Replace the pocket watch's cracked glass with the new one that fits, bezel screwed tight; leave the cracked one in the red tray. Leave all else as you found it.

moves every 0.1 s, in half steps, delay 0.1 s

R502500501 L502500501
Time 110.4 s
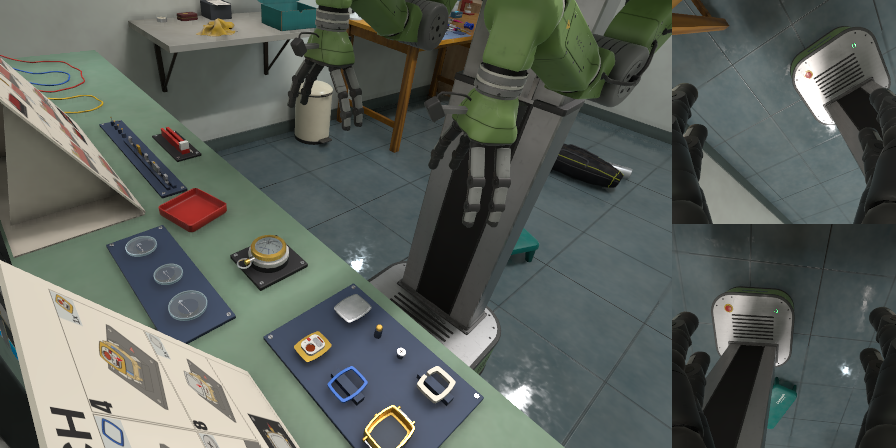C538 R500577441497600493426503567126t518426647i518574647m482574647r482426647e551544496 L553577377498600502486498599126t518574647i518426647m482426647r482574647e613541418

B504500500
B515500500
L498500499 B530500500
B541500500
B547500500
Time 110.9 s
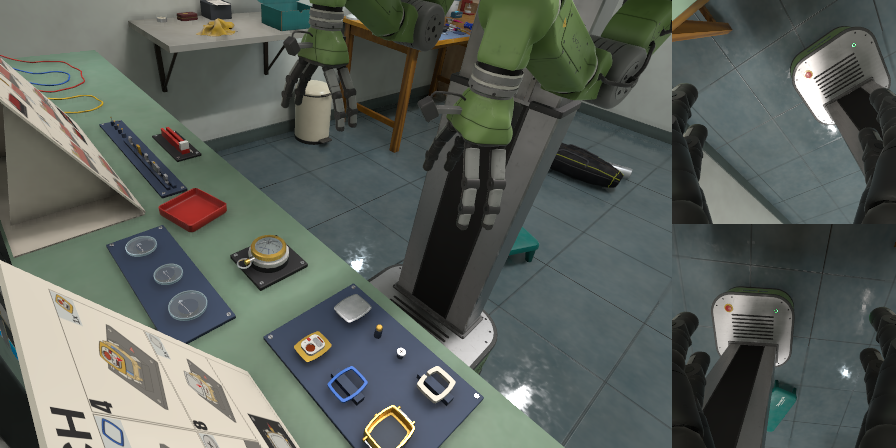C538 R493576435497600492426503567126t518426647i518574647m482574647r482426647e543544488 L546576371497600501486498599126t518574647i518426647m482426647r482574647e605541410

B547500499
B542500499
B531500500
B516500500
hold
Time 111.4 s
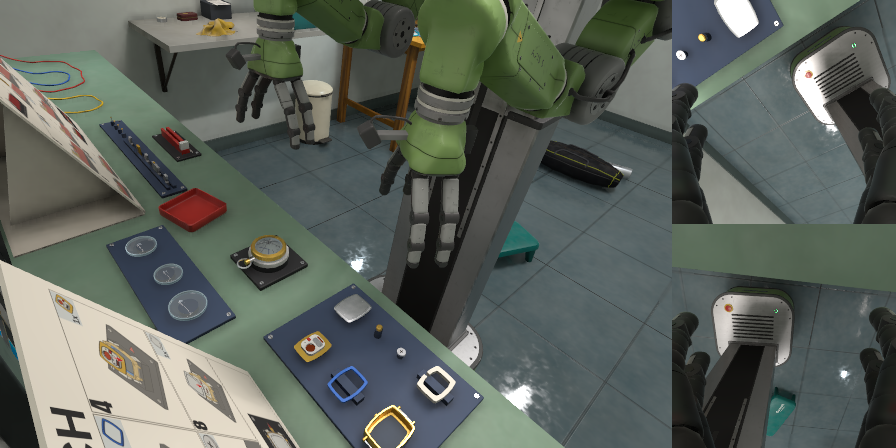C538 R477577420498600493426503567126t518426647i518574647m482574647r482426647e530544476 L530577356498600502486497599126t518574647i518426647m482426647r482574647e592541398

hold
hold
hold
hold
hold
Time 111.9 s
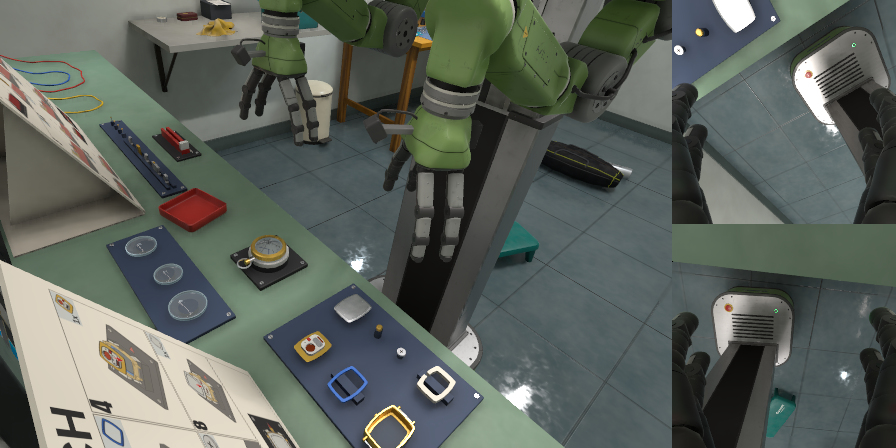C538 R478577421498600493426503567126t518426647i518574647m482574647r482426647e529544476 L532577357498600502487498599126t518574647i518426647m482426647r482574647e592541398

hold
L503498502
hold
hold
hold
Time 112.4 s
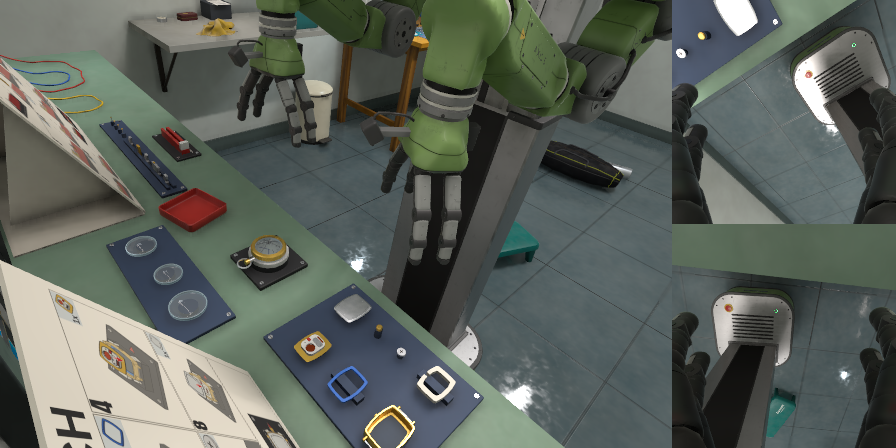C538 R478577421498600493426503567126t518426647i518574647m482574647r482426647e529544476 L531577357498600502487498599126t518574647i518426647m482426647r482574647e591541397

hold
hold
hold
hold
hold
hold
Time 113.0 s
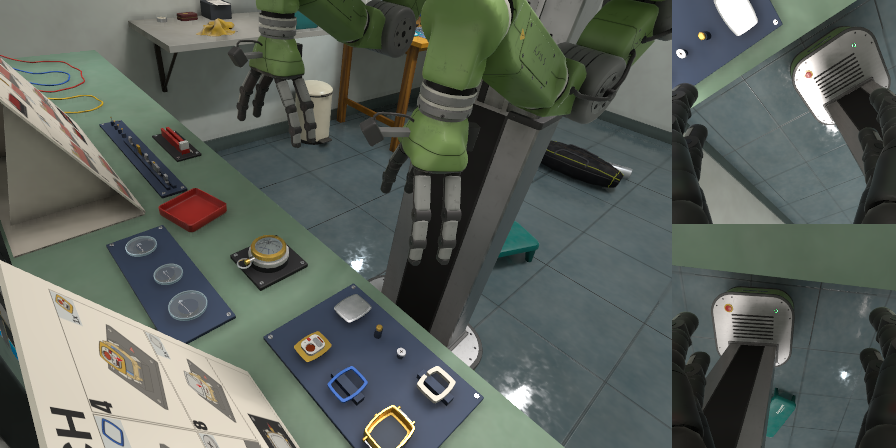C538 R478577421498600493426503567126t518426647i518574647m482574647r482426647e529544476 L531577357498600502487498599126t518574647i518426647m482426647r482574647e591541397

hold
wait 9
R500500500500502500500 L500500500500502500500t500499500i500501500m500501500r500499500
R491500493499514502500t500506500i500494500m500494500r500506500 L496500502499516502500t500494500i500506500m500506500r500494500
R482500484497528500500t500512500i500489500m500489500r500511500 L490502503498532503500t500488500i500512500m500512500r500488500
R471500475494544501500t500511500i500489500m500489500r500511500e489506489 L486502502498550503500t500489500i500511500m500511500r500489500e491522493
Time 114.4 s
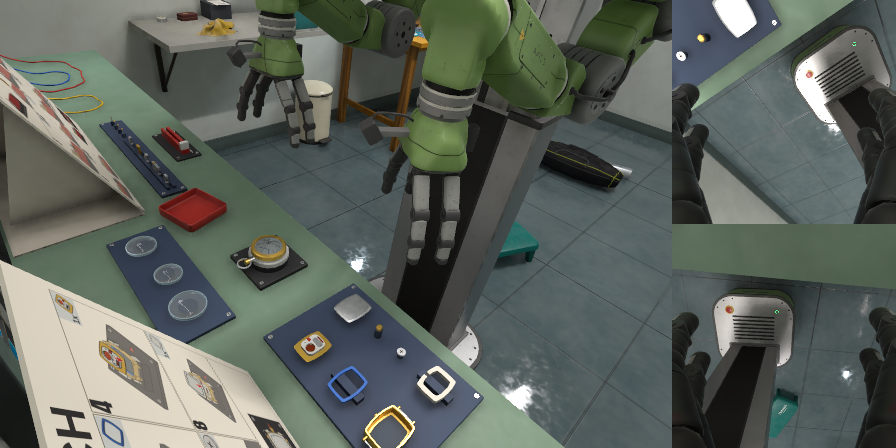C538 R477577420497600492431503572124t518430647i518570647m482570647r482430647e528545474 L531577357497600502495498600123t518570647i518430647m482430647r482570647e591542397

R465502470493556499500t500509499i500490499m500490499r500510499 L483504502495564504500t500491500i500511500m500511500r500489500
R463502469492564501500t500506500i500489500m500489500r500511500 L479504504495570504500t500494500i500511500m500511500r500489500
R465502473490566500500t500505500i500489500m500489500r500511500e476522476 L479504504495574504500t500495500i500511500m500511500r500489500e492506494
R470502477488566499500t500505500i500488500m500488500r500512500e482514484 L479504504494576505500t500495500i500511500m500511500r500489500e498496499
R475500480487566500500t500507500i500489497m500489497r500511497 L479504504494574505500t500493500i500511497m500511497r500489497
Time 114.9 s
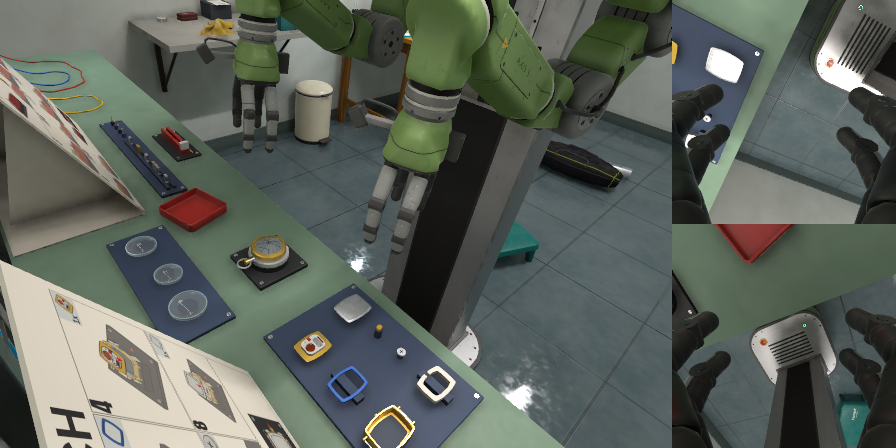C538 R467578412492599488479510597092t518444647i518552647m482552647r482448647e521549467 L525578357494600500554503584091t518556647i518449647m482449647r482551647e589546396

R477500484487566500500t500508500i500489492m500489492r500511492 L479502504492574504500t500492499i500511492m500511492r500489492
R480502487487566497500t500508500i500487486m500487486r500513486e492514491 L479502504490576503500t500492499i500512486m500512486r500488486e492508497
R480502487487566497500t500509497i500488487m500488487r500512487e500502500 L479504504490576503500t500491496i500505493m500505493r500495493e496500499
R481502488485566496500t500509493i500496493m500496493r500504493e503498502 L479504504490574503500t500491493i500504493m500504493r500496493e496502499
R480502487484566495500t500509490i500497497m500497497r500503497e503500502 L481504505490574503500t500491490e494506498
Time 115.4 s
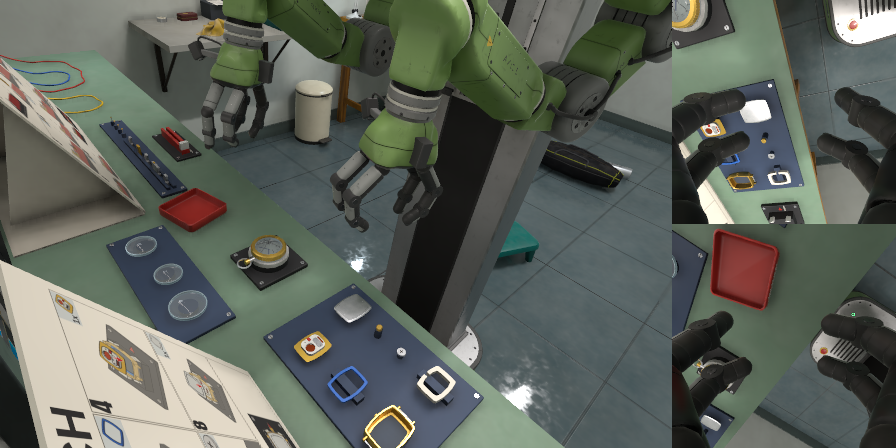C538 R460579407486598484540521590058t518457645i518531632m482531632r482469632e519551465 L519580358490600497595510529062t518542644i518465635m482465635r482535635e587547394

R478502486484566495500t500511487i500497499m500497499r500503499 L481504505489576501500t500495493e494504498
R477500484484566495500t500511494i500497499m500497499r500503499 L479504504489574501500t500497494
R475500483481564495500t500510499i500485494m500485494r500515494 L478504503489574501500t500497496
R475502480479564494500t500497501i500499500m500499500r500501500e494512495 L478504503489574501500t500497501i500507498m500507498r500493498e488510496
R475502480481564492500t500497497 L479506504487574500500t500501502i500501500m500501500r500499500
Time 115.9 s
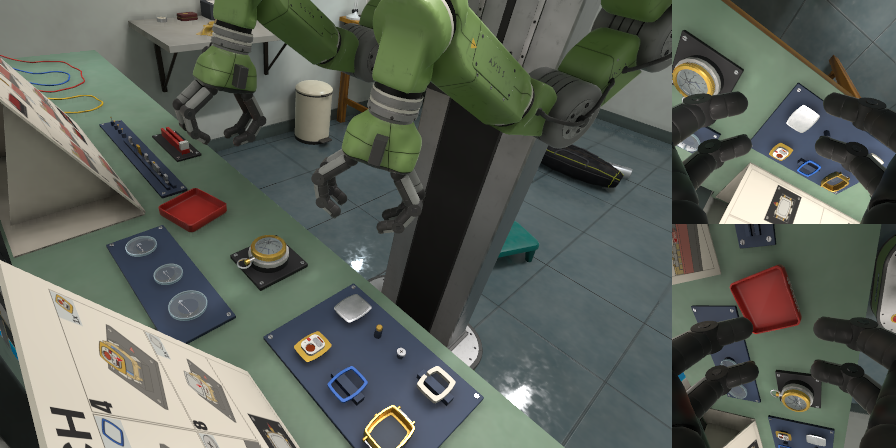C538 R454579402479596479584528546033t518473634i518522628m482522628r482478628e516555463 L512581359487599495591510459051t518534633i518467632m482467632r482533632e584550393

R476502482479564491500t500500496i500505502m500505502r500495502 L478506506487574497500t500499499i500501500m500501500r500499500
R475502480479564491500i500503501m500503501r500497501 L476506504487576497500t500499497i500497501m500497501r500503501
R475500480479562491500t500502499 L475506503487576497500t500499497
R472502481477562490500 L472508503488574496500
R474502482477560490500 L472510506489574494500i500499500m500499500r500501500
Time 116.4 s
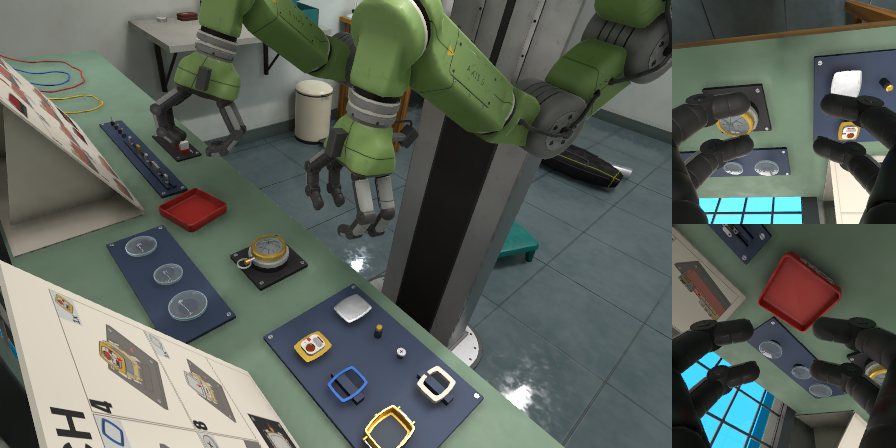C538 R446580397474593475596523485040t518472630i518528631m482528631r482472631e512559458 L505583360485599494542501409049t518533632i518468632m482468632r482532632e578554391

R476500482477556490500 L472510506489574494500
R481500485481546492500 L471510505491574495500
R487500490487534495500 L468512505492574494500
R496500495492518497500 L465516506493574489500e463492489
R498498499496506499500 L462516503494574488500
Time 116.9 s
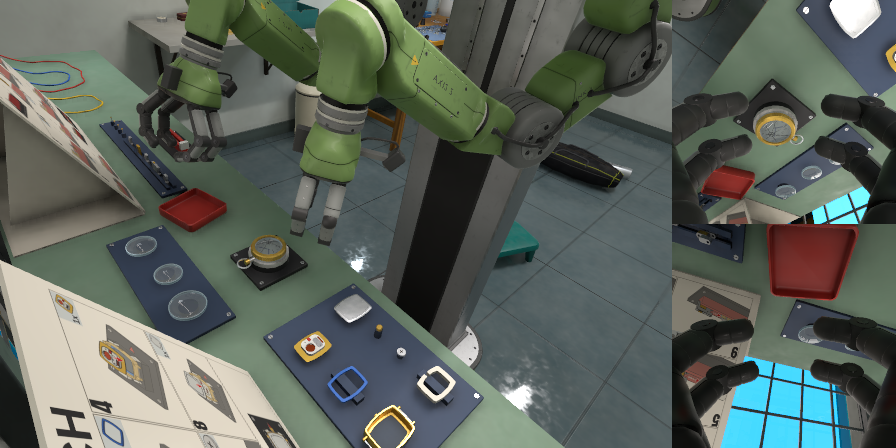C538 R440581392469591472582510444040t518472630i518528631m482528631r482472631e509560456 L497587361488599495473492404049t518533632i518467632m482467632r482533632e569556389

R502498501 L461518505496574489500
L459520506499572489500
L461518505500570490500
L464516505502564491500
L472512503502552494500
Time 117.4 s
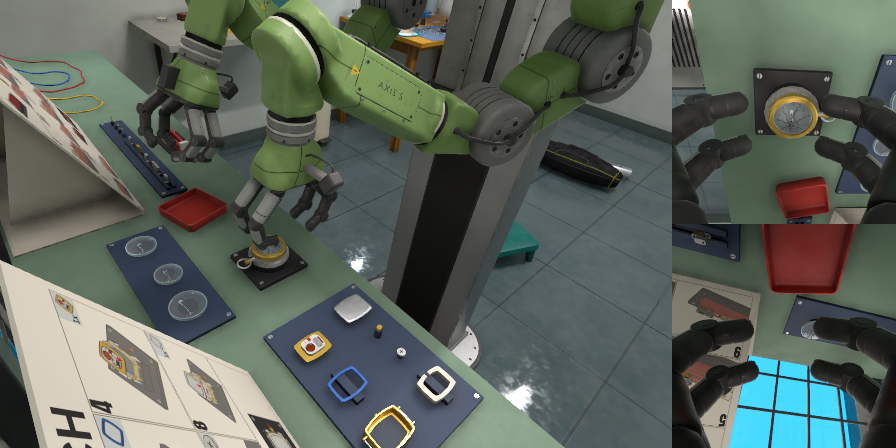C538 R440581392469591471581509443040t518472630i518528631m482528631r482472631e509560456 L486592362498600499418497442049t518533632i518467632m482467632r482533632e556554385

L482508504501536496500
L493504502500518500500
hold
hold
hold
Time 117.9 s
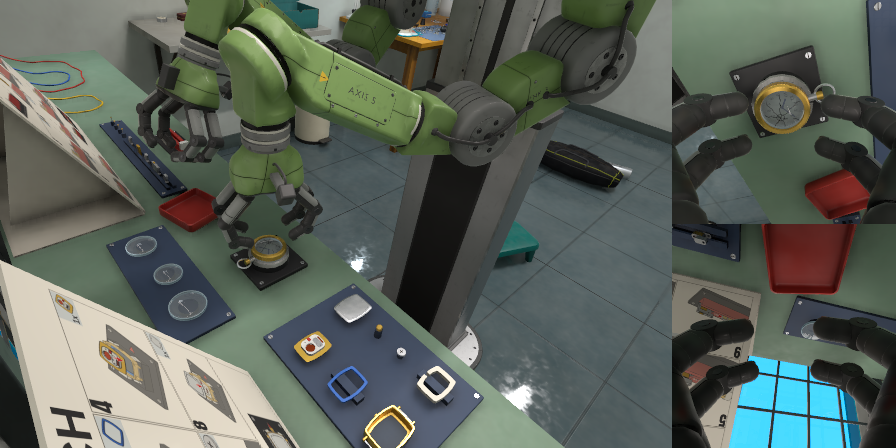C538 R440581392469591471581509443040t518472630i518528631m482528631r482472631e509560456 L482594362500600500407500462049t518533632i518467632m482467632r482533632e553554385

L502498501500500500500
hold
hold
hold
L502512501
L502524504
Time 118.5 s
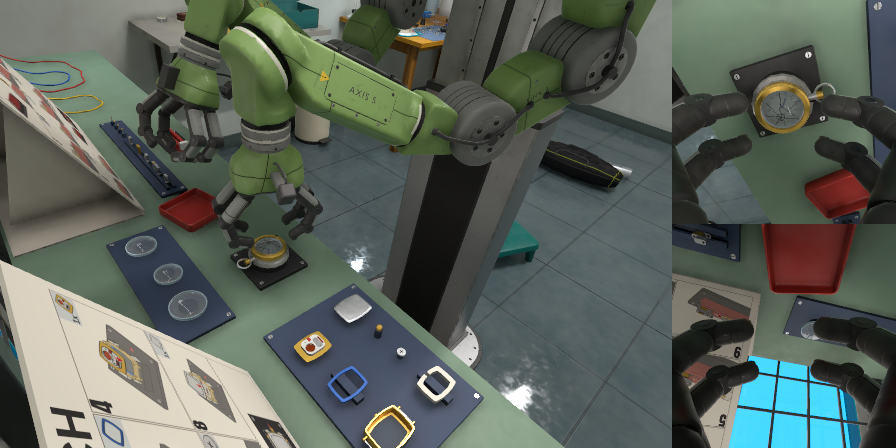C538 R440581392469591471581509443040t518472630i518528631m482528631r482472631e509560456 L482594362500600500407500462049t518533632i518467632m482467632r482533632e553554385

L502530507
L501530508
L501522506
L500514503
hold
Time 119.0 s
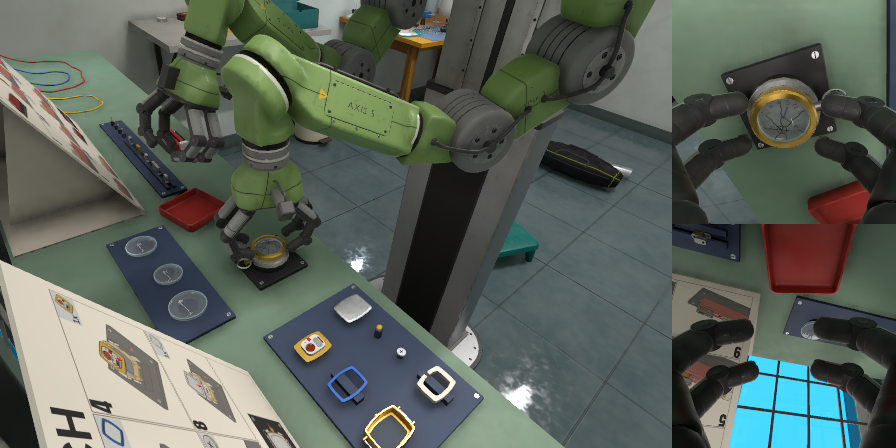C538 R440581392469591471581509443040t518472630i518528631m482528631r482472631e509560456 L482601364500600500407500462049t518533632i518467632m482467632r482533632e553557385

hold
hold
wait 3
L504498501
hold
hold
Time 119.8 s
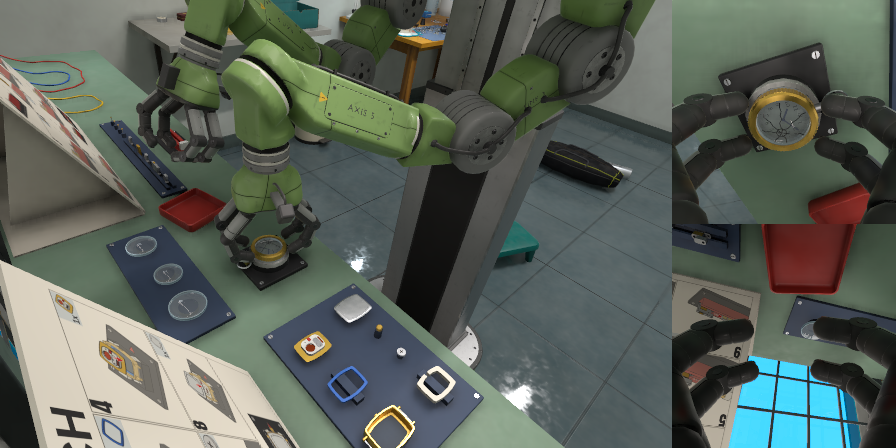C538 R440581392469591471581509443040t518472630i518528631m482528631r482472631e509560456 L482602364500600500407500462049t518533632i518467632m482467632r482533632e554558385

hold
Lt500495499i500505499m500505499r500495499
hold
hold
Lt500496499i500506499m500506499r500494499
Lt500496499i500504498m500504498r500496498
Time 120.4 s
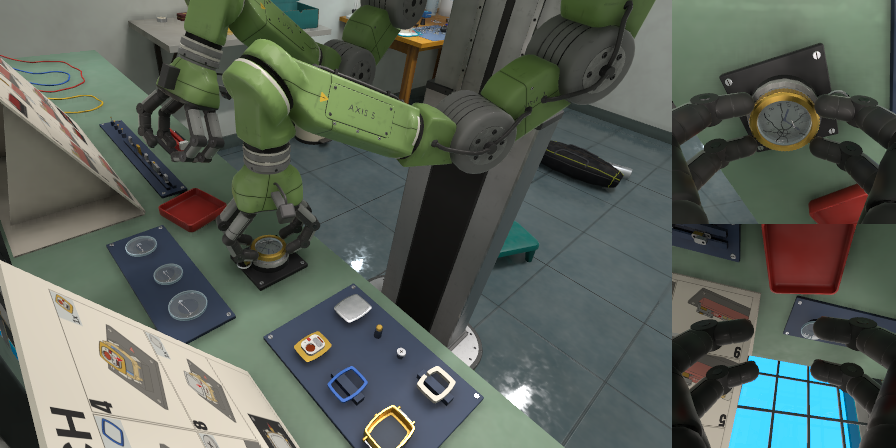C538 R440581392469591471581509443040t518472630i518528631m482528631r482472631e509560456 L482602364500600500407500462039t518528631i518473631m482472631r482528631e554558385

Lt500489496i500514494m500515494r500485494
Lt500481491i500525486m500526486r500474486
Lt500476487i500532479m500533479r500468479
L503498502500492500500
L503498502500480500500t500478488i500531481m500532481r500469481
L503498500500464500500m500531481r500470481
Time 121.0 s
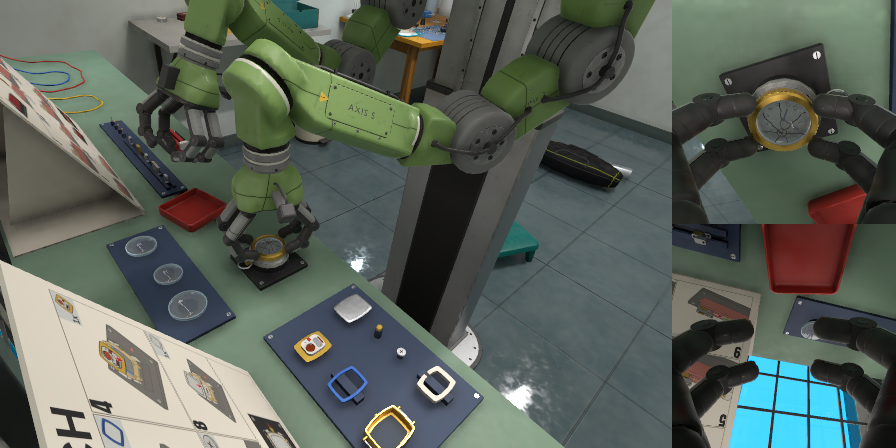C538 R440581392469591471581509443040t518472630i518528631m482528631r482472631e509560456 L482602364500600500409500458038t519527631i518473631m482473631r482527631e554557386

L503498500500446500500t499479488i500530482m500530482r500470482
L503500500500426500500t499480489i500529483m500529483r500471483
L503500500500410500500t499480489
R503498500 L503498500500400500500
L503498500500398500500
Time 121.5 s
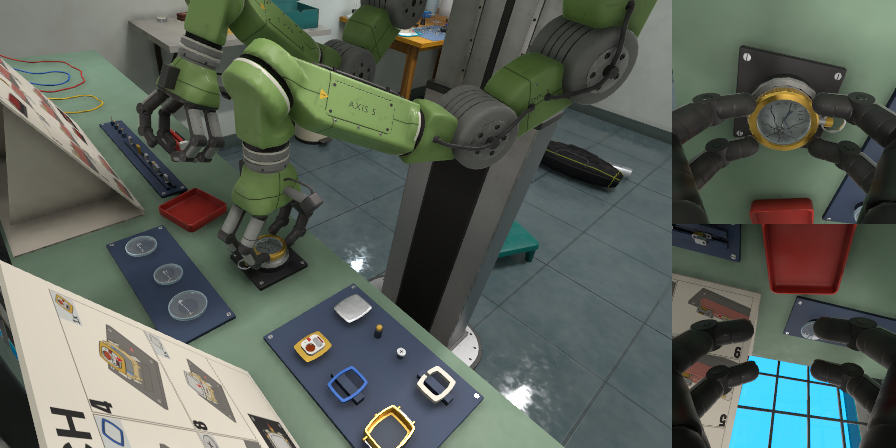C538 R440581392469591471581509443040t518472630i518528631m482528631r482472631e509560456 L482602364500600500453500412037t520526631i518473631m482473631r482527631e554555386

L503498500500398500500
L503498500500398500500i500528484m500528484r500472484
L503498500500396500500e503492500
L503498500499396502500
L503498500499398502500
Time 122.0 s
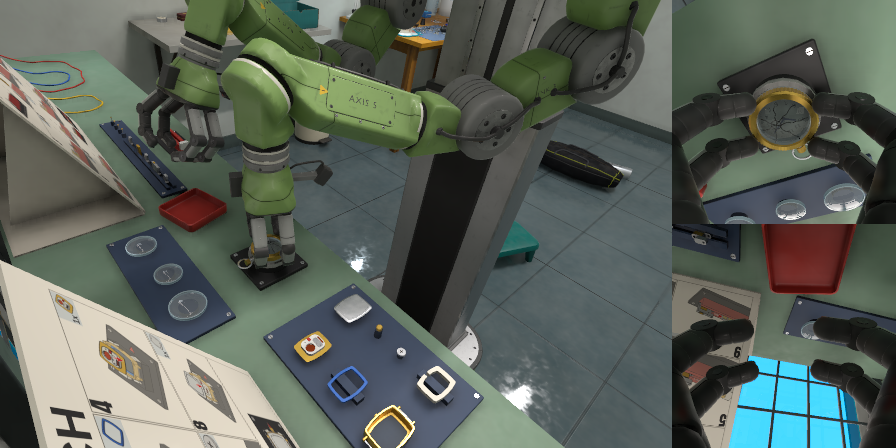C538 R440580392469591471581509443040t518472630i518528631m482528631r482472631e509560456 L482602364501600500546500411037t520526631i518473631m482473631r482527631e555552386

L503498500502398501500
L503498500502398501500
L503498500500398500500t499481490i500527485m500527485r500473485
L503498500500398500500e500492500
L503498500499396502500
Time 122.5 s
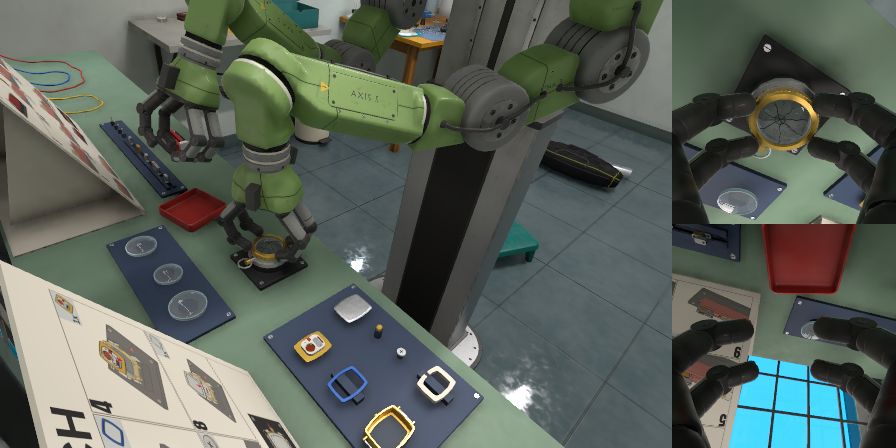C538 R440580392469591471581509443040t518472630i518528631m482528631r482472631e509560456 L482602364501600500599499486037t519526631i518473631m482473631r482527631e555548386

L503498500499396502500t499481489
L503498500500398500500i501527485m501527485r501474485
L503498500500398500500r501474485
L503498500500396500500i501526486m501526486
L503498500499398502500
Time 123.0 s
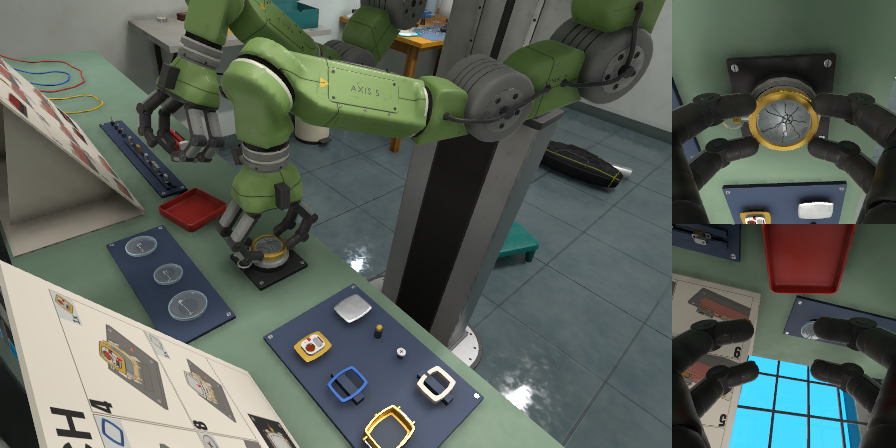C538 R440580392469591471581509443040t518472630i518528631m482528631r482472631e509560456 L482602364501600500568500574037t519526631i518473631m482473631r482527631e555544386

L503498500499398502500t499482489i501526486m501526486r501475486e503490500
L503498500500398500500t499482490i501525487m501525487
L503498500500398500500
L503498500500396500500
L504498501499396502500t499483490i501524487m501524488r501476487e500490500
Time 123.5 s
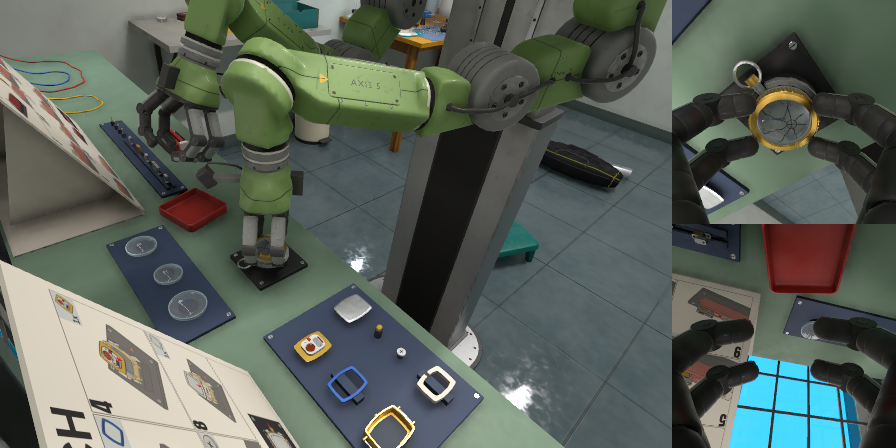C538 R440581392469591471581509443040t518472630i518528631m482528631r482472631e509560456 L482602364500600500478500598037t519526631i518473631m482473631r482527631e556539386

L504500501499420502500i501524487m501524488r501476487
L504500501500462500500i501524488m501524488r501476488
Li501524488m501524488r501476488
hold
hold
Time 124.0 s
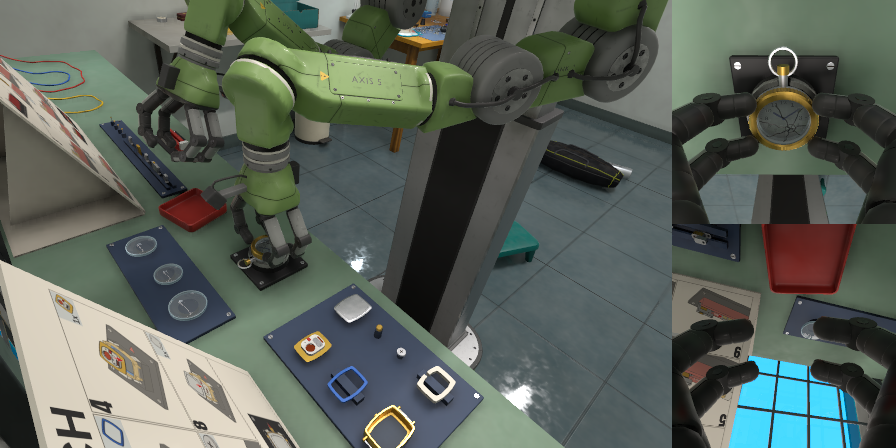C538 R440581392469591471581509443040t518472630i518528631m482528631r482472631e509560456 L482602364500600500437500577037t519527631i518473631m482473631r482527631e556539386

Lt500491496i501513495m501513495r501487495
Lt500500499i500501500m500501500r500499500
Lt500501500i500499500m500499500r500501500
Lt500502500i500498500m500498500r500502500
Lt500503500i500497500m500497500r500503500
Lt500503500i500496500m500496500r500503500
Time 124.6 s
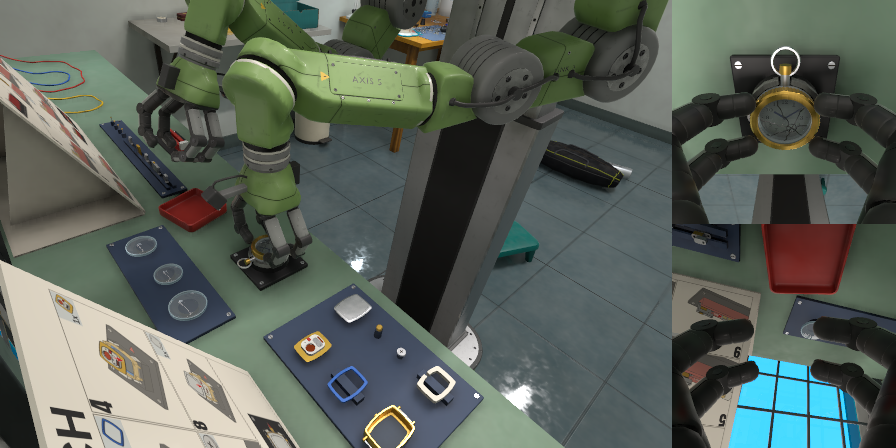C538 R440580392469591471581509443040t518472630i518528631m482528631r482472631e509560456 L482602364500600500437500578041t519529631i518472631m482471631r482529631e556539386

Lt500504501i500495501m500496501r500504501
Lt499503501
Lt499502500
Lm500499500r500501500
L502498501500522500500
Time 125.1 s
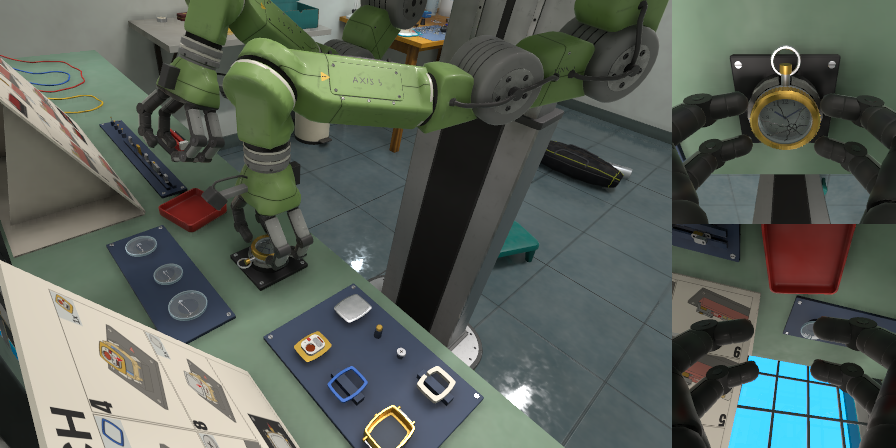C538 R440580392469591471581509443040t518472630i518528631m482528631r482472631e509560456 L482602364500600500437500578050t518533632i518467632m482468632r482532632e556539386

L502498501500564500500
L502498501500594500500
L503498500500602500500
L503498500500602500500
Re498498499 L502500501500604500500e498522499
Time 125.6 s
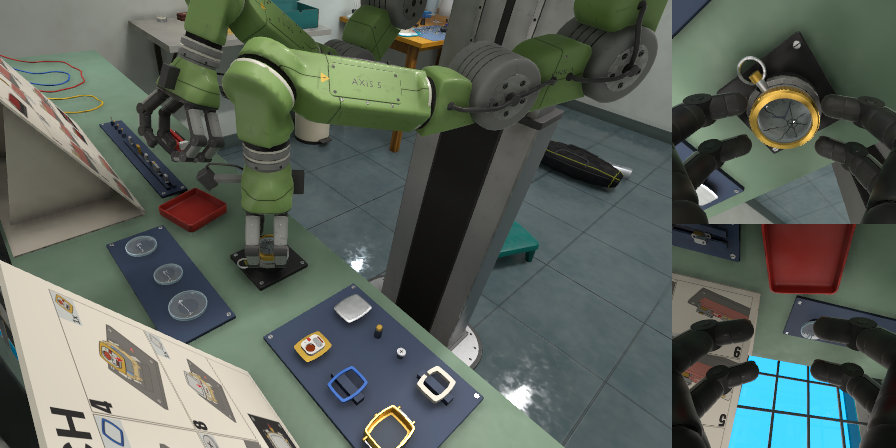C538 R440580392469591471581509443040t518472630i518528631m482528631r482472631e509560456 L482601364500600500511500599050t518533632i518467632m482467632r482533632e556541386

L502500501502604501500
L503498500502602501500
L501498498500602500500
L502500501500604500500
L502500501500604500500
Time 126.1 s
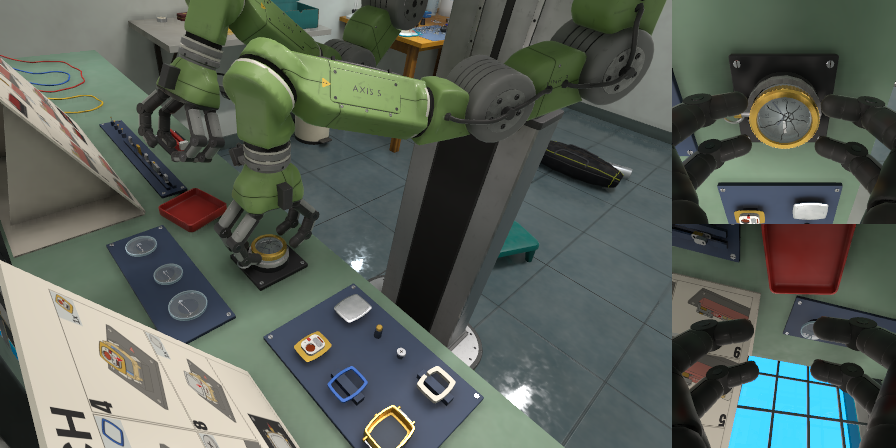C538 R440580392469591471581509443040t518472630i518528631m482528631r482472631e509560456 L482602364500600500589500546050t518533632i518467632m482467632r482533632e556546386

L502498501500602500500
L502498501500602500500
L502500501500604500500
L503498500500604500500
L503498500500604500500
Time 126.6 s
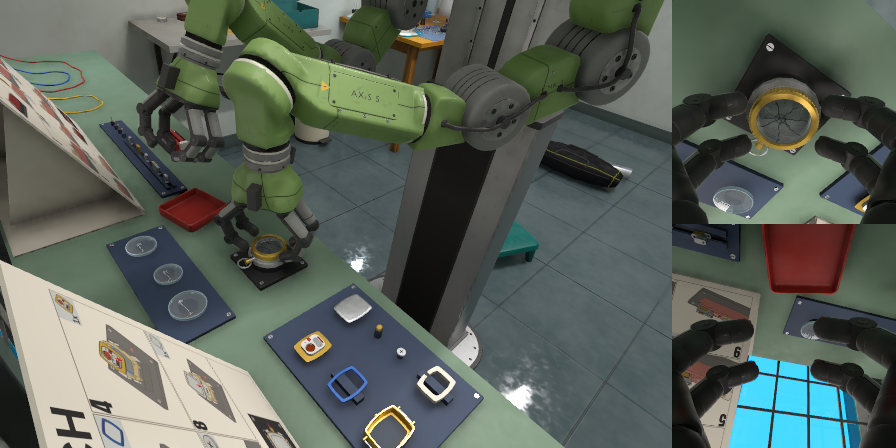C538 R440580392469591471581509443040t518472630i518528631m482528631r482472631e509560456 L482602364500600500588500453050t518533632i518467632m482467632r482533632e555549386

L502500501500602500500
L502500501500602500500
L502498501500602500500
L503498500500604500500
L502498501500604500500
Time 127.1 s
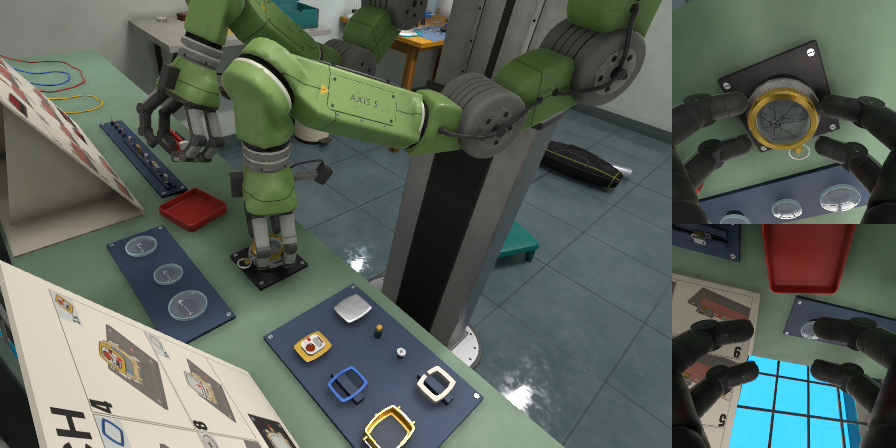C538 R440580392469591471581509443040t518472630i518528631m482528631r482472631e509560456 L482602364500600500511500401050t518533632i518467632m482467632r482533632e555552386

L503498500499602502500
L502500501499602502500
L502500501500604500500
L502498501500604500500
L503498500500602500500
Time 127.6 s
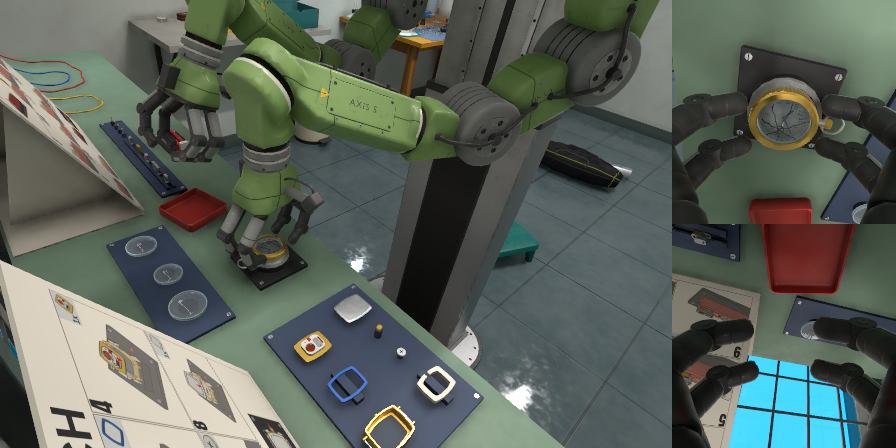C538 R440580392469591471581509443040t518472630i518528631m482528631r482472631e509560456 L482602364500600500424500435050t518533632i518467632m482467632r482533632e554555386

L503500500500602500500
L503498500500602500500
L502498501500580500500
L502498501500538500500
Le498514499
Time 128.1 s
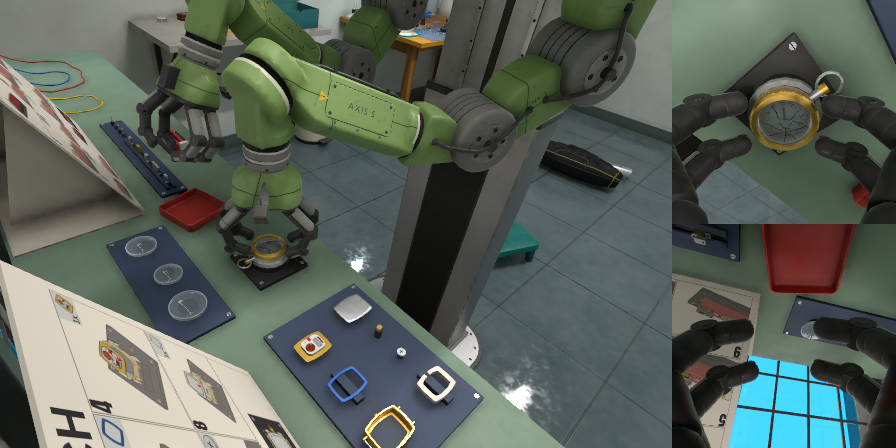C538 R440580392469591471581509443040t518472630i518528631m482528631r482472631e509560456 L482602364500600500400500504050t518533632i518467632m482467632r482533632e554557385

hold
L502500501500500500500
hold
hold
Lt500495499i500505499m500505499r500495499
hold
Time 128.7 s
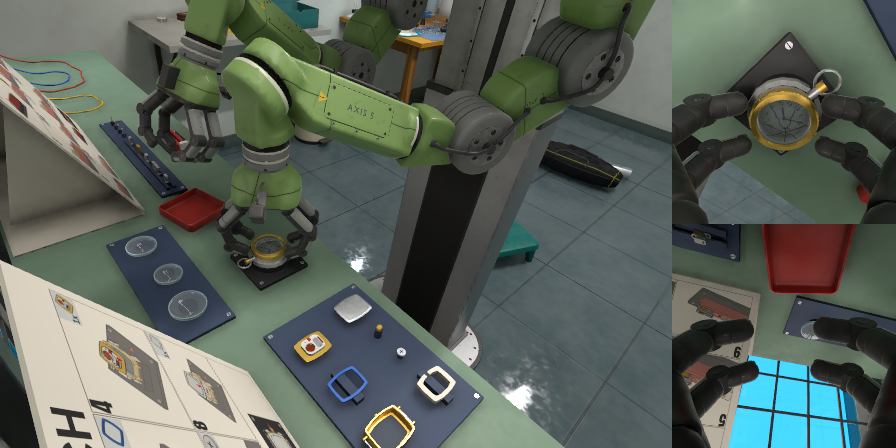C538 R440580392469591471581509443040t518472630i518528631m482528631r482472631e509560456 L482602364500600500400500504048t518532631i518468632m482468632r482532632e553558385

L502500501r500496499
Lt500496500i500505500m500505500r500495500
Lt500496499i500504498m500504498r500496498
Lt500490496i500514494m500514494r500486494
Lt500484492i500522488m500523488r500478488
Lt500482491i500525486m500526486r500476486
Lr500476487
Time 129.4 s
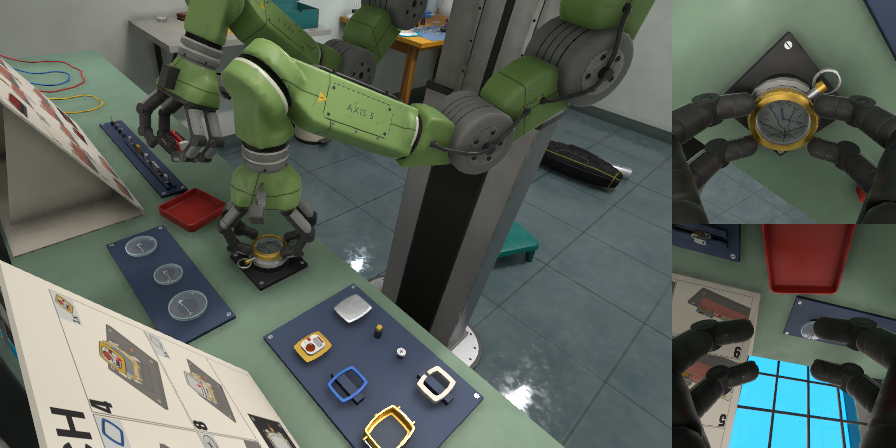C538 R440580392469591471581509443040t518472630i518528631m482528631r482472631e509560456 L482602364500600500400500504039t518527631i518472631m482472631r482527631e553558385

hold
Lt500483492i500525487m500525487
Li500524487r500477488
L504498501500476500500
Re498498499 L504498501500432500500e500502500
L504498501500400500500t500481490i500526485m500527485r500475485
L504498501500390500500t500480489i500529483m500529483r500472483
L503498500500390500500t500478488i500530482m500530482r500471482
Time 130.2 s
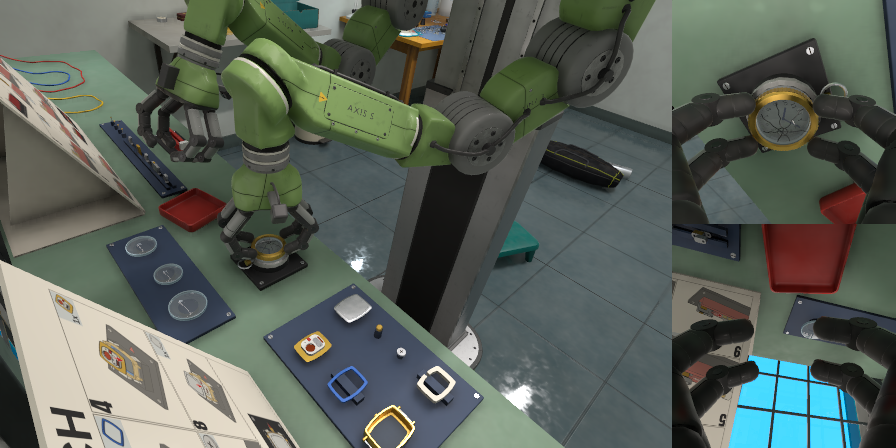C538 R440580392469591471581509443040t518472630i518528631m482528631r482472631e510560457 L482602364500600500412500452039t519527631i518473631m482472631r482527631e554557386

L503498500500392500500t500479488
L503498500500392500500t500479489i500529483m500530483r500471483
L502498501500390500500t499480489m500529483
L502498501500390500500
Re498498499 L502498501499390502500e502492501
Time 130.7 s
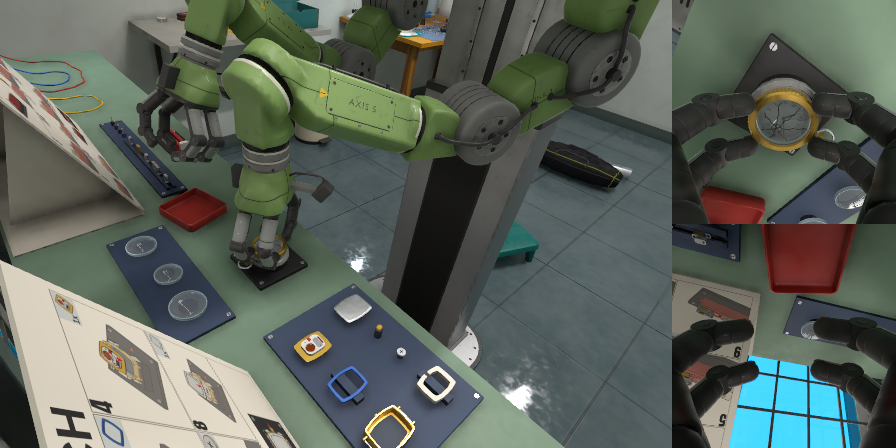C538 R440580392469591471581509443040t518472630i518528631m482528631r482472631e510560457 L482602364500600500495500400038t519526631i518473631m482472631r482527631e555553386

L502498501499392502500
L502498501500392500500r500472484
L502498501500390500500
L503498500500390500500
L503498500502390501500
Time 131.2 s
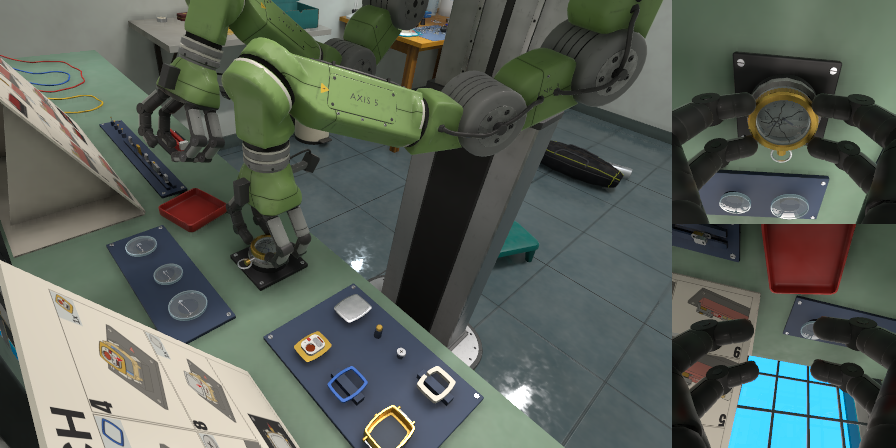C538 R440580392469591471581509443040t518472630i518528631m482528631r482472631e510560457 L482602364500600500583499444038t519526631i518473631m482472631r482527631e555549386

Re498498499 L503498500500392500500i500528484m500529484r500473484e501492498
L503498500500392500500
L503498500499390502500
L503498500499390502500
L503498500500390500500
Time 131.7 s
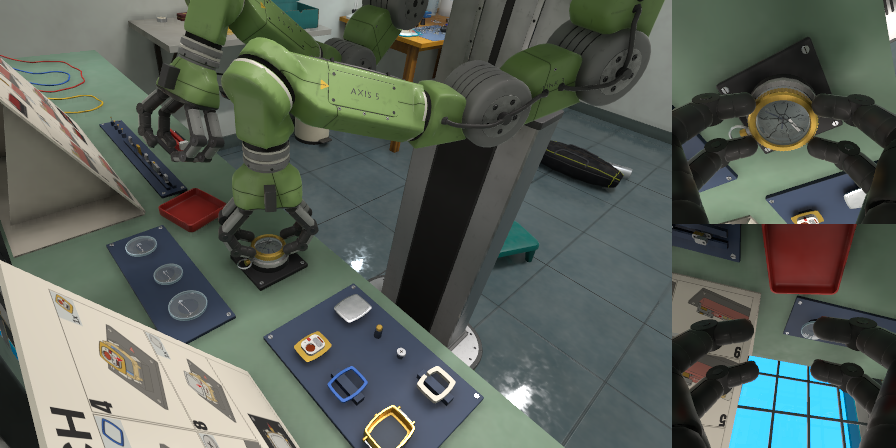C538 R440581392469591471581509443040t518472630i518528631m482528631r482472631e510560457 L482602364500600500591500542038t519526631i518473631m482472631r482527631e556546386

L503498500502392501500
L503498500500392500500e500488500
L503498500500390500500
L503498500500390500500
L503498500499392502500
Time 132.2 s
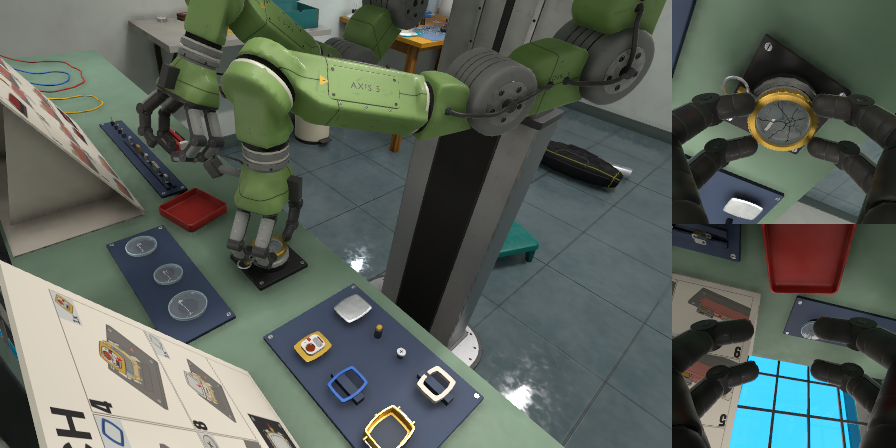C538 R440580392469591471581509443040t518472630i518528631m482528631r482472631e510560457 L482602364500600500511500599038t519526631i518473631m482472631r482527631e556541386

L502498501499392502500
L503498502500414500500
L503496500500458500500
L503494500
L503490500t500482490i500526486m500526486r500475487
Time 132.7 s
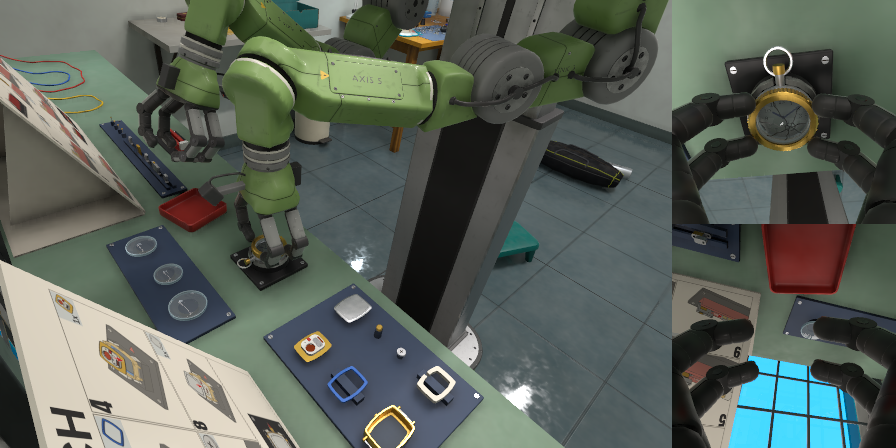C538 R440581392469591471581509443040t518472630i518528631m482528631r482472631e510560457 L482601364500600500445500583038t519526631i518473631m482472631r482527631e556538386

Re498498499 L502490501t500486492i500520490m500521490r500481491e498504499
hold
L502498501
hold
hold
L503478500
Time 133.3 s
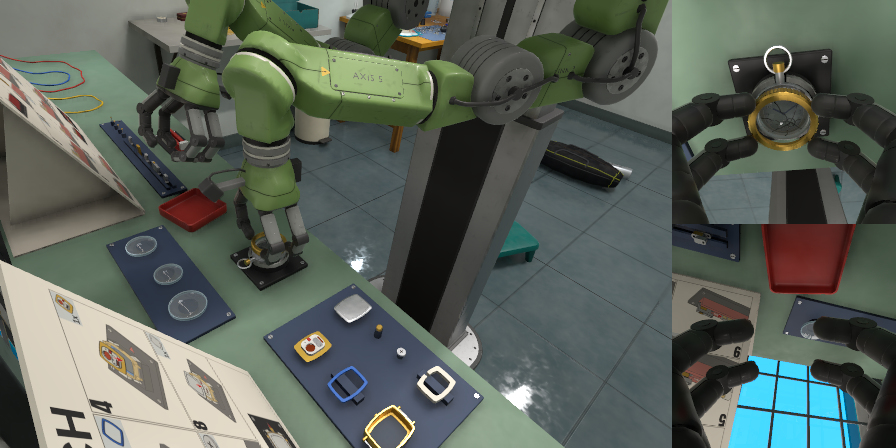C538 R440580392469591471581509443040t518472630i518528631m482528631r482472631e510559457 L482600364500600500445500584037t519526631i518473631m482472631r482527631e556539386

L506458495
L517446475498500503500
R506498499 L533448452495500504500
R520502490501500498500 L543462432492500507500i501521490m501522489r501480490
R536504477500500497500 L550478420491500508500t499485492i501523488m501524487r501478489
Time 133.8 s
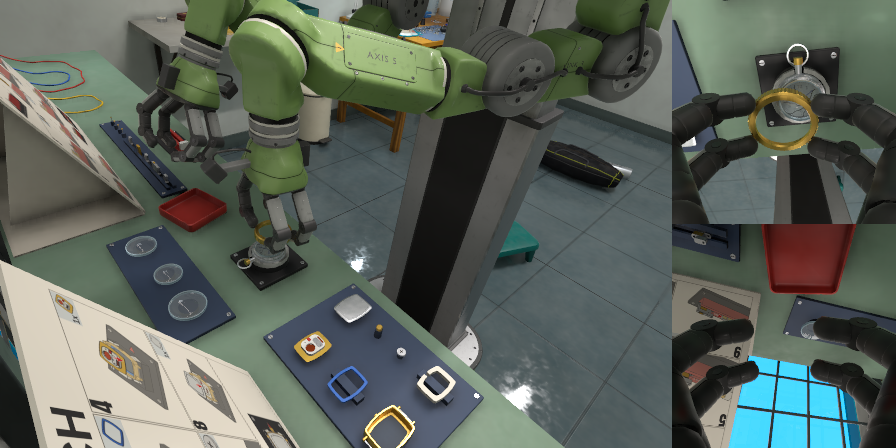C538 R441581392469591471581509443040t518472630i518528631m482528631r482472631e510559457 L486589357497600497445501584037t519526631i518473631m482472631r482527631e561535385

R553508465498498493500 L554484415489500507500t499483491i501525487m501526486r501475487
R567510456497498490500 L552484414489498507500t499482490i501526486m501527485r501474486
R575514452497498490500 L551484415489500507500i501526486m501527485r501474486
R578514449499498489500 L551484415489500507500t500484491i501524488m501524487r501477488
R577518446507498485500 L552484417489500507500t500482490i501526486m501527486r501475487
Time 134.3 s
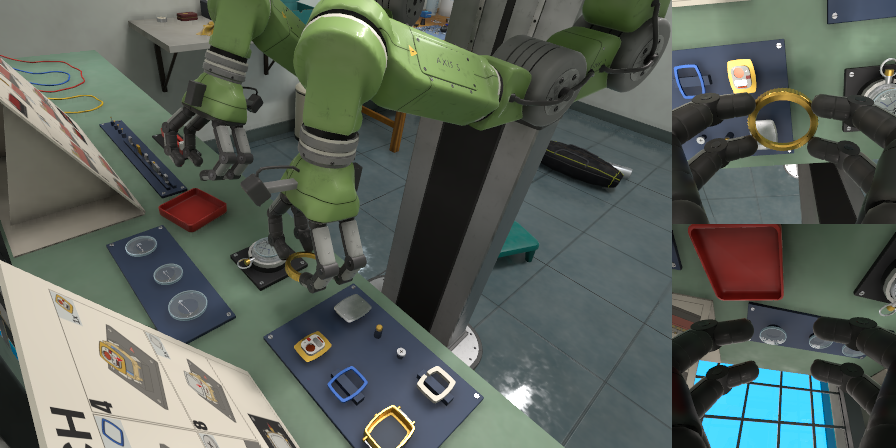C538 R457584381476592470582503444040t518472630i518528631m482528631r482472631e513560455 L499585333489599489445503583038t518526631i518472631m482472631r482527631e570537382

R573522448516498482500 L551484418489500507500t500484491i501524488m501525487r501477488
R567522453523498480500 L550486420489500507500t500482490i501527486m501528485r501474486
R556522460526500480500 L546486424489500507500t500486492i501522490m501523489r501479490
R547520466526500482500 L538486438491498505500i501520490m501521489r501480490
R543518470522500484500 L528490458493498502500t499488493i501519491m501520490r501481491
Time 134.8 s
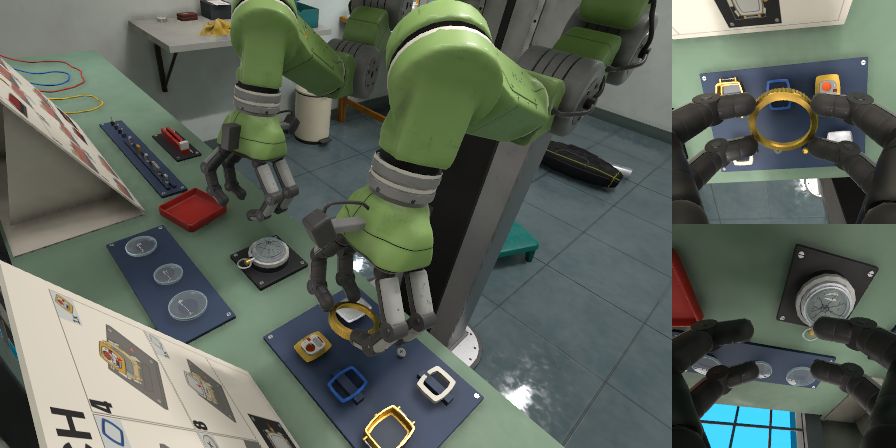C538 R475590368492599488583500444040t518472630i518528631m482528631r482472631e510554440 L512581311482597481445507583036t520525631i518473631m482472631r482527631e574539378

R534514479517500488500 L516494479i501519491m501520490r501481491
R523510487512500491500 L504496495497500500500i501519491m501520490r501481491
R511504496 Li501519491m501520490r501481491
R503500502501500498500 Li501519491m501520490r501482491
R500498503 L502498504i501518491m501520490r501482491
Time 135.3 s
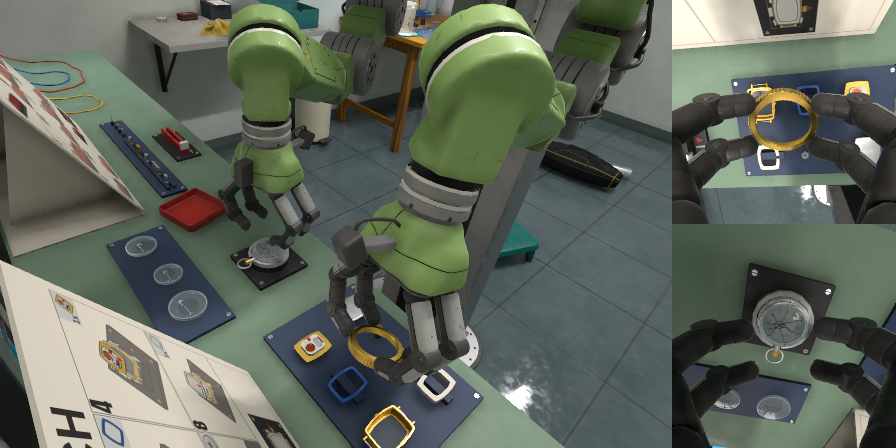C538 R482593364500600500583500444040t518472630i518528631m482528631r482472631e509551434 L515580306482596478444508583036t519525631i518473631m482472631r482527631e574539378

Li501518491m501519490r501482491
R500500503 Li501518492m501519491r501482492
R500512503 Li501518492m501519491r501482492
R500524503 Li501518492m501519491r501482492
R499530502 Li501518492m501519491r501482492
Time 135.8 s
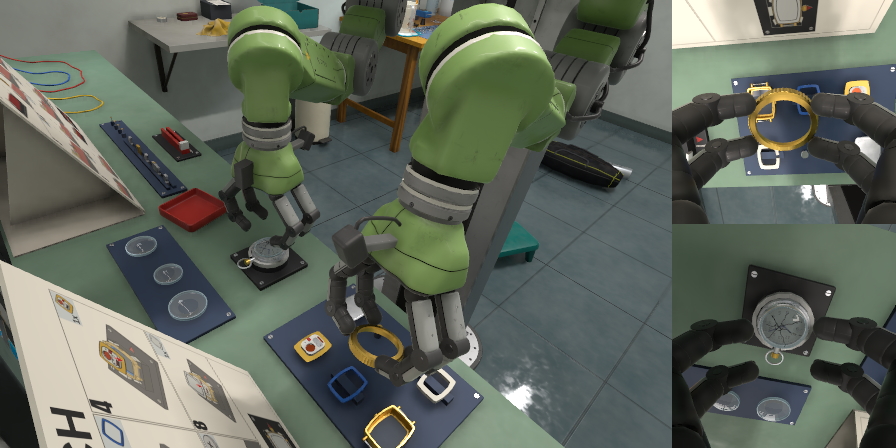C538 R482595364500600500583500444040t518472630i518528631m482528631r482472631e509553434 L515580306482596478444508583037t519525631i518473631m482472631r482527631e574539378

R499530502 Li501518492m501519491r501482492
R500522503 Li502518492m502519491r502482492
R502514501 Li502518492m502519491r502482492
Li502518492m502519491r502482492
Li502518492m502519491r502482492
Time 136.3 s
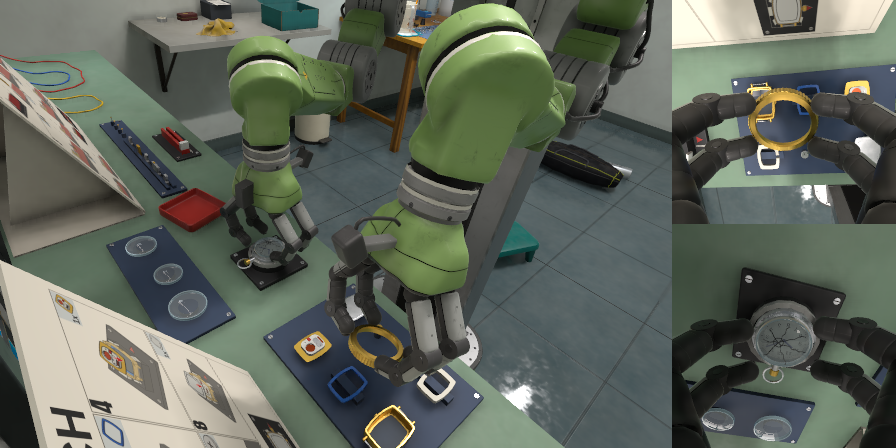C538 R482602364500600500583500444040t518472630i518528631m482528631r482472631e509555434 L515580306482596478444508583037t520526631i518473631m482472631r482527631e574539378

R500498503 Lt499488493i502518492m502519491r502483492
Li502518492m502519491r502483492
Li502518492m502519491r502483492
Li502518492m502519491r502483492
Li502518492m502519491r502483492
R499498504 Li502518492m502519491r502483492
Li502518492m502519491r502483492
Li502518492m502519491r502483492
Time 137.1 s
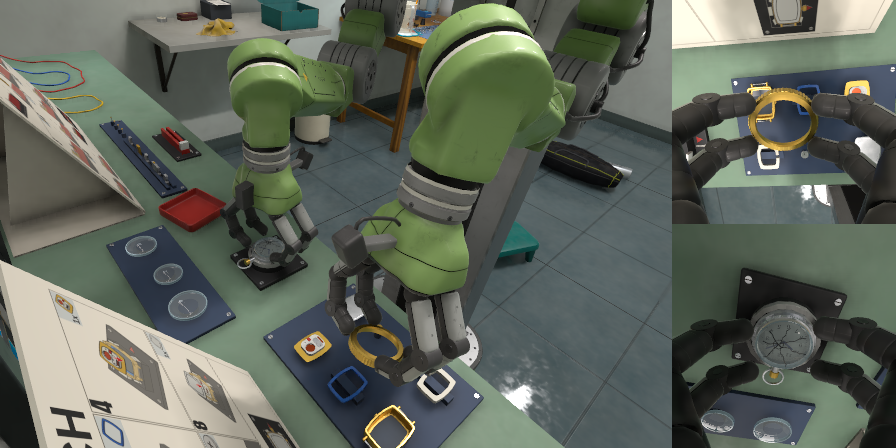C538 R482602364500600500583500444040t518472630i518528631m482528631r482472631e509555435 L515580306482596478444508583037t519526631i518473631m482472631r482527631e574539378

Li502517492m502519491r502483492
Li502517492m502519491r502483492
R502500501t500505500i500495500m500495500r500505500 Li502518492m502519491r502483492
R503500500 Li502518492m502519491r502483492
R504500501t500504500i500495500m500495500r500505500 Li502518492m502519491r502483492
Rt500502500i500495500m500495500r500505500 Li502518492m502519491r502483492
Ri500495500m500495500r500505500 Li502518492m502519491r502483492
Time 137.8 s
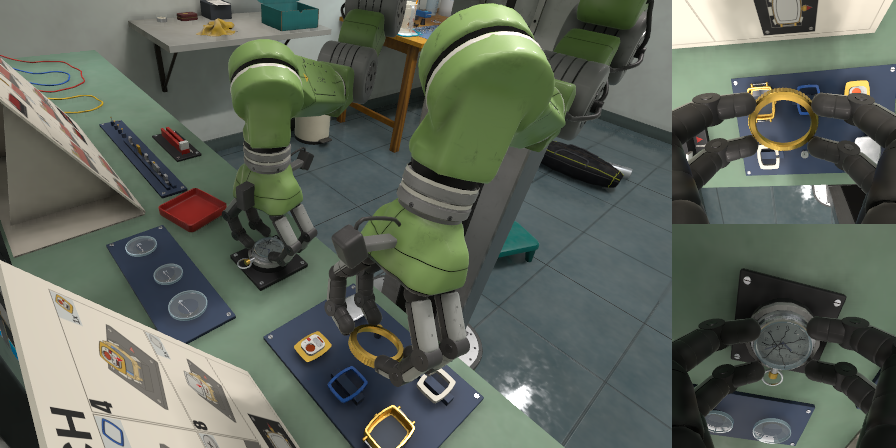C538 R482602364500600500583500444029t518477630i518522631m482522631r482477631e509555435 L515580306482596478444508583037t519526631i518473631m482472631r482527631e574539378

Rt500502500r500501500 Li502518492m502519491r502483492
Rt500502499i500494497m500493497r500507497 Li502518492m502519491r502483492
Rt500510494i500482489m500481489r500520489 Li502518492m502519491r502483492
Rt500513492i500478487m500478486r500524486 Li502518492m502519491r502483492
Rt500512493i500480488m500479487r500523487 Li502518492m502519491r502483492
Rt500511494i500481490m500480489r500522488 Li502518492m502519491r502483492
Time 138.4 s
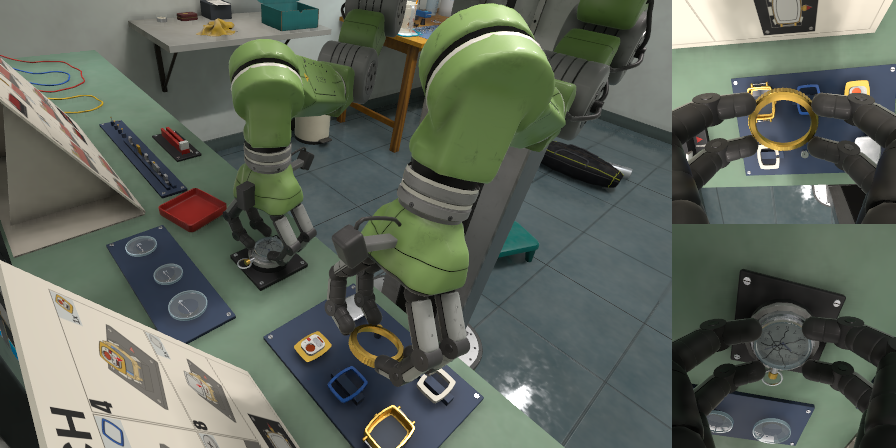C538 R482602364500600500583500444026t519478630i518520631m482521631r482477631e509555435 L515580306482596478444508583037t519526631i518473631m482472631r482527631e574539378

Rt500510495i500482491m500481490r500520489 Li502518492m502519491r502483492
Rt500509495i500483491m500482490 Li503518492m502519491r503483492
R499492502t499508495i500484491m500483490r500519490 Li503517492m503519491r503482492
R499482502t499507496i500485492m500483491r500518491 Li503517492m503519491r503482492
R494468508496500502500m500484491 Li503518492m503519491r503483492
R482456519489500507500i500486493r500518490 Li503518492m503519491r503483492
R472458529483498512500 Li503518492m503519491r503482492
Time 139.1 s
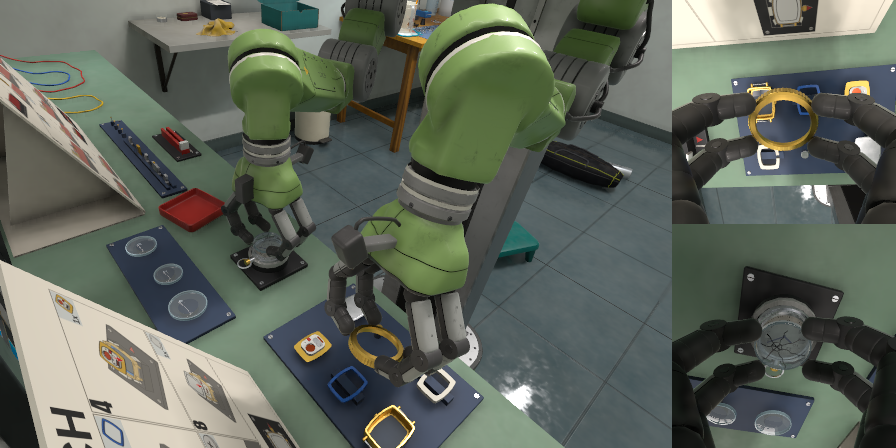C538 R481597365499600498583500444026t518478630i518520630m482521631r482477632e509554437 L515580306482596478444508583037t519526631i518473631m482472631r482527631e574539378

R460476538475500516500t500509495i500484492m500481490r500520489 Li503517492m503519491r503482492
R450490545474500518500t500511494i500482490m500479488r500522487 Li503517492m503519491r503482492
R443496550474500518500t500512493i500480489m500477486r500524485 Li503517492m503519491r503483492
R437502555483500512500t500509495i500485492m500482490r500519489 Li503517492m503519491r503483492
R429508559i500484492m500481489r500520488 Li503517492m503519491r503482492
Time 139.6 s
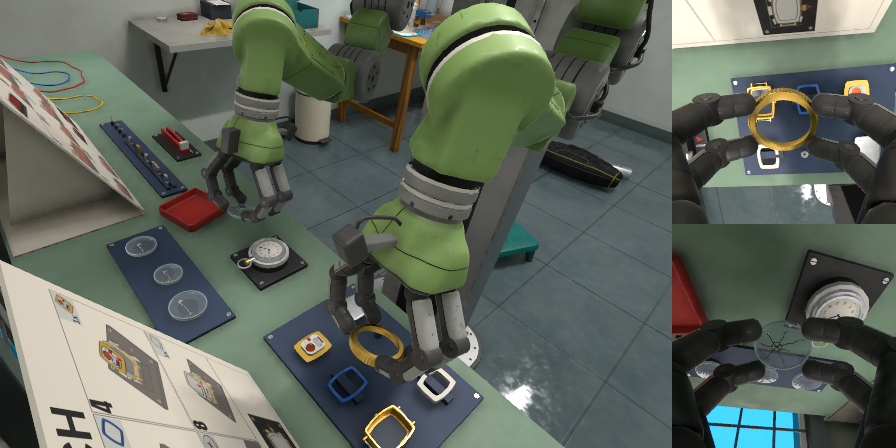C538 R468592375485596476583499444026t518478630i518520630m482522631r482477632e513562453 L515580307482596478444508583037t519526631i518473631m482472631r482527631e574539378

R429510556509500495500t500511495i500482491m500479488r500522487 Li503518492m503519491r503482491
R433514550523500487500t500512493i500480489m500477486r500524485 Li503518492m503519491r503482491
R442514541527500485500 Li503518492m503519491r503482492
R452514536527500485500 Li503517492m503519491r503482492
R462510529523502487500t500511494m500478487r500524486 Li503517492m503519491r503482491
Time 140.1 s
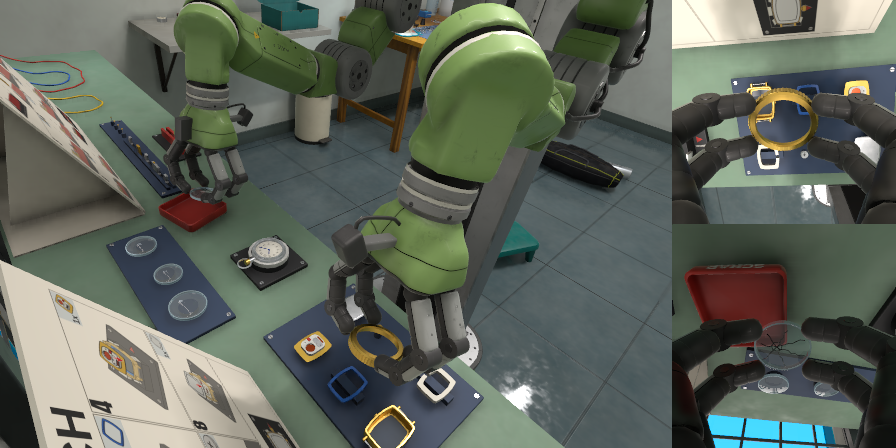C538 R450596389493599489583499445026t519478630i518520630m482521631r482477632e503557449 L515580306482596478444508583037t519526631i518473631m482472631r482527631e574539378

R474506520517502491500 Li503517492m503519491r503482491
R485502513509500495500t500509495i500483492m500480489r500521488 Li503517492m503519491r503482491
R495500506504500498500t500507496i500487494m500484491r500518490 Li503518492m503519491r503482491
L502498501i503518492m503519491r503482491
Rt500506497 Li503518492m503519491r503482491
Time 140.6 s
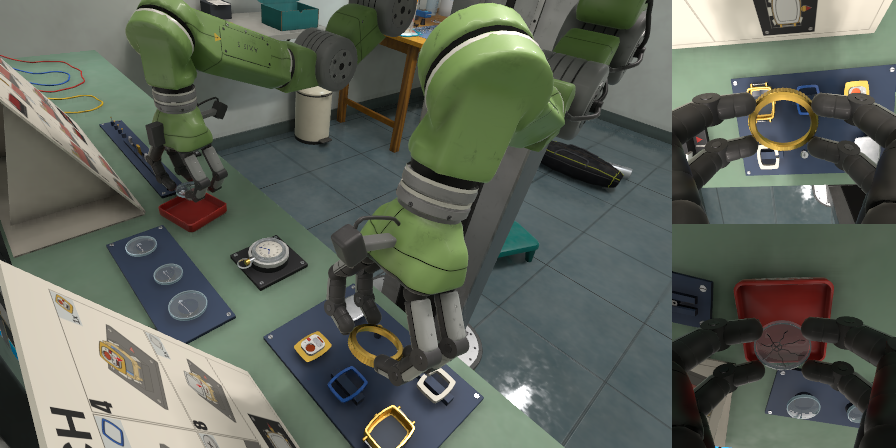C538 R445597393500600500583500444025t519478630i518520630m482521631r482477632e499553445 L515580307482596478444508583037t519526631i518473631m482472631r482527631e574539378

Li503517492m503519491r503482491
R502508501 Li503517492m503519491r503482491
R502520501 Li503517492m503519491r503482491
R500530500 Li503518492m503519491r503482491
R501532498 Li503518492m503519491r503482491
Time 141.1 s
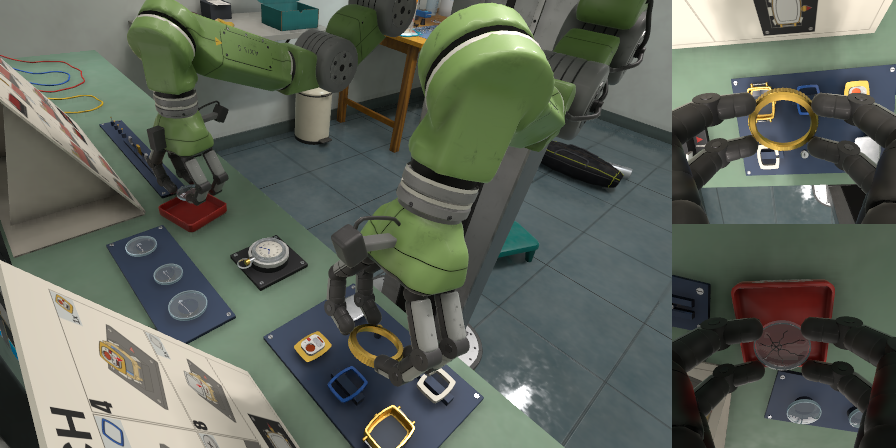C538 R445600393500600500583500444025t519479630i518520630m482521631r482477632e499555446 L515580306482596478444508583037t519526631i518473631m482472631r482527631e574539378

R501528498 Li503518492m503519491r503482491
R500520500r500519489 Li503517492m503519491r503482491
R502512501 Li504517492m503519491r504482491
Li504517492m503519491r504482491
Li504517492m504519490r504482491
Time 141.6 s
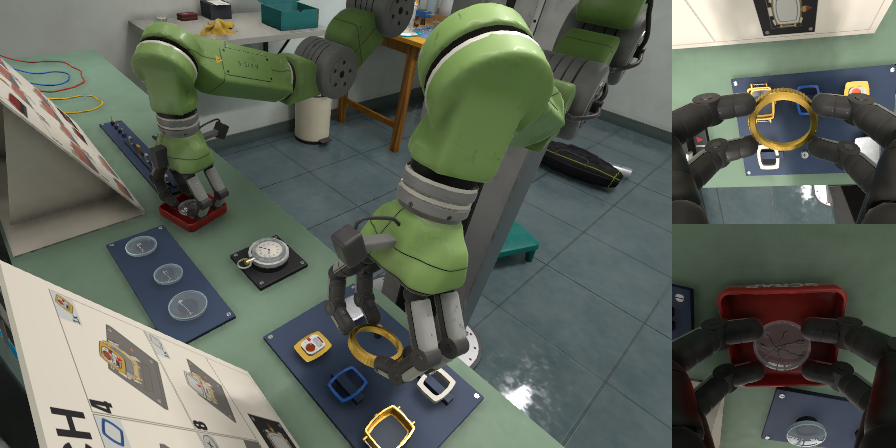C538 R445607392500600500583500444025t519479630i518520630m482521631r482476632e499557446 L515580306482596478444508583037t519526631i518473631m482472631r482527631e574539378

Li504517492m504519490r504482491
Li504517492m504519491r504482491
Rt500503499i500494498m500492496r500510495 Li504518492m504519491r504482491
Rt500499500i500499500m500499500r500501500 Li504518492m504519491r504482491
Ri500501500m500501500r500499500 Li504518492m504519490r504482491
Rt500498500i500502500m500502500r500498500 Li504517492m504519490r504482491
Rt500497500i500503500m500503500r500497500 Li504517492m504519491r504482491
Rt500495500i500507500m500506500r500496499 Li504517492m504519491r504482491
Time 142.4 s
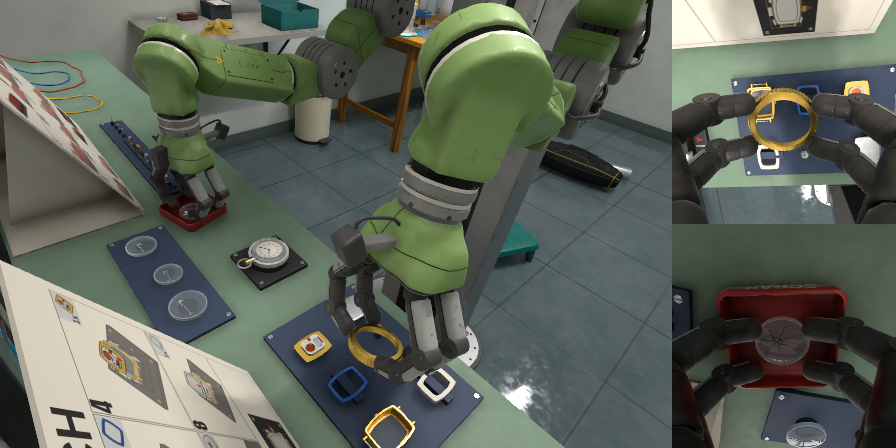C538 R445607392500600500583500444029t519477630i518521630m482523631r482475632e499557446 L515580306482596478444508583037t519526631i518473631m482472631r482527631e574539378

Li504517492m504519490r504482491
Rr500499499 Li504517492m504519490r504482491
Rt499499501 Li504517492m504519491r504482491
Li504517492m504519491r504482491
R502490501 Li504517492m504519490r504482491
R500474500 Li504517492m504519490r504482491
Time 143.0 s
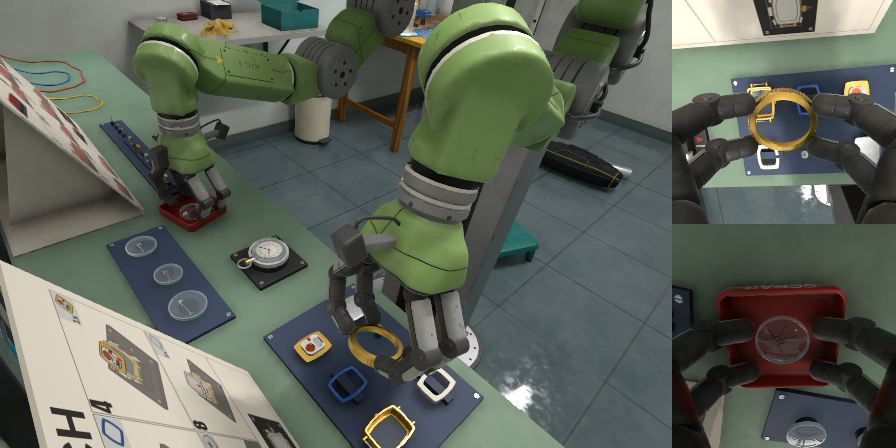C538 R445606392500600500583500444038t518473631i518527630m482527631r482472631e499557446 L515580306482596478444508583037t519526631i518473631m482472631r482527631e574539378

R494460488495500504500 Li504517492m504519490r504482491
R487454467486500512500 Li504517492m504519491r504482491
R479462446482500516500 Li504517492m504519491r504482491
R469478425485500516500 Li504517492m504519490r504482491
R464492416495500506500 Li504517492m504519490r504482491
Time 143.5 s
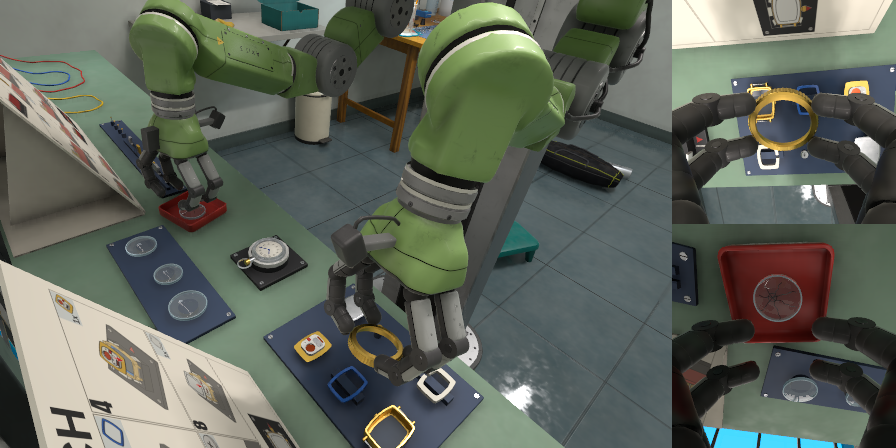C538 R441597383491599490583502444039t518473631i518527630m482527631r482472631e497556441 L515580307482596478444508582037t519526631i518473631m482472631r482527631e574539378

R466500417509500492500 Li504517492m504519490r504482491
R469502433515500484500 Li504517492m504519490r504482491
R480500454514500485500 Li504517492m504519490r504482491
R490498477509500492500 Li504517492m504519490r504482491
R499496494 Li504517492m504519490r504482491
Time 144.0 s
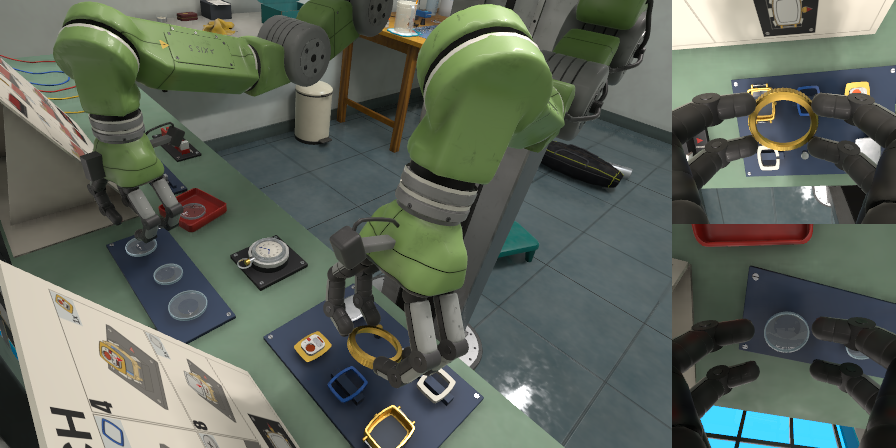C538 R433597365499600500583500444039t518473631i518527630m482527631r482473631e484543424 L514580306482596478444508583037t519526631i518473631m482472631r482527631e574539378

Li505517492m504519490r504482491
Li505517492m504519490r504482491
Li505517492m504519490r505482491
R499508502 Li505517492m505519490r505482491
R500520500 Li505517492m505519490r505482491
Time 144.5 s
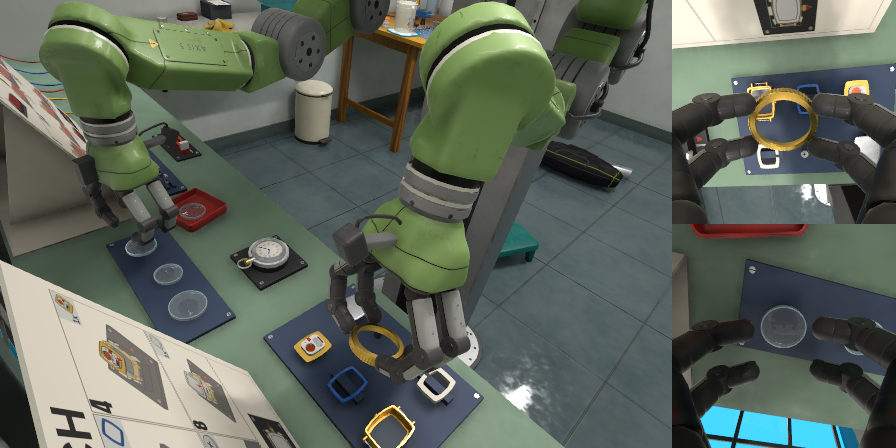C538 R433597365500600500583500444039t518473631i518527630m482527631r482473631e484543423 L515580307482596478444508583037t519526631i518473631m482472631r482527631e574539378

R500528500 Li505517492m505519490r505482491
R500530503 Li505517492m505519490r505482491
R502528504 Li505517492m505519490r505482491
R500520503 Li505517492m505519490r505482491
R502510501 Li505517492m505519490r505482491
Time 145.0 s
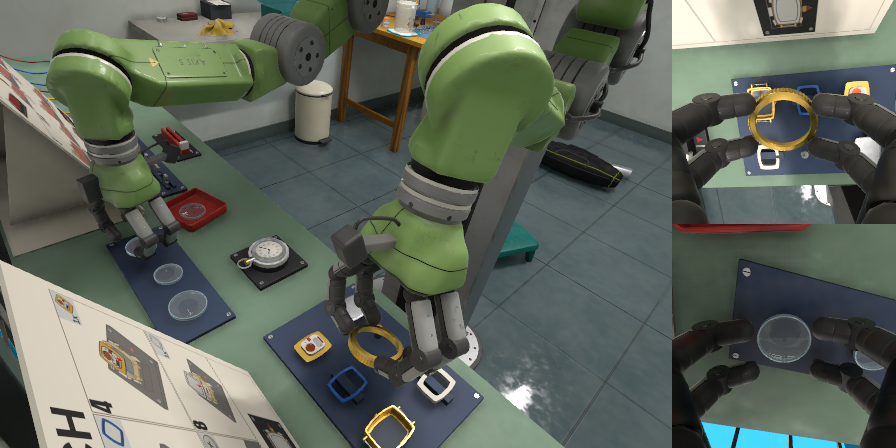C538 R433605365500600500583500444039t518473631i518527630m482527631r482473631e484545424 L515580306482596478444508583037t519526631i518473631m482472631r482527631e574539378

Li505517492m505519490r505482491
Li505517492m505519490r505482491
Li505517492m505519490r505482491
Li505517492m505519490r505482491
Rt500506500i500495500m500495500r500505500 Li505517492m505519490r505482491
R502500504 Li505517492m505519490r505482491
Ri500495500m500495500r500505500 Li505517493m505519491r505482491
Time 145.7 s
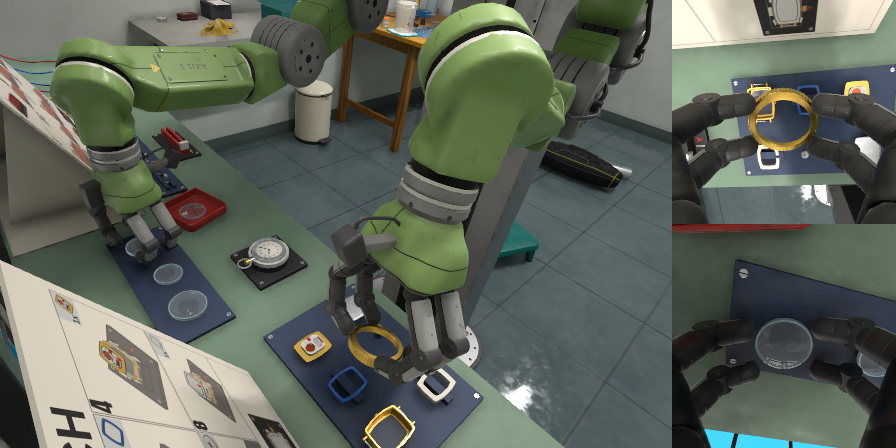C538 R433606365500600500583500444033t518476631i518525630m482525631r482475631e484545424 L515580306482596478444508583037t519526631i518473631m482472631r482527631e574539378

Rt500502500i500495500m500495500r500505500 Li505517493m505519491r505482491
Li505517492m505519490r505482491
Rt500504497i500489495m500488494r500511495 Li505517492m505519490r505482491
Rt500513491i500478486m500476485r500523486 Li505517492m505519490r505482491
Rt500519488i500471479m500469478r500531478 Li505517492m505519490r505482491
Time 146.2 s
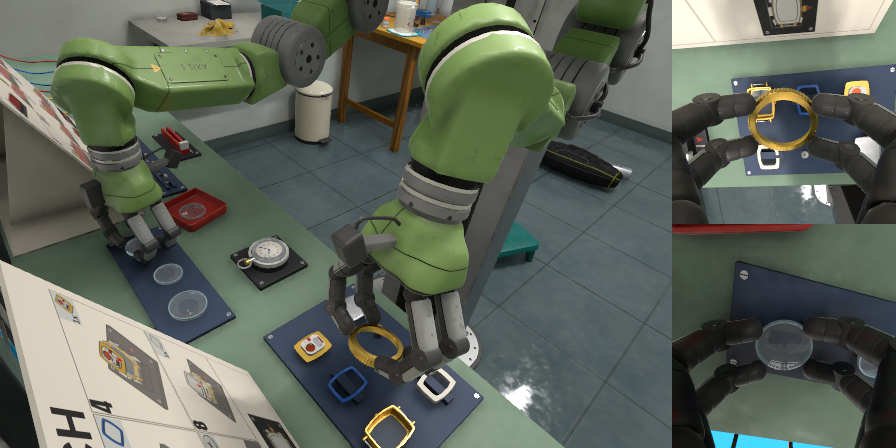C538 R433606365500600500583500444027t518478631i518521630m482522631r482478631e484545424 L515580306482596478444508583037t519526631i518473631m482472631r482527631e574539378

R502490501t500517490i500474483m500472481r500529481 Li505517493m505519491r505482491
R502478501t501513493i500479488m500476486r500524486 Li505517493m505519491r505482491
R507462501496500502500t501511494i500481490m500479488r500521488 Li505517492m505519490r505482491
R522448502491500505500 Li505517492m505519490r505482491
R536448503481500511500i500481489m500478487r500522487 Li505517492m505519490r505482491
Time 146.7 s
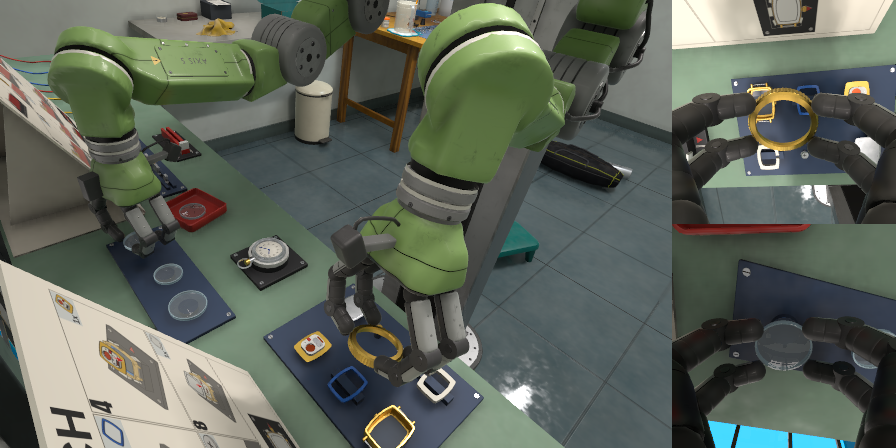C538 R434600365498600498583500444025t519480630i518520630m482522631r482477631e486546426 L515580306482596478444508583037t519526631i518473631m482472631r482527631e574539378

R552466505476500514500t499511494i500479488m500477486r500524485 Li505517493m505519491r505482491
R562480505474498518500i500478487m500476485r500525485 Li505517493m505519491r505482491
R566484503471498518500t499512493m500475484r500525484 Li505517492m505519490r505482491
R574486502475500513500t500511493m500476485r500525485 Li505517492m505519490r505482491
R588490500484500508500i500480488m500477486r500524485 Li505517493m505519491r505482491
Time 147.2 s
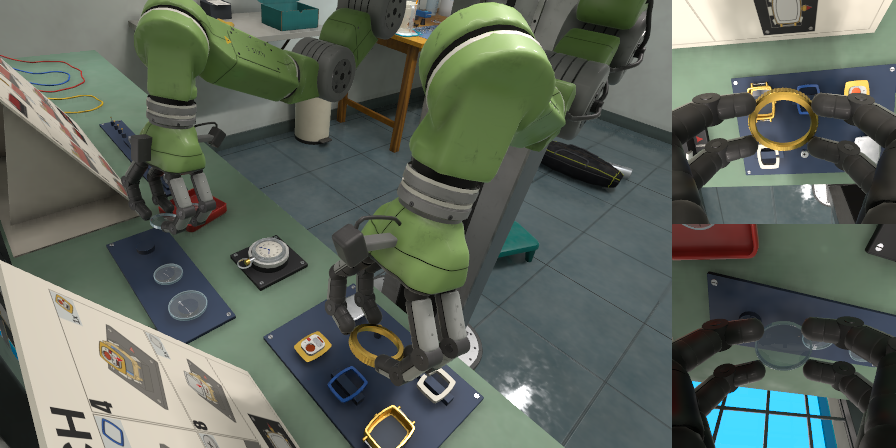C538 R449592365484595475583499444025t518479630i518520630m482522631r482477631e503559441 L515580307482596478444508583037t519526631i518473631m482472631r482527631e574539378

R595492498497500500500t500510494i500481489r500523486 Li505517493m505519491r505482491
R590498499513500493500i500482490m500478487 Li505517493m505519491r505482491
R578502497524500486500m500479487 Li505517492m505519490r505482491
R566504496528500481500r500522486 Li505517492m505519490r505482491
R556508496529500479500t500509495 Li505517493m505519491r505482491
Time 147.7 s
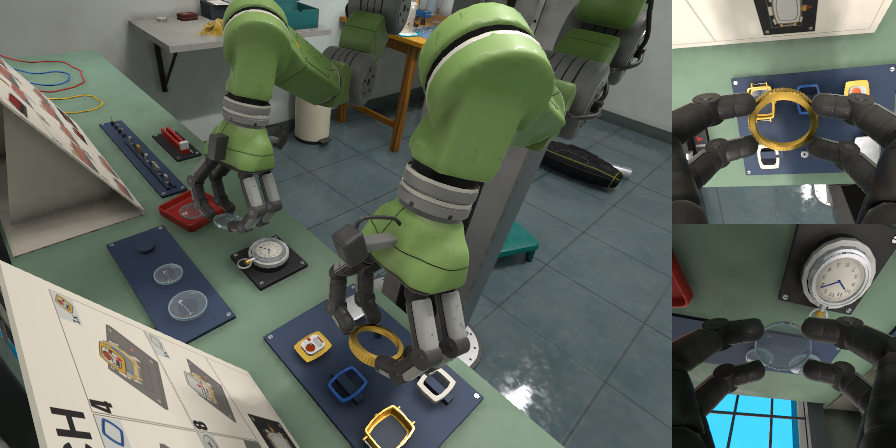C538 R472591365488598482583500444025t519479630i518520630m482522631r482477631e509558440 L515580306482596478444508583037t519526631i518473631m482472631r482527631e574539378

R551514497528500481500 Li505517493m505519491r505482491
R540522498521500486500t499507496i500485492m500481489r500520488e498474470 Li505517493m505519491r505482491e498502499
R522530502511500493500t499506497i500487494m500483491r500519490 Li505517493m505519491r505482491
R508526503504500498500t499505497i500488495m500485492r500517490 Li505517493m505519491r505482491
R502514504m500484491r500519489 Li505517493m505519491r505482491
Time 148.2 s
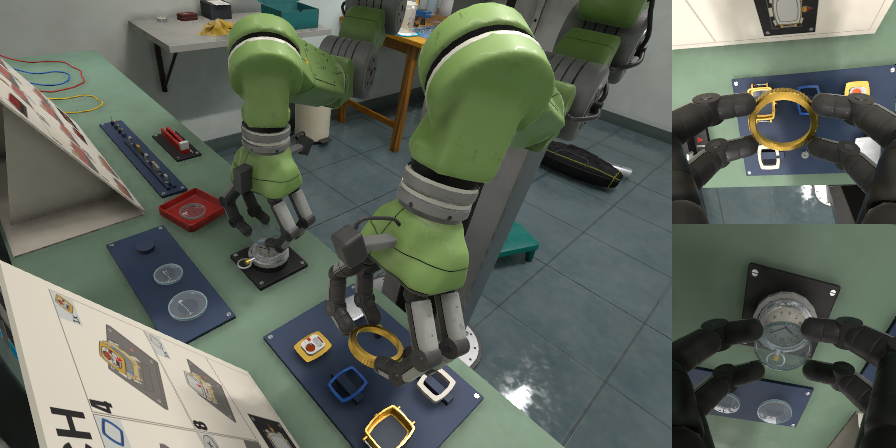C538 R482598364499600500583500444025t518478630i518519630m482522631r482477631e509554434 L515580306482596478444508583037t519526631i518473631m482472631r482527631e574539378

Rt500507496i500488494 Lt499488494i505517493m505519491r505482491
Li505517493m505519491r505482491
Li505517493m505519491r505482491
R502504501i500487494m500483491 Li505517492m505519490r505483491
R502512501 Li505517492m505519490r505483491
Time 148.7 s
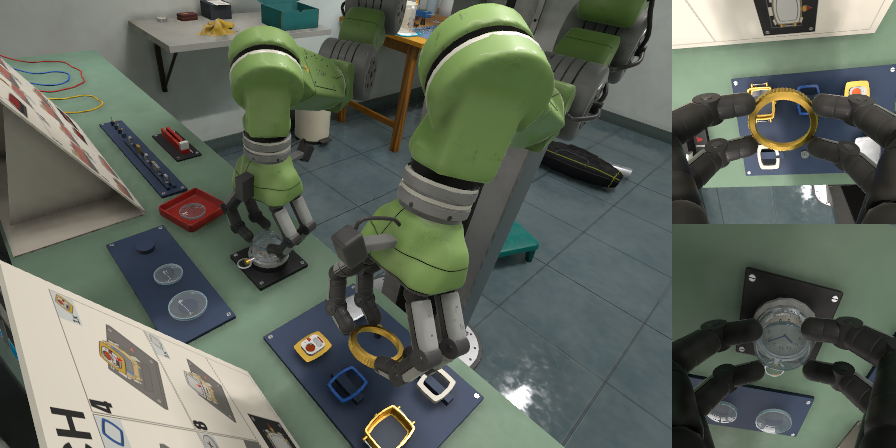C538 R482599364499600500583500444025t518478630i518520630m482522631r482477631e509554434 L515580306482596478444508583038t519526631i518473631m482472631r482527631e574539378

R502516501t500507497 Li505517493m505519491r505483492
R502512501 Li505517493m505519491r505483492
R502508501 Li505518492m505519491r505483492
Li505518492m505519491r505483492
R502502504t500508496i501485492m501481489r500522487 Li505518492m505519491r505483492
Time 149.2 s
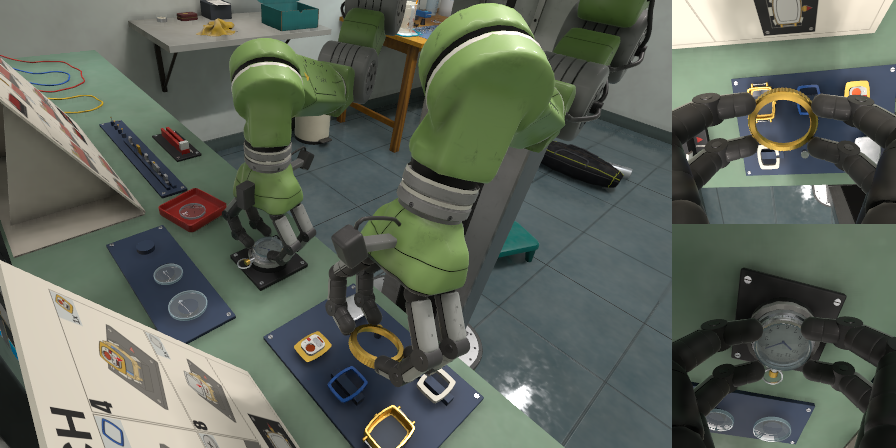C538 R482602364499600500583501444025t518479630i518520630m482522631r482477631e509555435 L515580306482596478444508583037t519526631i518473631m482472631r482527631e574539378

Rt500510495i501482490m501479487r500524485 Li505518492m505519491r505483492
Rt500511495i501480489m501477486r500526484 Li505518492m505519491r505483492
R500500503r501525484 Li505518492m505519491r505483492
R500498503 Li505518492m505519491r505483492
R502496504i501481489r501525485 Li505518492m505519491r505483492
R502498504t500507497i501486493m501482491r501520489 Li505518492m505519491r505483492
R500500503t500505498i501488494m501484492r501518490 Li505518492m505519491r505483492
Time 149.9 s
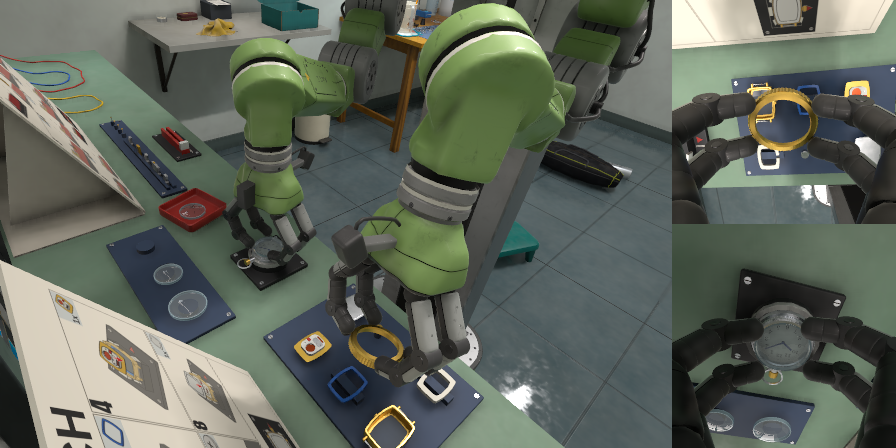C538 R482601364499600500583500444025t519479630i518520630m482522631r482477631e509555435 L515580306482596478444508583038t519526631i518473631m482472631r482527631e574539378

R500502503i501488494r501518490 Li505518492m505519491r505483492
R500502503i501488494r501519489 Li505518492m505519491r505483492
R500502503 Li505518492m505519491r505483492
Li505518492m505519491r505483492
Rt499506497i501487493m501483491r501520488 Li505518492m505519491r505483492
Rt499508496i501484492m501481489r501522487 Li505518492m505519491r505483492
Rt500510495i501482490m501479487r501524485 Li505518492m505519491r505483492
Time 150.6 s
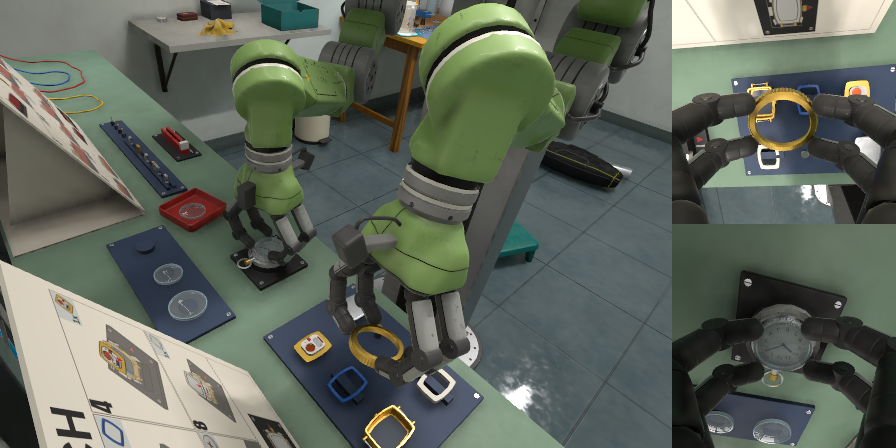C538 R482602364499600500583500444025t519479631i518520630m482522631r482477631e509556435 L515580306482596478444508583038t519526631i518473631m482472631r482527631e574539378

Rt500511494i501481489m501477486r501525484 Li505518492m505519491r505483492
Rt500506497i500490495m500488494r500514493 Li505518492m505519491r505483492
Rt499500500i500499500m500499500r500501500 Li505518492m505519491r505483492
Rt500499500i500501500m500501500r500499500 Li505518492m505519491r505483492
Rt500498500i500502500m500502500r500498500 Li505518492m505519491r505483492
Rt500497500i500503500m500503500r500497500 Li505518492m505519491r505483492
Rt500496500i500504500m500504500r500496500 Li505518492m505519491r505483492
Rt500496500i500504500m500505500r500495500 Li505518492m505519491r505483492
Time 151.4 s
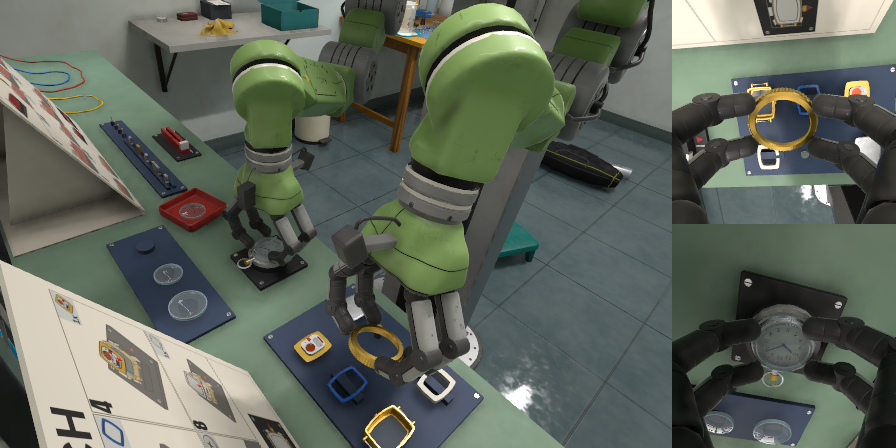C538 R482602364499600500583500444030t518476631i518521630m482523630r482475630e509556435 L515580306482596478444508583038t519526631i518473631m482472631r482527631e574539378

Rt500498500i500504500m500505501r500498500 Li505518492m505519491r505483492
R502500501i500502500r500501500 Li505518492m505519491r505483492
Ri500502500m500500501 Li505518491m505519490r505483492
Rm500499500 Li505518491m505519490r505483492
Li505518491m505519490r505483492
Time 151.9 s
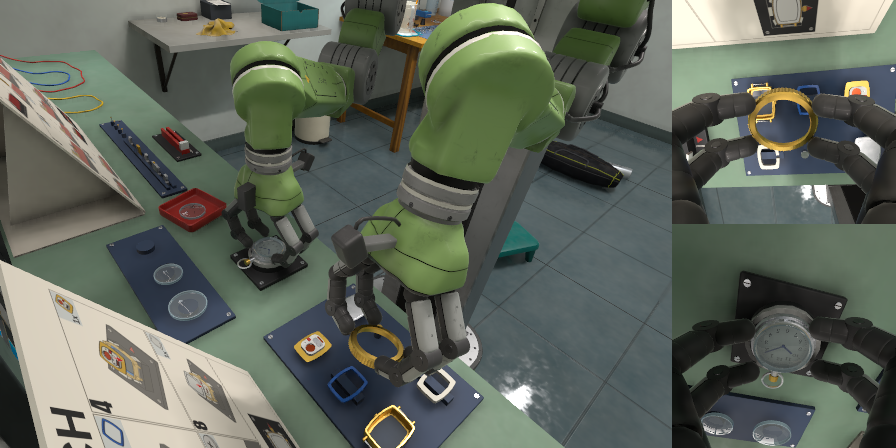C538 R482602364499600500583500444037t518473631i518526630m482527631r482474630e509556435 L515580306482596478444508583038t519526631i518473631m482472631r482527631e574539378

Li505518491m505520490r505483492
Li505518491m505520490r505483492
Rm500499500 Li505518491m505520490r505483492
R500488503t500495501i500506501m500505500r500494501 Li505518491m505520490r505483492
R500472503t500491505i500512508m500511507r500489508 Li505518491m505520490r505483492
R489454511499500502500t500487512i500516515m500516515r500484515 Li505518491m505520490r505483492
R469444527495500506500t500484514i500517514m500517514r500483514 Li505518491m505520490r505483492
R448448543491500511500t500483509i500517507m500517507r500483507 L494500511500500503500i505518491m505520490r505483492
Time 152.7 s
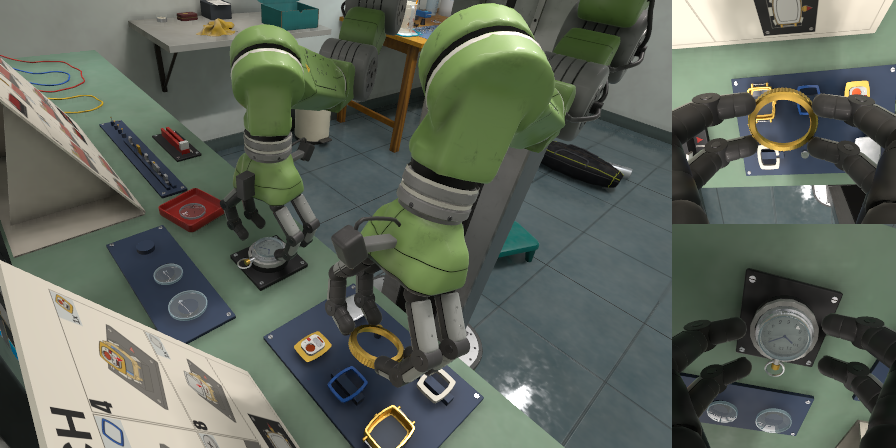C538 R480595366498600499583501444064t518461640i518541642m482542642r482459642e509553436 L515580306482596478444508583038t519526631i518473631m482472631r482527631e574539378

R431462556489500514500t500484504i500514502m500514502r500486502 L480502525i505518491m505520490r505483492e498512506
R421474563486500517500e497506523 L462504542501502506500i505518491m505520490r505483492e496518512
R418478566486500517500e503512551 L447508558501502508500i505518491m505520490r505483492
R418478566485500519500 L437510570503502510500i505518491m505520490r505483492
R420478564485500519500 L436512579501502511500i505518491m505520490r505483492
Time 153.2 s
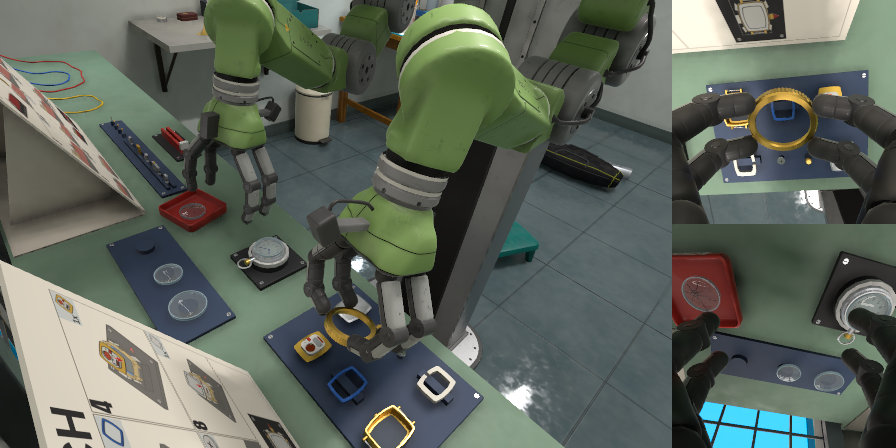C538 R460586381484598487582505444099t518443647i518558646m482558647r482442647e509556449 L505581316477595479444505583038t519526631i518473631m482472631r482527631e574542382

R421478563486500517500 L440514583503502510500i505518491m505520490r505483492
R424478562488500519500 L444514588504502508500t500485492i505521490m505522489r505480491
R433482554489500517500 L449516592507500501500t500486492i505519490m505521489r505481491
R448486541492500514500 L456518595513500490500i505521489m505522488r505480490
R466490527494502508500 L463520593516500479500t499484491i505523488m505524487r505477489
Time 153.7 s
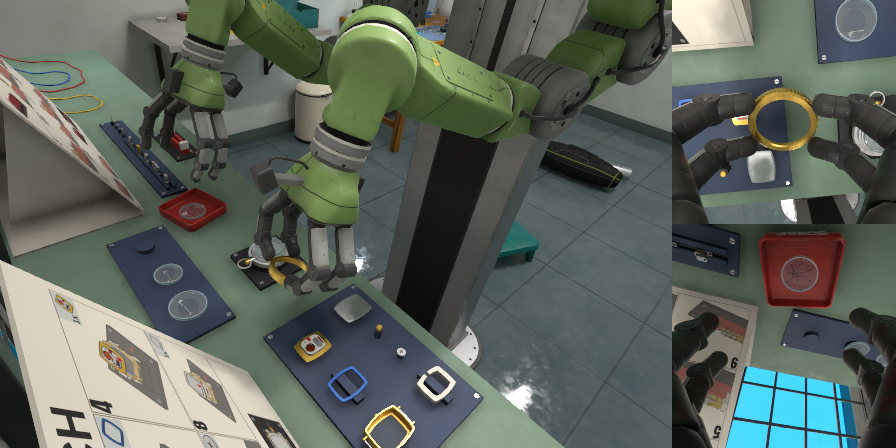C538 R440581396470592475582511443100t518442647i518558646m482558647r482442646e509559457 L490586340473595483445500583037t519526631i518473631m482472631r482527631e571542387

L469520585518502474500t499482490i505526486m505527484r505475486
R498498503500500503500 L474522579519502472500i505526486m505527484r505475486
R503498500 L480524571518500474500i505526486m505527485r505475487
L488526554513500480500i505526486m505527485r505475487
L494530531507500491500i505526486m505527485r505475487
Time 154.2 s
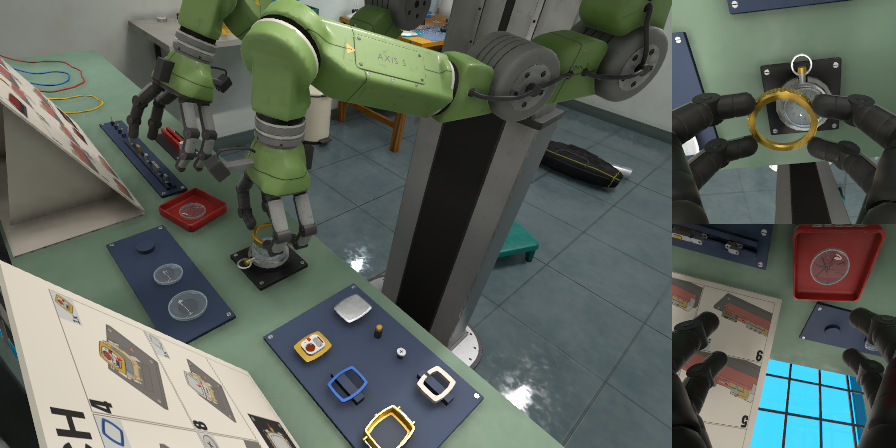C538 R436580398467591473581512443100t518442647i518558646m482558647r482442646e509560458 L482592362497600498445500584038t519526631i518473631m482472631r482527631e557536386

L499524512502500497500t499484491i505524487m505525486r505477488
L502512501t499487493i506519491m505520490r506482492
L503502500i506519491m505520490r506482492
Lt500484492i505521489m505522488r505480490
Lt501483492i505522489m505524487r505479490
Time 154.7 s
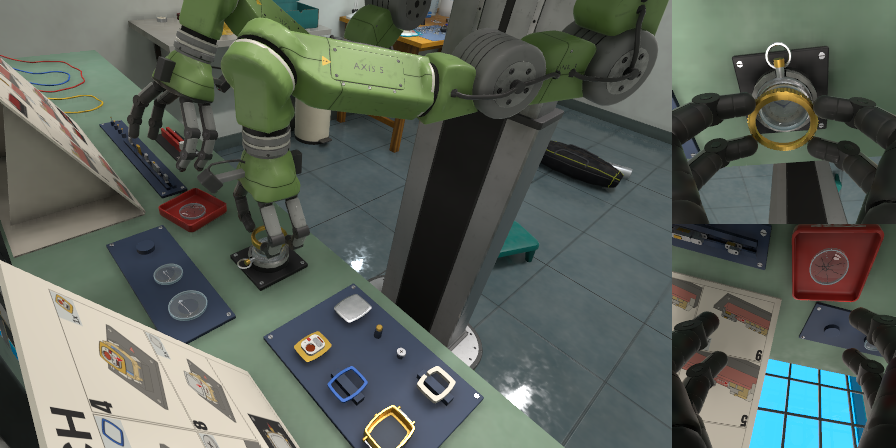C538 R436580398467591473581512443100t518442647i518558646m482558647r482442646e509560458 L482597364500600500445500584039t518528631i518473631m482472631r482527631e556537386

Li505523489m505524487r505478490
Li505523488m505524487r505478489
R503498500 Li505522489m505523487r505478489
Li505521489m505523488r505479489
Lt499485492i505521490m505522488r505480490
Lt499486492i505520490m505522489r506480491
Li505520490m505521489r506481491
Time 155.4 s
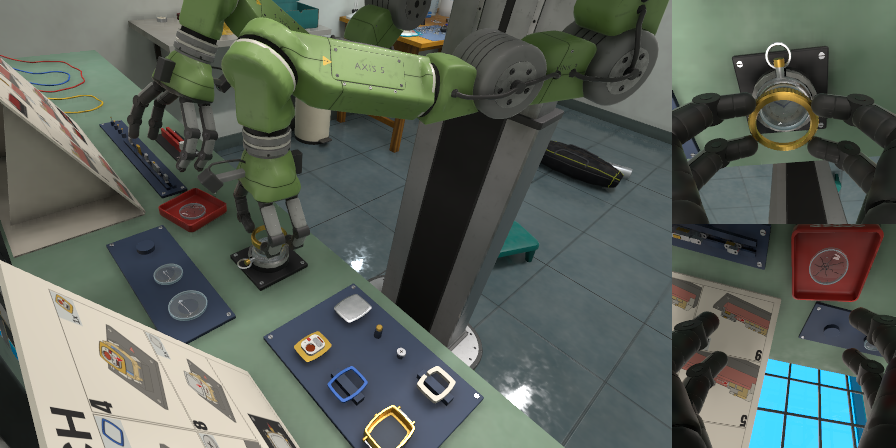C538 R436580398467591473581512443100t518442647i518558646m482558647r482442646e509559458 L482597364500600500445500584038t518527631i518473631m482472631r482527631e556537386

L502500501t500486493i505519491m505521490r506481492
L500508500t500486493i505519491m505521489r506481491
L500516500i505519491m505521489r506481491
L502518501i505519491m505521490r506481491
L500516500i505519491m505521490r505481491
L500512500i505519491m505521490r505481491
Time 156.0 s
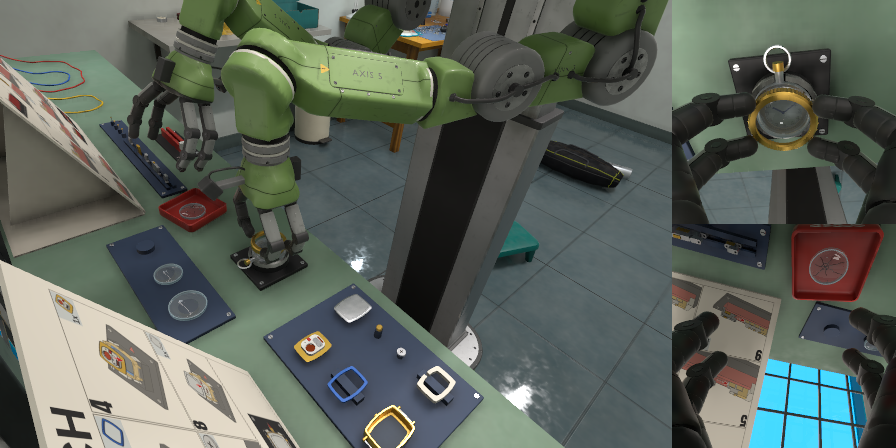C538 R436580398467591473581512443100t518442647i518558646m482558647r482442646e509559458 L482600364500600500445500584038t518527631i518473631m482472631r482527631e556538386

L503506500i505519491m505521490r505482491
L502502501i505519491m505521490r505482492
Li505519491m505521490r505482492
Lt500484492i505522489m505524488r505479490
Lt500482490i505525486m505526485r505476487
L503502500500504500500t500480489i505527485m505528483r505474485
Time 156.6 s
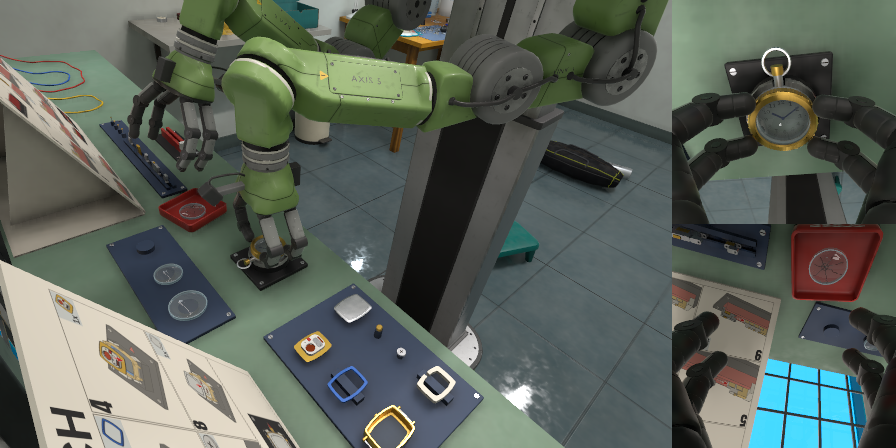C538 R437580398467591473581512443100t518442647i518558646m482558647r482442646e509559458 L481602364500600500445500584038t518527631i518473631m482472631r482527631e556539386

L503502500500528500500i505527484m505529483r505473485
L502500501500556500500i505529484m505530482r505472485
L502500501500582500500t500478488i505530482m505531481r505471483
L502500501500600500500i505531481m504532479r505470482
L502500501500606500500t500477487i505532481m504533479r505469482
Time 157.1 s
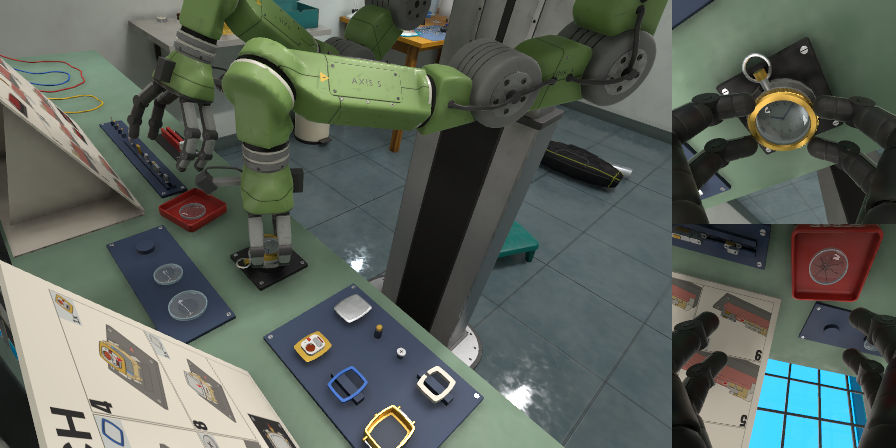C538 R437580398467591473581512443100t518442647i518558646m482558647r482442646e509560458 L482602364500600500499500600039t518527631i518473631m482472631r482527631e556540386

Re498498499 L502500501500608500500i504532480m504533479r505469481e498522499
L502500501500608500500i504532480m504533479r505469481
L502500501500608500500i504532480m504533479r504469481
L500500500500608500500i504532480m504533479r504469481
L500500500500608500500i504532480m504533479r504469481
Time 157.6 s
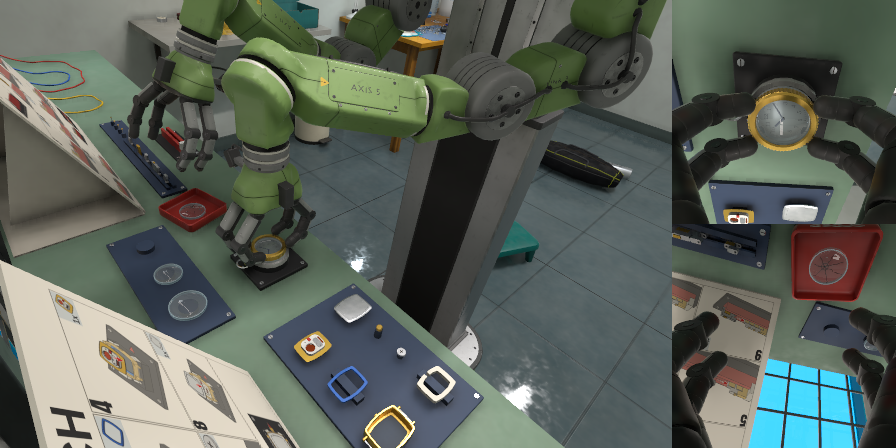C538 R437580398467591473581512443100t518442647i518558646m482558647r482442646e510559458 L482602364500600500584500554039t518528631i518473631m482472631r482527631e555545386

L500500500500608500500i504532480m504533478r504469481
L500500500500608500500i504532480m504533478r504469481
L500500500500608500500i504532480m504533478r504469481
L500500500500608500500i504532480m504533478r504469481
L499500502500608500500i504532480m504533478r504469481
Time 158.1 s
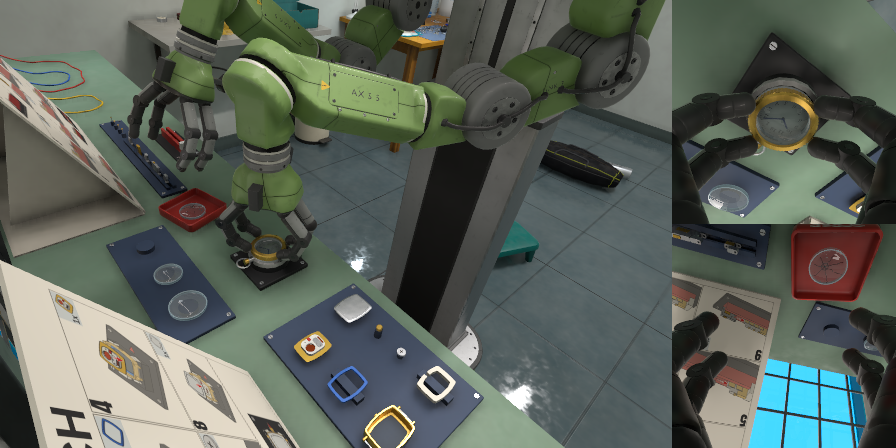C538 R437580398467591473581512443100t518442647i518558646m482558647r482442646e509559458 L482602364500600500590500457039t518528631i518473631m482472631r482527631e555549386

L499500502500608500500i504532480m504533478r504469481
L499500502500608500500i504532480m504533478r504469481
L499500502500608500500i504532480m504533478r504469481
L500500503500608500500i504532480m504533478r504469481
L500500503500608500500i504532480m504533478r504469481
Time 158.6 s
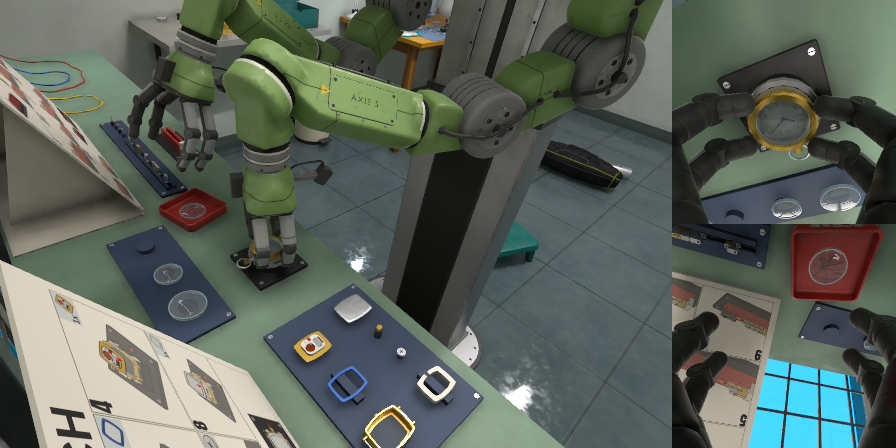C538 R437580398467591473581512443100t518442647i518558646m482558647r482442646e509559458 L482602364500600500511500401039t518528631i518473631m482472631r482527631e555552386

L500500503500608500500i504532480m504533478r504469481
L500500503500608500500i504532480m504533478r504469481
L500500503498608499500i504532480m504533478r504469481
L502500501498608499500i504532480m504533478r504469481
L502500501500608500500i504532480m504533478r504469481
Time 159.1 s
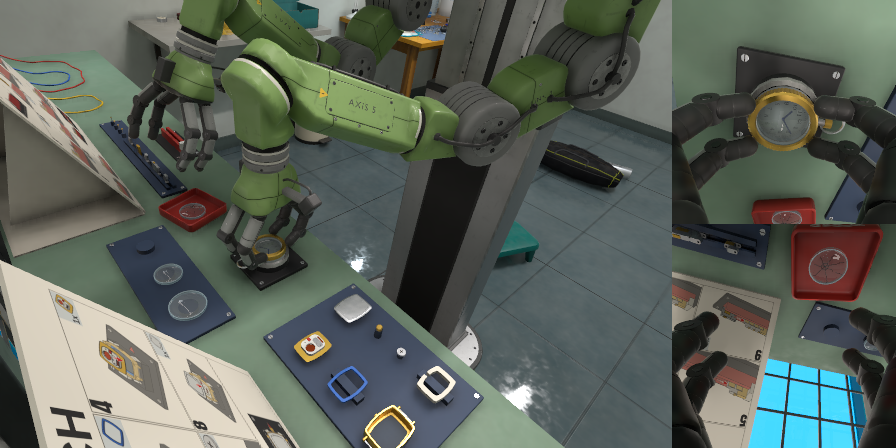C538 R437580398467591473581512443100t518442647i518558646m482558647r482442646e510559458 L481602364500600500421500438039t518528631i518473631m482472631r482527631e554555386

L502500501500608500500i504532480m504533478r504469481
L502500501500608500500i504532480m504533478r504469481
L502500501500600500500i504532481m504533479r504469482
L502500501500562500500i504532481m504533479r504469482
L502500501499522502500i504532480m504533478r504469481
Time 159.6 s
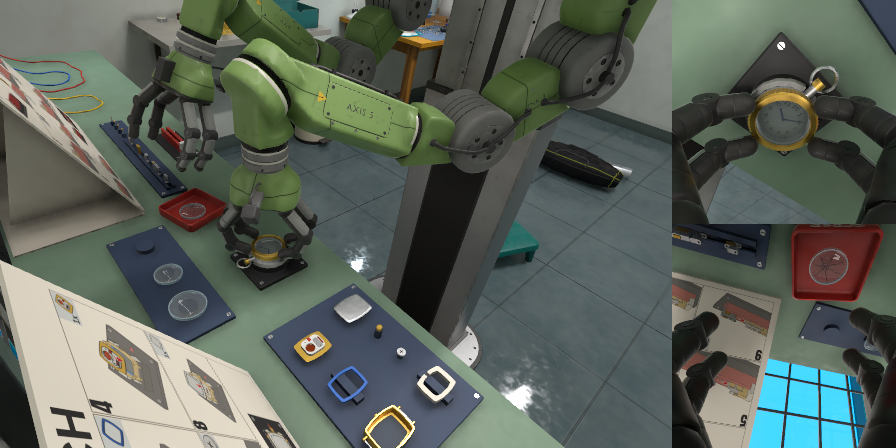C538 R437580398467591473581512443100t518442647i518558646m482558647r482442646e510559458 L481602364500600500402500521039t518528631i518473631m482472631r482527631e553557385

Li504532480m504533478r504469481
Li504532481m504533479r504469482
Lt500481491i502526487m502527486r502475488
Lt500493498i501510497m501510497r501491497
Lt500500501i500500501m500500501r500500501
Lt500502501i500499500m500499500r500501500
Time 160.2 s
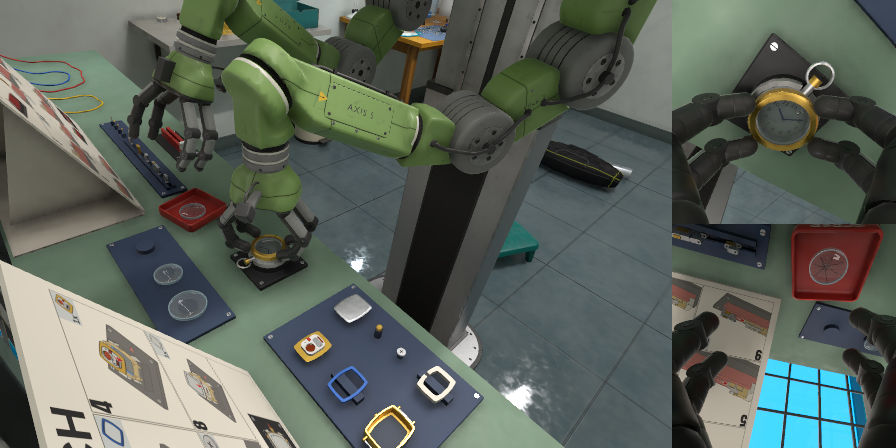C538 R437580398467591473581512443100t518442647i518558646m482558647r482442646e510559458 L481602364500600500403500522039t518527631i518473631m482472631r482526631e553558385

Lt500503503i500498500m500498500r500502500
Lt500502502i500497500m500497500r500503500
L502498501500500500500
Lt500498498
L503498500500492500500t500500498i500497500m500497500r500504500
L503498500500454500500t500502498m500498500
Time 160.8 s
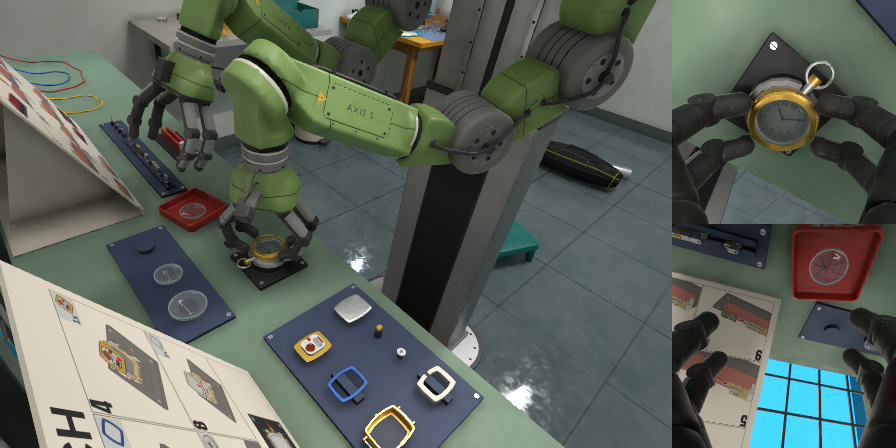C538 R436580398467591473581512443100t518442647i518558646m482558647r482442646e510559458 L481602364500600500402500522043t518529632i518470631m482469631r482530631e553558386

L503500500500414500500
L502500501500398500500t500502500
L502498501500394500500
L502498501500392500500
L504500501500392500500t500501500
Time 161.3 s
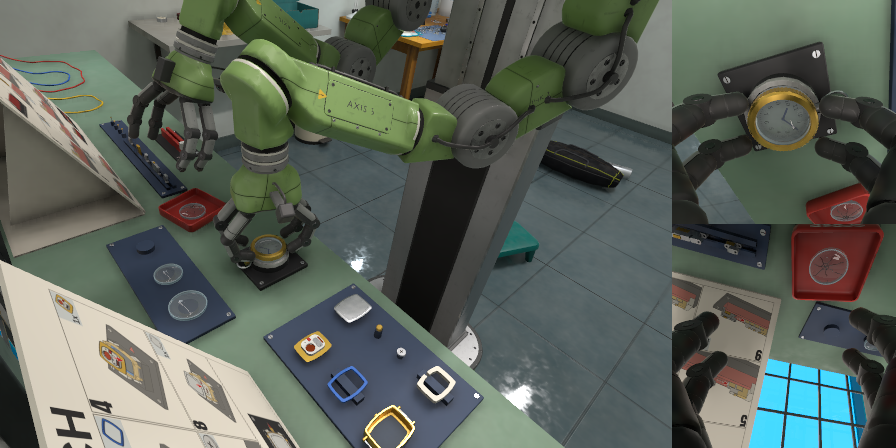C538 R436580398467591473581512443100t518442647i518558646m482558647r482442646e510559458 L481602364500600500418500443048t518532631i518467631m482468631r482533631e554554386

L503498500499394502500
L503498500500394500500
L502498501500392500500
L502500501500392500500
L502500501500394500500e500492500
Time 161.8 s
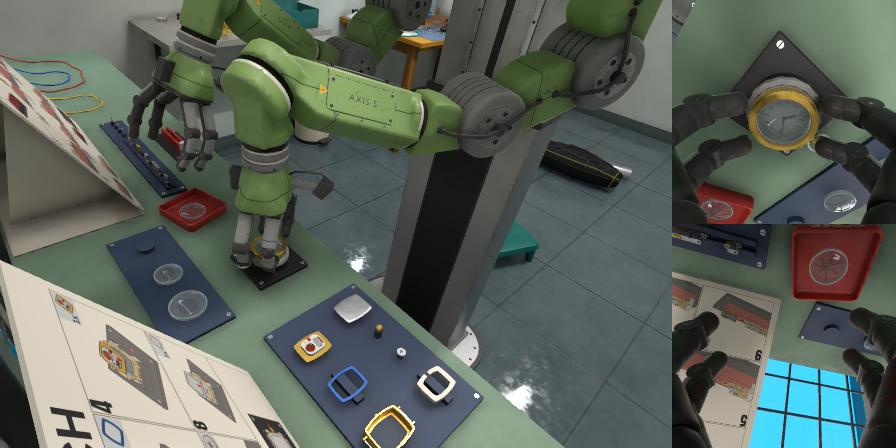C538 R436580398467591473581512443100t518442647i518558646m482558647r482442646e510559458 L482602364500600500505500400049t518533631i518467631m482468631r482533631e555550386

L503498500500394500500
L503498500500392500500
L503498500499392502500
L502498501499394502500
L502498501502394501500
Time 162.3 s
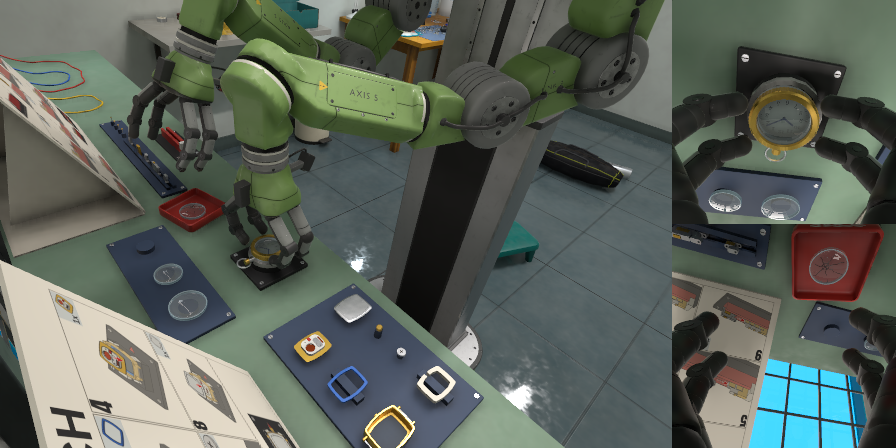C538 R436580398467591473581512443100t518442647i518558646m482558647r482442646e509559458 L482602364500600500587500451049t518533631i518467631m482468631r482533631e555546386

L502500501502392501500
L503500500500392500500
L502498501500394500500e498490499
L502498501500394500500
L502498501500392500500
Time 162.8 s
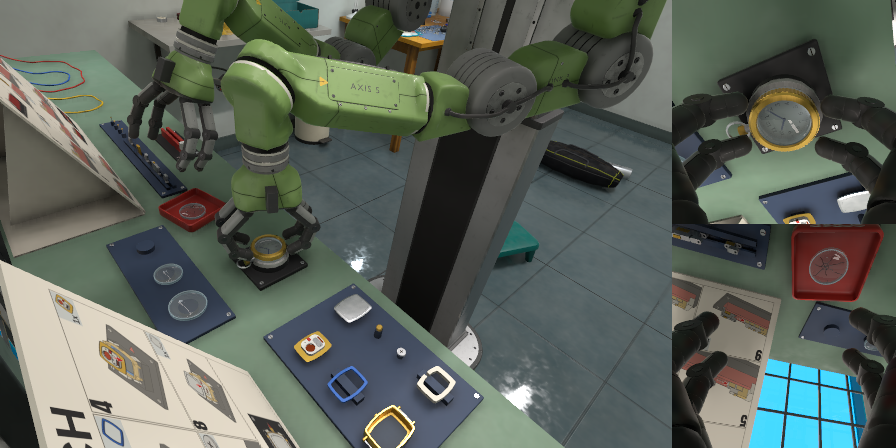C538 R436580398467591473581512443100t518442647i518558646m482558647r482442646e509559458 L481602364500600500588500547049t518533631i518467631m482468631r482533631e555542386

L503498500500392500500
L503498500499392502500
L502500501499400502500
L502500501500438500500
hold
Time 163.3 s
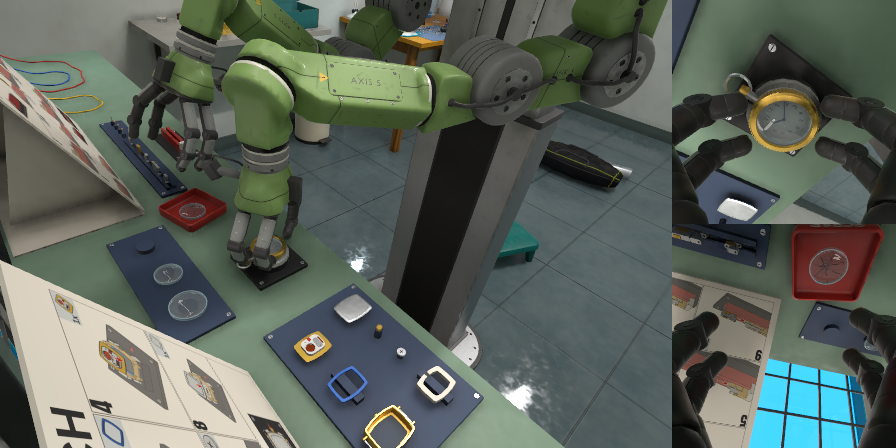C538 R437580398467591473581512443100t518442647i518558646m482558647r482442646e509559458 L481602364500600500513500599049t518533631i518467631m482468631r482533631e555538386

L503498500500498500500
hold
Lt500497499i500503499m500503499r500497499
L502496501t500495499i500505499m500505499r500495499
L503496500r500495500
Lt500496500i500505500m500505500r500495500
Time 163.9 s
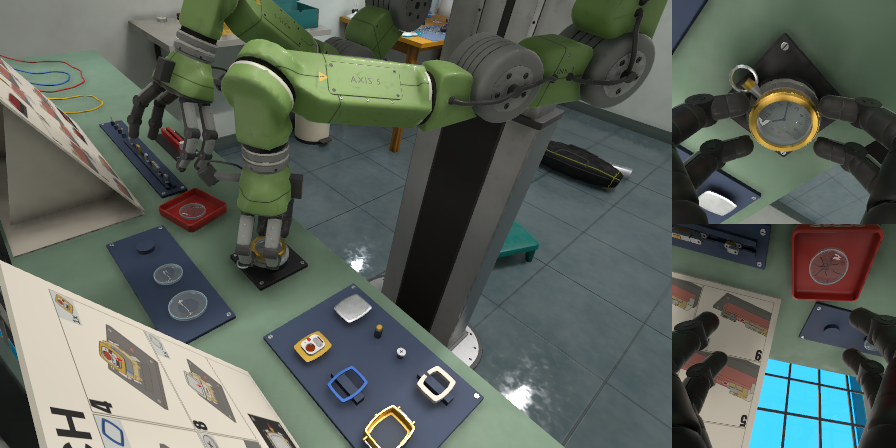C538 R436580398467591473581512443100t518442647i518558646m482558647r482442646e509559458 L481602364500600500509500600043t518529631i518470630m482471630r482530630e556538386

Li500505500m500505500r500495500
Lt500498499i500503499m500503499r500497499
L502500501500504500500t500490496i500513494m500514494r500487494
L502500501500528500500t500483492i500523487m500524487r500476487
L502498501500556500500t501480490i500528484m500528484r500472484
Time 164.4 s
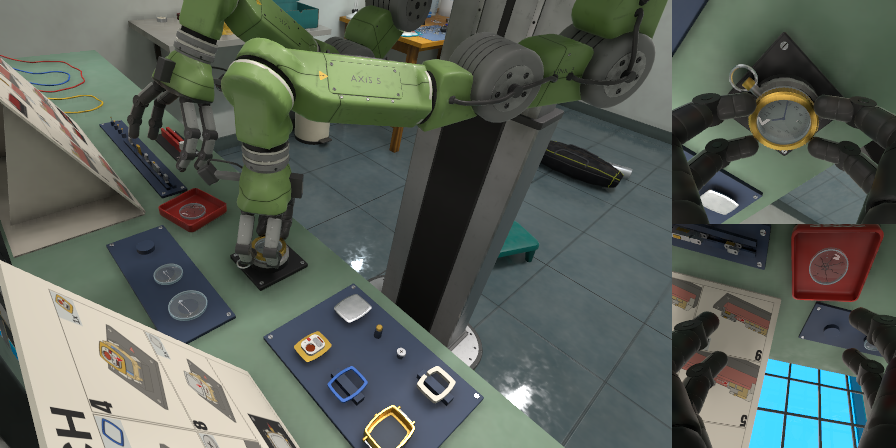C538 R437580398467591473581512443100t518442647i518558646m482558647r482442646e509559458 L482602364500600500518500598039t518528631i518473631m482473631r482527631e556538386

Re498498499 L502498501500582500500e500520500
L502498501500600500500t500479489i500529482m500530482r500471482
L502500501500608500500t499479488i500532480m500532480r500469480
L502500501500610500500
L502500501500610500500i500531481m500531481r500469481
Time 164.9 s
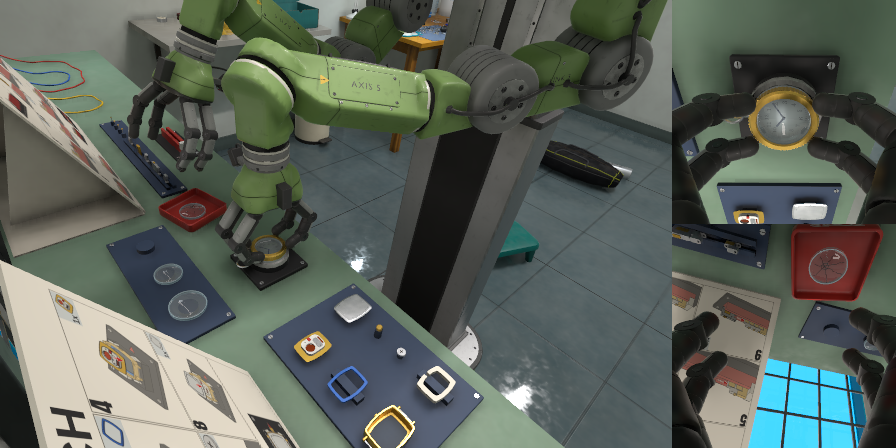C538 R437580398467591473581512443100t518442647i518558646m482558647r482442646e510559458 L482602364500600500588500547038t520526631i518473631m482473631r482527630e556543386

L502500501500610500500t498479489
L502498501500612500500i500532480m500531480r500468480
L502500501500610500500
L502500501500610500500t500477487m500532480
L502500501500610500500
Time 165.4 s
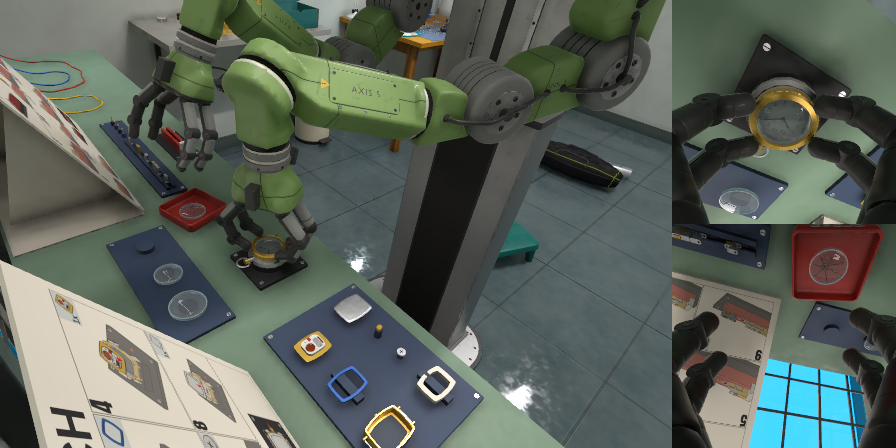C538 R437580398467591473581512443100t518442647i518558646m482558647r482442646e510559458 L482602364500600500585500447038t518527631i518473631m482473631r482527631e555547386

L502500501500610500500
L502500501500610500500
L502500501500610500500t500478487i500531481m500531481r500469481
L502500501500610500500t500479488i500530482m500530482r500470482
L503500502500610500500t499480489i500529483m500529483r500471483
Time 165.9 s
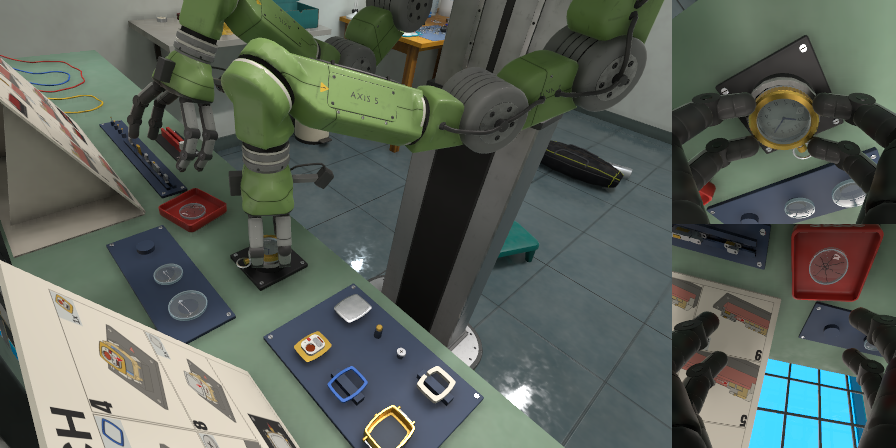C538 R436580398467591473581512443100t518442647i518558646m482558647r482442646e510559458 L482602364500600500498500400038t520526631i518473631m482473631r482527631e555550386

L503500502500610500500
L502500501500610500500t498480489i501530482m501530482r501470482
L502500501500608500500
L502500501500596500500i501529483m501529483r501471483
L502500501500580500500t501478487i501530482m501530482r501470482
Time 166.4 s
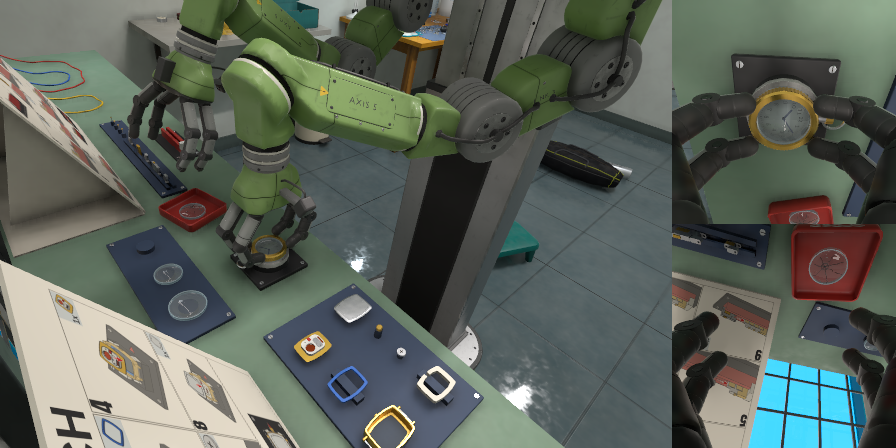C538 R437580398467591473581512443100t518442647i518558646m482558647r482442646e510559458 L482602364500600500416500446039t518528632i518473631m482473631r482527631e554554386

L502500501500560500500t501477486i501531480m501532480r501469480
L502500501500542500500
L503500500500522500500i501532480r501468480
hold
hold
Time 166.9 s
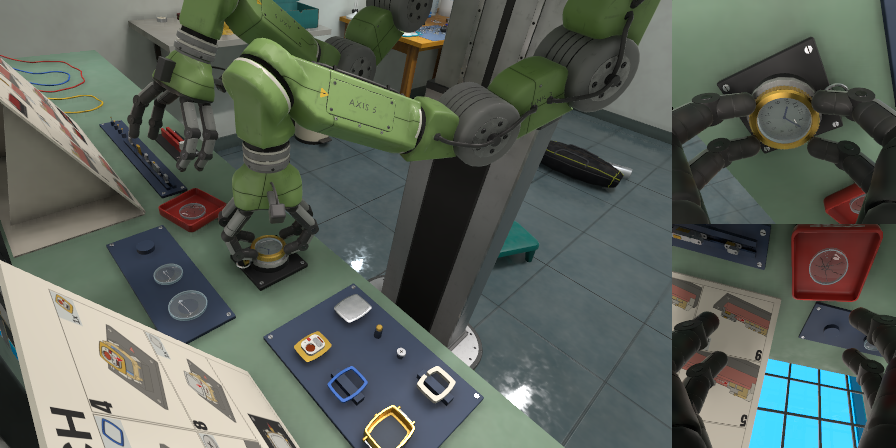C538 R436580398467591473581512443100t518442647i518558646m482558647r482442646e510559458 L482602364500600500403500475037t521526631i518473631m482474631r482526631e554555386

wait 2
Lt497479487i501532480m501531480r501469480
Li501532480m501531480r501469480
Lt498483490i501524487m501523487r501476487
Lt500494497i500508497m500508497r500492497
Lt501499499i500499500m500500501r500501500
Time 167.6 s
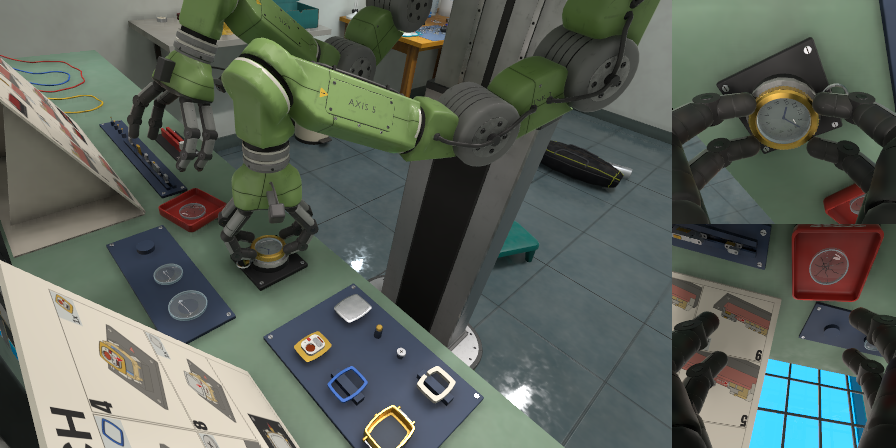C538 R436580398467591473581512443100t518442647i518558646m482558647r482442646e510559458 L482602364500600500403500476038t520527632i518473631m482474631r482526631e554555386

L503500500t501501499m500499500
Lt501502500i500498500m500498500r500502500
Lt501503502i500497500m500497500r500503500
Lt501502503i500496500m500496500r500504500
Lt500500501
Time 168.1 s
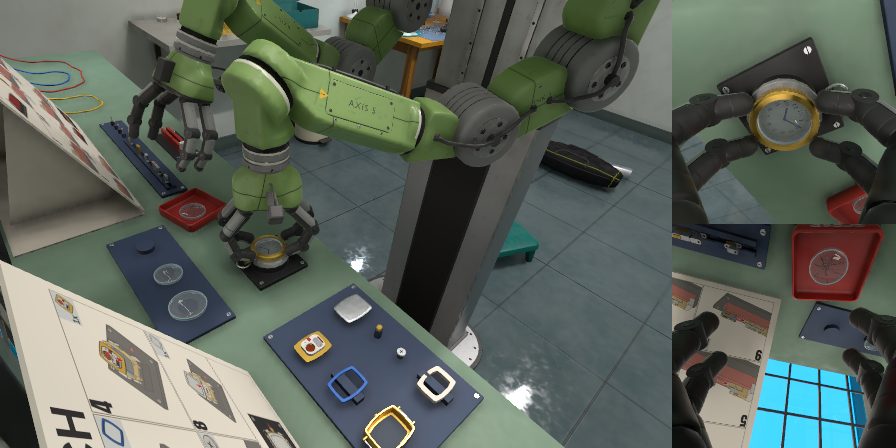C538 R436580398467591473581512443100t518442647i518558646m482558647r482442646e510559458 L482602364500600500403500477043t522529633i518470631m482471631r482529631e554555386

Lt498501499i500497501m500496501r500503501
Lt498502499
Lt498503499
Lm500499500r500501500
hold
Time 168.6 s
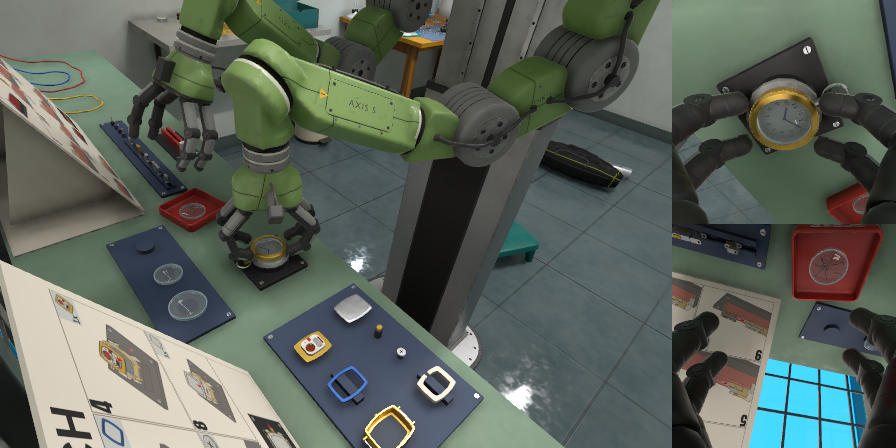C538 R436580398467591473581512443100t518442647i518558646m482558647r482442646e510559458 L482602364500600500403500477049t519532632i518467632m482467632r482532632e554555386

hold
Re503490502 L502482501t500503503i500497504m500497504r500504504e500484500
L504464498t500506509i500491512m500491512r500509512
L508446486496498505500t500514514i500488514m500488514r500512514
L518438471494494511500t499516510i500484509m500484509r500515509
R503498500 L527444445489488517500t499517505i500484504m500484504r500516504
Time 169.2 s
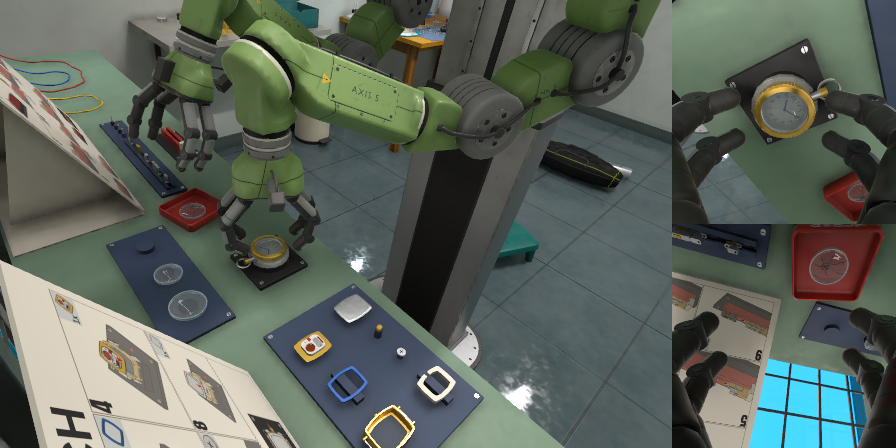C538 R436580398467591473581512443100t518442647i518558646m482558647r482442646e510558458 L482593362498600498403497476072t519543644i518455645m482455645r482545644e556551385

L537462423486484522500i500489501m500489501r500511501
L541472415485482526500
L541474415485482526500t500503500
L540476417486484525500
L537478423486484525500
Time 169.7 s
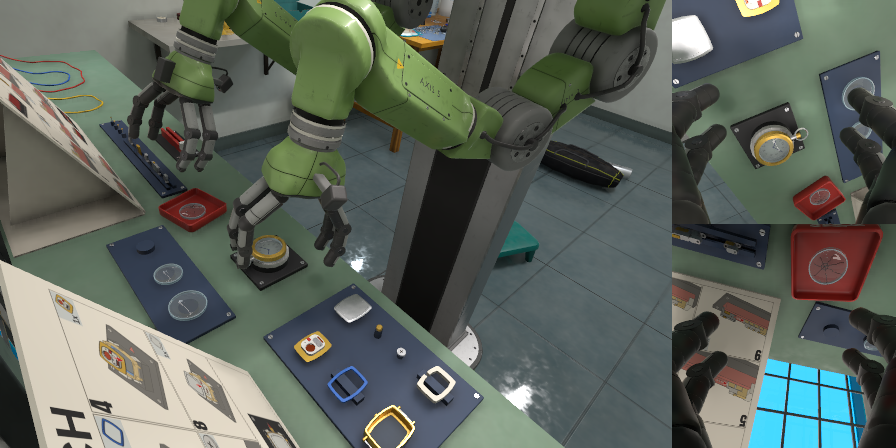C538 R437580398467591473581512443100t518442647i518558646m482558647r482442646e510558458 L491584340477596484411473464099t518557647i518442647m482442647r482557647e568557384

L531480438488486521500
L523486454491490515500
L511492476
hold
L502498501
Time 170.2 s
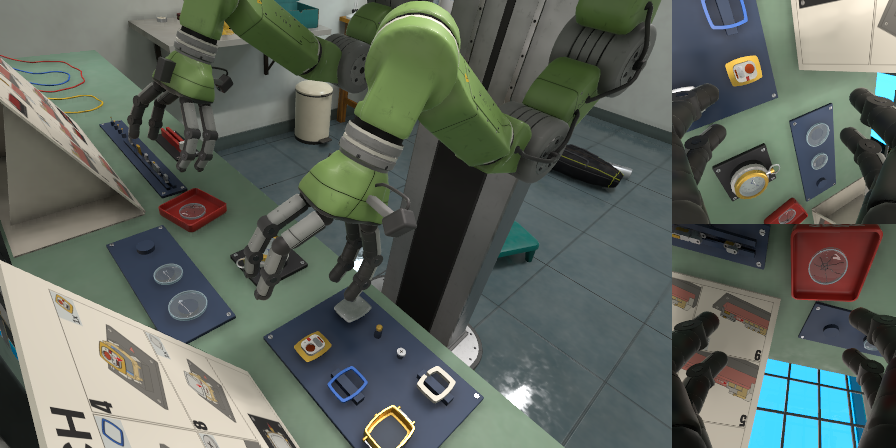C538 R437580398467591473581512443100t518442647i518558646m482558647r482442646e510558458 L497580327466590475419458459100t518558647i518442647m482442647r482558647e573559384

hold
hold
hold
hold
hold
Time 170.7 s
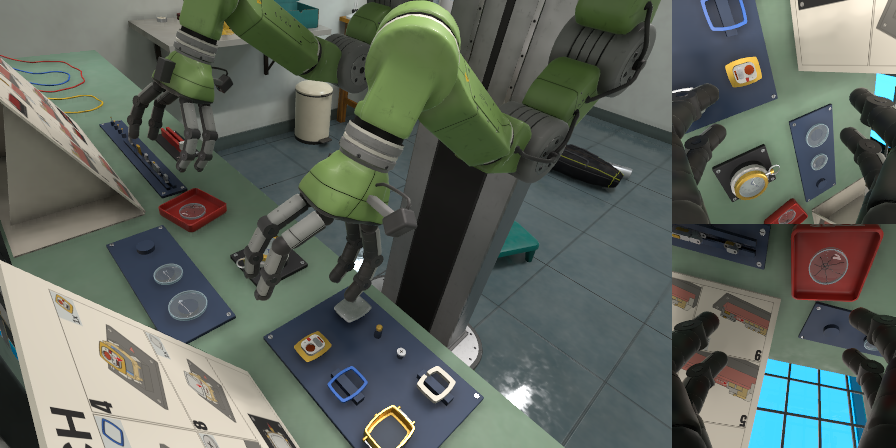C538 R437580398467591473581512443100t518442647i518558646m482558647r482442646e510558458 L497580327466590475419458459100t518558647i518442647m482442647r482558647e573559384

hold
hold
hold
hold
hold
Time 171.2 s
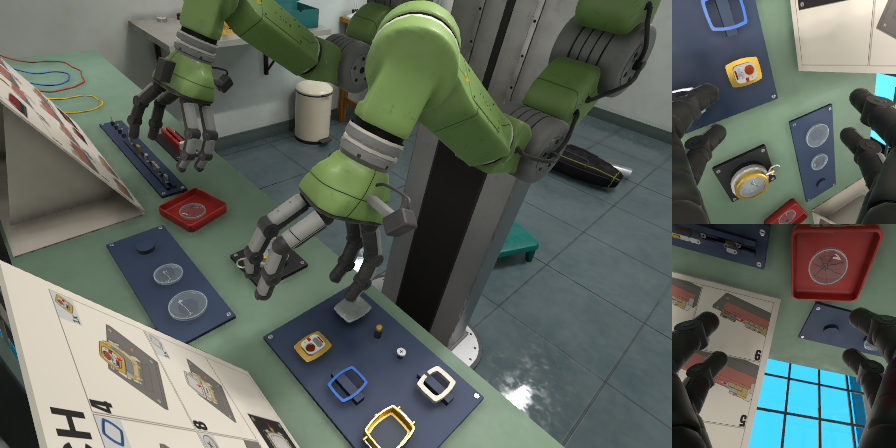C538 R437580398467591473581512443100t518442647i518558646m482558647r482442646e510558458 L497580327466591475419458459100t518558647i518442647m482442647r482558647e573559384

done
